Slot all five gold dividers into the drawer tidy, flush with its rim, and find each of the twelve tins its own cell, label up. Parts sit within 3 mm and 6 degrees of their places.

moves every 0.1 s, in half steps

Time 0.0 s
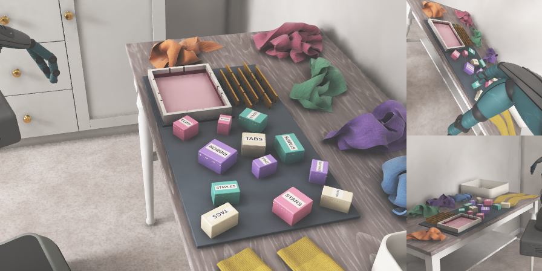C537 R427601418500600500583500555081t513490603i518589604m503590605e345556449

R501500502
B503497497
B510491489
B520481478
B530472467
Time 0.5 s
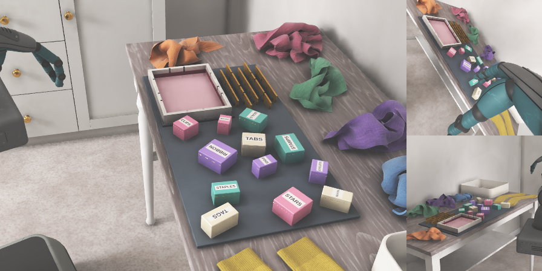C537 R431601414500600500586500552081t513490603i518589604m503590605e349556448

B538464459
B543458452
B546455448
B547454447
B546455449
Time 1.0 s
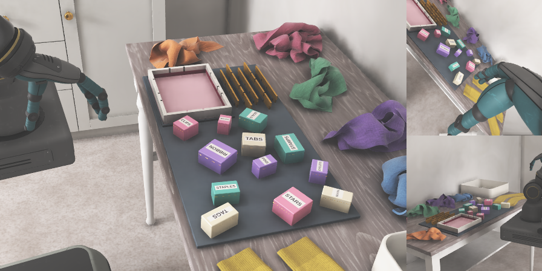C537 R451601393500600500593500536081t513490603i518589604m503590605e375556442

B542459453
B535466460
B527474470
B517484481
B508493492
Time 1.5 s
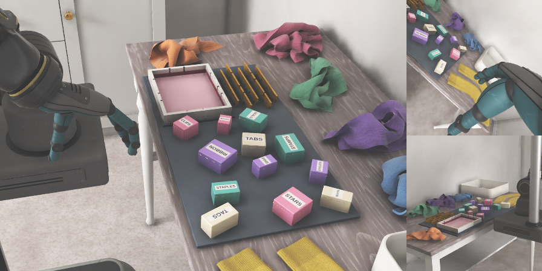C537 R462601378500600500597500526081t513490603i518589604m503590605e394556434

hold
hold
hold
hold
hold
Ri499500500m500493500
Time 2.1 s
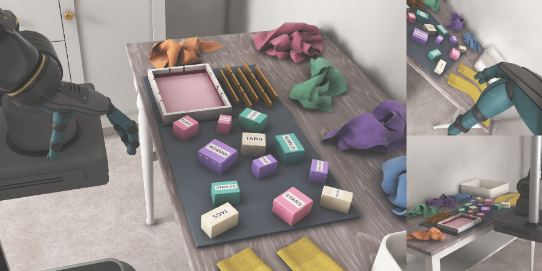C537 R462601378500600500597500526081t513490603i518589604m503589605e394556433

Ri497500500m500474495
Ri496500500m501455478
Ri496500500m502456461
Rm501473463
Rm500490478
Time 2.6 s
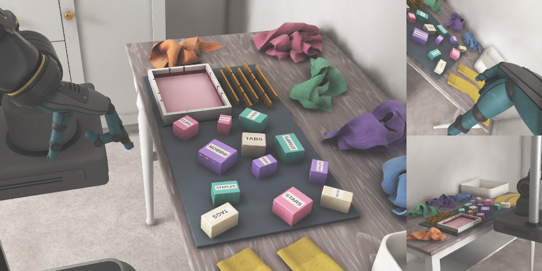C537 R462601378500600500597500526061t513490603i513588604m505538567e394556434

Rm501498494
Rm500499497
R506500505t500503501i500497501
R521504530t500508501i500491501m500500498
R539510563t500511501i500488501
R564516602500502500500t500512501i500489500
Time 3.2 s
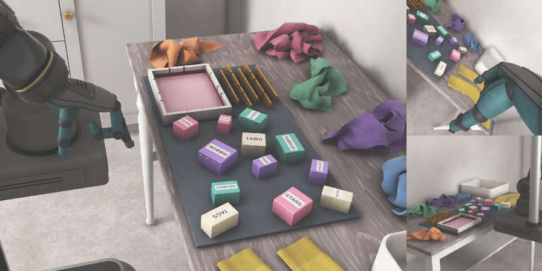C537 R463601381500600500597500526052t513494604i513581606m505537563e394555436

R579520630t500511500
R588524643500502500500t500511500i500494499
R589526648500502500500t500511500i500490500
R587526649t500510500i500489500
R585528650502502499500t500509500i500489500
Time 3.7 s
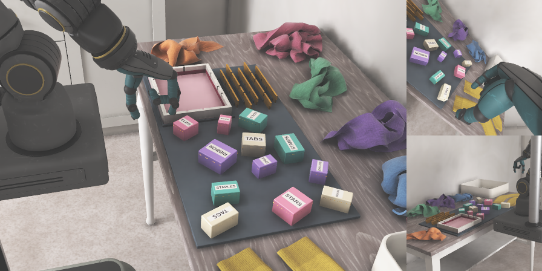C537 R482607412500600499597501524026t513512605i513565606m505537563e392554445

R581528651502502499500t500509500i500487500
R578530650502502499500t500509500i500494500
R575530650502502499500t500510500i500493500
R573532649502502499500t500505499i500492498
R568532650t501517494i503479493m500500498
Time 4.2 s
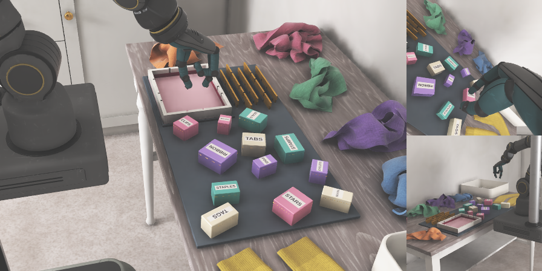C537 R496612441499600499598501522009t513524605i513554606m505537563e398551448

R564534651502502499500t500501499i500498499m500500499
R561534650t501511497i502492497m500500499
R558536652502502499500t499495502i498510503m500500501
R554538650t500501500i500499500
R549540651503502498500t499494502i498508502
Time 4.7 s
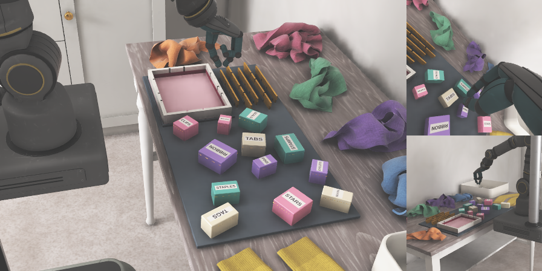C537 R510621476499600499598501520000t513531603i514547604m505537562e413548454

R547540650503502498500
R543540653
R540542652502502499500
R539542651
R537544650500502497500
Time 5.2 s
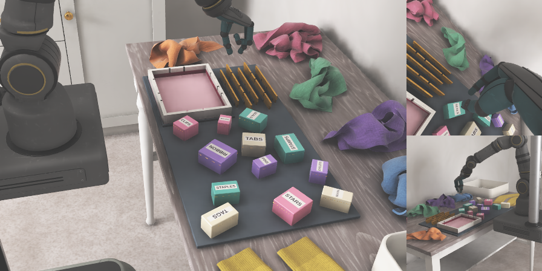C537 R519630508498600499598502519005t512527604i513551605m505537562e436550460

R535542644502502496500
R529538626
R523528596500502497500
R516516557500502497500
hold
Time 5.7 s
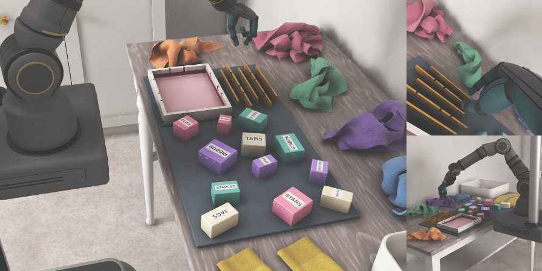C537 R524638533499600499598501517005t512527604i513552605m505537562e451559472

R503500505
hold
hold
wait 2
R503498498
hold
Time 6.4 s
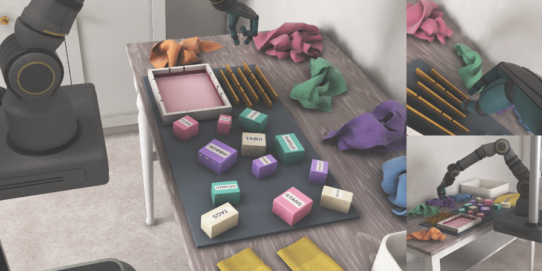C537 R524638534500600500599500517005t512527604i513552605m505537562e451559473

hold
R500498497
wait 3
R502504499
R502516499e500516503
R502534499e500534503
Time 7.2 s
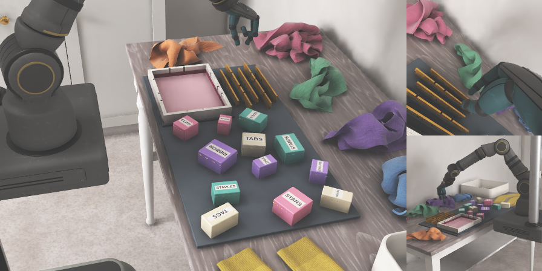C537 R524639534500600500599500517005t512527604i513552605m505537562e451560473

R502552499e501550502
R502560499e501554502
R500558497e501554502
R499554498e500552500
R499550498e500552500
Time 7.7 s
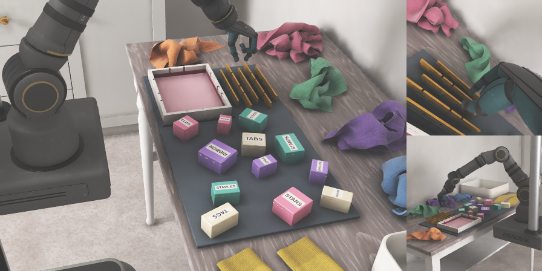C537 R525650534500600500599500517005t512527604i513552605m505537562e451571473

R500552500e500552500
R502550499e500552500
R502546499e499552498
R502534499e498548497
R500520497
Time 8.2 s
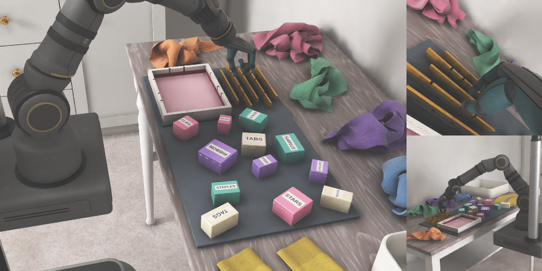C537 R524661534500600500599500517005t512527604i513552605m505537562e451582473

hold
hold
hold
hold
hold
R500514500
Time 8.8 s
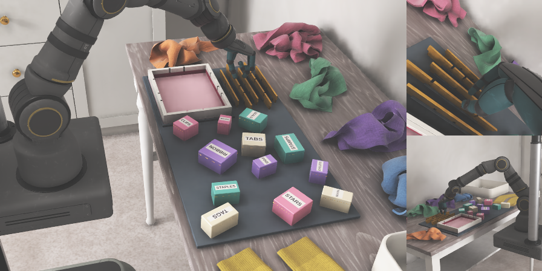C537 R524662534500600500599500517005t512527604i513552605m505537562e451584473

R497528500501500502500
R497538500
R499534498
R499524498
R500516497
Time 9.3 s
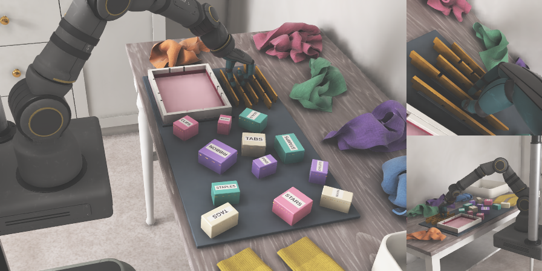C537 R524669534499600500599500517005t512527604i513552605m505537562e452585474

hold
R502502499
hold
hold
Rt500505500i500497500
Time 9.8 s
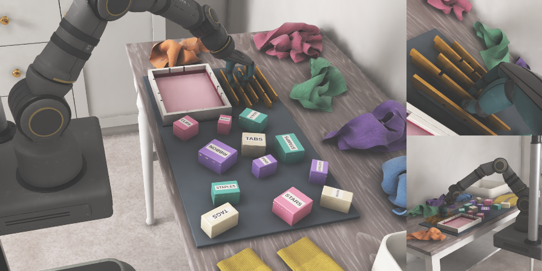C537 R524669534500600500599500517005t512527604i513552605m505537562e453585475

hold
Rt500505500i500497500
Rt500505500i500496500
Rt500505500
Rt500505500i500496500
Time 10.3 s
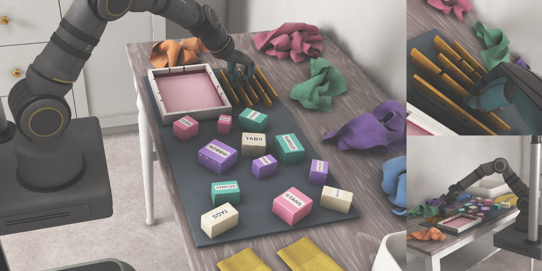C537 R524669534500600500599500517000t512533605i513547605m505537562e453585475

Rt500502499i500499499
Ri500498499m500500499
R502496499m500500498
R502488499
R502476499m500500498
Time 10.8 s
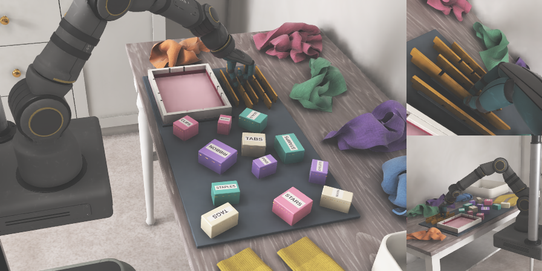C537 R524668534499600500599500517000t512533604i513547605m505537561e452585475

R500466497
R500456497
R500450500
R488452496502500499500
R469464490502500496500
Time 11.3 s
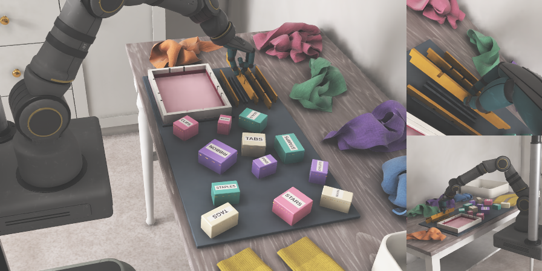C537 R523659533500600501599500517000t512533604i513547605m505537560e450583472

R441474482504500492500
R415480476506500488500
R397486472510500486500
R389496470510500486500
R396506473508500487500
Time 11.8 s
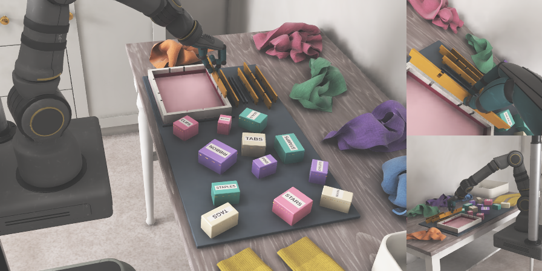C537 R504656528510599507598489517000t512533604i513547605m505537560e433575466

R412512476506500488500
R440514484
R467516491502500496500
R489516498
hold
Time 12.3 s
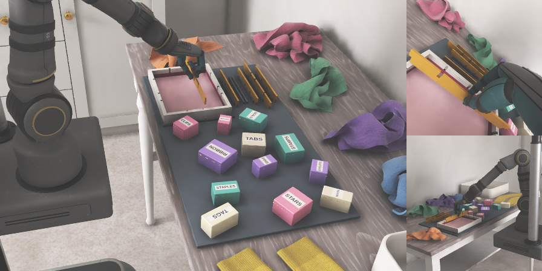C537 R494659526515598509597484516000t512533604i513547605m505537560e425573461

hold
hold
hold
R500504497500502497500
R498510497503502493500
R498512497503502493500
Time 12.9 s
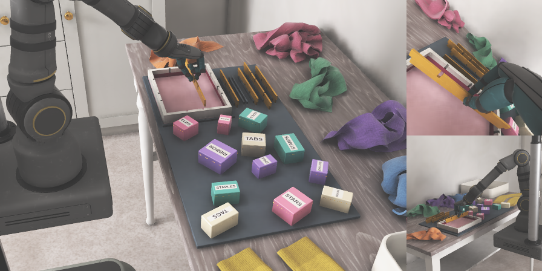C537 R494660526517598510597482516000t512533604i513547605m505537560e425573462

R499508498
R500506497
R500504497499500498500
R500504497496500498500
R502506499494500499500
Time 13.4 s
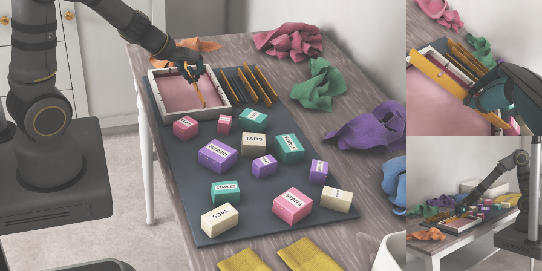C537 R494662525519598509597480515000t512533604i513547605m505537560e426573463

R501508502494500499500
R501508502494500499500
R501508502
R500508500
hold
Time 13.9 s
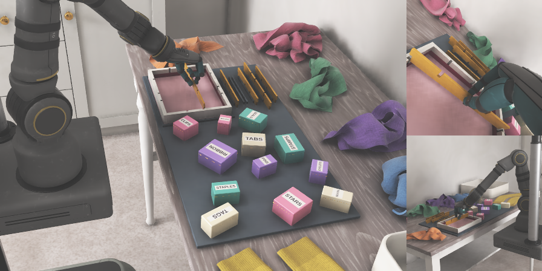C537 R494664526519598506597480516000t512533604i513547605m505537560e428573464

hold
hold
R502504499500502500500
R502506499
R502508499t501502500
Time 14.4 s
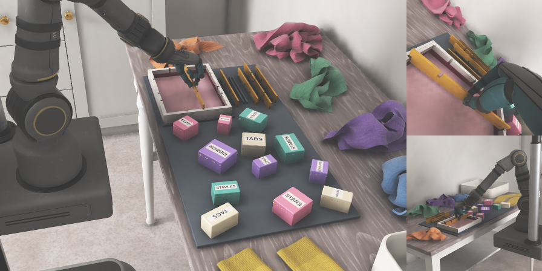C537 R494665526519598506597480515000t512533604i513547605m505537560e428574465

hold
R499504498
hold
R499502498
R499500498
R499500498
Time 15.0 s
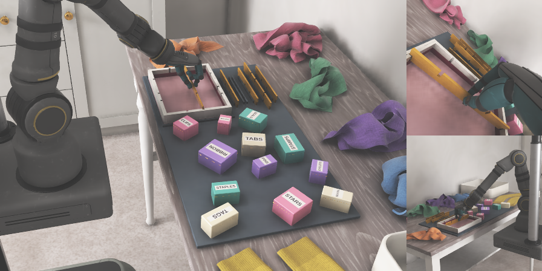C537 R493665526519598506597480515000t513533605i513547605m505537560e429574465

R499500498500500503500
R502502499499500506500
R504502499499500508500
R504500499499500508500
hold
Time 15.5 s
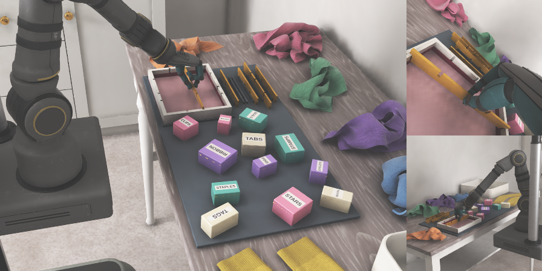C537 R493666526516599505597484515000t513533605i513547605m505537560e429574465

hold
hold
hold
R503504498496500512500
R504508499493500522500
R506510501494500526500
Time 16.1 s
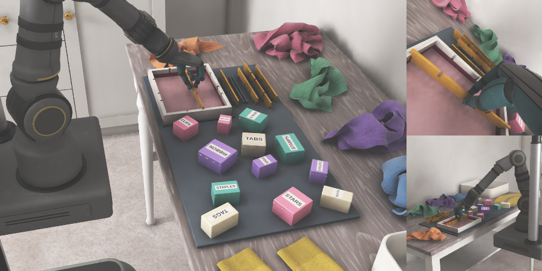C537 R493666525509600503598490516000t513533605i513547605m505537560e430574465

R503510500497500519500
hold
hold
Rt500502499
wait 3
R502502499t500501500i500499500
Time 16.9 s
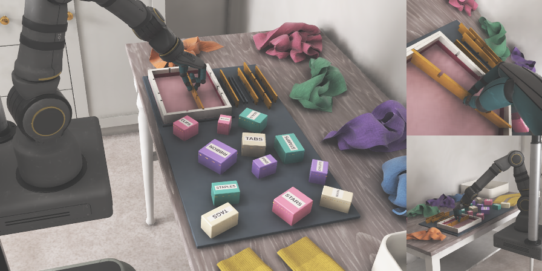C537 R493668526501600501599499516000t513534604i513548605m505537560e432574466

hold
Rt500499500i500501500
Rt500499500
R500492497t500498500i500502500
R500482497t500497500i499503500
R500464500t500496500i499504500
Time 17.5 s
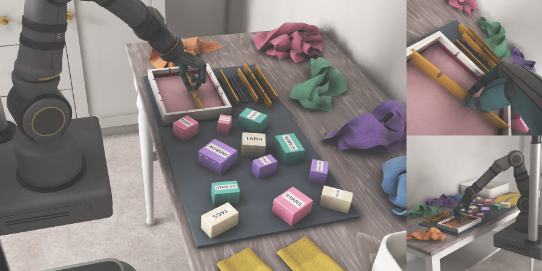C537 R493667525501600501599499516000t513532605i513550605m505537560e431574466

R506454501t500496500i500502500m500500501
R532458507498500501500t500497500i500501500m500500502
R564470514t500498500
R608482525
R638486533500498500500m500500501
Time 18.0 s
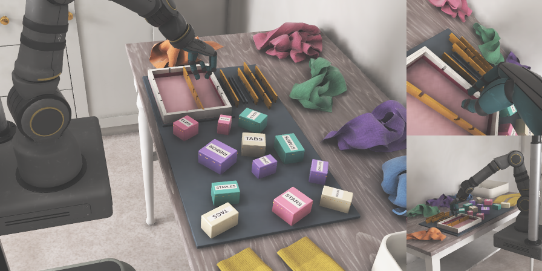C537 R502659528500600500599500516004t512527605i513552605m505537562e434575466

R656496538500498500500
R660506537500498500500
R639514532
R612518524
R566528515
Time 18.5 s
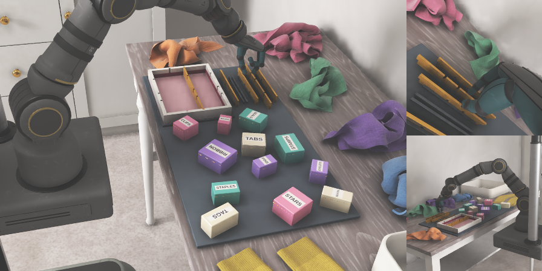C537 R533660536499600500599501517004t512527605i513552605m505537562e456588475

R533540506
R509544503e516518506
R502538499
R500526500
R499516498
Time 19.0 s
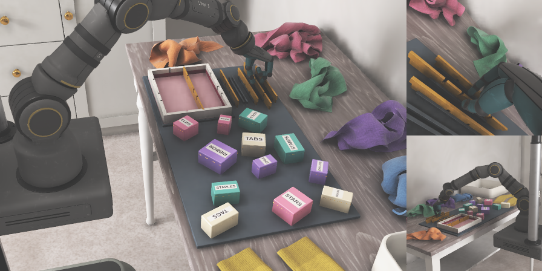C537 R537668537500600500599500517004t512527605i513552605m505537562e460593477

hold
hold
hold
Rt500503500i500497500
Rt500505500i500495500
Rt500505500
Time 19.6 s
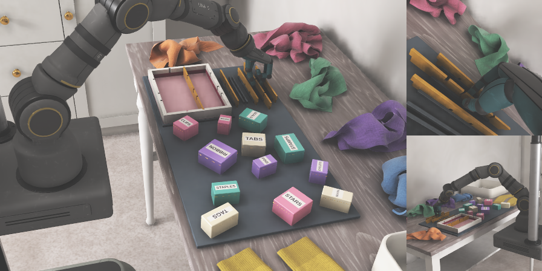C537 R537669537500600500599500517001t513529605i513550606m505537562e460593478

Rt500505500i501494500
Rt500505500i501495500
Rt500503500
R502498499t500502499i500497499m500500499
R502492499i500497498
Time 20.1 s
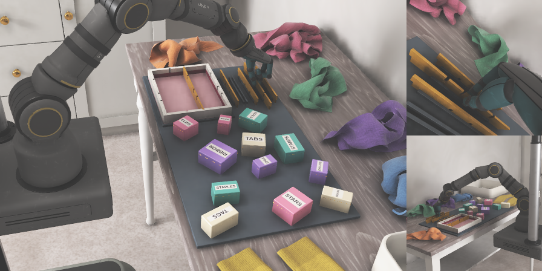C537 R537669537500600500599500517000t512532605i514545606m505537562e460593478

R502484499i500498499m500500498
R502470499
R499460498
R499452498
R499450498
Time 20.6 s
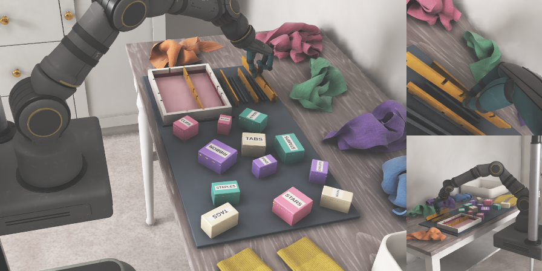C537 R537662537500600500599500517000t512530605i514543605m505537560e459591476

R491462494500496500500
R478478489500490503500
R463490482500482503500
R452492477500478503500t501505499i500501500m500500499
R446492475501474502500
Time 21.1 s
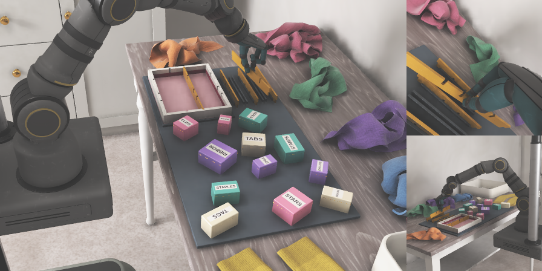C537 R530658534499600500596501527000t512531605i514544606m505537560e455586472

R443492474500472503500
R444494476500468503500
R445494477500466503500
R447494476501464504500
R448494478501462504500
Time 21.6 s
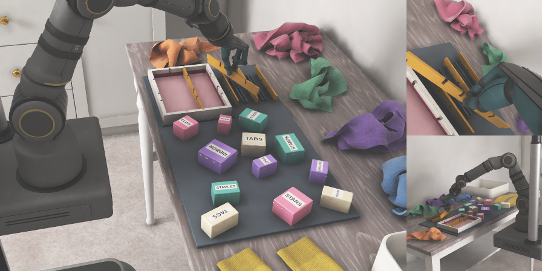C537 R518657529498600500587502550000t512531605i514544606m505537559e447579463

R451494478501458504500
R453496482500454503500
R454496483498450504500
R454498483498446504500e504500451
R455496485498442504500e514508444
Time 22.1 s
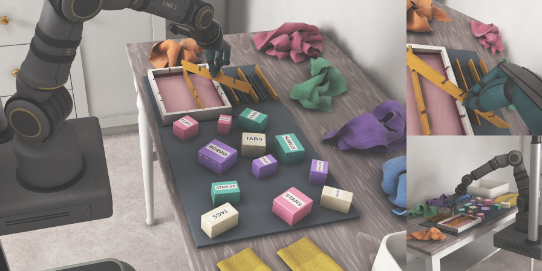C537 R507656525496600497564504577000t512531605i514544606m505537559e444577454

R459496487501438504500
R460496489501434504500
R462498490500428503500
R464498491500424503500
R467498494500420503500
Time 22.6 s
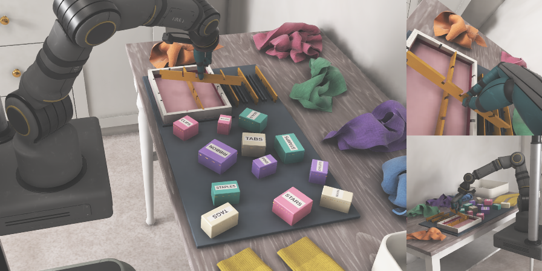C537 R499656523497600495517506598000t513531605i514544606m505537559e451582442

R469500495498416504500
R469502497497412502500
R470502499498406501500
R472502498498404501500
R473502499497400500500
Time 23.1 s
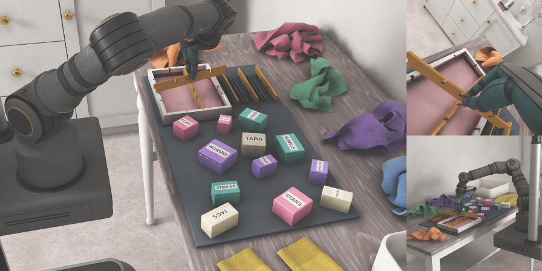C537 R492656522501600492451507587000t513531605i514544606m505537559e465594438

R474504501497398500500
R475504503497396500500
R475504503497394500500
R477504502497392500500
R477504502498392497500
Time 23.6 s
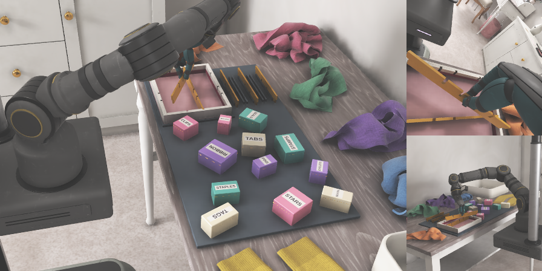C537 R487657523507600494404509526000t513531605i514544606m505537559e474603450

R481504501499406498500
R485504503499424498500
R491508501499454498500
R496512501499478498500
R499510498
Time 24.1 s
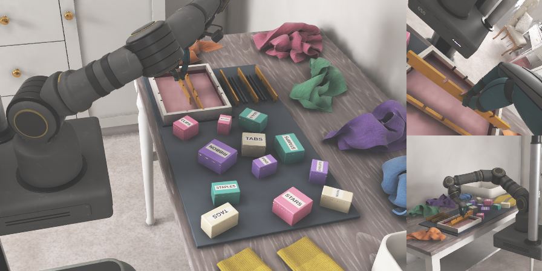C537 R485659523510599498402510483000t513531605i514545606m505537559e476606459

hold
hold
R500500500
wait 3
R498498501498500501500
R497500502497502502500
R497504502
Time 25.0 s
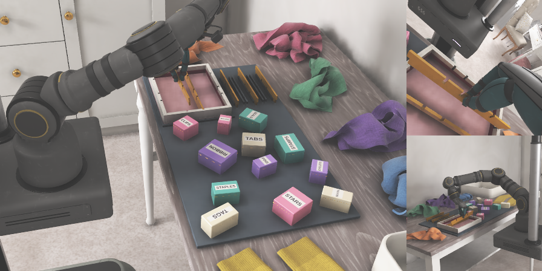C537 R484659524510599497402509483000t513532605i514545606m505537559e476607460

R498508501
R500508500
R502508499
R500506500
R500504500503500500500e505508497
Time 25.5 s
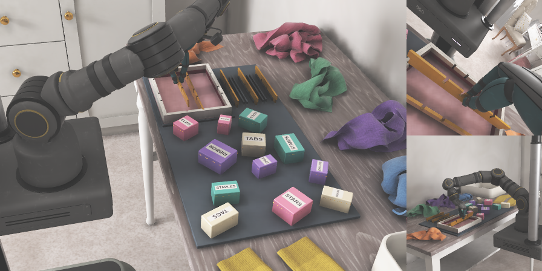C537 R484661524510599496402509484000t513532605i514545606m505537559e477607460

R500504500
R500504497506500501500
R500506497506500501500
R500508497507500503500
R500508497506500501500
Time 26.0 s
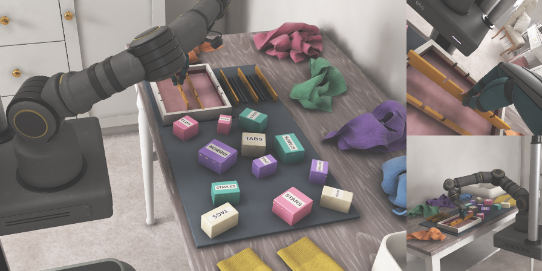C537 R484663524509600499402509484000t513532605i514545606m505537559e478609459

R500508497
R500506497
hold
hold
hold
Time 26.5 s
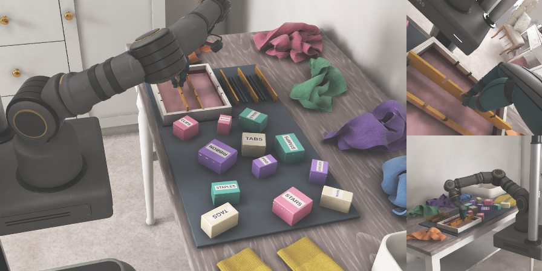C537 R484664524509600501402509484000t513532605i514545606m505537559e478609458

R502502499498500501500
R502504499497500502500
R500506500
R500504500497500502500
R499504498
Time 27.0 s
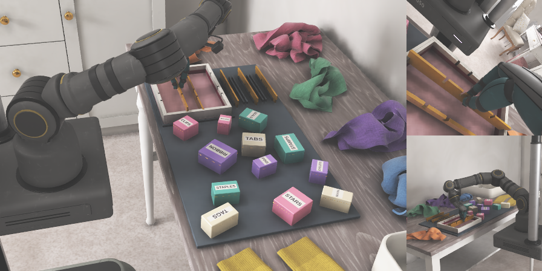C537 R484665524508600499402507484000t513532605i514545606m505537559e478610459

R499502498
hold
R497502500
hold
hold
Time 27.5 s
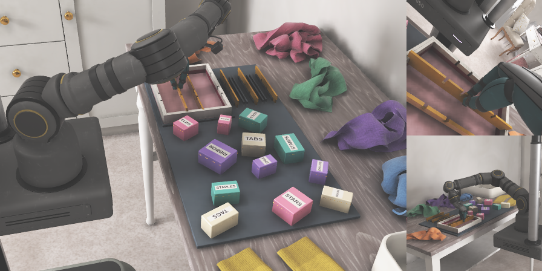C537 R484665524507600499402507484000t513532605i514545606m505537559e478610459

R500500497500500503500
R502500499499500508500
hold
hold
R502500499
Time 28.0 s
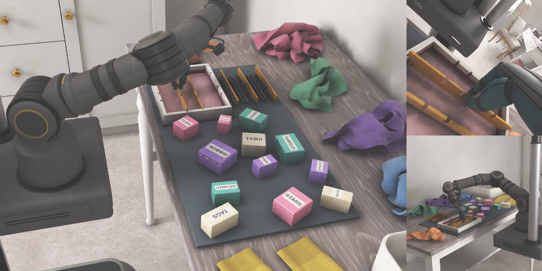C537 R484666524504600498401503484000t513532605i514545606m505537559e479611460

hold
hold
R502504499497500509500
R504508499494500519500
R504512499493500525500
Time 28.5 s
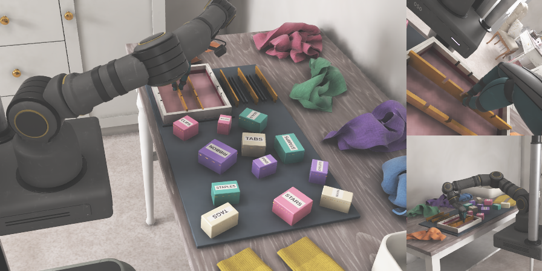C537 R484666524499600496401499484000t513532605i514545606m505537559e479613461

R503512500494500519500
hold
R500504500498500504500
hold
hold
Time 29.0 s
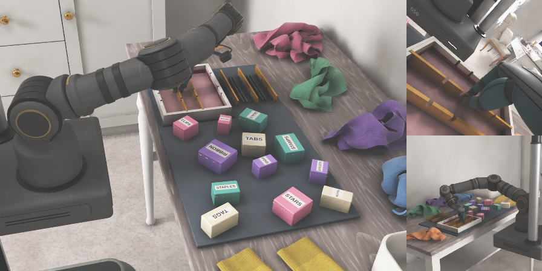C537 R484668524490599493402489484000t513532605i514545606m505537559e480617464

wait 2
Rt501502499
Rt500501500
Rt500499500i500501500
Rt500499500i500502500
R502492499t500498500i500503501
R500482497t500498500i499504501
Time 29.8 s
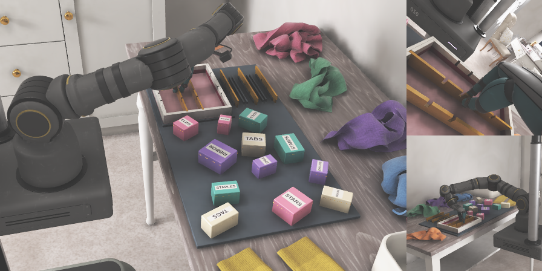C537 R484668524490599493402489484000t513529605i514546606m505537559e480617464

R500464497t500495499i498510500
R502454499500502500500i499507499m500500502
R507460500502516499500t500498500
R513476501502534499500i500501499
R521488502502556499500t500501500m500500501
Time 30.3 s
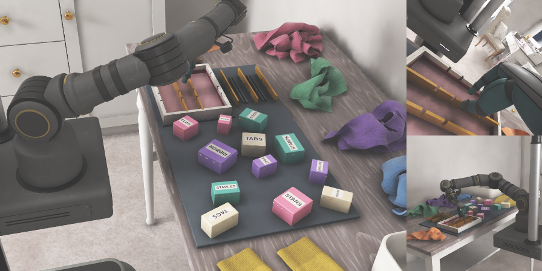C537 R485660524490599495401490496006t512526605i513552605m505537561e479613462

R527492503502572499500m500500501
R532494504502582499500e497486436
R532494504500586497500e491480431
R533492506500586497500
R532492507500586497500
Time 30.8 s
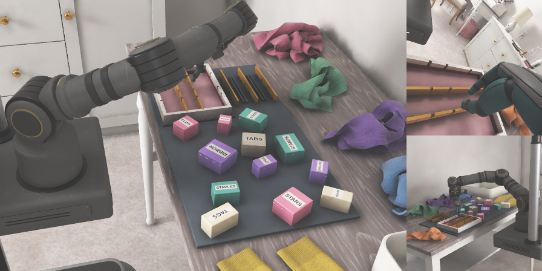C537 R492659526491600501416492554005t512527604i513552605m505537562e478609450

R533494506500586497500
R532496504500586497500
R532496504500586497500
R531496505498586497500
R532498507498586497500
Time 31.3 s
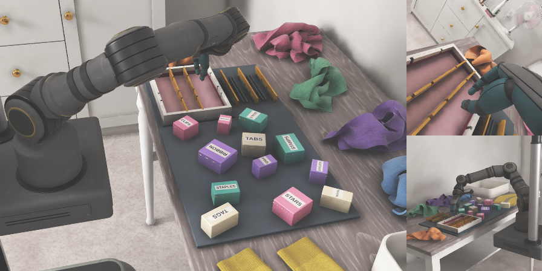C537 R499658527495600504465494594005t512527604i513552605m505537562e470600439

R532498507498586497500
R533500506499586498500
R532500507499586498500
R532502507497586500500
R530504508496586498500
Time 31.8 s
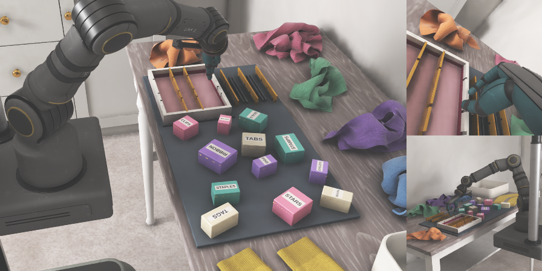C537 R506659529498600504529497596005t512527604i513552605m505537562e458586443

R532504507494586499500
R532504507496586498500
R533502509497586500500
R533500509497586500500
R533500509497586500500
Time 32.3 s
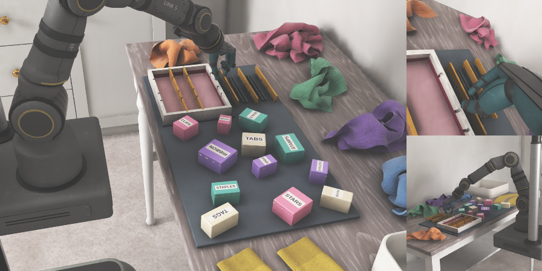C537 R513660531499600502581500559005t512527604i513552605m505537562e444578462

R533500509497584500500
R529502507496574498500
R525506504496558498500
R516522501496536498500
R507538500
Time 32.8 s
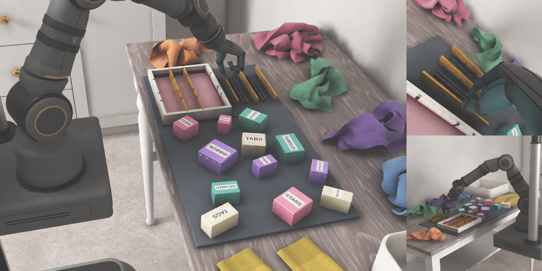C537 R518662532500600501598500519005t512527604i513552605m505537562e443580474

R502544499
R500538500
R500526500500500500500
R502516499
R500508497
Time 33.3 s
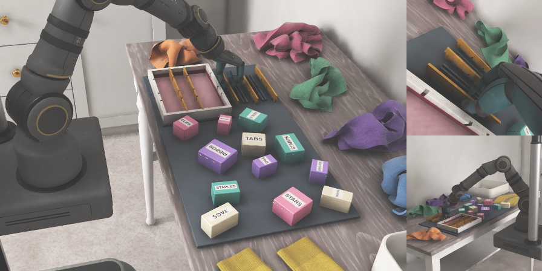C537 R518669532500600500599500517005t512527604i513552605m505537562e445582477

hold
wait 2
Rt500503500i500498500
Rt500505500i500496500
hold
Rt500505500i500495500
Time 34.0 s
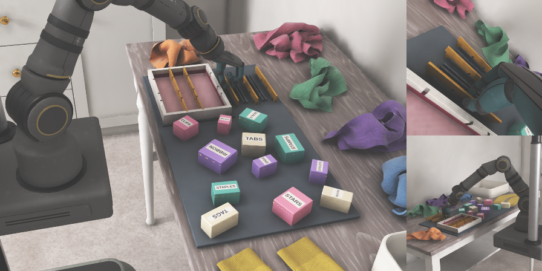C537 R518669532500600500599500517000t513530605i513549605m505537562e445582477

Rt500505500i500495500
Rt500505500i501495500
Rt500501499i500498499
Rt500502499i500498499m500500499
R502498499
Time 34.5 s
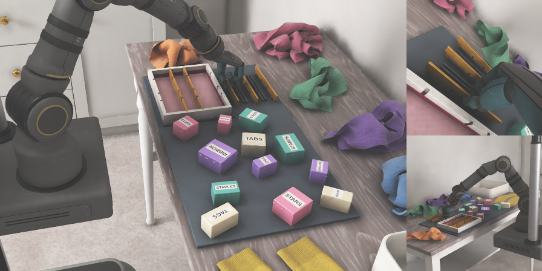C537 R518669532500600500599500517000t512532605i513547606m505537562e445582477

R502492499m500500498
R502482499
R502470499
R502460499
R502452499
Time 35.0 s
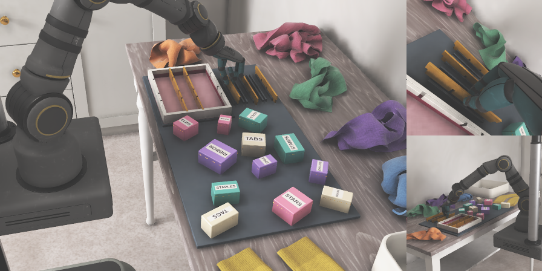C537 R518665532500600500599500517000t512533605i513547606m505537560e444581476

R496450498500498500500
R484460494499486498500
R466474490500472497500
R445486485499452496500
R430488483501440494500
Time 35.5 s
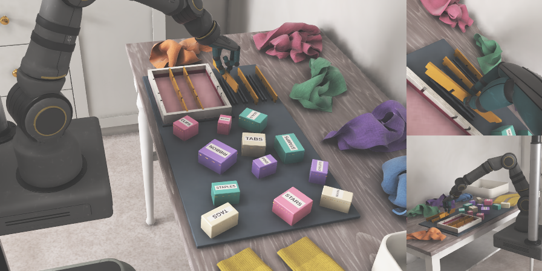C537 R513658531502600500595498531000t512533605i513547606m505537560e438577470

R425488484501432494500
R429490486503434493500
R440492491503436493500
R449496497503442493500
R455496502502442496500
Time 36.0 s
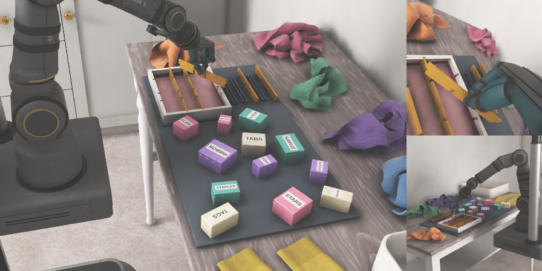C537 R498656528506600503570493571000t512533605i513547606m505537560e428573460

R459498507505438497500
R460498516507432495500
R466500524508428494500
R470502531508426494500
R478506535509424496500e562512498
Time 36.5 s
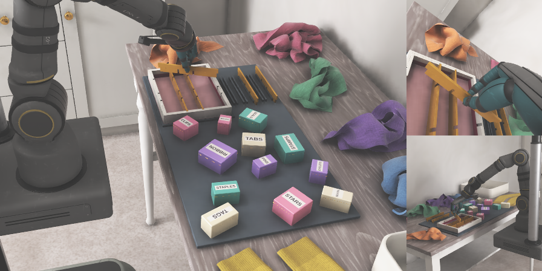C537 R490656532507599510528488595000t512533605i513547606m505537560e429573460

R482508537508426497500e575516499
R487508534508436497500e574520497
R491506528506450498500
R495510518504470499500
R499514508
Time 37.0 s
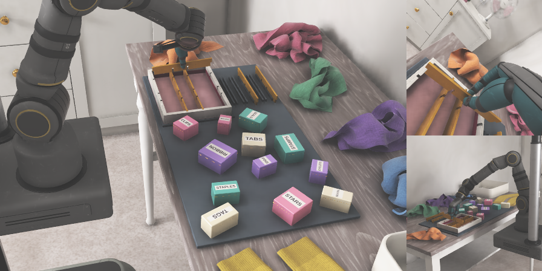C537 R487658539503598517484484597000t512533605i513547606m505537560e443577460

hold
hold
hold
hold
R502504496501500502500
R505508494504500502500
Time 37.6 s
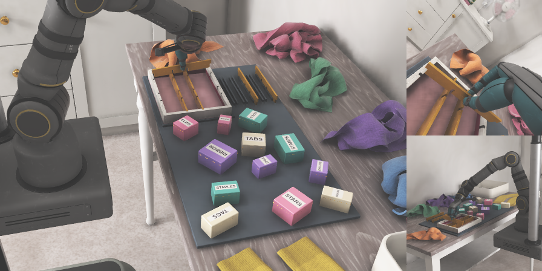C537 R486660539502598518483483597000t512533605i513547606m505537560e444577460

R505510494
R502508496t501502499m500500499
R500506497501500502500
R499504498
R502504499501500504500
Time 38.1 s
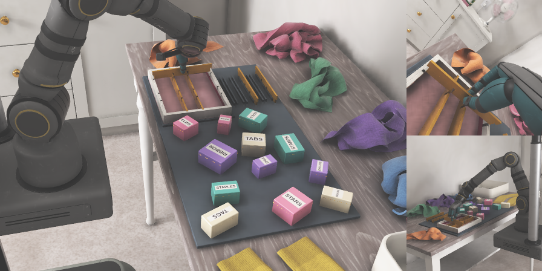C537 R487661539501598519483481597000t513533604i513547606m505537559e446578459

R502506499499500506500
R503506500499500508500
R503506500497500509500
R503504500
hold
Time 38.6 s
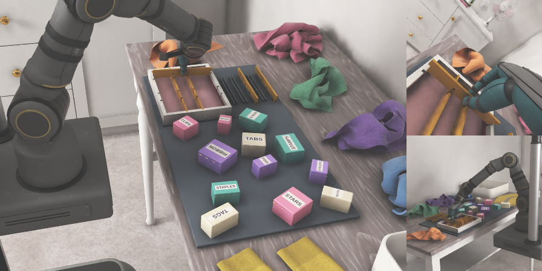C537 R487663539496598518484482597000t513533604i513547606m505537559e448579460

hold
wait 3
R499500498
hold
hold
R500500500
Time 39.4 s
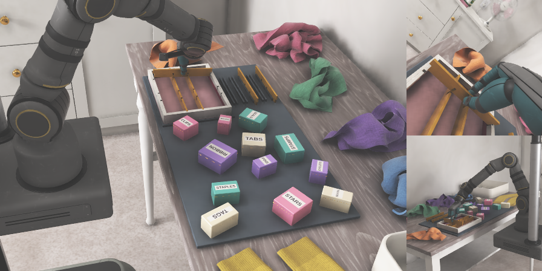C537 R487663539496598518484482597000t513533604i513547606m505537559e449579460

hold
hold
R500494500
R499488498
R497482500503500493500
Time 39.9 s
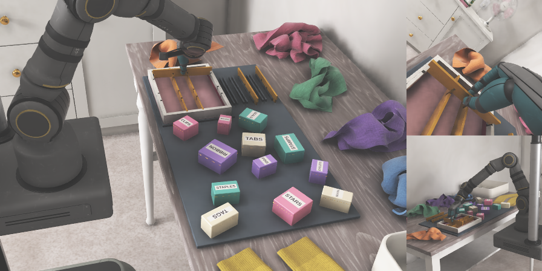C537 R487662539496598518484482597000t513533604i513547606m505537559e448579460

R496482498504500488500
hold
R499492498
hold
R502498499
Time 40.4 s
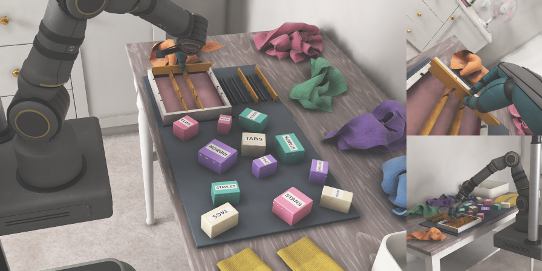C537 R486660539501598519483481597000t513533604i513547606m505537559e445578459

hold
hold
hold
R502500499507496493500
R500500497511492485500
R500504497511492485500
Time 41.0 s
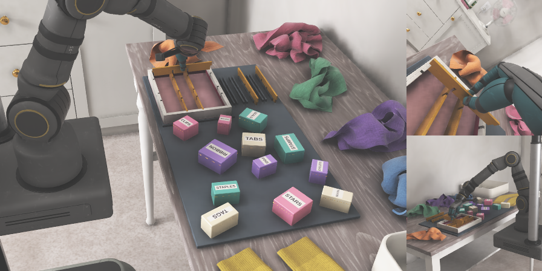C537 R487660539505597523479478595000t513533604i513547606m505537559e445578459

R500506497508496490500
R500508497
R500506497
R497506500
R497504500
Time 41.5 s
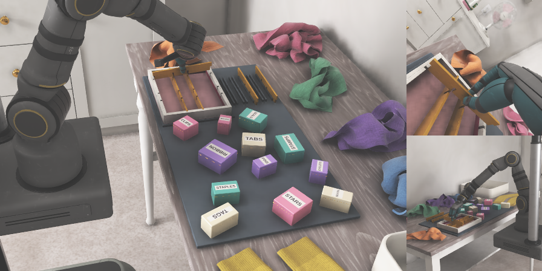C537 R486661539508596526478477595000t513533604i513547606m505537559e445578458

hold
R499502498
R502502499
R504502499
R506502501498500501500
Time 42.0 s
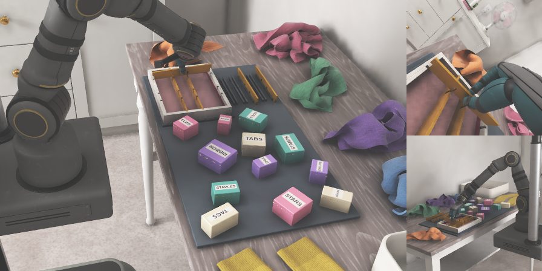C537 R487662539508596526478477595000t513533604i513547606m505537559e445578458

R503502500500500503500
R500502500500500503500
R498502497500500503500
R498502497499500506500
R502504499497500507500
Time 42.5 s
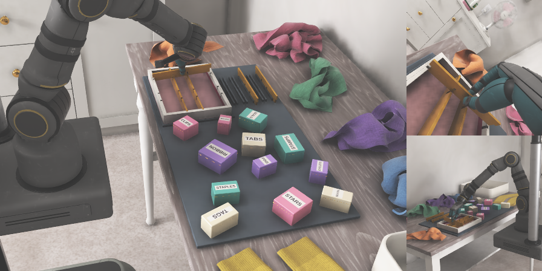C537 R486663539505597525478477595000t513533604i513547606m505537559e446578458

R504504499497500509500
R507504500497498509500
hold
hold
hold
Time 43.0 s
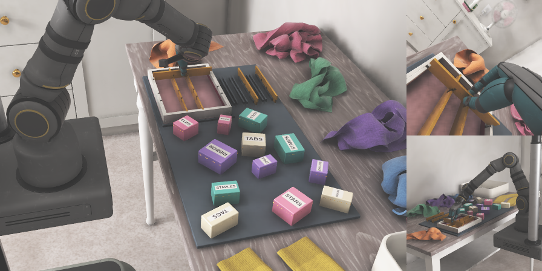C537 R487663539500597523479477595000t513533604i513547606m505537559e449580459

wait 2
R500502500
R499506498
R499508498
R499508498
R500508500
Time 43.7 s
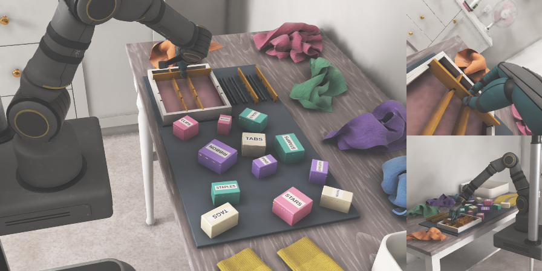C537 R487665539501597523479477595000t513533604i513547606m505537559e449580459

R500506500
R500504497
hold
R502502496
R502502496
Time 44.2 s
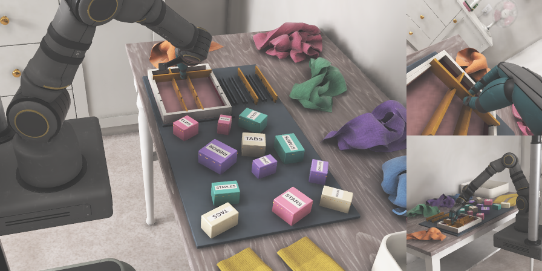C537 R487666539501597523479477595000t513533604i513547606m505537559e450580458

hold
hold
R500500500497500500500t500501500i501497499
R500500500493500497500
R501500502
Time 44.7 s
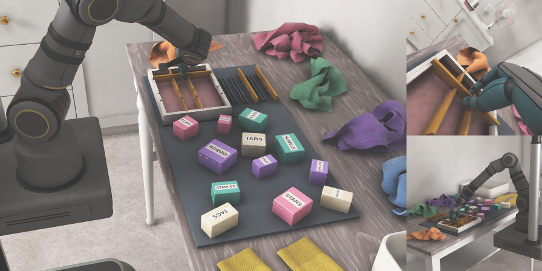C537 R487666538501598522478479595000t513533604i514547606m505537559e450580459

hold
hold
hold
R498504501485500496500
R498508504472500491500
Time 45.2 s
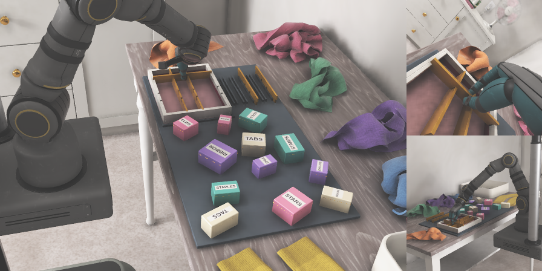C537 R487666538502598519478482596000t513533604i514547606m505537559e449580460

R499512506469500490500i500497499
R498510504477500492500
hold
Rt500502499
hold
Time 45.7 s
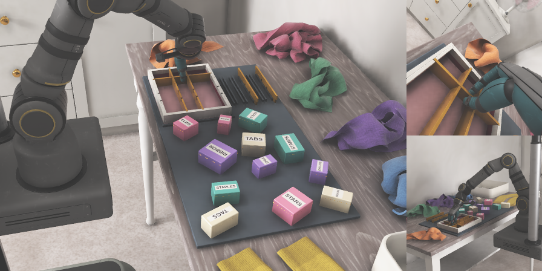C537 R487668539507600504478498597000t513532605i514546605m505537559e447579464

hold
R500502500t500501500i500499500
Rt500500501i500501500
Rt500499500
Rt500498500i500502500
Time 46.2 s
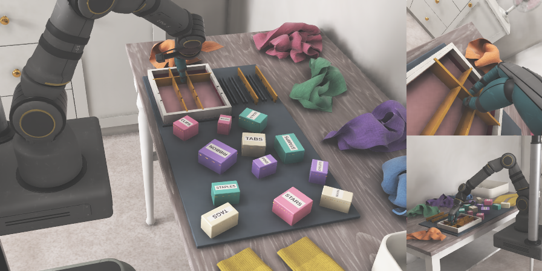C537 R486668539507600503478498597000t512531605i514547605m505537559e448580464

R500492497t500497500i499503500
R500480497t500497500i499503500
R500462497t500497500i499503500m500500501
R503452498500504500500i500503500m500500502
R516458499498516501500
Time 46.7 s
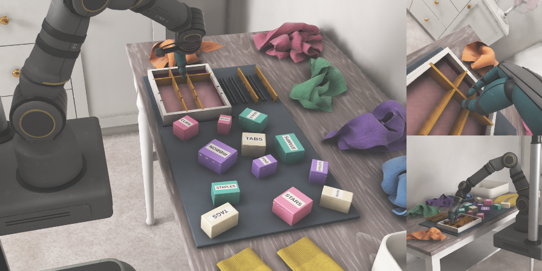C537 R486664539507600503478498598003t512528605i513550605m505537560e445578463

R535472498500534503500
R555484495500556503500m500500501
R571488494501574504500
R580490493501584504500m500500501
R583492493501588504500
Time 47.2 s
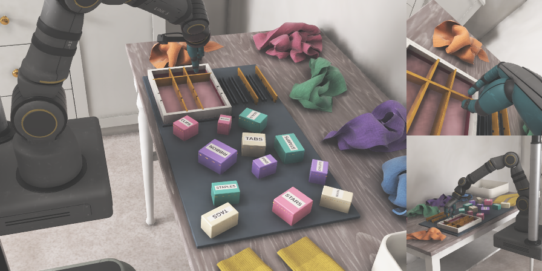C537 R498659538505600500519499598004t512527605i513552605m505537562e442577464

R585494492501590504500
R585496492501590502500
R585500492501590502500
R585504492501590502500
R584508490504590502500
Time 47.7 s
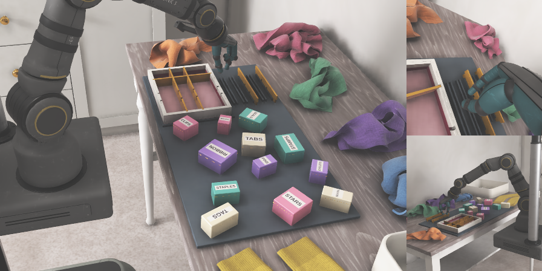C537 R514659537501600498571500570004t512527605i513552605m505537562e442579474

R584510490503586500500
R572510491502576499500
R557510494500560497500
R535524495500538497500
R517540496
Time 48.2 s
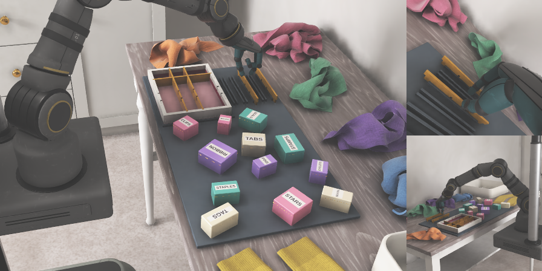C537 R530662536500600500598500519004t512527605i513552605m505537562e443587488

R505546497
R500538497
R500526497500500500500
R502516499
hold
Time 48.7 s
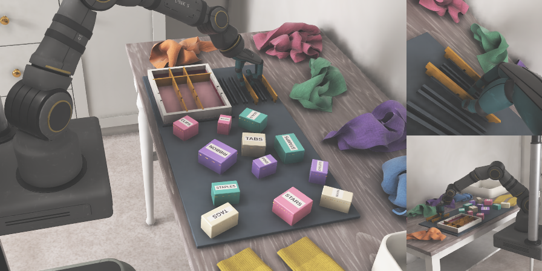C537 R530669535500600500599500517004t512527605i513552605m505537562e444590491

hold
hold
Rt500503500i500497500
Rt500506500i500495500
hold
Rt500506500i500495500
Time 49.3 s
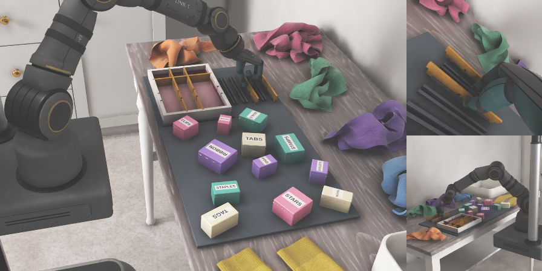C537 R530670535500600500599500517000t512532605i513548606m505537562e444590491

Rt500505500i500495500
Rt500501500
Rt501503499i501497499m500500499
Ri501497498
Ri500499499m500500498
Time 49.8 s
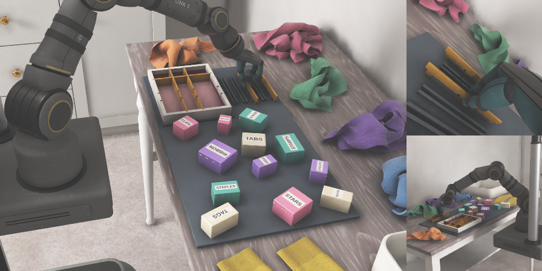C537 R530669535500600500599500517000t513532605i514545606m505537561e444590491

Ri500500499
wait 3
R499492498
R499484498
R500470497
R502460499
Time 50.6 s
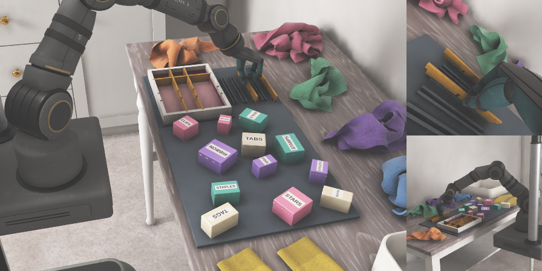C537 R530668535500600500599500517000t513532605i514545606m506537560e443589490

R502452499
R499450498500502500500
R488460494500514500500
R476474490502528499500
R458484485502548496500
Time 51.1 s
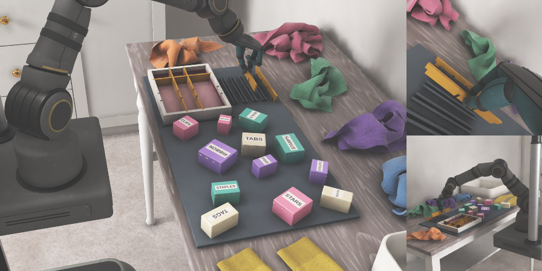C537 R529659535500600501599500510000t513532605i514545606m506537560e440586489

R446488482503562493500e433498530
R439488479501570492500
R436490479501574492500
R435492477500574493500
R435494477499576491500
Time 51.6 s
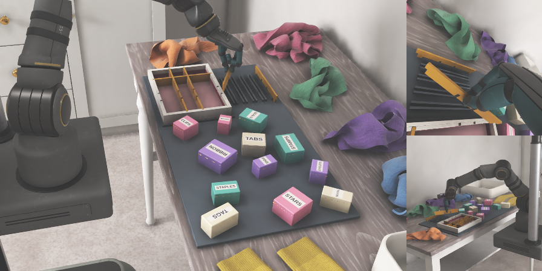C537 R516656531506600501592495462000t513532605i514545606m506537560e427587494

R436496479497574492500
R436498479497576492500
R436502479495574493500
R435506480495574493500
R436508479494574495500
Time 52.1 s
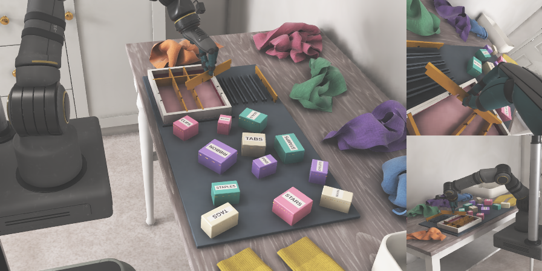C537 R502656526511599495558489419000t513532605i514545606m506537560e421591500

R437510480494574495500
R447510483495564496500
R458510485495550496500
R476512490497532500500
R488514494
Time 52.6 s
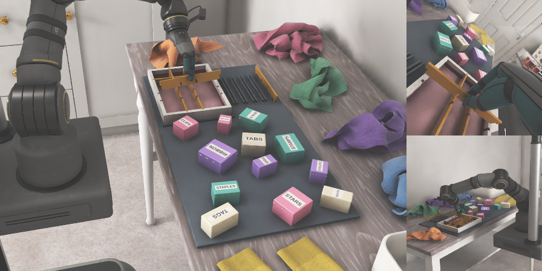C537 R492658522512598487520485403000t513532605i514545606m506537560e420596505

R498512497
hold
hold
hold
R499500498
R498500497502498499500
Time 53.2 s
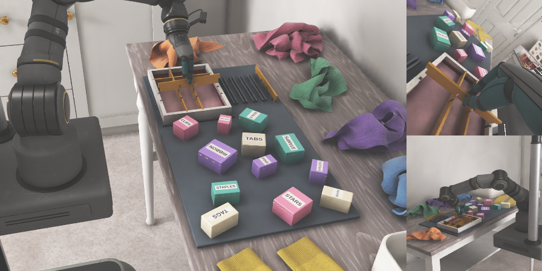C537 R491660522511598486516484402000t513532605i514545606m506537560e421597506

R498504497
R498506497
R500508497
R500506497
R502506499
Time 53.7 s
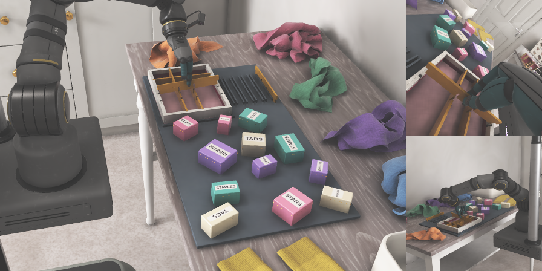C537 R491661522511598487516485403000t513532605i514545606m506537560e420597505

R499504498501500502500
R500504500501500504500
R502504499500500507500
R504506499499500508500
R503508498499500508500
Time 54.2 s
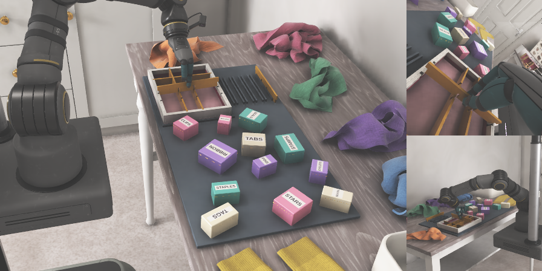C537 R491662522508599487517485403000t513532605i514545606m506537560e421597506

hold
R502502499
hold
hold
hold
R500502497497500500500
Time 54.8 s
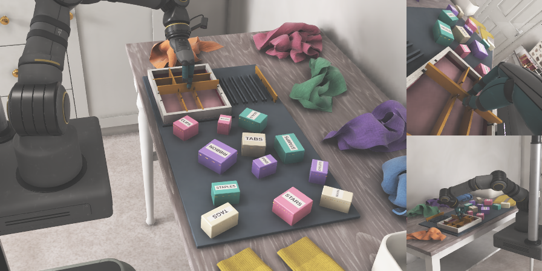C537 R491663522506599486517485403000t513532605i514545606m506537560e422598506

R500506497
R500510500497500500500
R500512500
R500510500
hold
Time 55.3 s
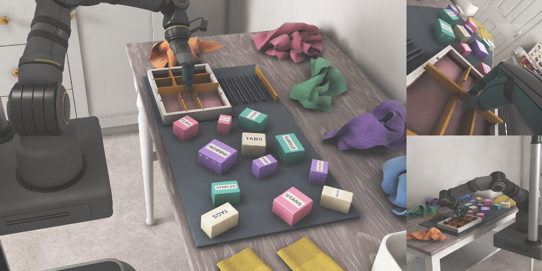C537 R491665522506599485517484403000t513532605i514545606m506537560e422599507

R500504500
hold
R501502502
hold
R501502502
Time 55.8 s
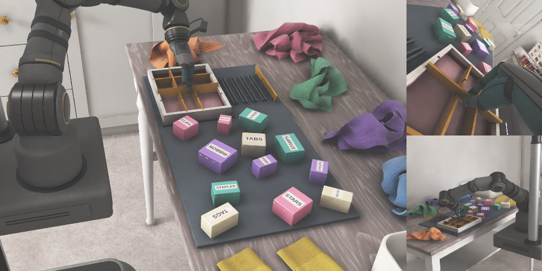C537 R491665522506599484517484403000t513533605i514546606m506537560e422600507

hold
R500500497503500500500
R502500496508500501500
hold
hold
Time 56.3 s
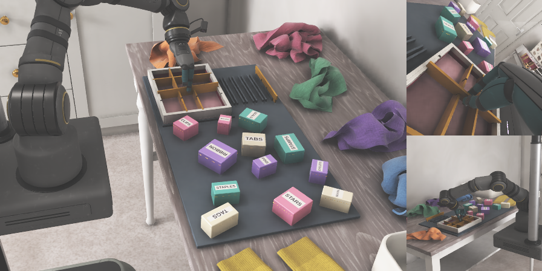C537 R491666522506599488517487402000t513533605i514546606m506537560e422599507

hold
hold
R500502497506500501500
R500508497511500505500
R499510496513500505500
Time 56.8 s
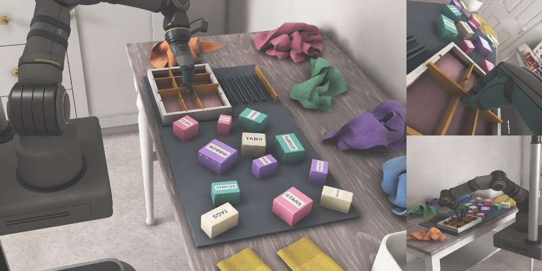C537 R491666522505599490517490402000t513533605i514546606m506537560e423598506

R499512496512500504500
R498508497508500501500
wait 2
R502500499
hold
Rt499502499i500499499
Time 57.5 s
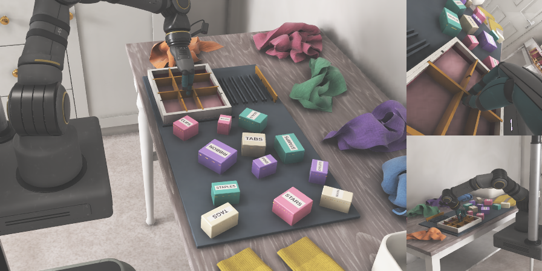C537 R490668522503600496517496402000t513533605i514546606m506537560e423596505

Rt500501500
R502502499t500499500i500501500
Rt500499500i500502500
R500500500t501498500i500503501
R502492499t500497500i499504501
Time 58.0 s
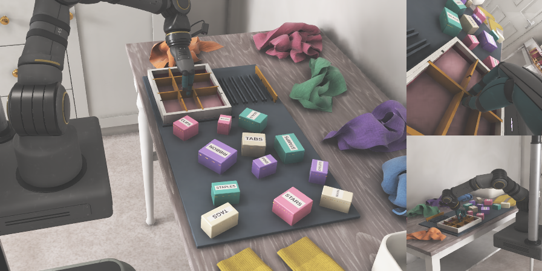C537 R490668522503600496517496402000t513531605i514546606m506537560e423596505

R500480497t500495500i499509500
R500464497i499508498m500500501
R503452498501498502500t500497499i500504498m500500502
R519460503501484502500t500499499i500501499
R540474511501468502500i500499500
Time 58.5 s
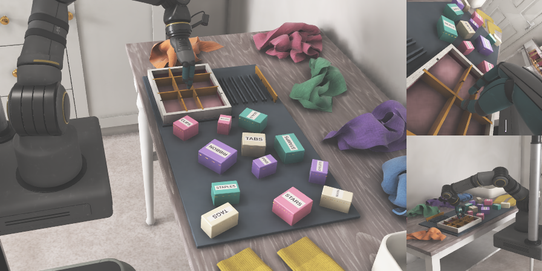C537 R491661522503600497520496402006t513527605i513553605m506537562e423594503

R564486519501446502500
R585488524501428502500i500499500
R598488525501418502500
R602490527503414500500
R601494529503414500500
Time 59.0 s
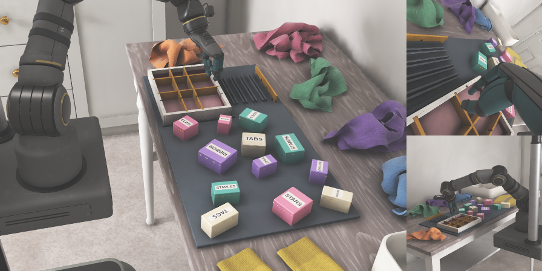C537 R508659528502600498564498423005t513527604i513552605m506537562e427593501

R601498529503414500500
R603502528501414502500
R603504528501412502500
R603508528501412502500
R600510528503416500500
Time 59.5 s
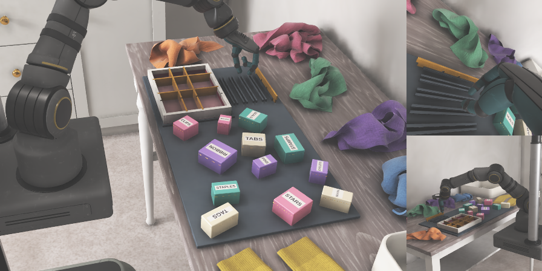C537 R527659534500600499596500471005t513527604i513552605m506537562e440592497

R588510524503426500500
R570510517502442499500
R543522509502464499500
R519538503
R506544501503494500500
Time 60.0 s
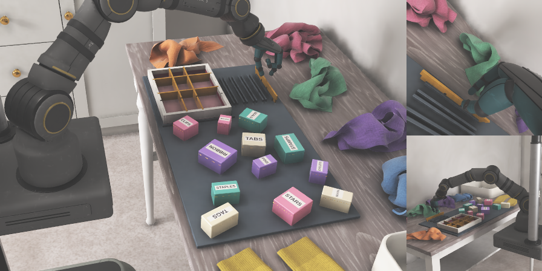C537 R543664538500600499599500516005t513527604i513552605m506537562e452596492

R502540499
R502526499
R500516500
hold
hold
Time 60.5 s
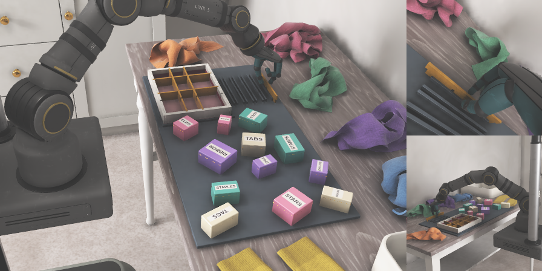C537 R543669539500600500599500517005t513527604i513552605m506537562e453598493

hold
Rt500502500i500498500
Rt499504500i500496500
hold
Rt500504500i501496500
Rt500504500i500495500
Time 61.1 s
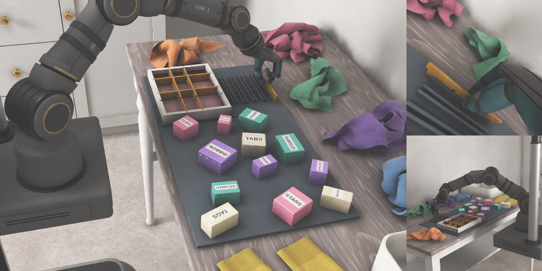C537 R543670539500600500599500517000t512530604i513548605m506537562e453598493

Rt500504500
Rt500504500i500495500
Rt500502499i500497499
Rm500500499
R500492497m500500498
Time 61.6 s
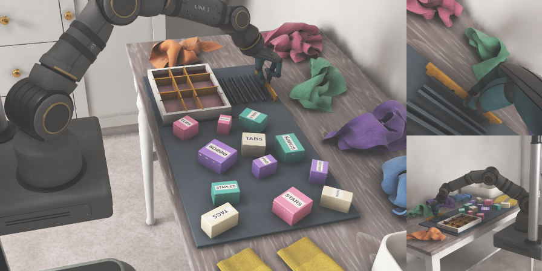C537 R543669539500600500599500517000t512531605i514545606m506537562e453598493

R500484497t501502499i500500499
R499470498
R499460498
R500450500
R499448498
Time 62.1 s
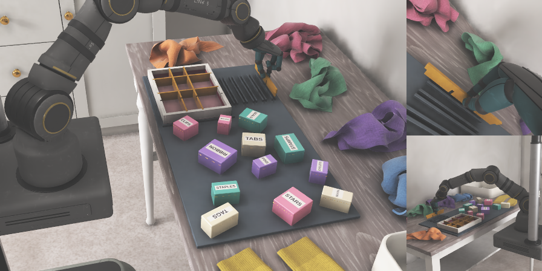C537 R543663539500600500599500517000t513530604i514544606m506537560e453596492

R487460492499496498500
R472476485500490497500
R453486474499484496500
R439490469499478496500
R432488465500472493500
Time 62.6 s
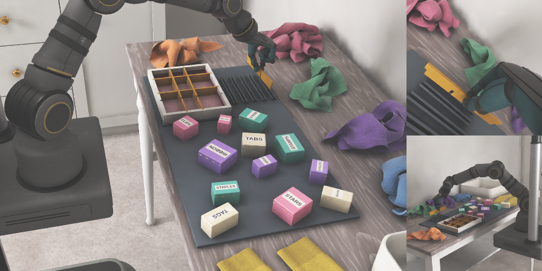C537 R536658535502600500597498525000t513530604i514544606m506537560e446588487

R427490465500466493500
R428490463500460493500
R428492463501454494500
R429496462501446494500
R429498462501440494500
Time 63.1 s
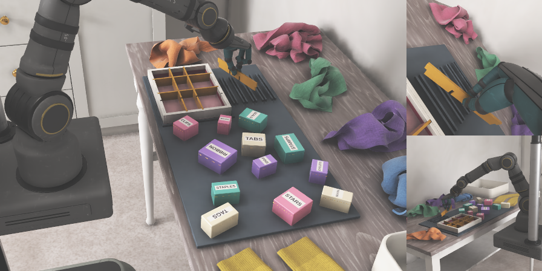C537 R521656528508600502584492553000t513530604i514544606m506537560e438577471

R433498464501438494500
R440498466502436496500
R441500468503430498500
R439502469505420497500
R435502467509410496500
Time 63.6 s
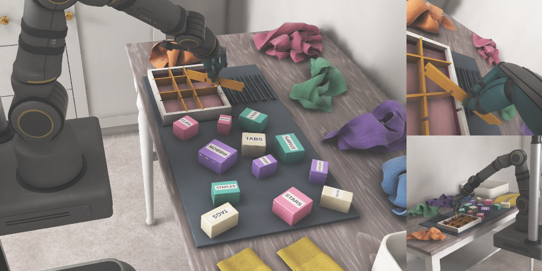C537 R506657520509599507549489587000t513530604i514544606m506537560e433574458

R433504466509402496500
R438504467510406498500
R449504472507418500500
R466506480506442501500
R482510488504468502500
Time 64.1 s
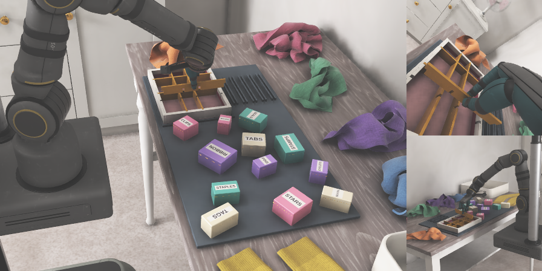C537 R494658514504598517488484598000t513530604i514544606m506537560e436574456

R494512495
hold
hold
hold
R502500503501500502500
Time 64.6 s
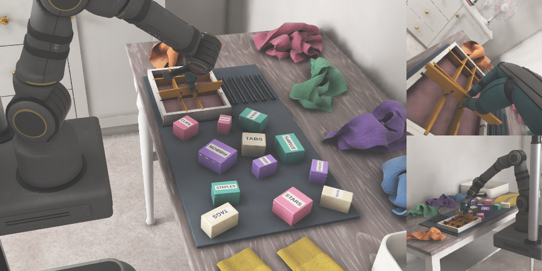C537 R493659514503598518483483597000t513530604i514544606m506537560e438575456

R505500504504500502500
R503504505
R504506502
R500508500
R500508500
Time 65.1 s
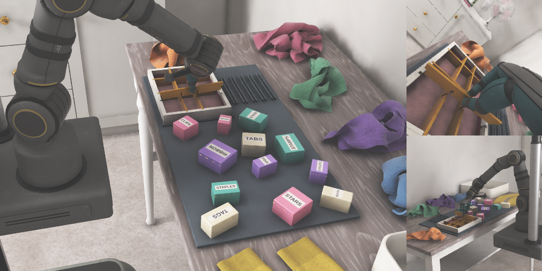C537 R493661514502598520483481597000t513530604i514544606m506537560e440576456

hold
R500504500500500503500
R500504500
R502506499499498506500
R503506498499498508500
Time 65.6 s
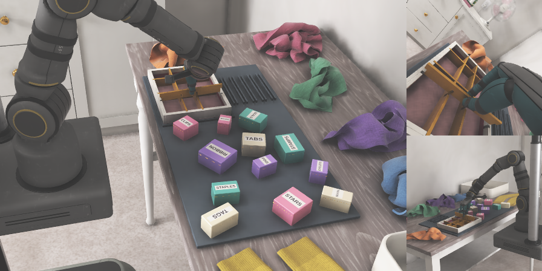C537 R493662514500598519483481597000t513530604i514544606m506537560e441576456

R504506499497498509500
R503504500497500507500
R503502500
hold
hold
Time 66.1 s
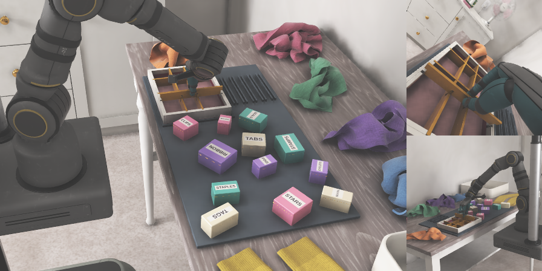C537 R493663514496598518483482597000t513530604i514544606m506537560e444577456

hold
R500504500501500502500
R500508500
R500510500
R500510497
R500508497
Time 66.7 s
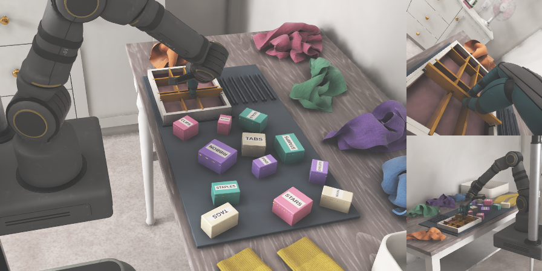C537 R493664515495598518483481597000t513530604i514544606m506537560e445577456

R500506497
R502504499
R500502497
R502502496
hold
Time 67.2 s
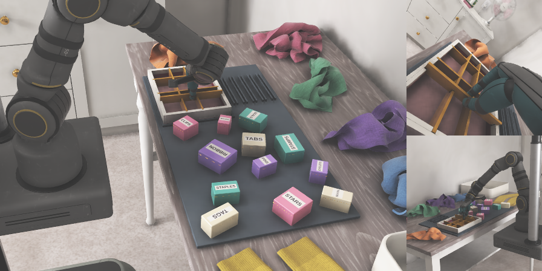C537 R493665514495598518483481597000t513530604i514544606m506537560e446578455

R502502496
hold
R502500499496500498500
R501500502492500499500
hold
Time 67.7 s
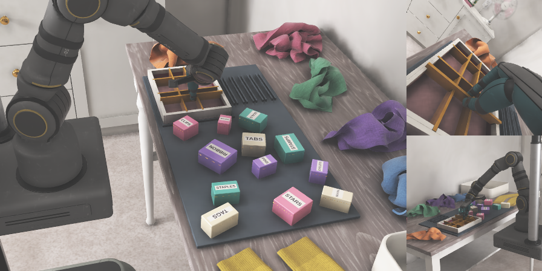C537 R493666514496599516483483597000t513531604i514544606m506537560e445578456

hold
R500500500
hold
hold
R501504502493500497500
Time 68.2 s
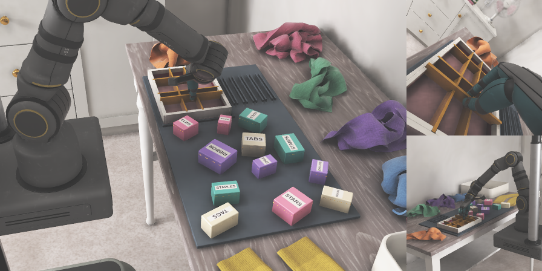C537 R493666514496599515483485597000t513531604i514544606m506537560e445578456

R500510503485502496500
R501514504482502495500
R498512504485502496500
R498508501491500497500
hold
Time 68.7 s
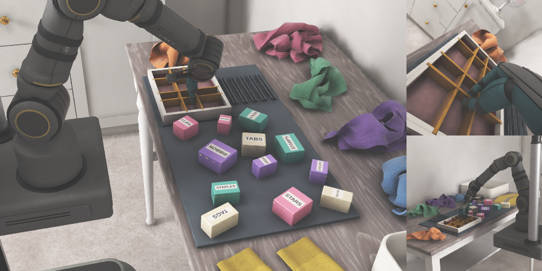C537 R493668515499600504484495599000t513530604i514543605m506537560e445577458

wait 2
R502502499t501502500
Rt500501500
Rt500499500
Rt500499500i500502501
R500492500t500498500i499503501
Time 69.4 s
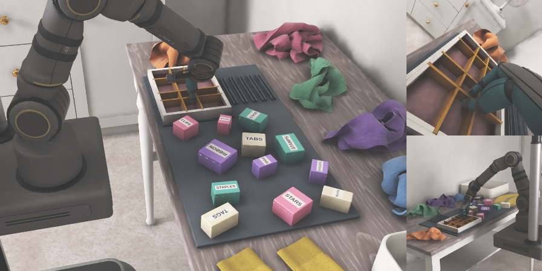C537 R493668514499600504484496599000t512529605i514543605m506537560e445577458

R500482500t500498500i499504501
R500462500t500495499i499508500
R502452499t500497500i499507500m500500501
R502460499t500499500m500500502
Rt501502500
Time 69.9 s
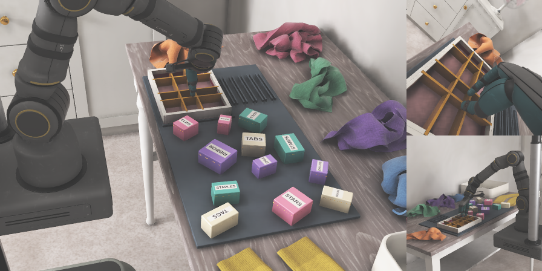C537 R493662515499600504484496599007t512525605i513551606m506537561e441576458

Rt500502500i500501499
hold
hold
hold
Rt500496501i500506502m499499504
Rt500485502i500518503m499504519
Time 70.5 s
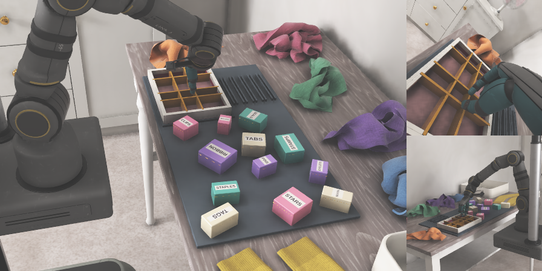C537 R493661515499600504484496599006t512526605i513553605m505537563e440576458

Rt500472501i503529501m498523537
Rt500468498i504531497m498544537
Rt500475496i505521496m498545524
Rm501530508
Rm501517501
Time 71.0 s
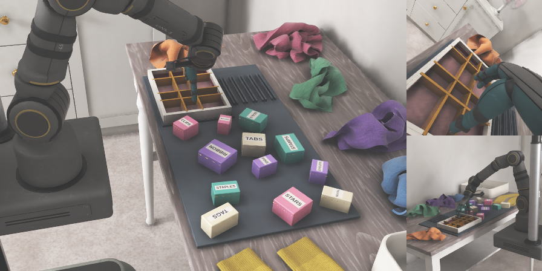C537 R493661515499600504484496599076t512493604i517587605m503578605e440576458

hold
hold
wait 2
Rt501500501
hold
hold
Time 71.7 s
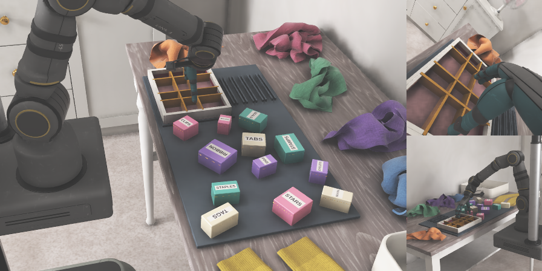C537 R493661515499600504484496599081t513489603i518589604m504589605e440576458

hold
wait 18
R500496478500488500500t500508501i500492501m500497499
R495496455498474501500t500513501i500487501m500492500
R493494424497458500500t500515501i500485501m500488500
R491496406497446500500t499512500i500494500m500487500
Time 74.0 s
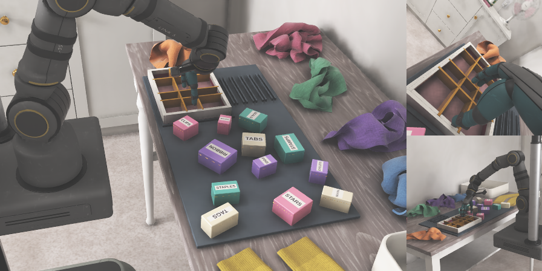C537 R492660506499600503468497595062t513503605i518575605m504580605e441576456

R489498393496438498500t499506500i500494500m500489500
R489502390496438498500t500503500m500495500
R490506405496444498500t500504500i500497500m499500500
R493506424497456500500t500501500m500499500
R495504455497472500500
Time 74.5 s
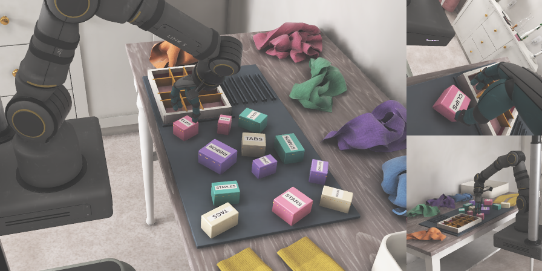C537 R490661486500600501433499574051t513508604i518572605m503573605e443577453

R498502477
R500500493498496501500m500499500
hold
hold
R501516502i500499500
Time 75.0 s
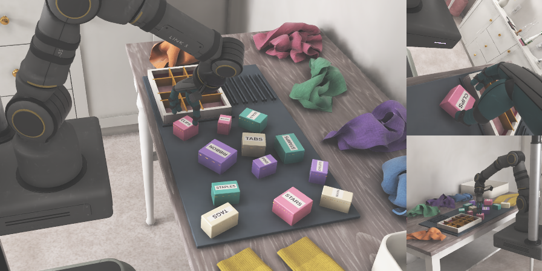C537 R490661484500600500431500572051t513508604i518572605m503572605e444577453

R500530503t500501500m500499500
R501534502
R500524500i500499500
Rm500499500
R500506500
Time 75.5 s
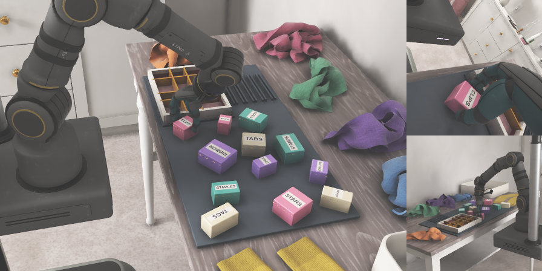C537 R490666485500600500430500572049t513509604i518570605m503571605e446578453

hold
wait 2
Rt500503500i500497500m500497500
Rt500505500i500495500m500495500
Rt500505500i500495500m500495500
Rt500504500i500495500m500495500
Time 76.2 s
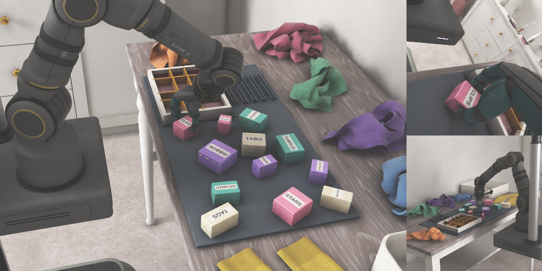C537 R490667485500600500431500572041t513512604i518566605m504566605e447578453

Rt500504500i500495500m500495500
Rt500504500i500495500m500495500
Rt500501500i500499500m500499500
Rt500508499i500497499m500499499
Rt501515497i500493498m500497498
Rt501519496i499490498m500495498
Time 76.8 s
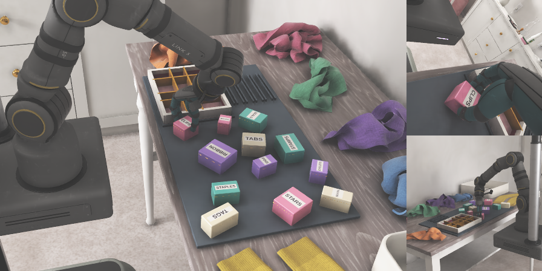C537 R490667485500600500431500572036t513515604i518563605m504564605e447578453

R502496499t501517496m500494498
R502486499t501517497i499488498m500492499
R502470499
R499452498
R500442500t501518496m500494498
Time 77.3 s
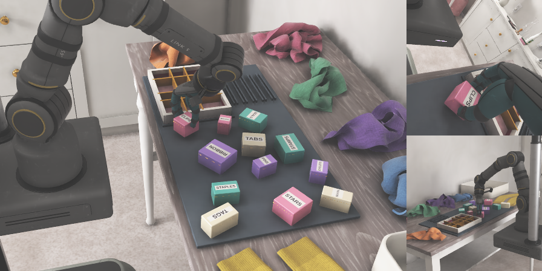C537 R490663485500600500431500572035t513515605i517562605m503562605e445577453

R500442500
R499452506500502500500
R491466528499508498500
R482476561499516496500
R467482603498526494500
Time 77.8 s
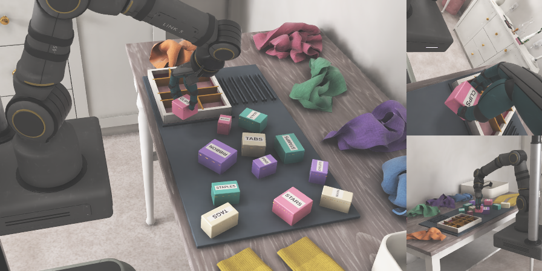C537 R489653487501600500432500574035t512515604i517562605m503563605e439575454

R457484635499534491500
R451490654499538491500
R449496660498542490500
R449506660498542490500
R451512656498542490500
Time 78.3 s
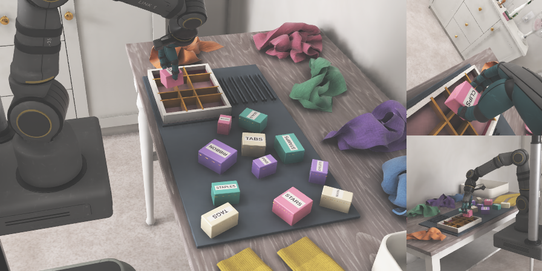C537 R479652520507600495457507590035t512515604i517562605m503563605e430573459

R457514637499536491500
R465514610500528493500
R479508568
R491504533502508499500
hold
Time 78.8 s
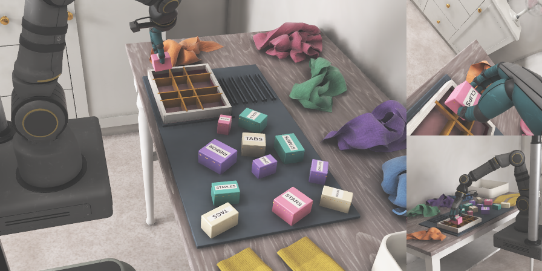C537 R472654541511599492474510596035t512515604i517562605m503563605e433574463

hold
hold
hold
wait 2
R502500496
hold
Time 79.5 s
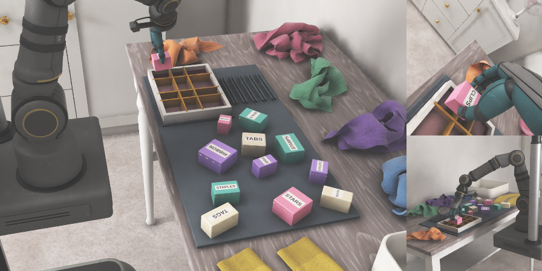C537 R472654542510599493475510596035t512515604i517562605m503563605e433574463

hold
hold
hold
R503512500
R501524502500498503500
R501528502
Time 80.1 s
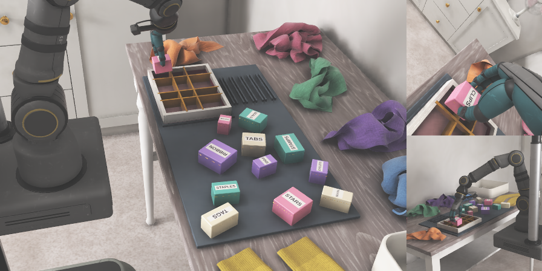C537 R472657542510599493474510596035t512515604i517562605m503563605e434575463

R500520500
R497512500
R496506501
R497508500503500505500
R503510498507500510500
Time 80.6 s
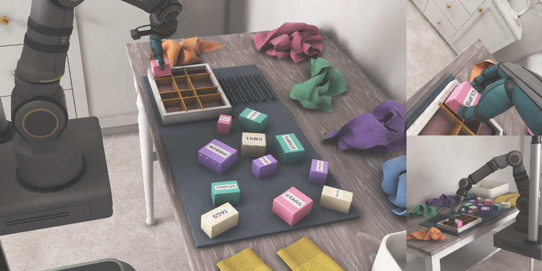C537 R471660542508599493474509596035t512515604i517562605m503563605e436575464

R508518494511500516500
R510522493513500518500
R508526494510500515500
R505522497
R502514499
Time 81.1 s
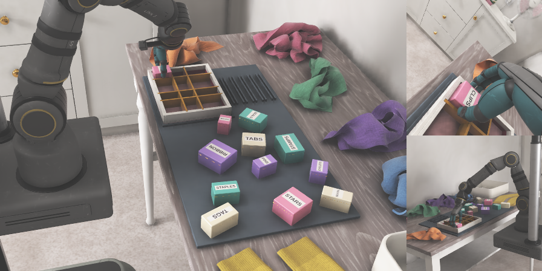C537 R472664541498600500473500596035t512515604i517562605m503563605e442577464

R502506499
hold
hold
Rt500514497i500492498m500496499
R502498499t500505500i500497500m500498500
R502490499t500499500i500501500m500501500
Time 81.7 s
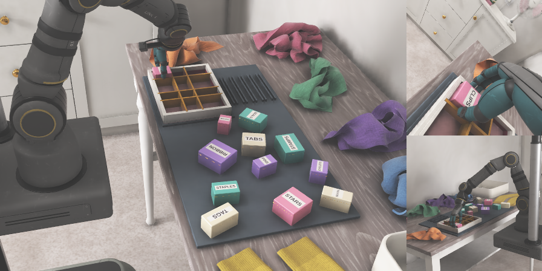C537 R472665541498600500473499596036t512514605i517563605m503563605e443577464

R502480499t500499500i500501500
R502466499t500499500i500502500m500502500
R504460495500502500500t500498500i500502500m500503500
R524466478500510500500t500494500i500506500m500506500
R551476457500522500500i500506500m500506500
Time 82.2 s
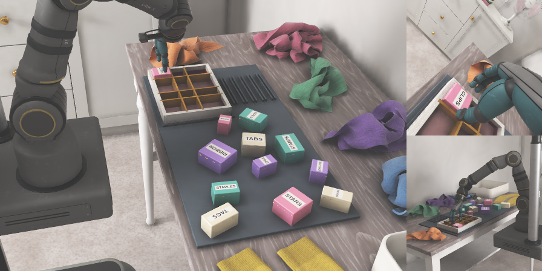C537 R475658540499600500477500597045t512510605i517567605m503568605e439576463

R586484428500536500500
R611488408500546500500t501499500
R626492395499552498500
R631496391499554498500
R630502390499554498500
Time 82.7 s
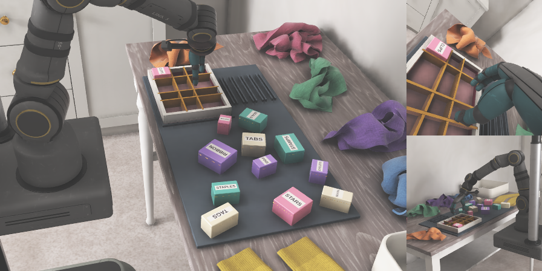C537 R499656520499600500511500599050t513508605i517570605m503571605e438575459

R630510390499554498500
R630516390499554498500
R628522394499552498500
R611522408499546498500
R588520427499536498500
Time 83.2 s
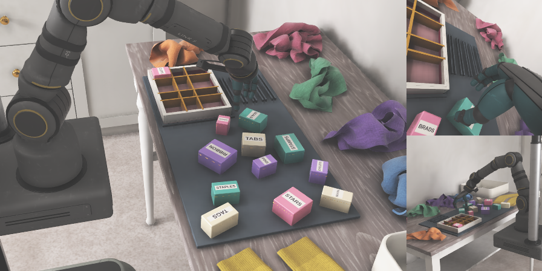C537 R526660498499600500547500588050t513508605i517570605m503571605e448579455

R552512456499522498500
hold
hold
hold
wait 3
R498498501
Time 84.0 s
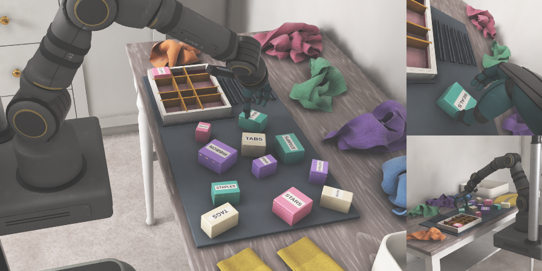C537 R530661494500600500553500585050t513508605i517570605m503571605e451580454

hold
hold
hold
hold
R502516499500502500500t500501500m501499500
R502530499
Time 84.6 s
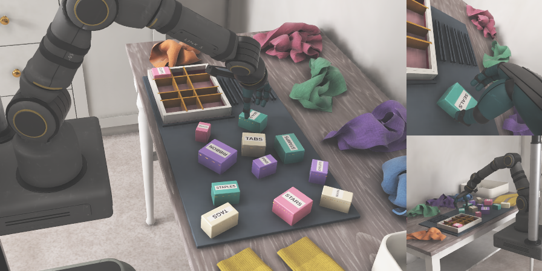C537 R530662494500600500554500584050t513508605i517570605m503571605e450580454

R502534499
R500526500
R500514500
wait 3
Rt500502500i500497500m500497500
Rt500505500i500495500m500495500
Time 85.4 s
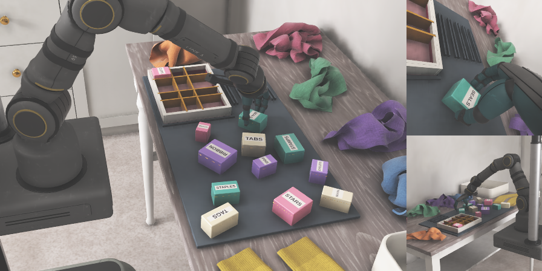C537 R530667494500600500554500584049t513508605i517570605m504570605e453581454

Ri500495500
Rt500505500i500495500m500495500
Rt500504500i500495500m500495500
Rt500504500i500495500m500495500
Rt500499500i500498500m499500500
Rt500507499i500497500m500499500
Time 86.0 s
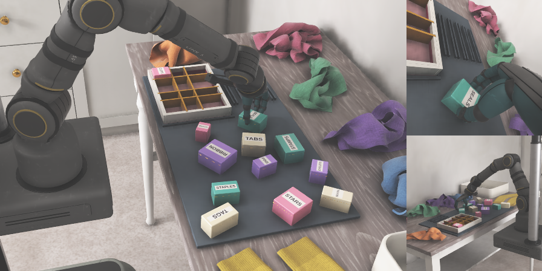C537 R530667494500600500554500584037t513513605i517563605m504563605e453581454

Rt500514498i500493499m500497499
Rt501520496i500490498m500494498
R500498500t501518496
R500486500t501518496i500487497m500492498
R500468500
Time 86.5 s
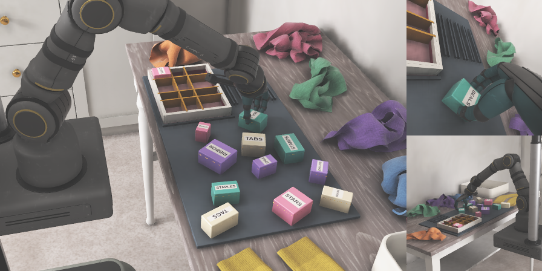C537 R530667494500600500554500584035t513515604i517563605m503563605e452581454

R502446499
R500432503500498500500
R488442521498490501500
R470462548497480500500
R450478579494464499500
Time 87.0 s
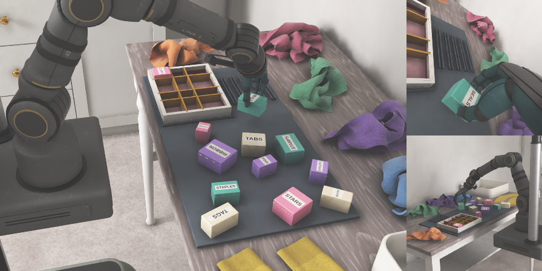C537 R528655498500600499550501587035t513515605i518562605m504563605e448579455

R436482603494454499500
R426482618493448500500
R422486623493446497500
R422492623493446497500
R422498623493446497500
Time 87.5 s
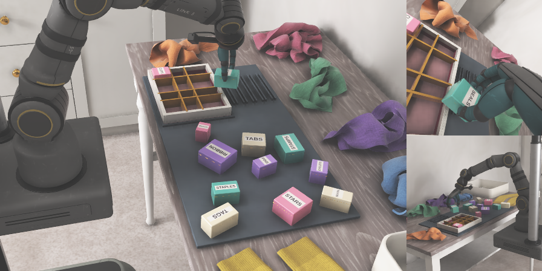C537 R514652519502600495519505598035t513515605i518562605m504563605e447579460

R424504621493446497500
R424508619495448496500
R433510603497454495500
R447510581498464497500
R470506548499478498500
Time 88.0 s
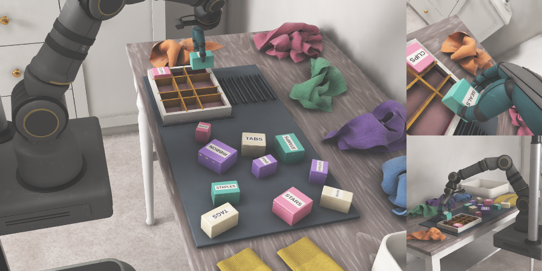C537 R497654545508599492479510597035t513515605i518562605m504563605e451582469

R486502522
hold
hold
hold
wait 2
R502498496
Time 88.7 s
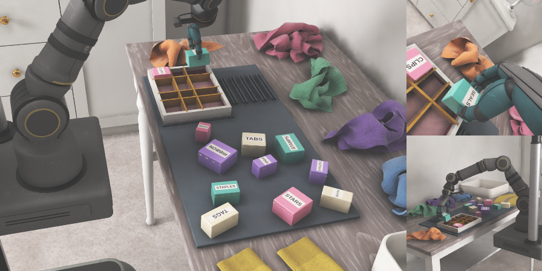C537 R496654548509599492475510596035t513515605i518562605m504563605e452583470

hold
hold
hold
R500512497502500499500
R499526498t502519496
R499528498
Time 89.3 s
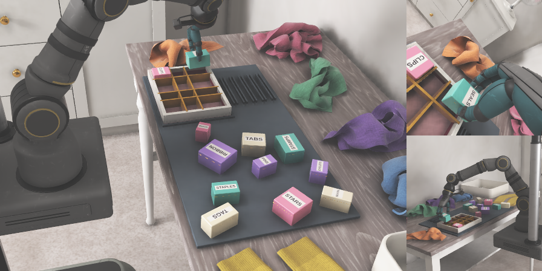C537 R496656548509599493475510596035t513515605i518562605m504563605e452583470

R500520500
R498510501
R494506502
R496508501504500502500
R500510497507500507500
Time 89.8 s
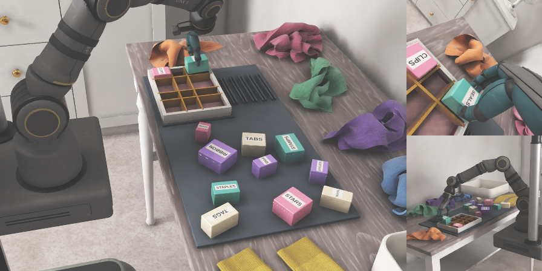C537 R495659548509599493475509596035t513515605i518562605m504562605e453584470

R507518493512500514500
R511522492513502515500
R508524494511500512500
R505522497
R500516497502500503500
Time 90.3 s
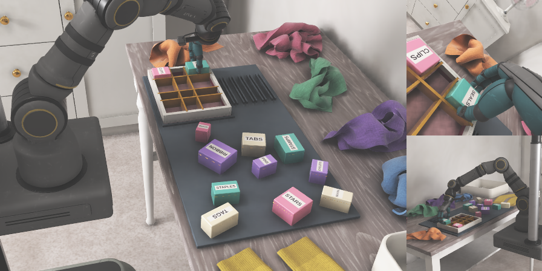C537 R496663548501600500475500597035t513515605i518562605m504562605e458587469

hold
hold
hold
Rt500510498i500494499m500496499
R502496499t500501500i500499500m500499500
R502488499t500499500i500501500m500501500
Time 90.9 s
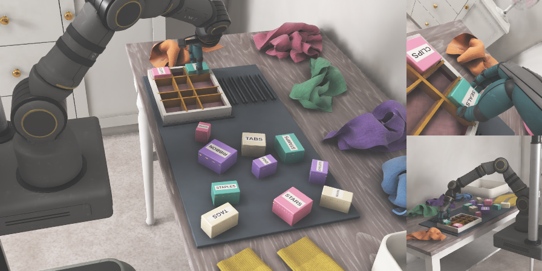C537 R496665547500600501475499597036t513514605i518562605m504562605e458587468

R502480499t500499500i500502500m500502500
R499468498t500499500i500502500m500503500
R501460494500502500500t500498500i500503500m500503500
R516466474500514500500t500492500i500508500m500508500
R535478449500528500500t500492500i500509500m500509500
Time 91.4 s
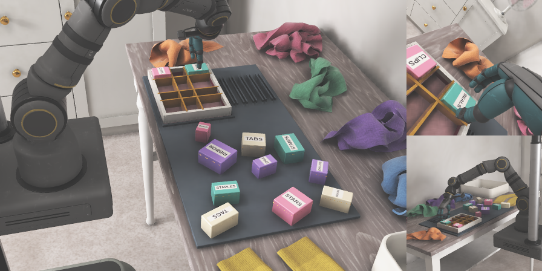C537 R496659547500600501477499597044t513511605i518567605m503567605e455585467

R557488414500548500500m500507500
R573490391500562500500
R581490375500570500500
R585492370500572500500
R584496368498572501500
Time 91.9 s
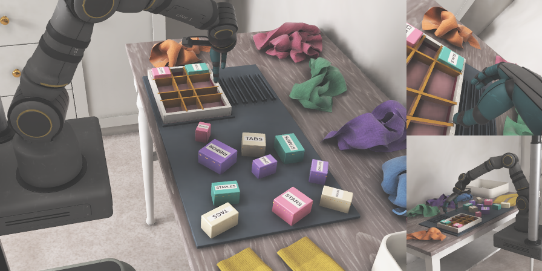C537 R511656525501600501520499598057t513504605i518574605m503574605e448579459

R584498368498574501500
R585502370498574501500
R587504369500574500500
R585510370500572500500
R585514370500572500500
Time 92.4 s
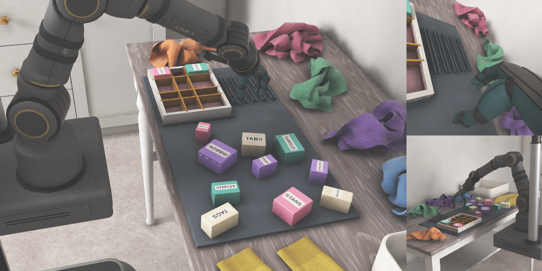C537 R530657496500600501569500573057t513504605i518574605m503574605e446578455

R585518370499572498500
R583520374497572500500
R573518391497562500500
R557514414499550498500
R537508448499530498500
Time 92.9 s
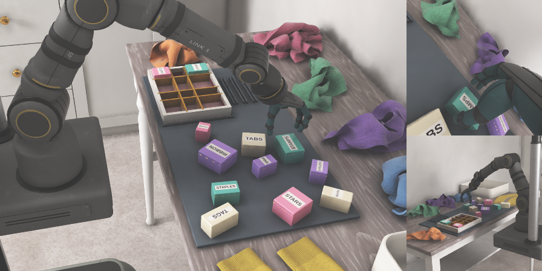C537 R547661471500600500595500531057t513504605i518574605m503574605e452581455

hold
hold
R500500500
R500500500500500500500
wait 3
R498500501
hold
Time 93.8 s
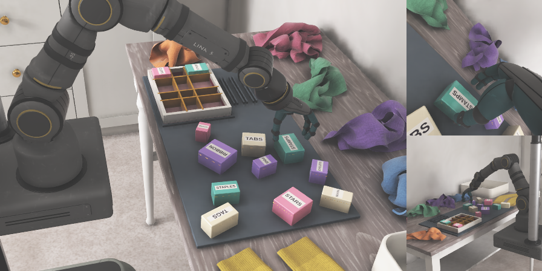C537 R549661468500600500597500525057t513504605i518574605m503574605e453582456

hold
hold
R500514500
R502528499t500505500i500497500m500498500
R502534499t499501500i500499500m500499500
R502526499t500505500i500496500m500498500
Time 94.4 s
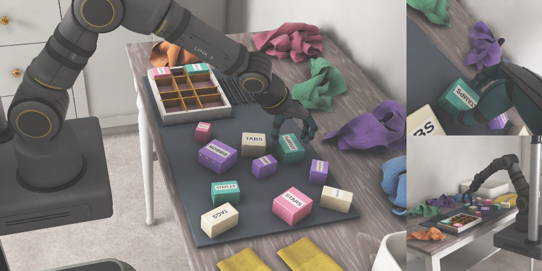C537 R549665468500600500597500526053t513507605i518572605m503573605e454583456

R500514500t500499500i500501500m500501500
Rt500499500m500501500
Rm500501500
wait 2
Rt500504500i500495500m500495500
hold
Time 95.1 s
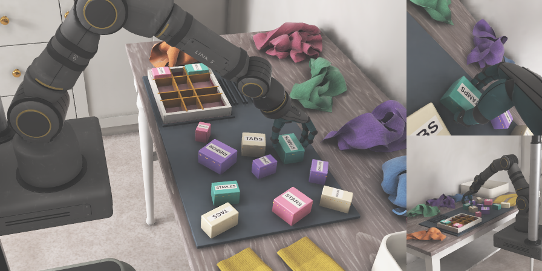C537 R549667469500600500597500525054t513506605i518572605m503573605e455583456

Ri500495500m500495500
Rt500504500i500495500m500495500
Rt500504500i500495500m500495500
Ri500495500m500495500
Rt500502500i500499500m500499500
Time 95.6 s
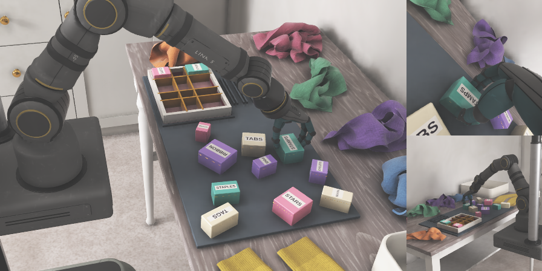C537 R549667469500600500597500525043t513510605i518565605m503566606e455583456

Rt500510499i500495499m500498499
Rt501517497i500491498m500496498
Rt501519496i500489498m500495498
R500492497t501519497i499488498m500493499
R500478497i499487498
R502460499m500492499
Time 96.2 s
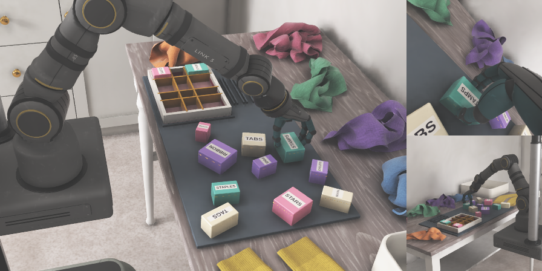C537 R549666468500600500597500525041t513512604i517565605m503566605e455583456

R500446500
R500440500
R498446501
R493458505500498500500
R485476513498492501500
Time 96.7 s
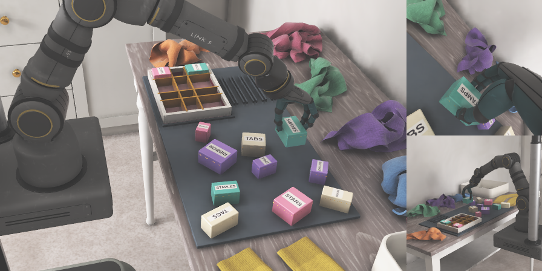C537 R548654469500600500597500526041t513511605i517564605m503565605e451580456

R471488525498486501500
R458494537500478503500
R447492542500474503500
R442492546498470501500
R441492548498468501500
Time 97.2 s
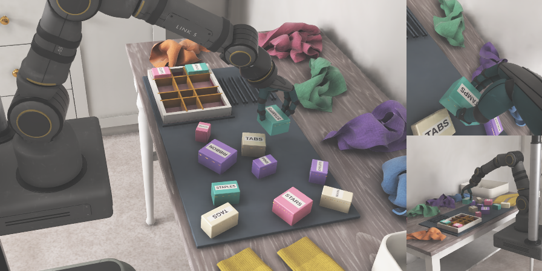C537 R538652477500600499591501542041t513511605i517564605m503565605e444577456

R441494548498464501500
R442494550497460502500
R443494547497458502500
R443494547498454501500
R443496547498452501500
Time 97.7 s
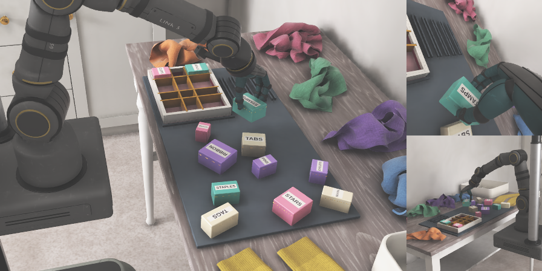C537 R525651487500600496573503568041t513511605i517564605m503565605e437575456

R443496547498446501500
R441498548498442501500
R443498547498436501500
R441498548498432501500
R443500547498426501500
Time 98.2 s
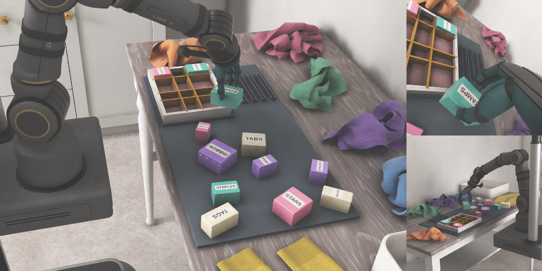C537 R512651498502600495536504593041t513511605i517564605m503565605e435574456

R441500548498422501500
R443502547497416500500
R440502547497410500500
R442504546499406498500
R442504546499402498500
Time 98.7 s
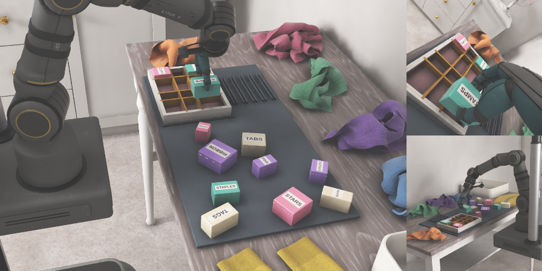C537 R499651508506600495471506596041t513511605i517564605m503565605e439575457

R443504547499398498500
R442506546499394498500
R442506546499392498500
R442506546500388500500e538524537
R442506546499386498500
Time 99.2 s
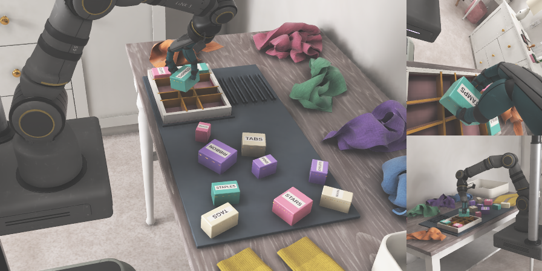C537 R488653517510600501415508552041t513511605i517564605m503565605e447579462

R443506547502384499500
R448506541502392499500
R456506535502408499500
R468504525500436500500
R482500513500466500500
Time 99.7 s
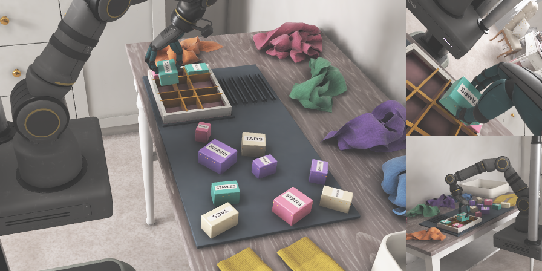C537 R477654526507599508403508477041t513511605i517564605m503565605e453584471

hold
hold
R502500499
hold
R502508499
R498520497503498500500
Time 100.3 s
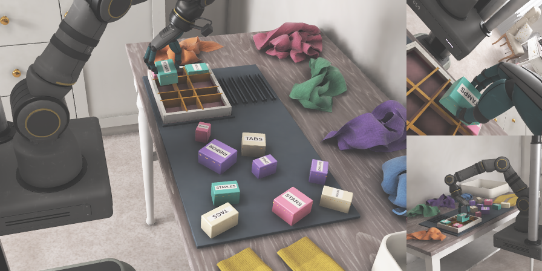C537 R476655527507599508404508475041t513511605i517564605m503565605e453585472

R498526497
R498522497
R499514496
R497508492
R498508494498500501500
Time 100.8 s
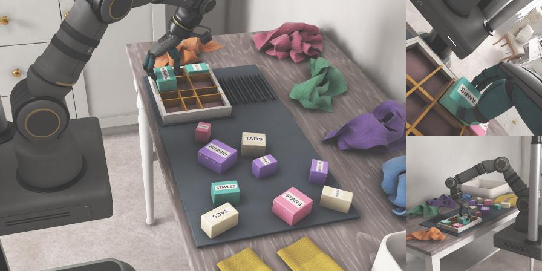C537 R475659526506599509404508474041t513511605i517564605m503565605e453585472

R500508497495500503500
R504514502491500509500
R506520505486500512500
R506526505488500511500
R505526504
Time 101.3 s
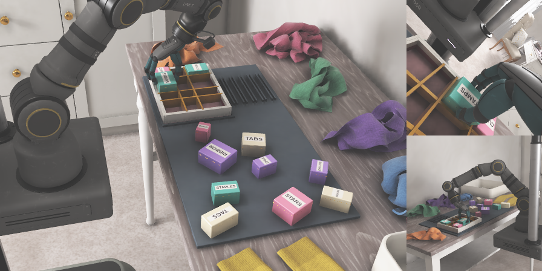C537 R476663527500600502403500474041t513511605i517564605m503565605e458589475

R503520500497500502500
hold
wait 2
Rt500510499i500494499m500497499
R500498497t500501500i500499500m500499500
R500490497t500499500i500501500m500501500
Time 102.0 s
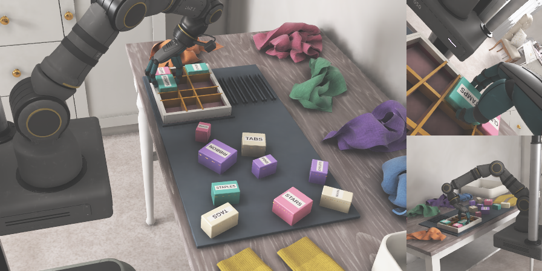C537 R476665527499600501403499474042t513510605i517564605m503565605e459591476

R499480498t500499500i500502500m500502500
R500468500t500499500i500503500m500503500
R501460494500502500500t500498500i500503500m500503500
R511466470500516500500t500495500i500506500m500506500
R523478438500530500500t500497500
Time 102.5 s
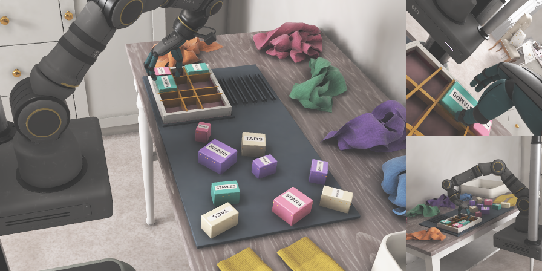C537 R476659526500600501403500476049t513507605i517569605m503569605e457589474

R539488395500552500500
R548490366500566500500
R556490349500574500500
R555492345498576501500
R557496343498578501500
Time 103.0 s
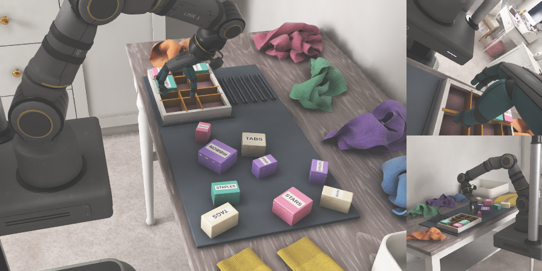C537 R487657499501600501402500522054t513505605i517572605m503573605e450580459

R555498342498578501500
R557502343498578501500
R557506343498576501500
R557510343498576501500
R557514343500578500500
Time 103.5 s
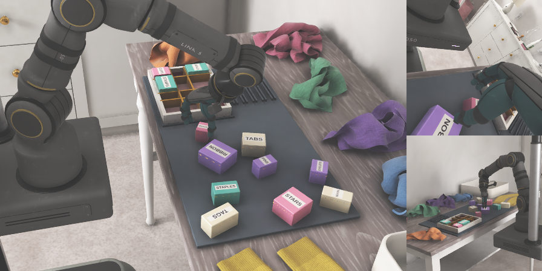C537 R499657465500600501431500572054t513505605i517572605m503573605e448579449

R557518343500578500500
R554518347498576501500
R548518366497566500500
R536514394497552500500
R523510438499532498500
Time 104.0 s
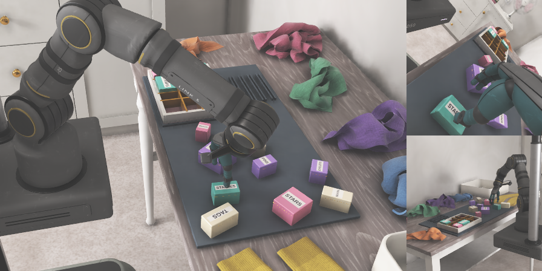C537 R510661434500600500477499597055t513505605i517572605m503573605e453584438

R511504470
hold
hold
hold
Rt500503500i500497500m500497500
Rt500505500i500495500m500495500
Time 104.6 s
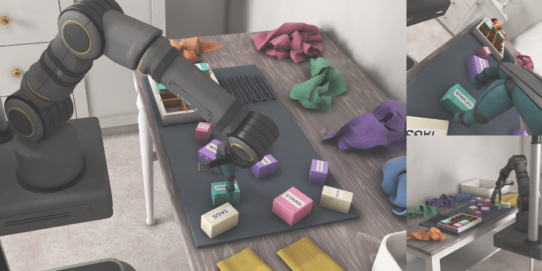C537 R511661431500600500484500599052t513506605i517571605m503571605e454585436

hold
Rt500504500m500497500
Rt500509499i500494499m500497499
Rt500501500i500499500m500499500
R500502500t500507499i500495500m500497500
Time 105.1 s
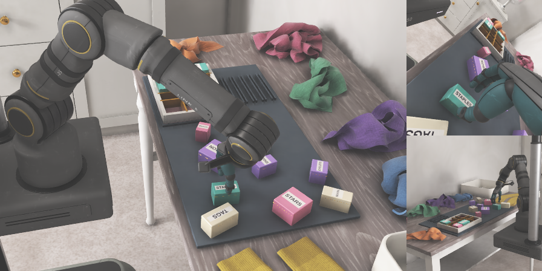C537 R511661431500600500484500599040t513514604i517565605m503567605e454585437

R501514502t500497500i500502500m500501500
R500526503i500502500m500501500
R502530503
R501524502
R501514502
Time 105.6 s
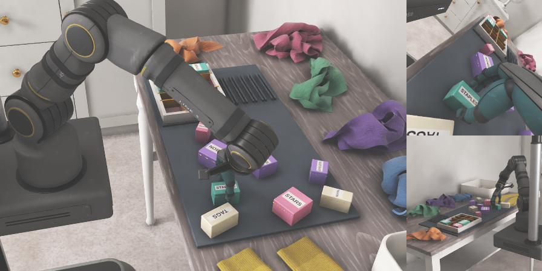C537 R512666431500600500483500599043t513512604i517567605m503567605e455586436

hold
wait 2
Rt500503500i500498500m500498500
Rt500505500i500495500m500495500
Rt500505500
Rt500505500i500495500m500495500
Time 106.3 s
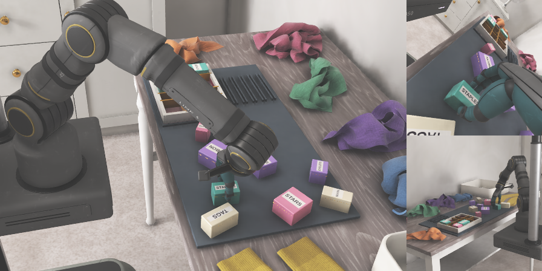C537 R512667431500600500484500599035t513516604i517563605m503563605e455586436

Rt500504500i500496500m500495500
Rt500504500i500496500
Rt500501500i501500500m500501500
Rt500507499i500497500m500499500
Rt501514497i500493499m500497499
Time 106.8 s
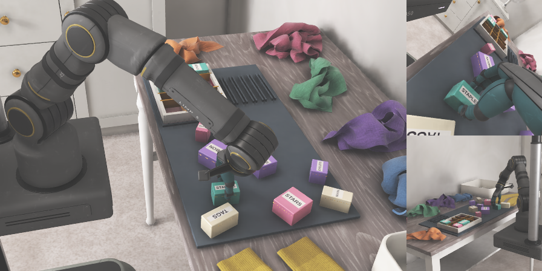C537 R512667431500600500484500599031t513518604i518561605m503562605e455586436

Rt501518495i499489497m500494498
R500498500t501516496
R500486500t501517496i500488497m501492498
R500468500
R500446500
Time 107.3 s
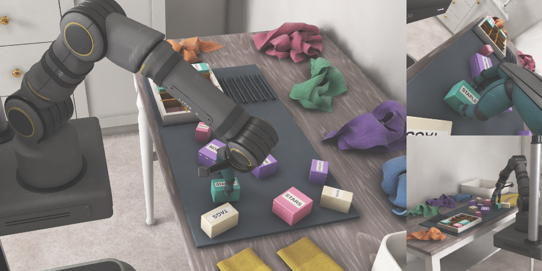C537 R512663431500600500484500599029t513519604i518560605m504560605e455586436

R503434505m500493498
R516442530500514500500
R532458563497530500500
R548470608496552498500
R557472638495568496500
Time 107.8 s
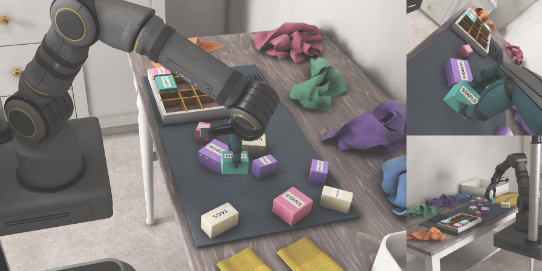C537 R517653443501600498503502600029t513518604i518560605m504560605e450582441

R550472655495578496500
R535476658493580497500
R510484654493582497500
R485492650493582497500t502518495
R456500640492580499500
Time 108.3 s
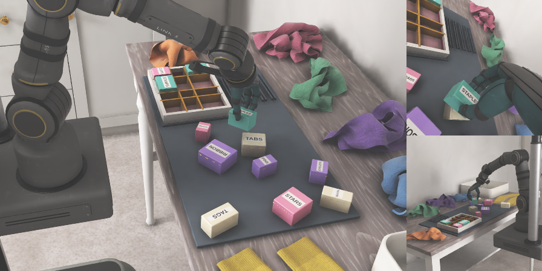C537 R521650476499600492559507580029t513519604i518560605m504560605e437575453

R436506632493576500500
R420510619494570499500
R410514609496566501500
R406516600496562501500
R410516587497556502500
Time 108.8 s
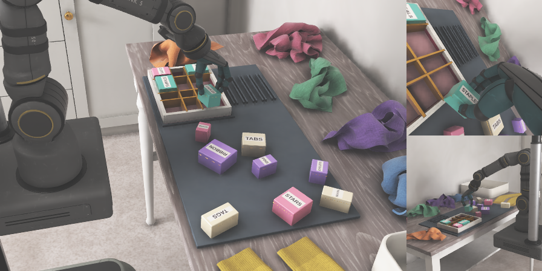C537 R502653501493599489590511541029t513519604i518560605m504560605e421572457

R424514570498548501500
R453508540
hold
R497500502
hold
hold
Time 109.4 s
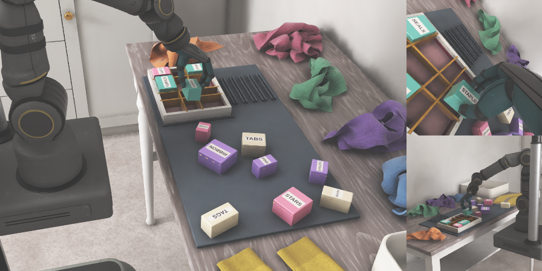C537 R494654508491599489596511526029t513519604i518560605m504560605e418572458

hold
hold
R503500498500502500500
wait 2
R502498499
hold
Rt503517495
hold
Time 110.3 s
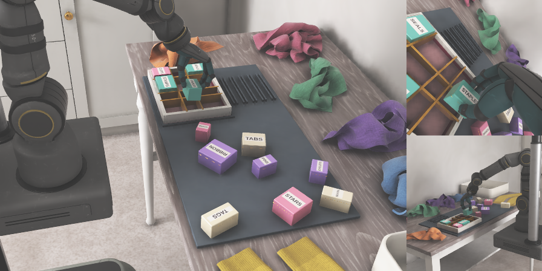C537 R494654508491599489596511525029t513519604i518560605m504560605e418572458

R502510496
R503524493497500500500
R503530493
R502522496
R503512500499500498500
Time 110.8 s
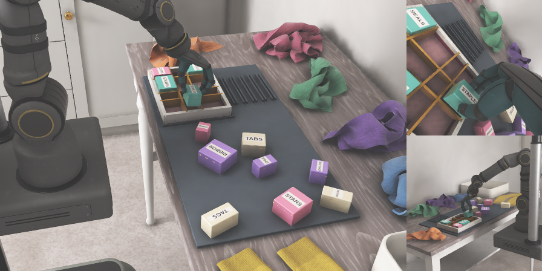C537 R494658507491599488596511525029t515519604i518560605m504560605e420572459

R505508504t500517496
R505508504502500496500
R501510502509500491500
R497516495514500488500
R493522490519500485500
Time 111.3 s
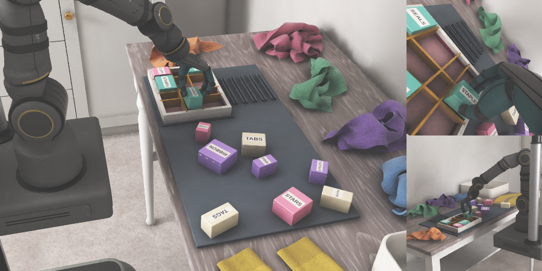C537 R495660507496600492597506525029t513518604i518559605m504560605e420572459

R495526489515500487500
R495524493
R499518498
hold
hold
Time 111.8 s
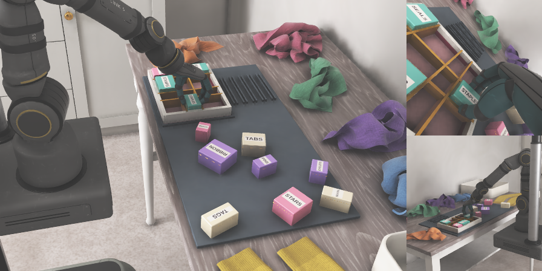C537 R494665506502600498597499525029t513518604i518559605m504560605e418572459

hold
Rt502516496i499490498m500494498
R502498499t501507499i499496499m500497499
R502490499t500499500i500501500m500501500
R502480499
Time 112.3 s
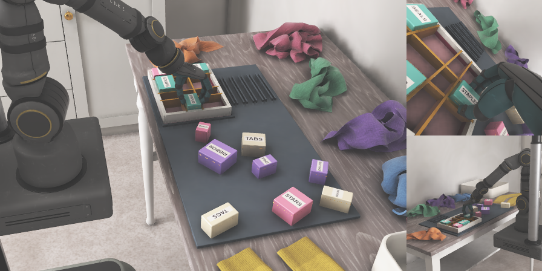C537 R494664506501600498597499525030t514517604i518560605m504560605e418572459

R502468499t500499500i501502500m500502500
R504460495500502500500t500498500i500502500m500502500
R519466482500506500500t500496500i500504500m500504500
R540474460501510502500t499491500i500509500m500509500
R566484434501516502500t499487500i500514500m500514500
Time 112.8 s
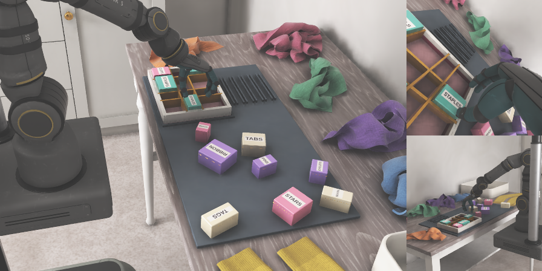C537 R498657502501600499598499522044t513511605i518567605m503567605e414572458

R584488414501520502500
R595494402500524500500t500493500
R599502397500526500500
R602512397502526499500
R598520400503524500500
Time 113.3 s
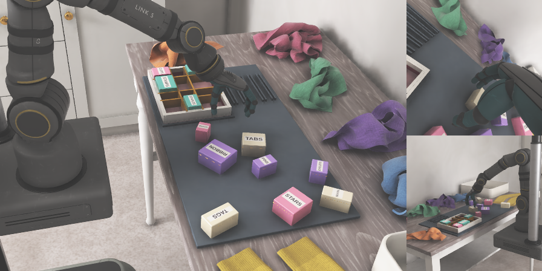C537 R518657482500600500600500504063t513501605i518577605m503577605e425573457

R585524412502522499500
R566522430500518500500
R539514458
R521506481
R505502494
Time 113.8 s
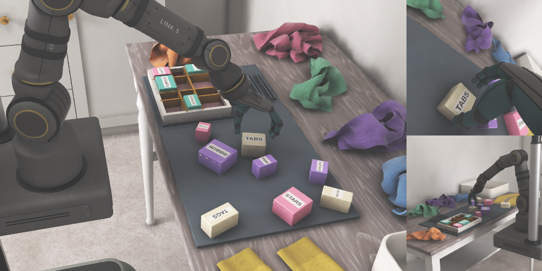C537 R529661471500600500600500494063t513501605i518577605m503577605e437575455

hold
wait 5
R500500500
hold
hold
R500514500t500501500i500499500m500499500
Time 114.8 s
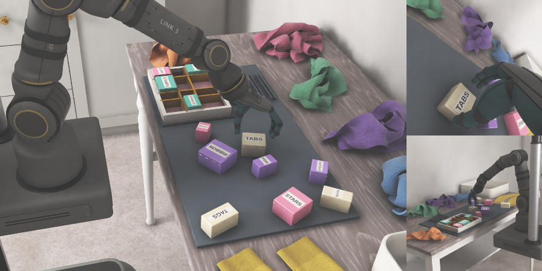C537 R529661471500600500600500494063t513501605i518577605m503577605e437575455

R500530500
R500534500
R501526502
R500514500
hold
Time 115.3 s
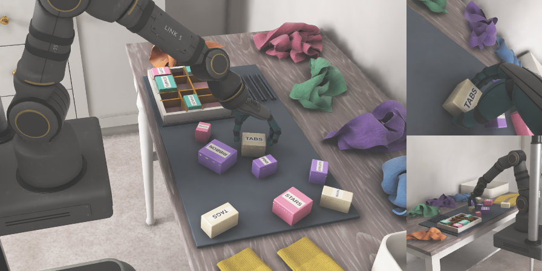C537 R529667471500600500600500494061t513502605i518576605m503576605e439576456

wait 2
Rt500502500i500496500m500497500
Rt500505500i500494500m500495500
Ri500494500m500495500
Rt500505500i500494500m500495500
Rt500504500i500494500m500495500
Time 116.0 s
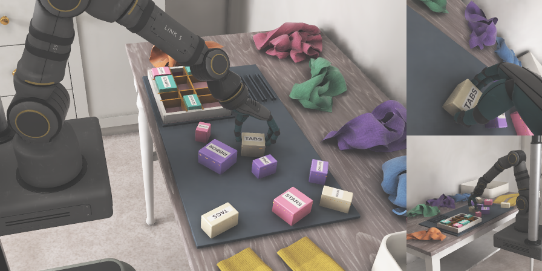C537 R529667471500600500600500494051t513506605i518570605m504571605e439576456

Rt500504500i500498500m500495500
Rt500499500i500501500m500498500
Rt500507500i499496500
Rt501514499i499491499m500497499
Rt501520498i499488499m500495499
R502498499
R502486499t501519498i500487499m500493499
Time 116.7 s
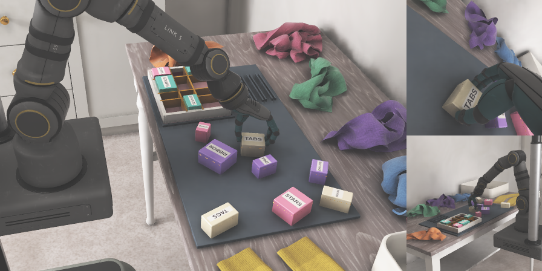C537 R529667471500600500600500494047t513508605i517568605m503568605e439576456

R502470499
R502452499i500487498
R500442500
R500444500
R497452502500504500500
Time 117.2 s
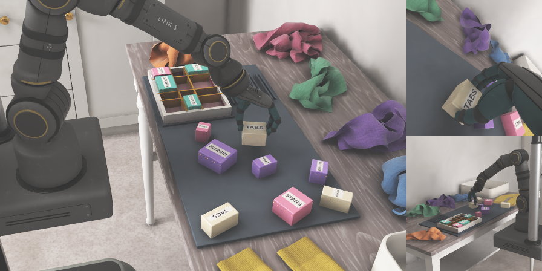C537 R529657471500600500600500494047t513508605i518567605m503568605e435574455

R480466514500516503500
R460478530498532504500
R435484550496552505500
R417486563496568505500
R406486568496578505500
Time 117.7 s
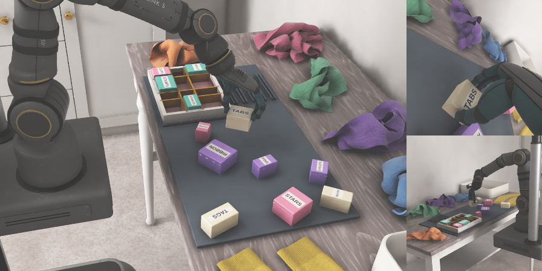C537 R521652477498600499597502474047t513508605i518567605m503568605e428573457

R401490571497582507500
R399496573497582507500
R399504573499582508500
R398510571500582510500
R400514570501580512500
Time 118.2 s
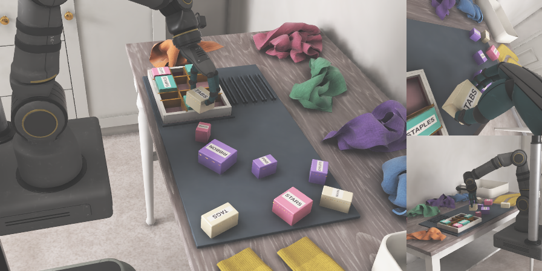C537 R500651492494600501564505424047t513508605i518567605m503568605e431574462

R413516563501570509500
R431514551500556507500
R457510530501534504500
R480504514501516504500
hold
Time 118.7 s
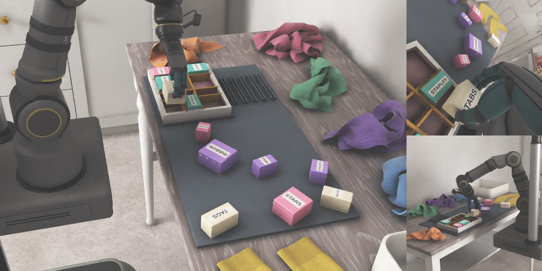C537 R484654503490599505526507404047t513508605i518567605m503568605e437576466

hold
hold
R500514497502500499500
R501526494
R501528494
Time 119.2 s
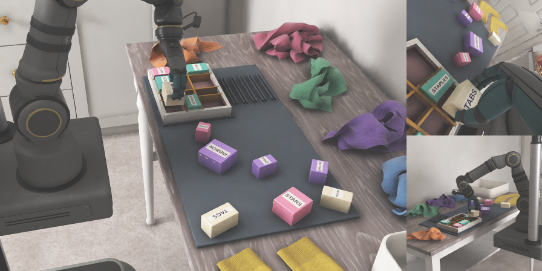C537 R483656503490599505526508404047t513508605i518567605m503568605e437576466

R502520496
R505512497
R507508495
R505508497498500494500
R500510500496500491500
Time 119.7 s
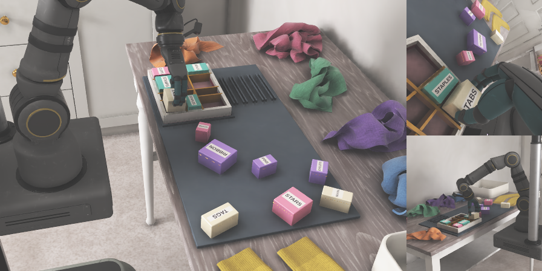C537 R484659503491599505526507404047t513508605i518567605m503568605e438576467

R495518503492500486500
R491524504491502484500t500520497
R492526503492500486500
R496522501497500492500
R500514500
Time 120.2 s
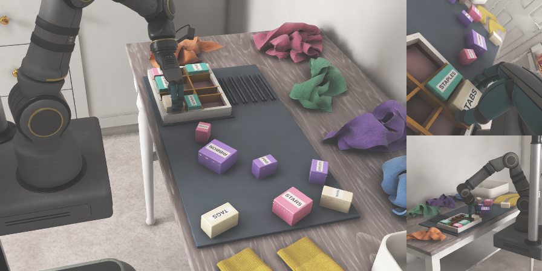C537 R483664503501600500526500403047t512508605i518567605m503568605e439577469

R502506499
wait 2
Rt500510499i500494499m500497499
R502498499t500501500i500500501m500500501
R502490499t500499500i500501500m500501500
R502480499t500499500i500502500m500502500
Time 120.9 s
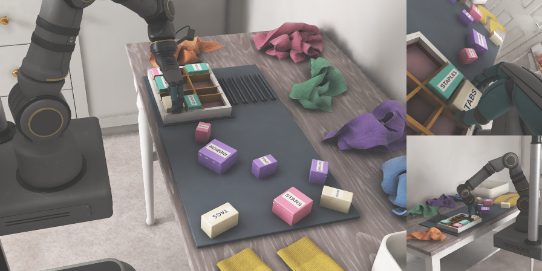C537 R483664503501600500526500403050t512506605i518569606m503569606e440577469

R500468497t500498500i500502500m500502500
R504460495t500498500i500503500m500503500
R519468475500496500500t500494500i500508500m500507500
R539478448500492500500t500496500
R566488413500486500500
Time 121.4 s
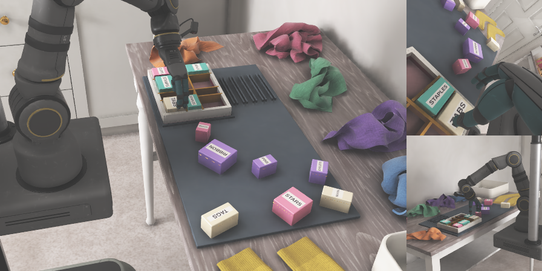C537 R487658498501600501528500404062t512501605i518577606m503576605e436576466

R586490389500482500500t501500500
R597490374500480500500
R598492368498478501500
R600494367500478500500
R600500367499478498500
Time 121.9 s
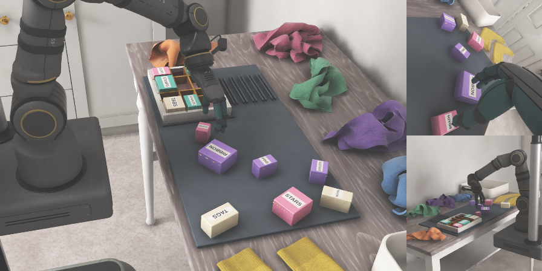C537 R508656472500600501543501410063t513502605i518577606m503577605e433574460

R600504367499478498500
R600508367499478498500
R603510367499478498500
R603514367499478498500
R603516367499478498500e567526460
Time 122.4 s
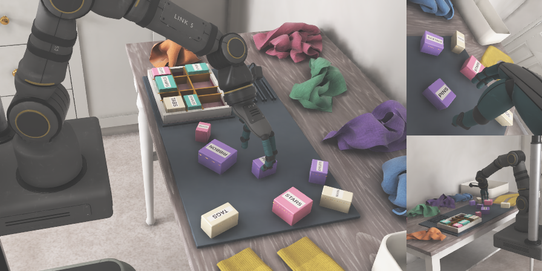C537 R529658444499600500557501418063t513502605i518577606m503577605e441576455

R598518371499478498500
R586518386499482498500
R569516410500486497500
R543510446500492497500
R521504473
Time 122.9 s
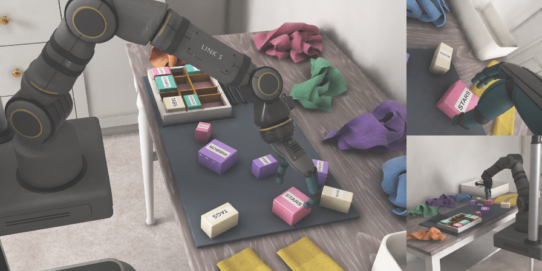C537 R544661424499600500565501424063t513502605i518577606m503577605e454582447

hold
hold
hold
R498516501t500501500i500499500m500499500
R497530500t500505500i500498500m500498500
R497534500t500501500i500499500m500499500
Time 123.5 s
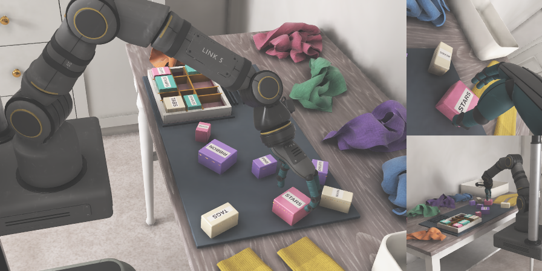C537 R545663423500600500565500424061t513503605i518577606m503576605e455583447

R500526500
R500514500m500501500
hold
hold
hold
Rt500502500i500498500m500497500
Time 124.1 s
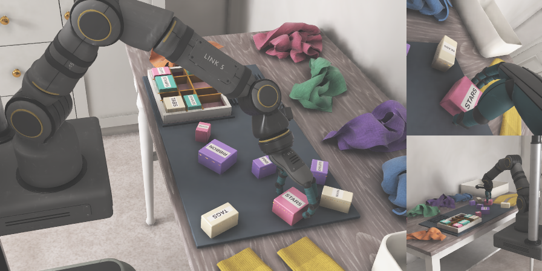C537 R545667423500600500566500424061t513503605i518576606m503576605e456584447

Rt500505500i500496500m500495500
Ri500496500m500495500
Rt500504500i500496500m500495500
Rt500504500i500496500m500495500
Rt500504500i500496500m500495500
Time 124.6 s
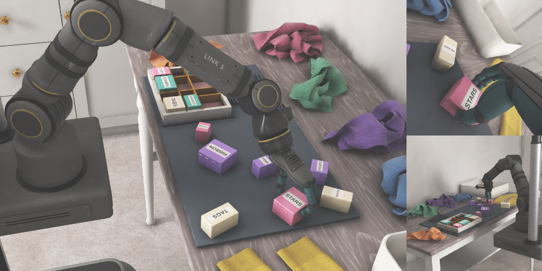C537 R545667423500600500566500424050t513508605i518571606m503570605e456584447

Rt500499500i500495500m500501500
Ri500500499m500499500
Rt500507500i500497500m500497500
Rt500516499i500493500m500495499
R500496500t501520497i499489499m500494498
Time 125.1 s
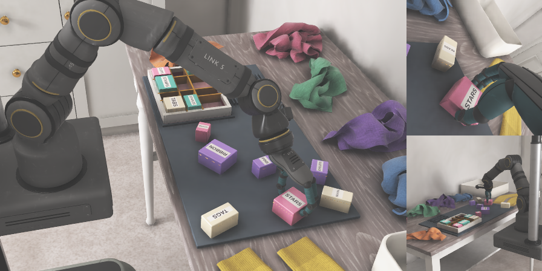C537 R545667423500600500566500424048t513509605i518569606m503569605e456584447

R500484500m500493499
R500468500t501518497i499488498m500492498
R500446500
R498434504
R489444527500504503500t501519498i500489499m501493499
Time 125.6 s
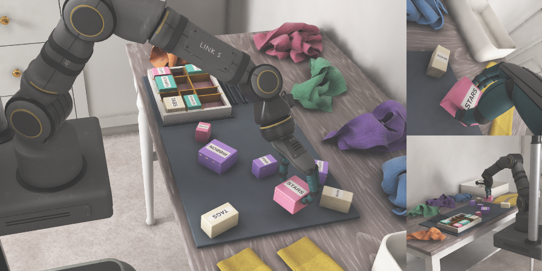C537 R544659423501600500565500424047t513509604i517568605m503568605e453582447

R477464555500508503500
R464480591501514504500
R450486618501518504500
R445486634502520506500
R441486639502522506500
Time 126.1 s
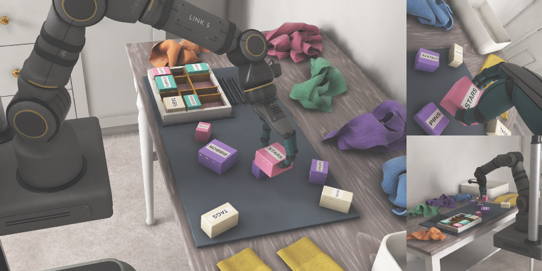C537 R535653445498600501556502417047t513509605i518568605m504569605e447578454

R440488642502522506500
R440492642502522506500
R440496642502520506500
R440498642502522506500
R440502642502522506500e520512532
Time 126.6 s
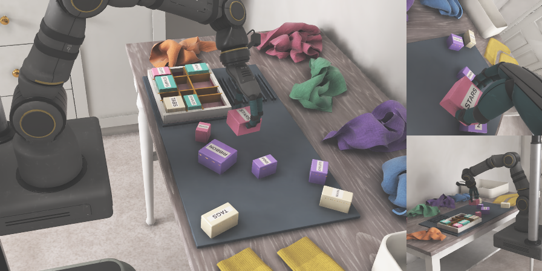C537 R522652476495600502542504410047t513509605i518568605m504569605e445578461

R440506642502522506500
R440508642503520505500
R442508638503520505500
R449508619503518505500
R459508592503514505500
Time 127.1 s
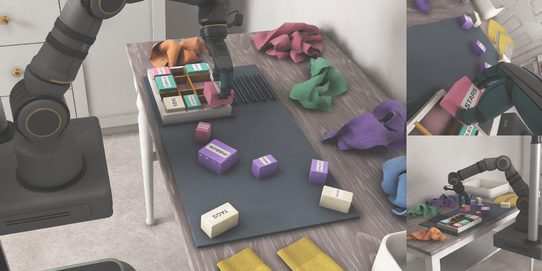C537 R509654505492600505528507404047t513509605i518568605m504569605e451583471

R476506556502508503500
R488502525501504502500
hold
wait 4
R502498496
hold
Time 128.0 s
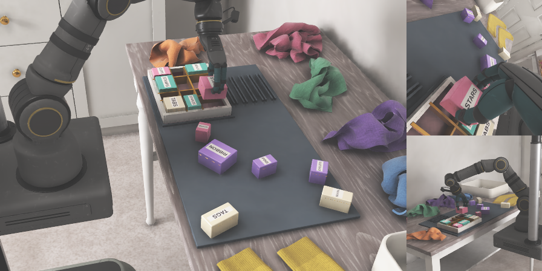C537 R507654510491599506525508404047t513509605i518568605m504569605e452585474

hold
hold
hold
R500514500
R500526500500500497500
R500530500
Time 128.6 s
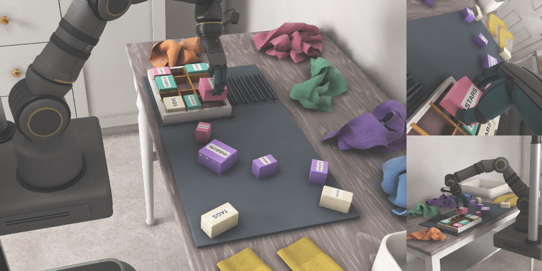C537 R507656510491599506526508404047t513509605i518568605m504569605e452585474

R502520499
R505510497
R507506495499500498500
R505508497497500495500
R500512500494500492500
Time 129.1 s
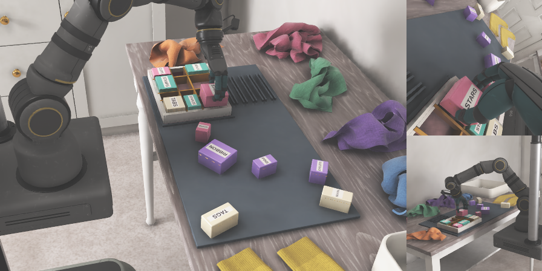C537 R508659509493600505526507404047t513509605i518568605m504569605e453586475

R494518502492500489500
R492524503491500487500
R494524502493500490500
R497522502
R500514500
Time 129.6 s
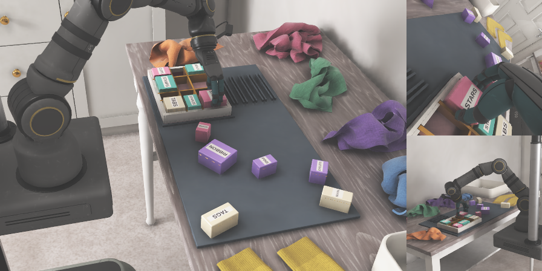C537 R507664510501600500526500403047t513509605i518568605m504569605e453586477

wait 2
Rt501514498i500491499m499494499
R500498497t500505500i500497500m500498500
R500490497t500499500i500501500m500501500
R500480497t500499500i500502500m500502500
R500468500t500499500i500502500m500502500
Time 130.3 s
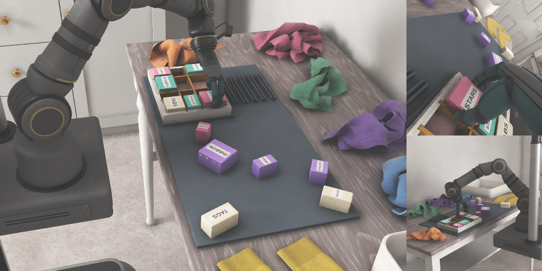C537 R507664510501600500526500403050t513507605i518569605m503570605e453586477

R501460494500502500500t500498500i500502500m500502500
R502464474500514500500t500495500i500505500m500505500
R503474444500530500500t500491500i500509500m500509500
R505486406500550500500t500493500
R506488379500564500500
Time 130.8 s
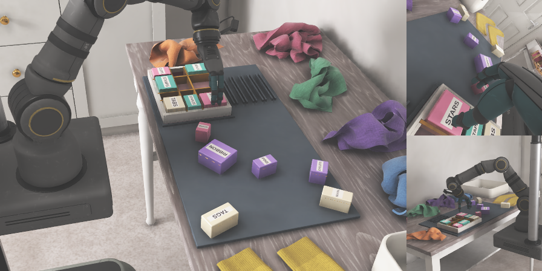C537 R507657502501600500512500401066t513500605i518578605m503578605e451584474

R507494363501574502500e504490453
R506502359501576502500e510494452
R507514356500576503500
R508522361498574501500
R506524379500566500500
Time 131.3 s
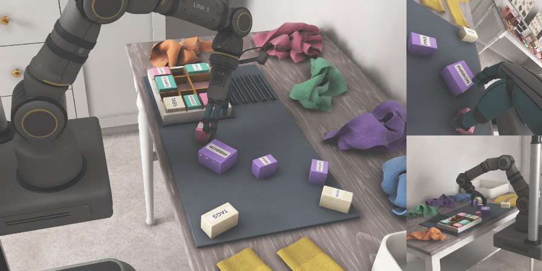C537 R508658475500600500462500407069t513498605i518580605m503580605e453582464

R504522404500552500500
R502514443500532500500
hold
R501502494
hold
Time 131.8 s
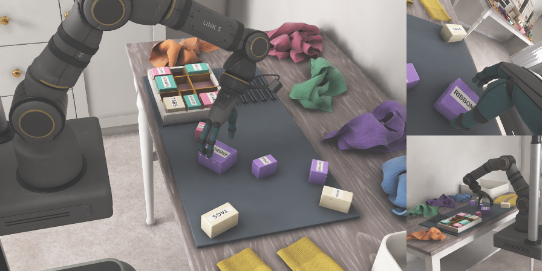C537 R509661460500600500436500423069t513498605i518580605m503580605e455583461

hold
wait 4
R497514500t500502500i500499500m500499500
R497528500t500508501i500495501m500497500
R497532500t500503500i500498500m500499500
R497524500t500499500i500501500
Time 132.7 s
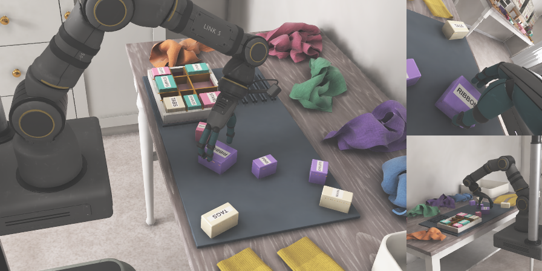C537 R509665460500600500437500423062t513503605i518577606m503578605e456584461

R499512498m500501500
R499506498
hold
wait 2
Rt500501500i500498500m500497500
Rt500503500i500496500m500495500
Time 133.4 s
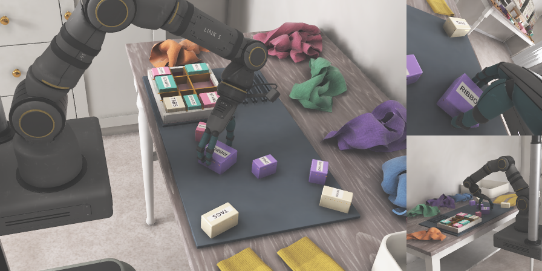C537 R509667460500600500437500423067t513500605i518579606m503579605e456584461

Rm500495500
Rt500503500i500496500m500495500
Rt500503500i500496500m500495500
Ri500496500m500495500
Rt500503500i500496500m500499500
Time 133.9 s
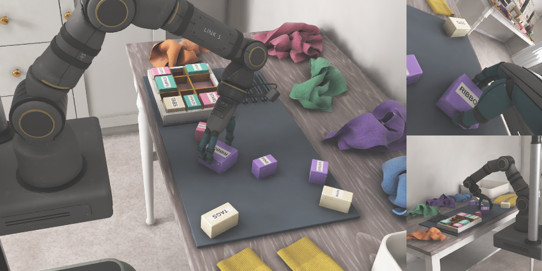C537 R509667460500600500437500423056t513503605i518573606m503572605e456584461

Rt500498500i500496500m500501500
Rt500499500i500501500m500499500
Rt500506500i500497500m500497500
Rt500514499i500492499m500494499
Rt500519499i500489499m500493499
R500496500
R500484500t501519499i499488499m500491499
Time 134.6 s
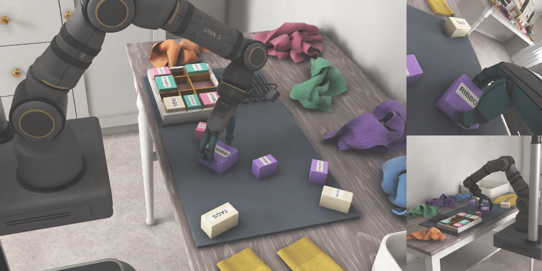C537 R509667460500600500437500423053t513505605i518570605m503571605e456584461

R502468499
R502446499
R501434502501496502500
R497444517501482502500
R496466537501464502500
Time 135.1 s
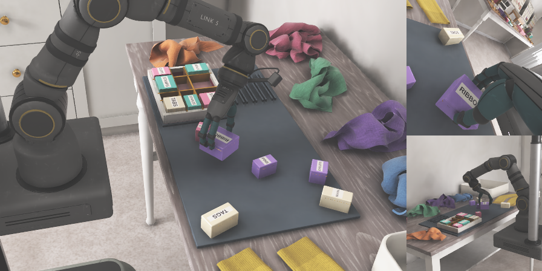C537 R509657460500600500439500421053t513504605i517570605m503570605e453582461

R494482561503442500500
R492486579503424500500
R490488590503412500500
R489488593503408500500
R490490595501408502500
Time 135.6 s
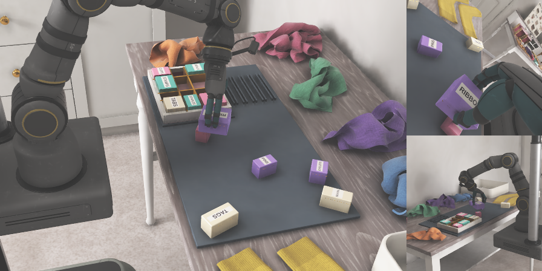C537 R507654475499600502482501402053t513504605i517570605m503570605e445578464

R492490593502410503500
R490492595502410503500
R491492592502408503500
R489496593502408503500
R489498593502408503500
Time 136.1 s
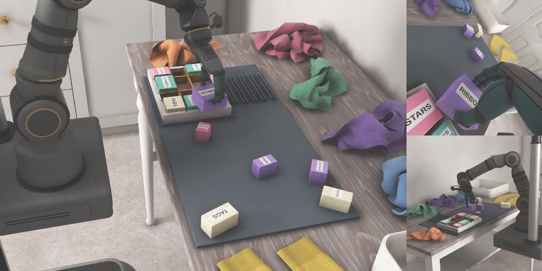C537 R504652497495600501555503416053t513504605i517570605m503570605e438576465

R490500595502410503500
R490502595501408502500
R492502593500408503500
R491504592500408503500
R489506593500410503500
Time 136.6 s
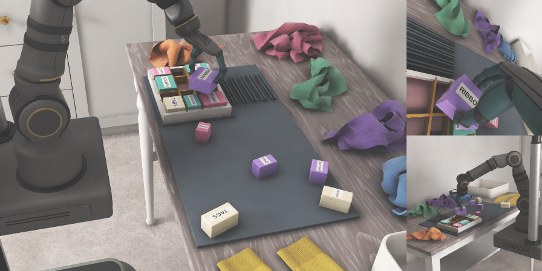C537 R502652518494600496595505471053t513504605i517570605m503570605e435575466

R491508592500412503500t500519499i500489499m501493499
R493506581500422503500e518506502
R495506562501438502500e520506501
R498502536501462502500
hold
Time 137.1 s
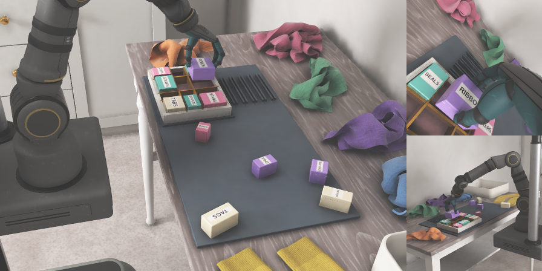C537 R500654534495600492597506524053t513504605i518570605m504570605e438576466

R502500503
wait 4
R500498497
hold
hold
R503512498
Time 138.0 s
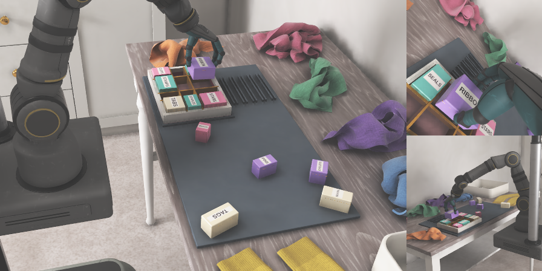C537 R500654534495600492596507526053t513504605i518570605m504570605e438576466

R506526498497500500500
R506528498
R506520498497500500500
R506510501
R505506504
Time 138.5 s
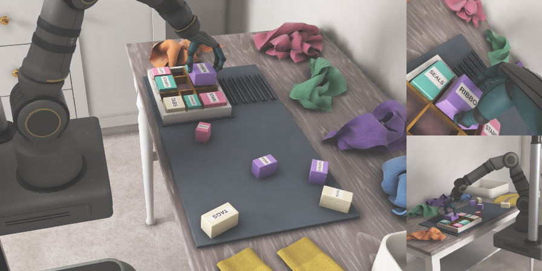C537 R501658534495599490596507525053t513504605i518570605m504570605e441577468

R502508503503500498500
R500512500507500495500
R498518494511500492500
R496522491513500491500
R497524492
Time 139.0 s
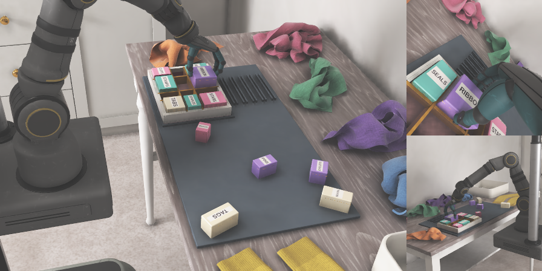C537 R501662534499600496597502526053t513504605i518570605m504570605e440577468

R497522495
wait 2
R502500499
R502500499
hold
Rt501515499i500492499m500494499
Rt500505500i500497500m500498500
R502496499t500499500i500501500m500501500
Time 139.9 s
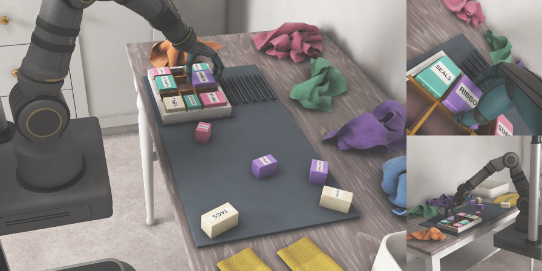C537 R500665534501600497597500526053t513504605i518570605m504570605e440577468

R502490499t500499500i500502500m500502500
R502480499t500499500i500502500m500502500
R502468499t500498500i500502500m500503500
R504460495t500494500i500507500m500507500
R516468474502504499500t500496500i500508500m500508500
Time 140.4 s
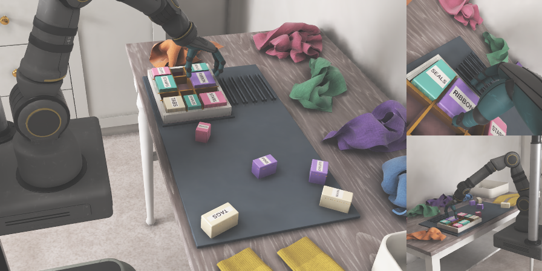C537 R500661534501600497597500526059t513501605i518573605m504573605e438576467

R533480445503508500500t500498500
R555490411501514502500t500501500
R572490386501518502500
R580492371500522500500
R584492366500524500500
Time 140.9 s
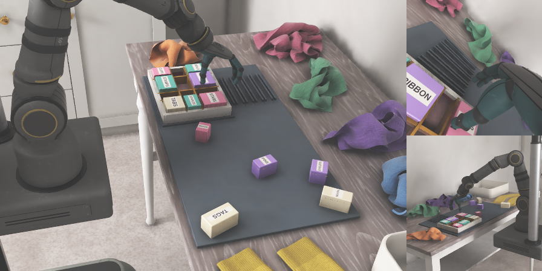C537 R510657518500600499598500518069t513499605i518580605m504580605e435575462

R583494364500524500500
R585496363500522500500
R583498364500522500500
R583500364500522500500
R583502364500524500500
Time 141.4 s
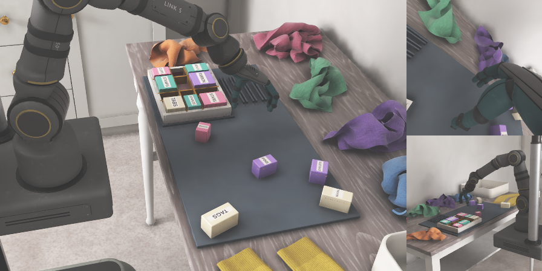C537 R530656487499600499600501499069t513499605i518580605m504580605e439575457

R584504366502524499500
R584508366500524497500
R583510364499522498500e559528459
R583512364499522498500
R583512364500522500500
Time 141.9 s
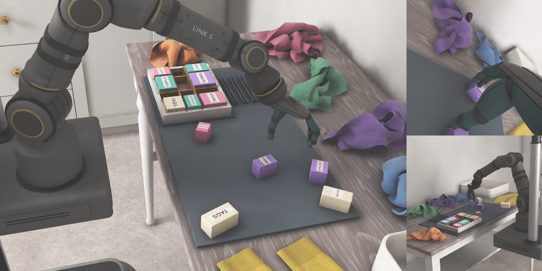C537 R549658458499600499598500482069t513499605i518580605m504580605e451580450

R584514366502524499500
R582516370502522499500
R571514385500520497500
R556512409499516498500
R534506447
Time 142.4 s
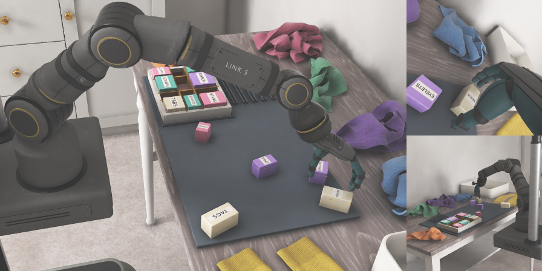C537 R565661431499600501594501467069t513499605i518580605m504580605e464592441

hold
R504500495
hold
hold
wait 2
R500498503
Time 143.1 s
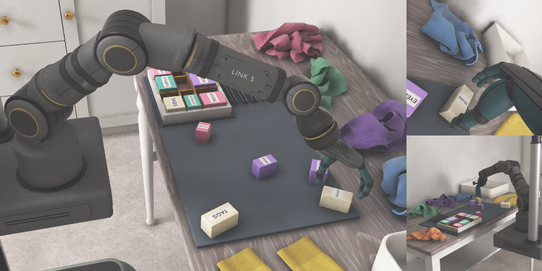C537 R567661428500600500594500465069t513499605i518580605m504580605e466594440

hold
hold
hold
R500516500
R500530500t500505501i500497501m500499500
R500534500t500501500i500499500
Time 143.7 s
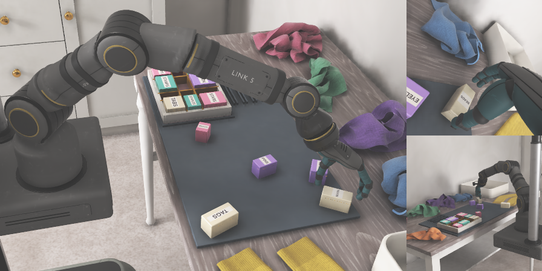C537 R567663429500600500594500465068t513499605i518580605m504580605e466594441

R500526500t500505501i500496501m500498500
Rt500511500i500493500m500496500
R500506500t500498500i500501500m500500499
Rt500496499i500503499m500501500
Rt500493499i500505499
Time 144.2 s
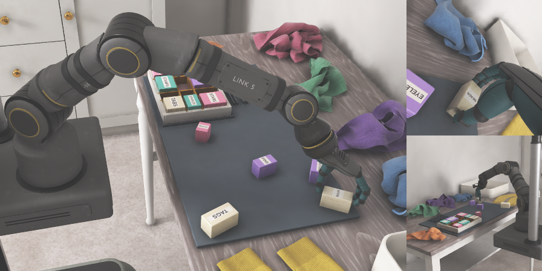C537 R567667429500600500594500465062t513503605i518577606m504578605e467595441

hold
Rt500501500i500498500m500497500
Rt500505500i500494500m500495500
hold
Rt500504500i500495500m500495500
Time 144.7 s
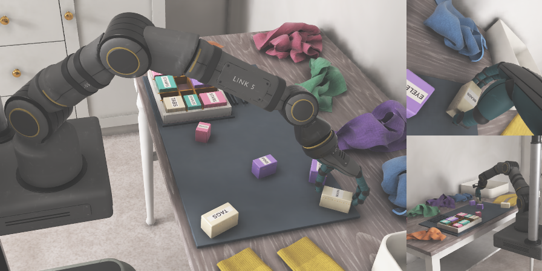C537 R567667429500600500594500465058t513504605i518574605m504575605e467595441

Rt500504500i500494500m500495500
Rt500504500m500495500
Rt500501500i500499500m499500500
Rt500508500i500496500m500499499
Rt500515500i500492500m500497500
Rt501520498i500488499m500494499
R500496500
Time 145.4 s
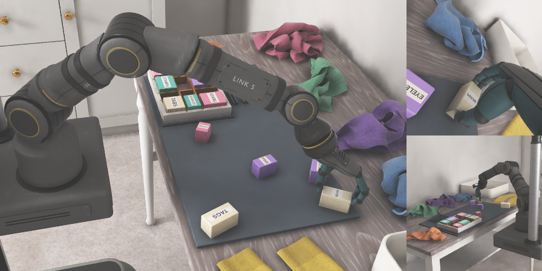C537 R567667429500600500594500465053t513506605i518572605m503572605e467595441

R500484500i499487499m500492499
R500468500
R500446500
R498434504m500493499
R484444523500496500500
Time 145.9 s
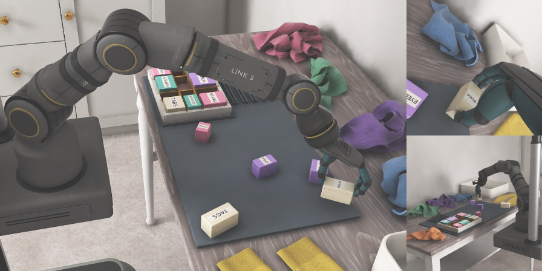C537 R567659429500600500594500465053t513506604i517571605m503572605e465593441

R465466551498490501500
R443480586497482502500
R425484613496478505500
R415486630496476505500
R410488633496476505500
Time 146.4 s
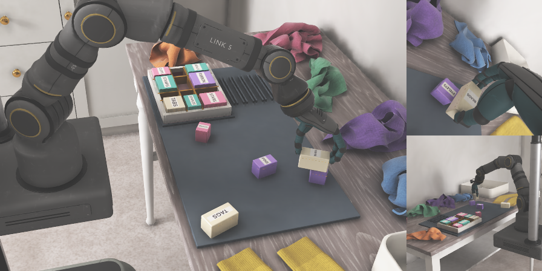C537 R555654447499600498597501476053t513506604i517571605m503572605e455583447

R410490636496474505500
R410490636495474506500
R410494636495474506500
R410496633493474505500
R410500633495474503500
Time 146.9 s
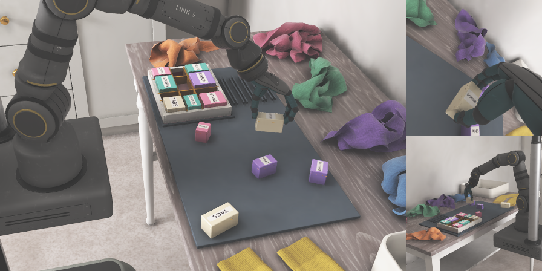C537 R535652476497600493600503495053t513506604i517571605m503572605e440576455

R411500635495474503500
R410504636495476503500
R410506633493476505500
R410508633493474505500
R413508631495474503500
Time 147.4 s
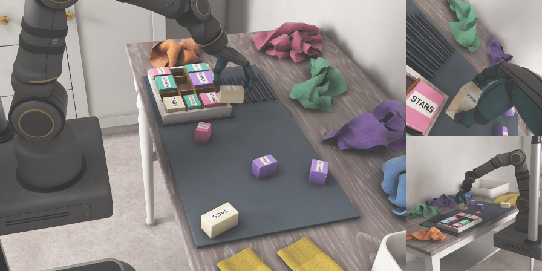C537 R515653504497599488599505514053t513506604i517571605m503572605e434574460

R425508613497478502500
R440506588497484502500
R465504554498490501500e512504506
hold
hold
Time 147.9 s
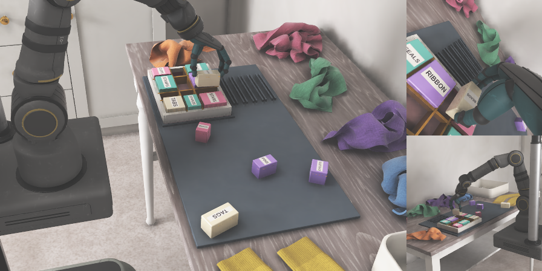C537 R503654522498599485597506525053t513506604i517571605m503572605e435575463

Rt500519498
hold
hold
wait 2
R502500496
hold
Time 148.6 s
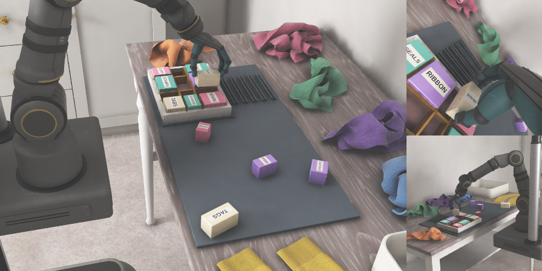C537 R503654522497599485597506525053t512506604i517571605m503572605e435575463

hold
hold
R502514499
R501526502500502500500
R501530502
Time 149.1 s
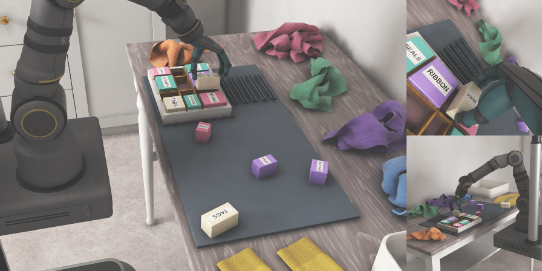C537 R503657522497599485597506525053t512506604i517571605m503572605e436575463

R501520502
R504510502
R505506504502500499500
R504506502508500497500
R502510496514500495500
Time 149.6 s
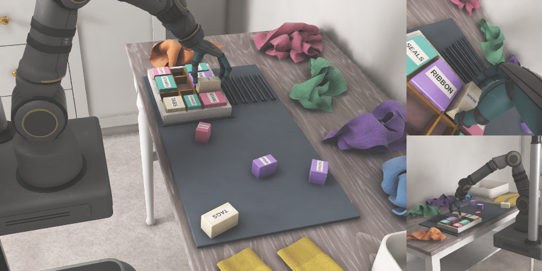C537 R504660523498599487597505525053t512506604i517571605m503572605e438576464

R499516488521500495500
R499524484525500494500
R498526490520500498500
R498522494512500499500
R500514497
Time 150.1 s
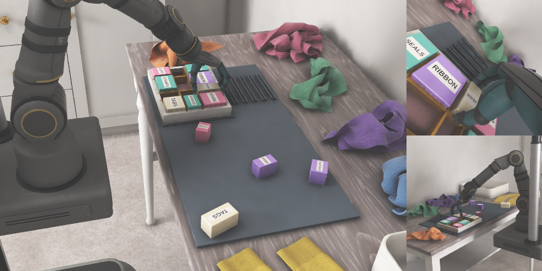C537 R503664521501600500597499525053t512506604i517571605m503571605e435575463

hold
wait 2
R500500500t500510500i500494500m500497500
R500498500t500499500i500499500m500499500
R500490500i500501500m500501500
R502480499t500499500i500502500m500502500
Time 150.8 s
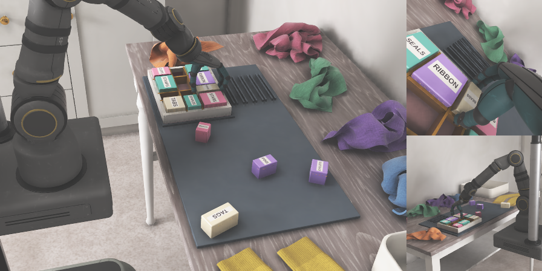C537 R503664521501600500597499525056t512503604i517572605m503572605e435575463

R502468499t500499500i500503500m500503500
R504460495t500498500i500503500m500503500
R513466469500498500500t500496500i500506500m500505500
R527476437500494500500
R544486396500490500500t501498500i500503500
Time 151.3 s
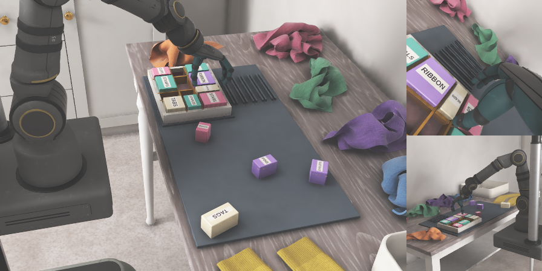C537 R505658517501600500597499526065t512500604i517578605m503577605e430573460

R558488367500486500500
R566492349500484500500
R568494343500484500500
R567502341498482501500
R567508341500482500500
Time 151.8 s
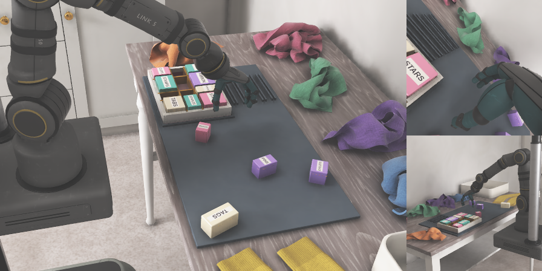C537 R518656486500600500593500536066t513500604i517579605m503578605e429573456

R568518343500482500500
R566522347499484498500
R558522367499486498500
R543520394499488498500
R526512436
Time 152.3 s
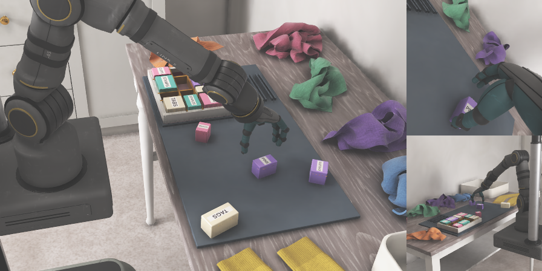C537 R531660458500600501589500546066t513500604i517579605m503578605e442576447

R513506469
hold
hold
R501500502
hold
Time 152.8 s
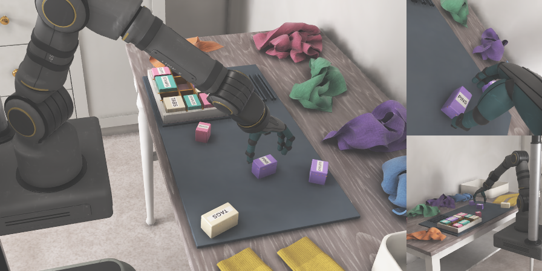C537 R533661452500600500588500548066t513500604i517579605m503578605e443577445

hold
R500500503
hold
R500500503
hold
hold
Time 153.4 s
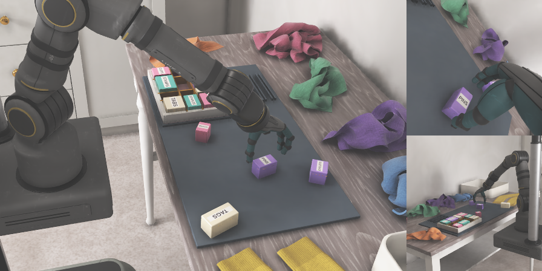C537 R533661453500600500588500548066t513500604i517579605m503578605e443577446

R500514500t500506500i500495500m500495500
R500528500
R500532500
R500526500t500510500i500494500m500497500
Rt500501500i500499500m500499500
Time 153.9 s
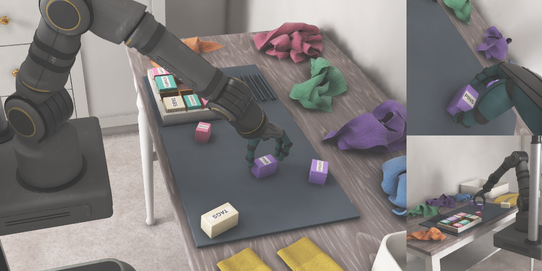C537 R533666453500600500588500548054t513506604i517573605m503573605e445578444

hold
hold
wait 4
R500500497
hold
hold
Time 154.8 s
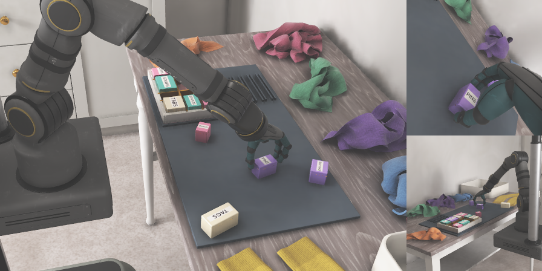C537 R533667452500600500588500548054t513506604i517573605m503573605e445578444

hold
Rt500503500i500497500m500497500
Rt500505500i500495500m500495500
Rt500505500
Rt500505500i500495500m500495500
Rt500504500i500495500m500495500
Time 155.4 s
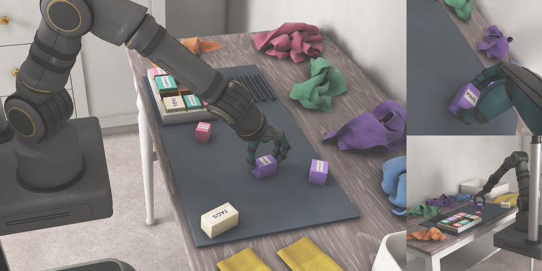C537 R533667452500600500588500548044t513511604i517568605m503568605e445578444

Rt499500500i500495500m500495500
Rt500504500i500498500m500499500
Rt500512499i500495499m500498499
Rt501519497i500492499m500497499
Rt501519497i500490499m501495499
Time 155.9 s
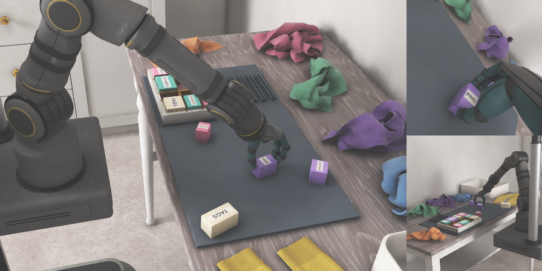C537 R533667452500600500588500548041t513513604i518566605m503567605e445578444

R500496500t502519496i500488498m501492498
R500484500i500487498
R502468499t501518497
R502446499t501518497
R501434504
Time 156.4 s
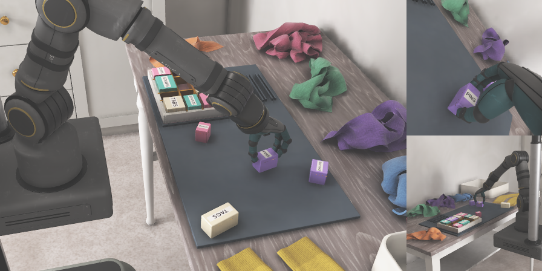C537 R533661452501600500588499548041t513513604i518566605m504566605e444577445

R501442526498500501500
R503460554497504502500
R505474587494506502500
R502476611494510502500
R492476625493510500500
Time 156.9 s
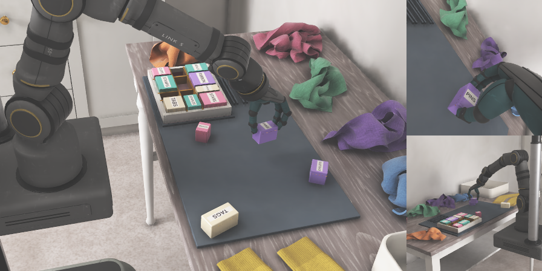C537 R533653468499600497590502544041t513512604i518566605m504566605e440575451

R481478626493512500500
R463482621493512500500
R446486615494512502500
R426492608494510502500
R407498601494512502500
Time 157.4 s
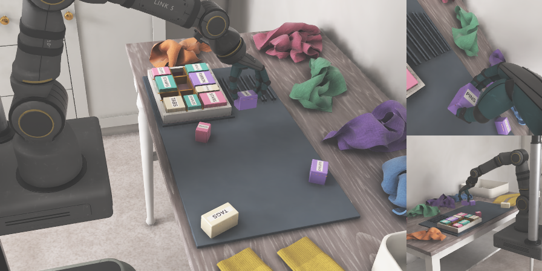C537 R523649493498600491593505537041t513512604i518566605m504566605e433574457

R386506595492512503500
R368510587492512503500
R351516580492512503500
R345518574494512502500t502519497
R357518564494510502500
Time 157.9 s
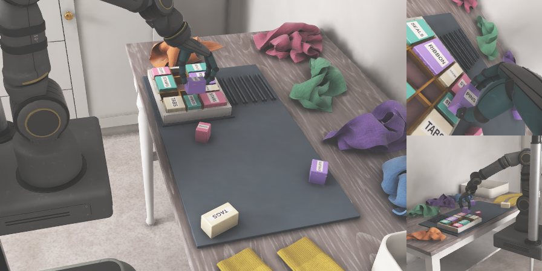C537 R492652511497599486596507528041t513512604i518566605m504566605e419572457

R382516548495508503500
R427510529
hold
hold
hold
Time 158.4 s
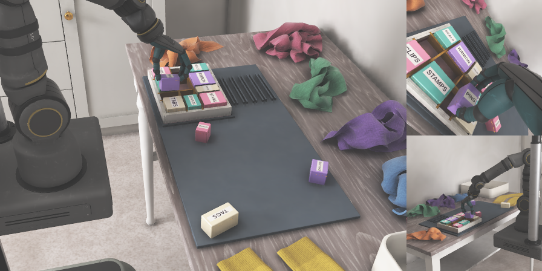C537 R480654516495599484596509526041t514512605i518566605m504566605e415572456

hold
hold
R502514499
R502528499503502500500
R500530497
R502520499
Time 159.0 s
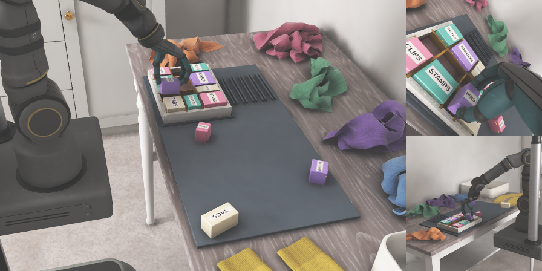C537 R480657516495599485596509525041t514512605i518566605m504566605e416572457

R503510500
R506508505
R504508502506500498500
R500512497514500495500
R499516488523500491500
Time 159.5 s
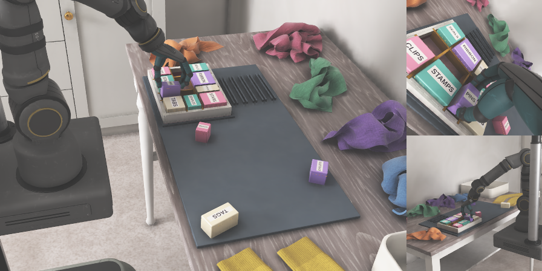C537 R480660516496599488597507525041t514512605i518566605m504566605e417572458

R497524485526500492500e462502490
R496526488521500495500
R498524494
Rm499493499
R502506499
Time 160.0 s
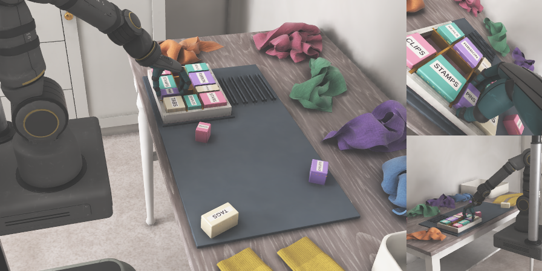C537 R480665515499600501597501526041t514512605i518566605m504566605e413572457

hold
hold
Rt501510499i500494500m500497500
R502498499500500500500t499500500i500499500m501500500
R502492499t500499500i500501500m500501500
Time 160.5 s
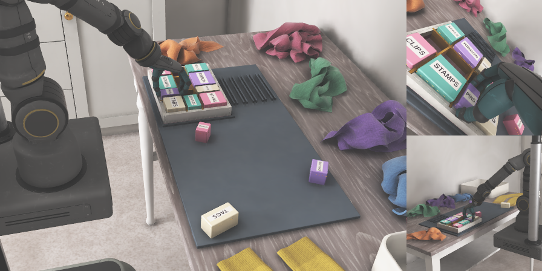C537 R479665515499600501597500526042t514512605i518566606m503566605e413572457

R502482499t500499500i500502500m500502500
R502468499t500498500i500502500m500502500
R507458495t500498500i500503500m500503500
R531462478500498500500t500492500i500508500m500508500
R564470455500494500500t499488500i500513500m500513500
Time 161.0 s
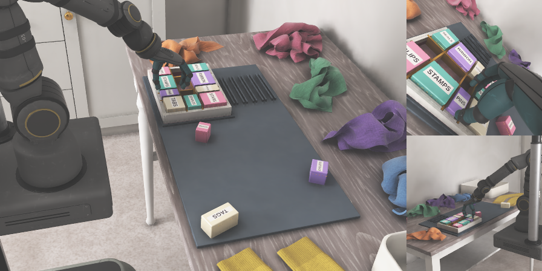C537 R481658514500600501597500526050t514508605i518571606m503571605e409573454

R604476425500492500500t499487500i500513500m500512500
R632474403500488500500m500508500
R644474388500488500500
R641474380499486498500
R627478377498486497500t500501500
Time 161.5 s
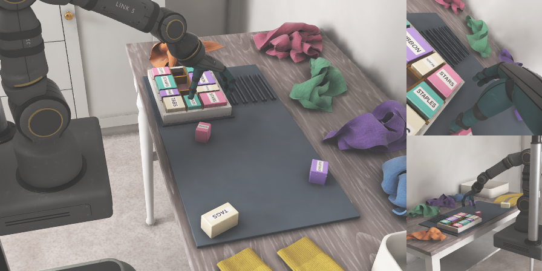C537 R507653495498600502594501533076t513495605i518584606m503583606e419572453

R610484374498486497500
R590490374499486498500
R570494373499486498500
R547500372499486498500
R526504370499486498500
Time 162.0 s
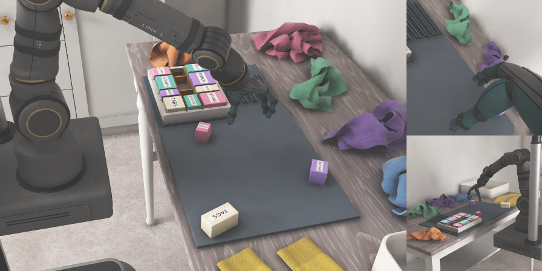C537 R525651471499600501591501542075t513496605i518584606m503583606e432573455

R505512367499488498500
R485518364499486498500
R464524362499486498500
R449528360499486498500
R433532359500488500500
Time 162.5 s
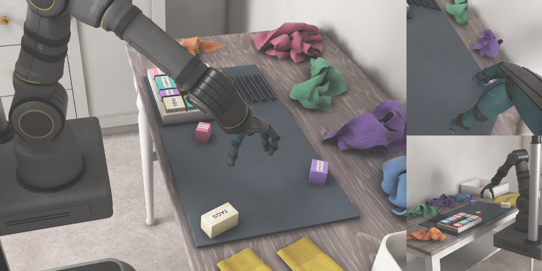C537 R522655438500600500586500552075t513496605i518584606m503583606e437575452

R425534362500488500500
R430532378498488501500
R441526405498490501500
R464516442
R483508473
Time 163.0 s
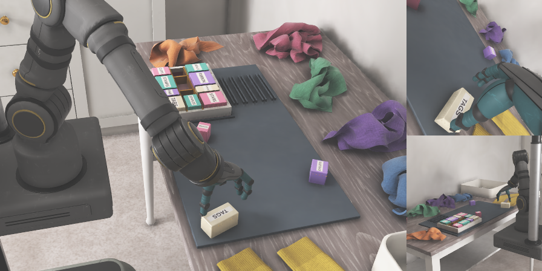C537 R509661414500600500582500558075t513496605i518584606m503583606e442577446

hold
hold
hold
R500516500i500499500m500499500
R502530499t500505501i499497501
R502534499t500501500i500499500
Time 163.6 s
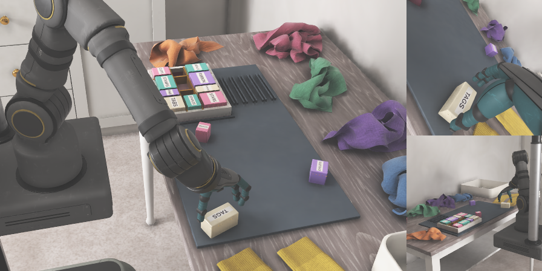C537 R508663413500600500581500558073t513496605i518583606m503582606e443577445

R503526500t500506501i500497501m500498500
Rt500514501i500491501m500495500
R500506500t501523500i499486501m500492500
Rt500496499i500504499m500501500
Rt500490498i500505498m500504500
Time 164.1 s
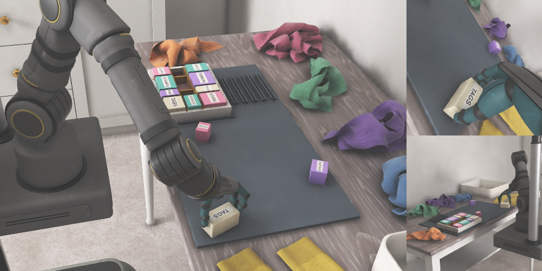C537 R508667413500600500581500558061t513505606i518578607m503578606e445578445

Rt500488498i500506498m500505500
Rt500496499i500502499m500498500
Rt500504500i500495500m500496500
hold
Rt500505500i500494500m500496500
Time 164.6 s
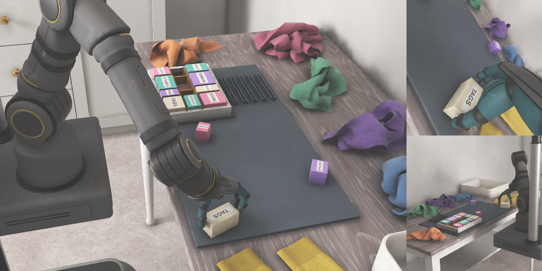C537 R508667413500600500581500558066t513500605i518579605m503579606e445578445

Rt500504500i500495500m500495500
Rt500504500i500495500
Rt500499500i500499500m500499500
Rt500507500i500496500m500499499
Rt500515500i500492500m500497499
Rt501521499i500488500m500495499
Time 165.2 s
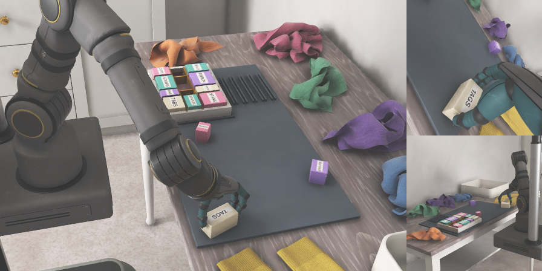C537 R508667413500600500581500558061t513502604i518575605m503576605e445578445

R500498500m500494500
R500486500t501519499i500486500m500492500
R501468502
R503446500
R501434504500498500500
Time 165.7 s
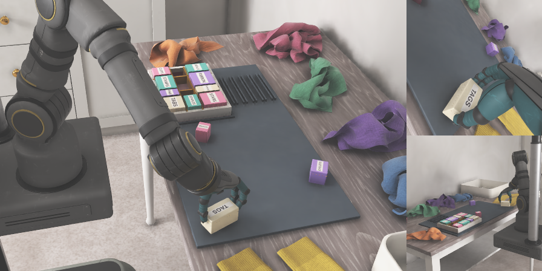C537 R508662413500600500582500558059t513503605i518574605m503575605e443577445

R496444529500490500500
R489466564497480500500
R482482610497468500500
R476486641496458498500
R473486660496452498500
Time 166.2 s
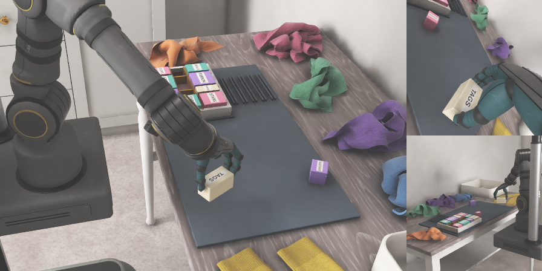C537 R506654429501600498571501570059t513503605i518574605m503575605e431573449

R470486667496450498500
R469488668496450498500
R469490668496450498500
R470494667496450498500
R470496667497450500500
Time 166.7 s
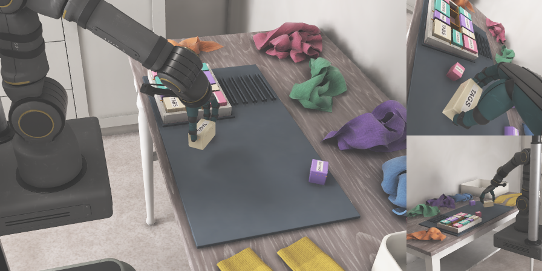C537 R499652464504600495541503591059t513503605i518574605m503575605e418572451

R470500667499450498500
R470502667498450497500
R470504667498450497500
R470506667499450496500
R471506669499450496500
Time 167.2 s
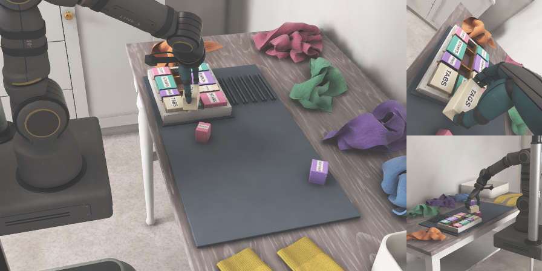C537 R492652500508599494505506600059t513503605i518574605m503575605e422572454

R471508664499450496500
R476508644500458497500
R480508614502466496500
R488504570503480498500
hold
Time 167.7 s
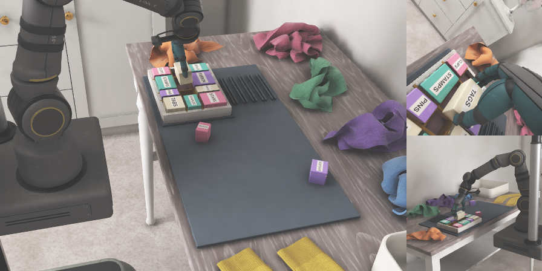C537 R486654529513599496476507597059t513503605i518574605m503575605e432574463

Rt502520499i499487499
hold
hold
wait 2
R503498498
hold
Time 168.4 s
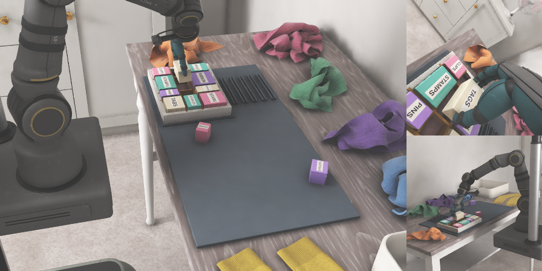C537 R486654530513599497475506597059t514503605i517574605m503575606e433574463

hold
R502500499
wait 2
R501514502499498498500t500520499m501494499
R502526503
R502528503
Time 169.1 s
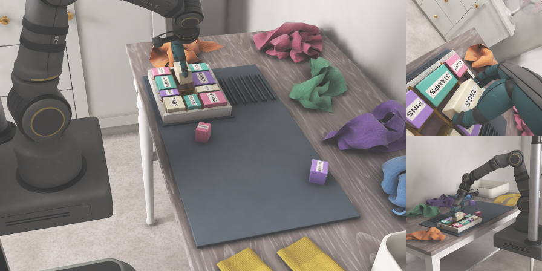C537 R487656530514599497474506596059t513503605i518574605m504575605e434575464

R501520502
R498510501
R496508501
R498508501501500504500
R502512499504500512500
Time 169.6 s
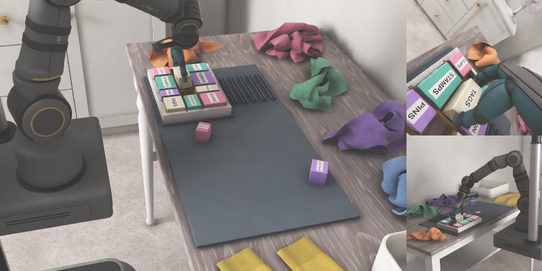C537 R486659531513599497474506596059t513503605i518574605m504575605e435575465

R508518497504500519500
R512524496506500523500
R509524496
R508522497
R503512498
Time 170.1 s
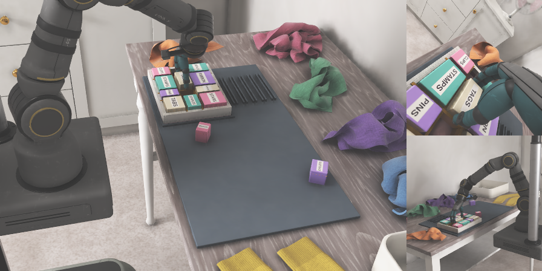C537 R487664530501600500474501596059t513503605i518574605m504575605e441578467

hold
hold
R500500500498500501500t500515500i500491500m500495500
R500498500t500505500i500497500m500498500
R500490500t500499500i500501500m500501500
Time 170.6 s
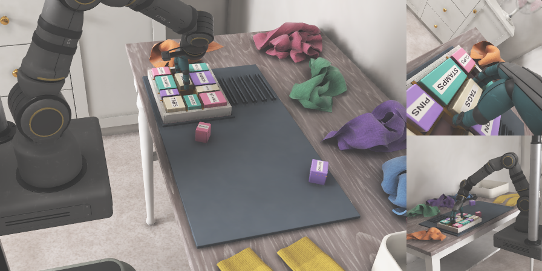C537 R487665530501600499474501596060t513502605i518575605m504575605e442578467

R500480497t500499500
R500468497t500499500i500502500m500502500
R501460494t500498500i500502500m500503500
R509466474500508500500t500495500i500507500m500505500
R515474445501516502500t500496500i500505500
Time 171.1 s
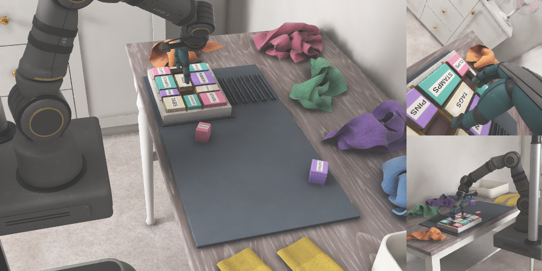C537 R488659529501600499474501597067t513499604i518578605m504579605e439576466

R525484410501530502500t500498500m500503500
R530488382501538502500
R534494367500542500500
R536502360500544500500
R536514360498544501500
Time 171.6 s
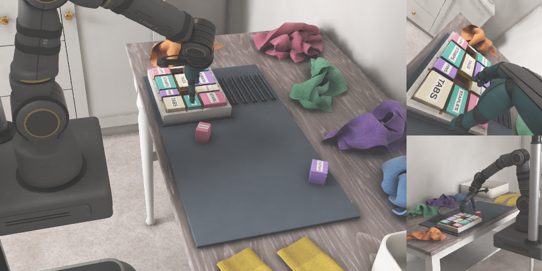C537 R495657502501600500504500600072t513497604i518582605m504581605e431573458

R537522364498542501500
R532526382498536501500
R525522407500530500500
R513516442
hold
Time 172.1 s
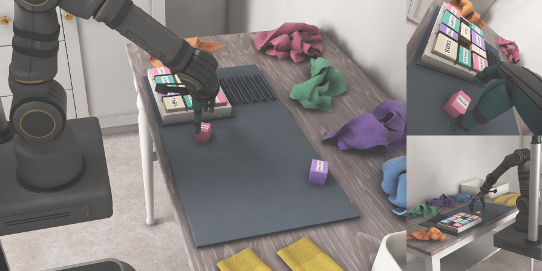C537 R500661481500600500527499596072t513497604i518582605m504581605e430573454

R503502493498502501500
hold
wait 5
R500500500
hold
hold
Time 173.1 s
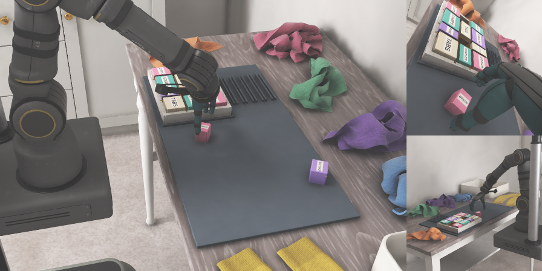C537 R500661481500600500527500596072t513497604i518582605m504581605e430573454

R501514502t500506500i500494500m500494500
R501526502t500512500i500488500m500489500
R501530502t500512500i500487500m500488500
R500524500t500501500i500499500m500499500
Rt500511500i500493500m500496500
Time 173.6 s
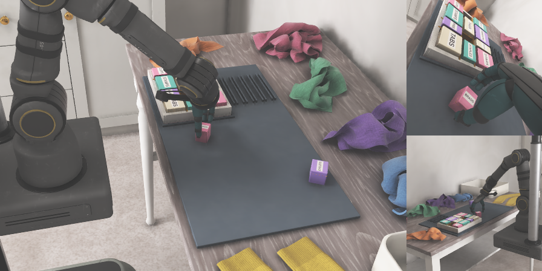C537 R500666481500600500527500596053t513506605i518571605m504572605e433574455

R500506500t500501500i500497500
Rt500504500m500495500
Rt500507499i500494499m500496499
Rt501522496i499486498m500493499
Rt500503500i500498500m500497500
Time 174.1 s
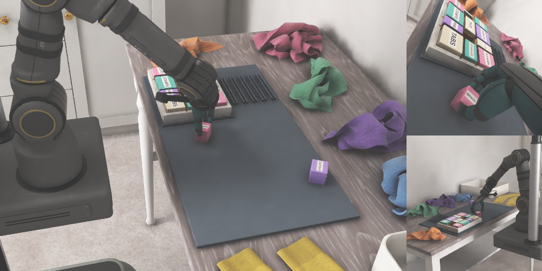C537 R500666482500600500527500596031t513519604i517562605m504565605e433574455

Rt500499501i500500501m500496501
Rt500495501i500501501m500496501
Rt500498500m500495500
Rm500495500
Rm500494500
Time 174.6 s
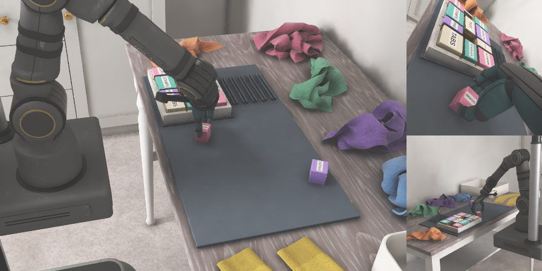C537 R500666482500600500527500596034t513515605i518563606m504560606e433574455

Rt500505499i500496499m500499499
Rt501513498i500491498m500498499
Rt501520496i500488497m500496498
Ri500490498m500494498
R502498499i500489498m500492498
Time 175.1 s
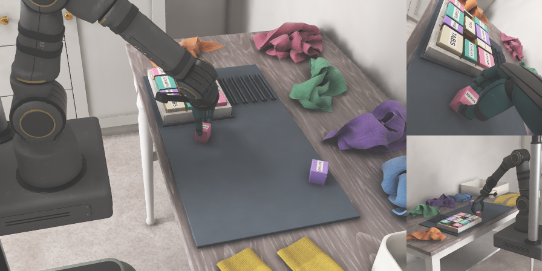C537 R500666482500600500527500596029t513518604i518560605m504560605e433574455

R502486499
R502468499t501517496
R500446500
R501434504500502500500
R509442528499516498500
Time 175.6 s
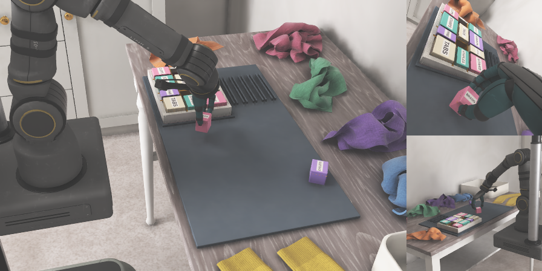C537 R500657482500600500528500596029t513518604i518559605m504559605e429573454

R518460558496532498500
R524476590491552497500
R523482610488566496500
R513484610488572496500
R499488600489570495500
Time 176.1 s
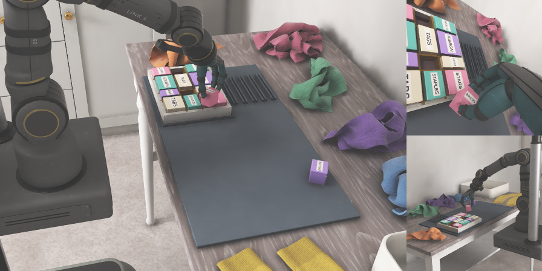C537 R504653501499600491564507576029t513518604i518559605m504559605e424572456

R484492589489566495500
R466500577491564497500
R453506569490566500500
R448508555490562500500
R450508544492556499500
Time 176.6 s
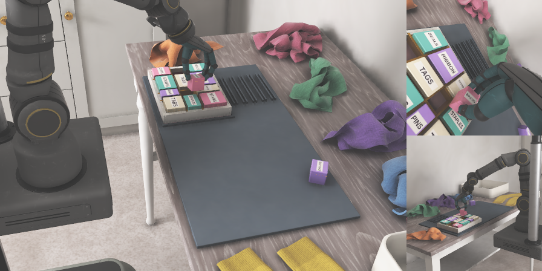C537 R495653516494599484592511538029t513518604i518559605m504559605e424573459

R463506528494540499500
hold
hold
R500500500500502500500
hold
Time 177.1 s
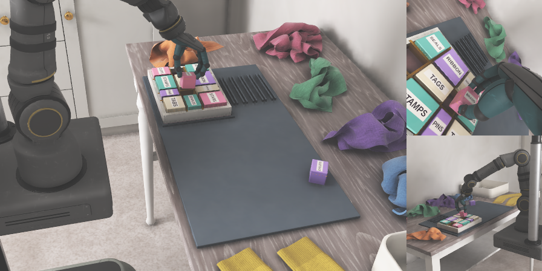C537 R491654519493598483596511525029t513518604i518559605m504559605e425573461

hold
R502514499
R502528499503498500500
R502530499
R502520499
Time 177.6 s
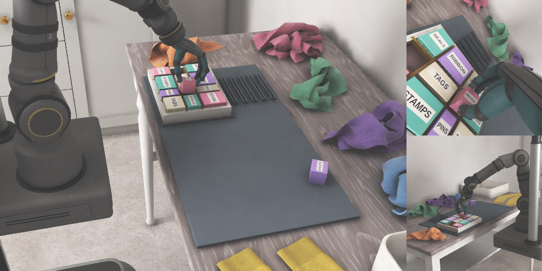C537 R491658519493598484596511526029t513518604i518559605m504559605e427573462

R503510500
R504508502
R503508500508500497500
R499510496514500492500
R496514488524500488500
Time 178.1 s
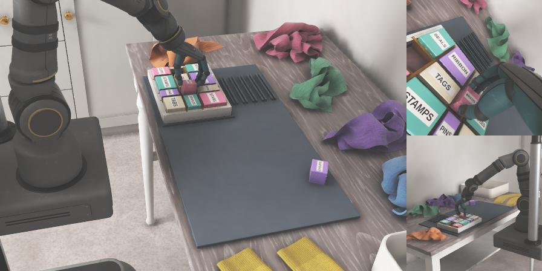C537 R491660519495599489596508526029t513518604i518559605m504559605e427573462

R494518485527500486500
R496514488522500490500
R498508494
hold
hold
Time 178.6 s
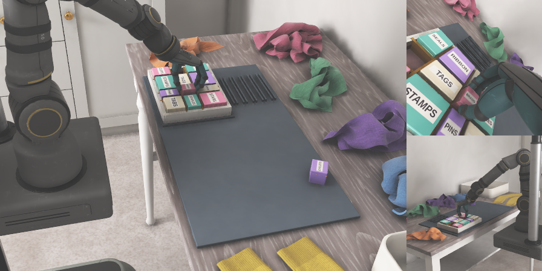C537 R491662518501600501596499527029t513518604i518559605m504559606e422572459

hold
Rt501513497i499492498m500494498
R500498497t500504499i500497499m500498499
Rt500499500i500501500m500501500
R500496497t500499500i500501500m500501500
R500490500t500498500i500502500m500502500
R500482500t500498500i500502500m500503500
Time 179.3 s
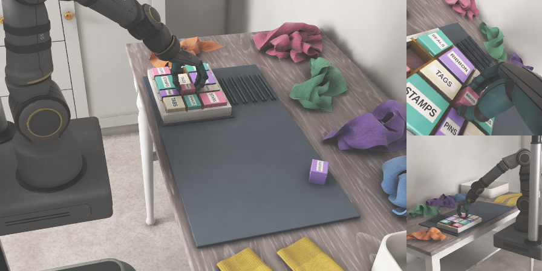C537 R491662518501600501596499527032t513516604i518561605m503561606e422572459

R500478500t500495500i500506500m500507500
R507480495t500495500i500506500
R524484478500504500500i500505500
R547488455500510500500
R575490426500516500500
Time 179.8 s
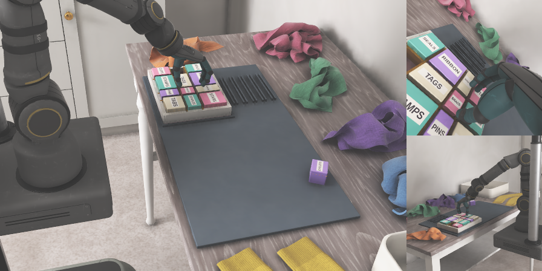C537 R493658516501600500597499526044t513511604i518567605m503568606e420572458

R598490402500520500500
R611492391500524500500
R615492385500526500500
R615496385500526500500
R617498384500524500500
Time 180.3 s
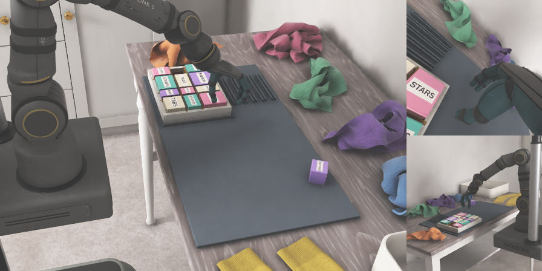C537 R517656493500600501600500508045t513510604i518568605m503568606e428573458

R617502384500524500500
R617506384498524501500
R614510384497526500500
R615514385499526498500
R615516385499524498500
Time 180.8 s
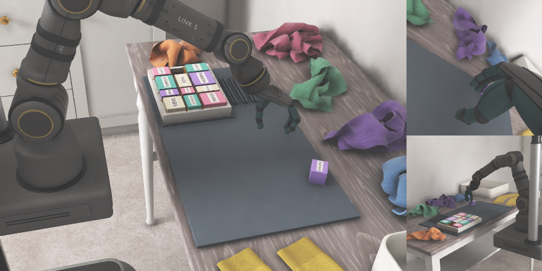C537 R539657471499600500600501491045t513510604i518568605m503568606e445578457

R612518388500524500500
R598518402499520498500
R577516425499516498500
R547510455500510497500
hold
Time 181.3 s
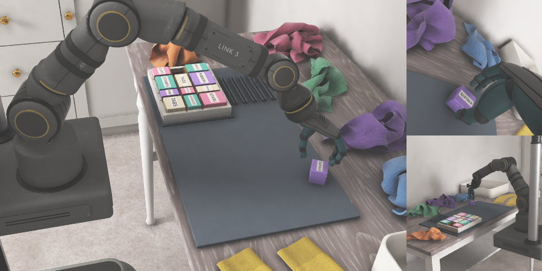C537 R561661450499600500597501476045t513510604i518568605m503568606e462588453

hold
hold
hold
R501512502t500501500i500499500m500499500
R501526502
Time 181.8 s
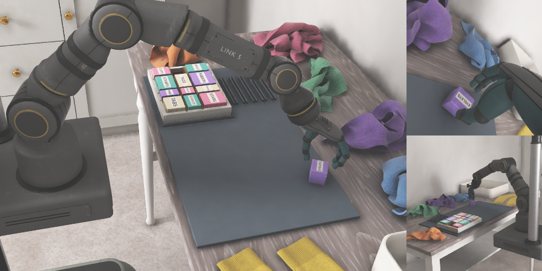C537 R562662449500600500597500475044t513511604i518567605m503568606e462588453

R500530500
R500524500
hold
R500506500
hold
hold
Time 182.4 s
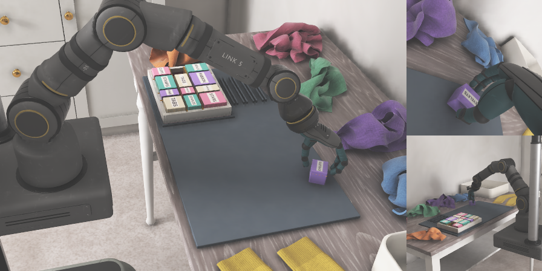C537 R562666449500600500597500475043t513511604i518567605m503567606e463590453

Rt500503500i500497500m500497500
Rt500505500i500495500m500494500
Ri500495500
Rt500505500i500495500m500494500
Rt500504500i500495500m500494500
Rt500504500i500495500m500494500
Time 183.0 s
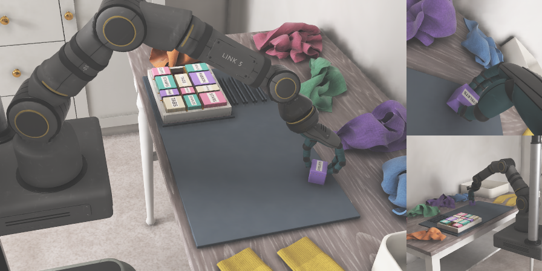C537 R562666449500600500597500475032t513516605i518561605m503560606e463590453

Rt500501500i500499500m500499499
Rt500508498i500496499m500498498
Rt501515497i499493498m500496498
Rt501519495i499490497m500494498
R500498500m500493498
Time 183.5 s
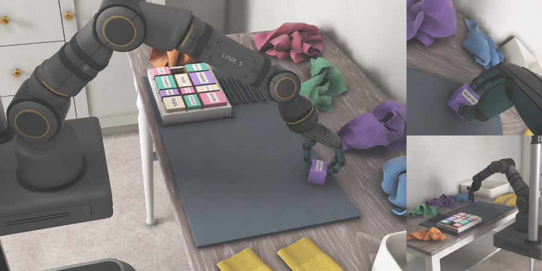C537 R562666449500600500597500475029t513517604i517559605m503559605e463590453

R500486500t501518496i500489497m500492498
R502468499
R502446499
R498432501
R485444510498494501500
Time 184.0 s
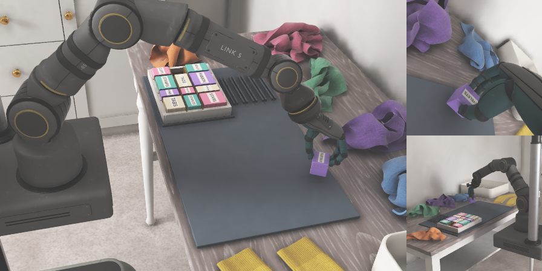C537 R562659449500600500597500475029t513518604i518559605m503559605e461588453

R470468523498488501500
R451488539500482503500
R437492549500476503500
R428492558500472503500
R425492560498468504500
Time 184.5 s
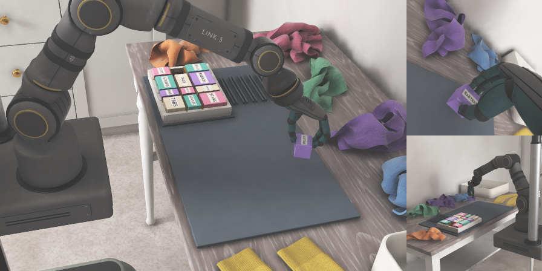C537 R552654457499600499599501488029t513518604i518559605m503559605e452581453

R426492562498466504500
R428492560498464504500
R428492560498462504500
R430494561498460504500
R431494563498456504500
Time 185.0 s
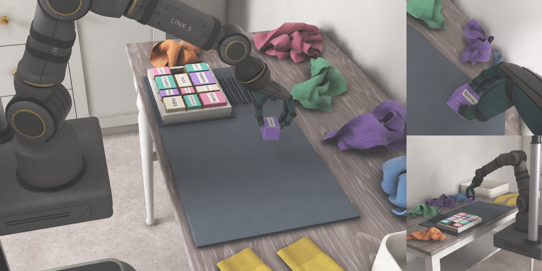C537 R537653469498600497599502512029t513518604i518559605m503559605e440575453

R434494563500452503500
R435494565500448503500
R435496565498446504500
R438498565497440502500
R439498567497436502500
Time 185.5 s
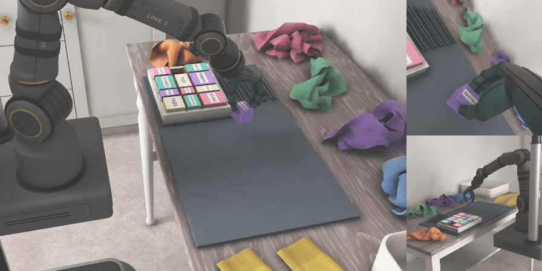C537 R521652484498600493586505551029t513518604i518559605m503559605e431573455

R442498567498430501500
R445498568498428501500
R446498569498422501500
R448498568498418501500
R449500570498412501500
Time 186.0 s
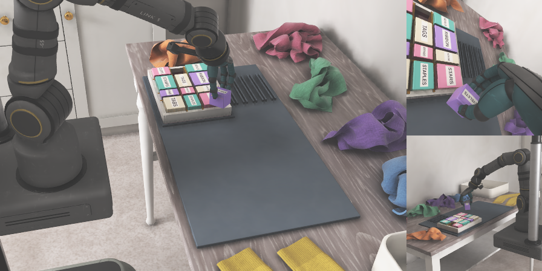C537 R509652498502600491546507588029t513518604i518559605m503559605e429573456

R452500570497408500500
R454502571497404500500
R456502570497402500500
R456502570499398498500
R459502570499394498500
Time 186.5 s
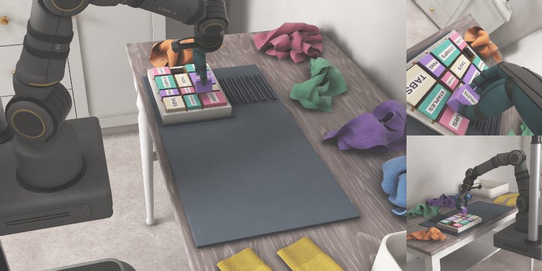C537 R498652514509599493477509597029t513518604i518559605m503559605e440576456

R460502572500390497500
R462504571499388498500
R463504572500386497500
R464506571500384497500
R465506573502382499500
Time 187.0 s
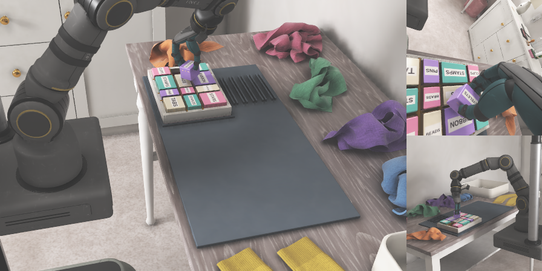C537 R490653530514599503412511546029t513518604i518559605m503559605e457585463

R466506570502384499500
R470504562502398499500
R477504548502418499500
R486502529502450499500
hold
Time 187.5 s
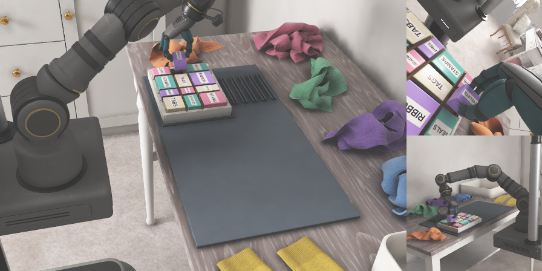C537 R484654543509599512403511477029t513518604i518559605m503559605e465598479

hold
Rt500518496m501493498
hold
hold
hold
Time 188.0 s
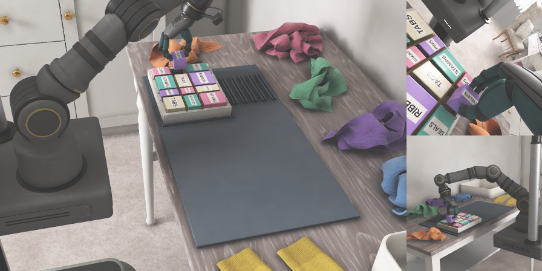C537 R483654543509599513404511475029t512518604i518559605m504559606e464598480

R500498497
R500496497
hold
hold
hold
R501514494502500499500
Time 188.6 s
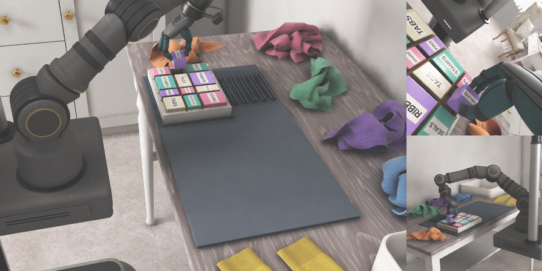C537 R483654543509599513404512475029t512518604i518559605m504559606e464598479

R500528493503500500500
R500530493
R499520496
R498510494
R497506492
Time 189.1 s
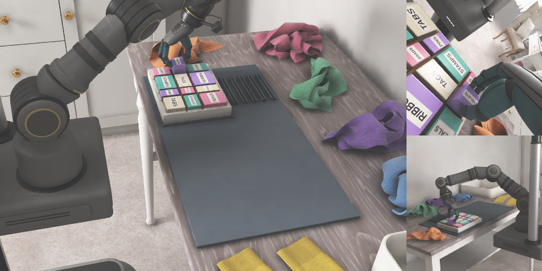C537 R483658542508599514404512475029t512517604i518559605m504559606e465598478

R499508496495502503500
R503512500489500508500t502518496
R507518507482500513500
R509524509479500515500
R506522505484500511500
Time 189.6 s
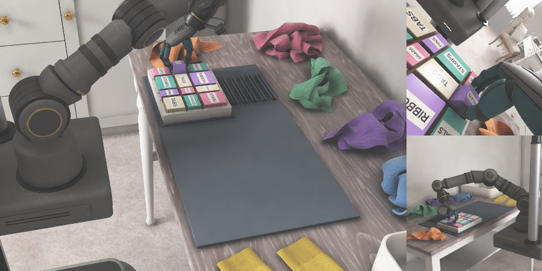C537 R483661543501600504403502475029t511517605i518558605m504559605e467604483

Rt504519495
R503504498
hold
hold
R502496499500500497500
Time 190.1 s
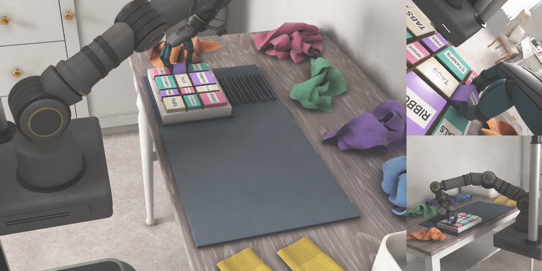C537 R484662543500600502403500475029t511517604i518558605m504559606e467607486

R500490500504498495500
R500482500508498497500
R499474498514500500500
R501470492521502505500
R505468482530504508500
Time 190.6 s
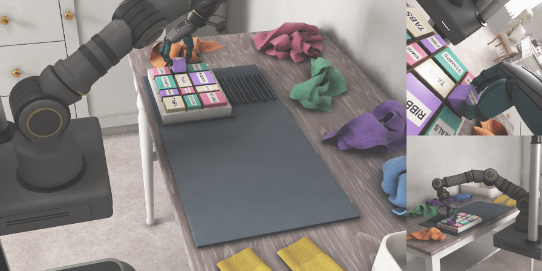C537 R484658543500599511403503475029t513517604i518559605m504559606e467603482

R510476466535504512500
R514484451540506511500
R516496440537506511500
R515502438533504509500
R512506450522502507500
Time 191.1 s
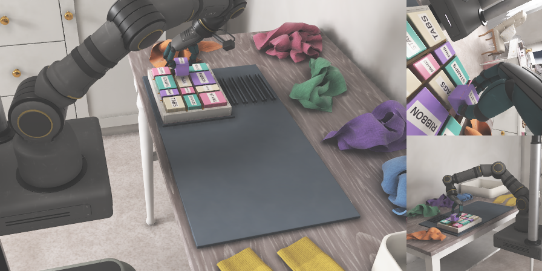C537 R486656533494593537402502479029t513517604i518559605m504559606e468595465

R509506467514500502500
R503504483507500503500
R503502493
hold
hold
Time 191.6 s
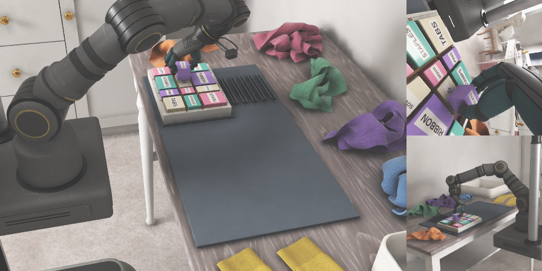C537 R487656530492591541402501479029t513517604i518559605m504559606e468594460

hold
R500504497497494500500
R500506497496488498500
R500508500496486498500
R500506500499490498500
hold
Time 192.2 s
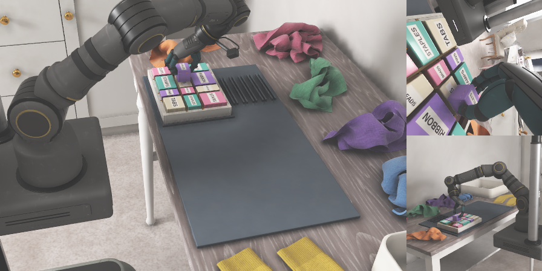C537 R487658530491592538404501473029t513517604i518559605m504559606e469596462

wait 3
Rt502514497i500492499m500495499
Rt500505499i500497499m500498499
Rt500499500i500501500m500501500
Rt500499500m500501500
Rt500498500i500502500m500502500
Rt500498500i500502500m500503500
Rt500495500i500506500m500507500
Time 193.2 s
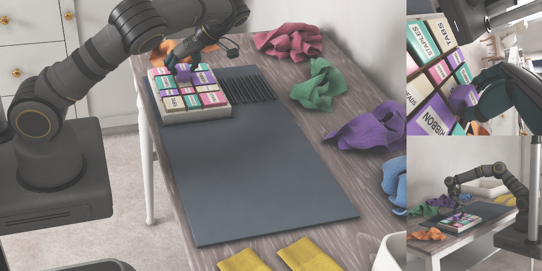C537 R487658530491592539404502472035t513514604i518562605m504562606e469596462

Ri500506500m500507500
Rt500497500
hold
R499498498497500500500
R500496500486500498500
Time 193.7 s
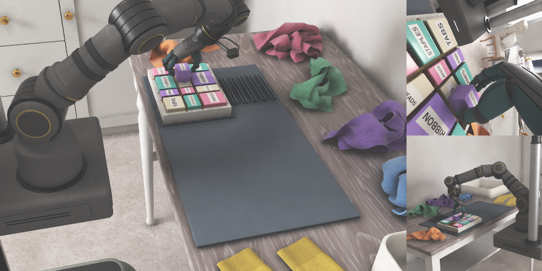C537 R487658530491592538404502472044t513511604i518567605m504568606e469596462

R501494504474502494500
R500492507463504492500
R500494510457506491500
R499494508457506491500
R499494508462504490500
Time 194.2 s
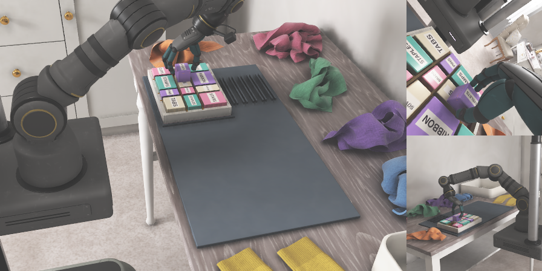C537 R487657531497599511403500475044t513511604i518567605m504568606e468598472

R499496506471502493500
R500496503482502495500
hold
hold
hold
Rt500504500i500498500m500496499
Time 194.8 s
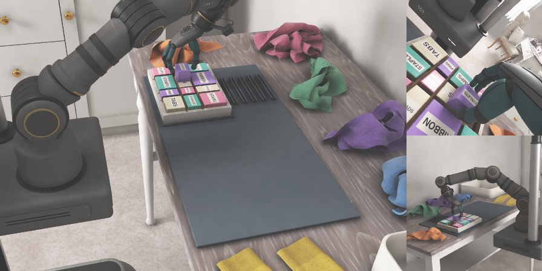C537 R487656532500600500403500476044t513511604i518567605m504568606e467600477

Rt500506500i500495500m500494499
hold
Rt500505500i500495500m500495500
Rt500504500i500496500m500496500
Rt500504500i500496500m500496500
Rt500501500i499500500m499500500
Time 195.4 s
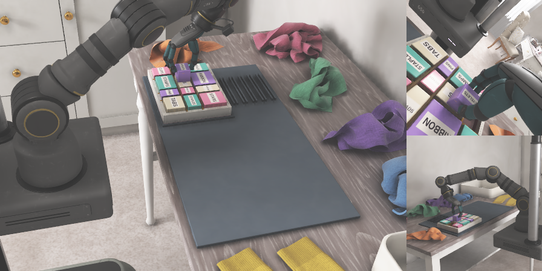C537 R487656532500600501403500476032t513517605i518561605m504561605e467600477

Rt500507498i500497499m500499499
Rt501514497i500493499m500497499
Rt501518496i500489498m500494499
R502498499498500501500t501516496m500494499
R502492499t501517496i499488497m500492498
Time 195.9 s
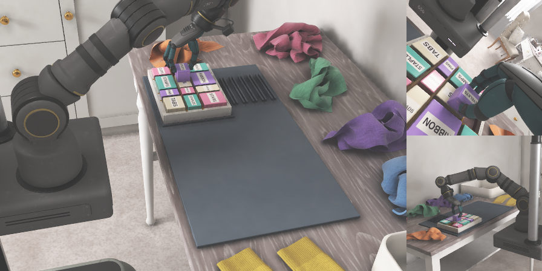C537 R487656532500600500403500476029t513519604i518561605m503561605e467600477

R500486503500500500500
R492484520508498494500
R484486540515498490500
R479492554518498487500
R479498554518498487500
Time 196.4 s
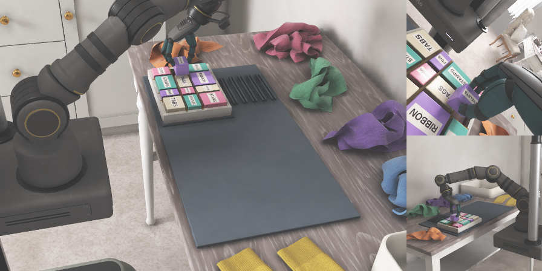C537 R485654537504600506403506476029t513519604i517560605m503560605e466599478

R485502538513498491500
R492502523508498494500
hold
hold
hold
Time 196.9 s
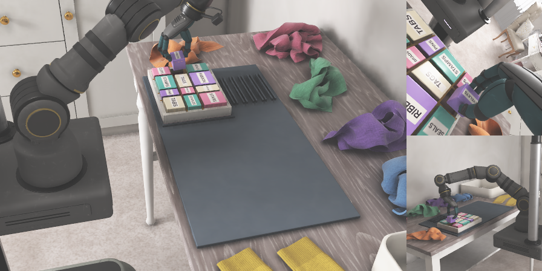C537 R483654543508599512404511475029t513519604i517560605m503560605e465598479

hold
R500512497503498500500
R502522496503494500500
R503524498
R502518499
R498510497
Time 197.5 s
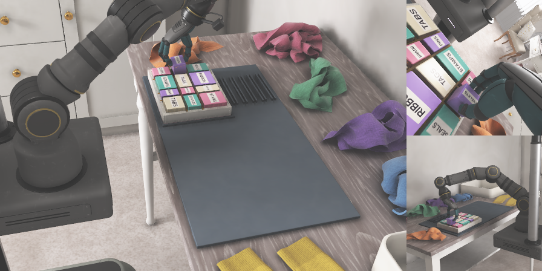C537 R483658543508599514404511473029t513519604i517560605m503560605e465599479

R497506492
R499506496496500505500
R503510500490500510500
R506516508482500513500
R509520509479500515500
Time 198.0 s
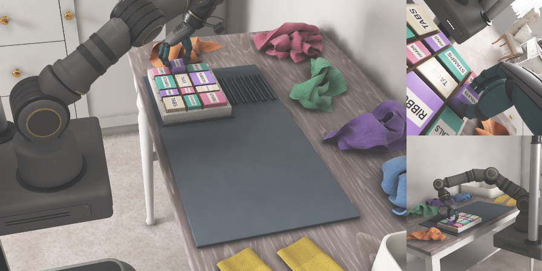C537 R483660543504600509404506472029t513519604i517560605m503560605e467603482

R505516507484500511500t500517496
R504510502
hold
hold
hold
Rt500509498i500494499m500497499
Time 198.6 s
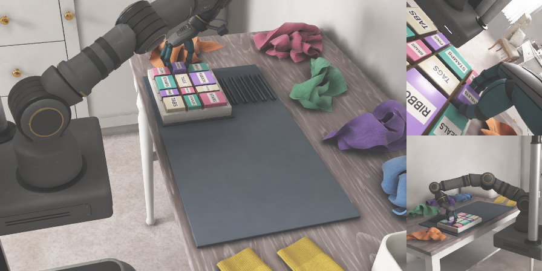C537 R484662544499600501404499472029t513519604i517560605m503560605e467609487

R502500499t501500500i500499500m500499500
Rt500499500i500501500m500501500
R502498499t500498500i500502500m500502500
R499490498t500498500i500502500m500502500
R499482498t500497500i500503500m500503500
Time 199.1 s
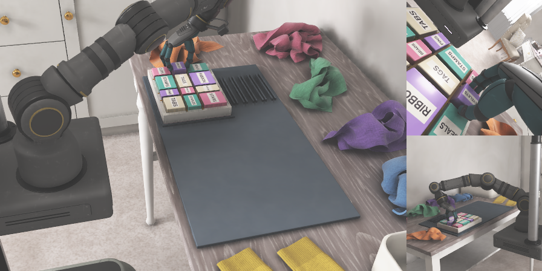C537 R484662544499600501404499472034t513516604i518563605m503563605e467609487

R499478498t500491500i500508500m500508500
R501478494500502500500t500487500i500513500m500513500
R507478475500516500500t500487500i500512500m500512500
R514476451500532500500
R525472417500554500500
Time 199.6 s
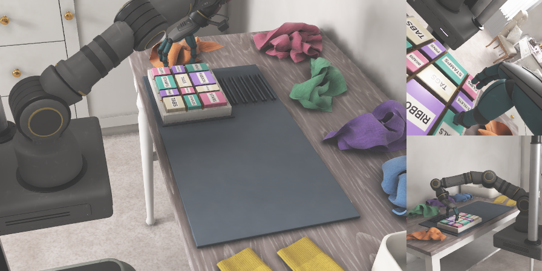C537 R484658542499600501403499476059t513504605i518575605m503575606e467605483

R529466392500568500500
R533464377500578500500
R533464372498582501500
R534466374498582501500
R534468374498582501500
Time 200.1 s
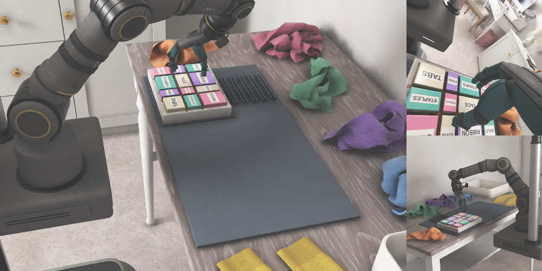C537 R492650516500600501406500535063t513501604i518577605m503577605e460587459

R534472374498582501500
R534474374498582501500
R535478376498582501500
R535480376498582501500
R535482376498582501500
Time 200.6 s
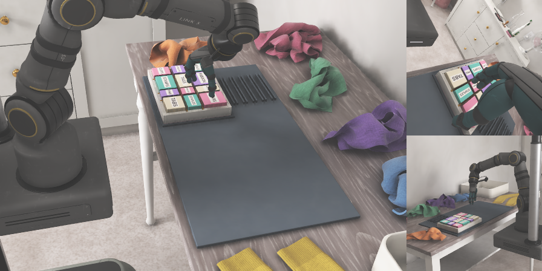C537 R499645489501600501444500583063t513501604i518577605m503577605e444577449

R535484378498580501500
R530486393500570500500
R524490415500554500500
R515494448500532500500
hold
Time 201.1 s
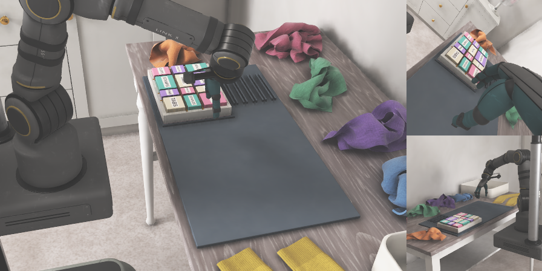C537 R505642468501600500487500599063t513501604i518577605m503577605e436575447

hold
hold
hold
hold
hold
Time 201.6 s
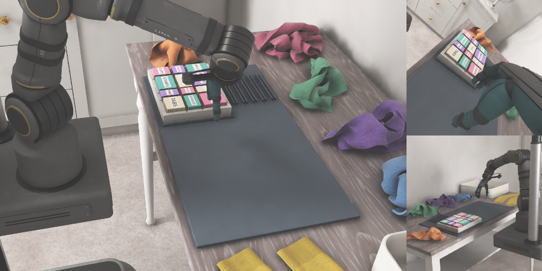C537 R506642467500600500490500600063t513501604i518577605m503577605e436575447

R501500502
hold
hold
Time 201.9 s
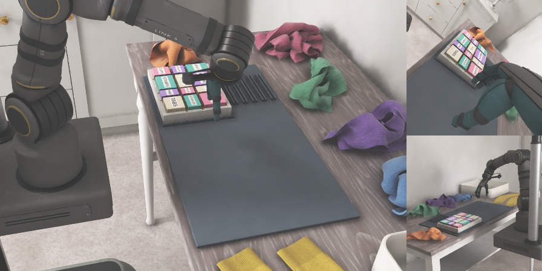C537 R506642467500600500490500600063t513501604i518577605m503577605e436575447

hold
R500500500
done
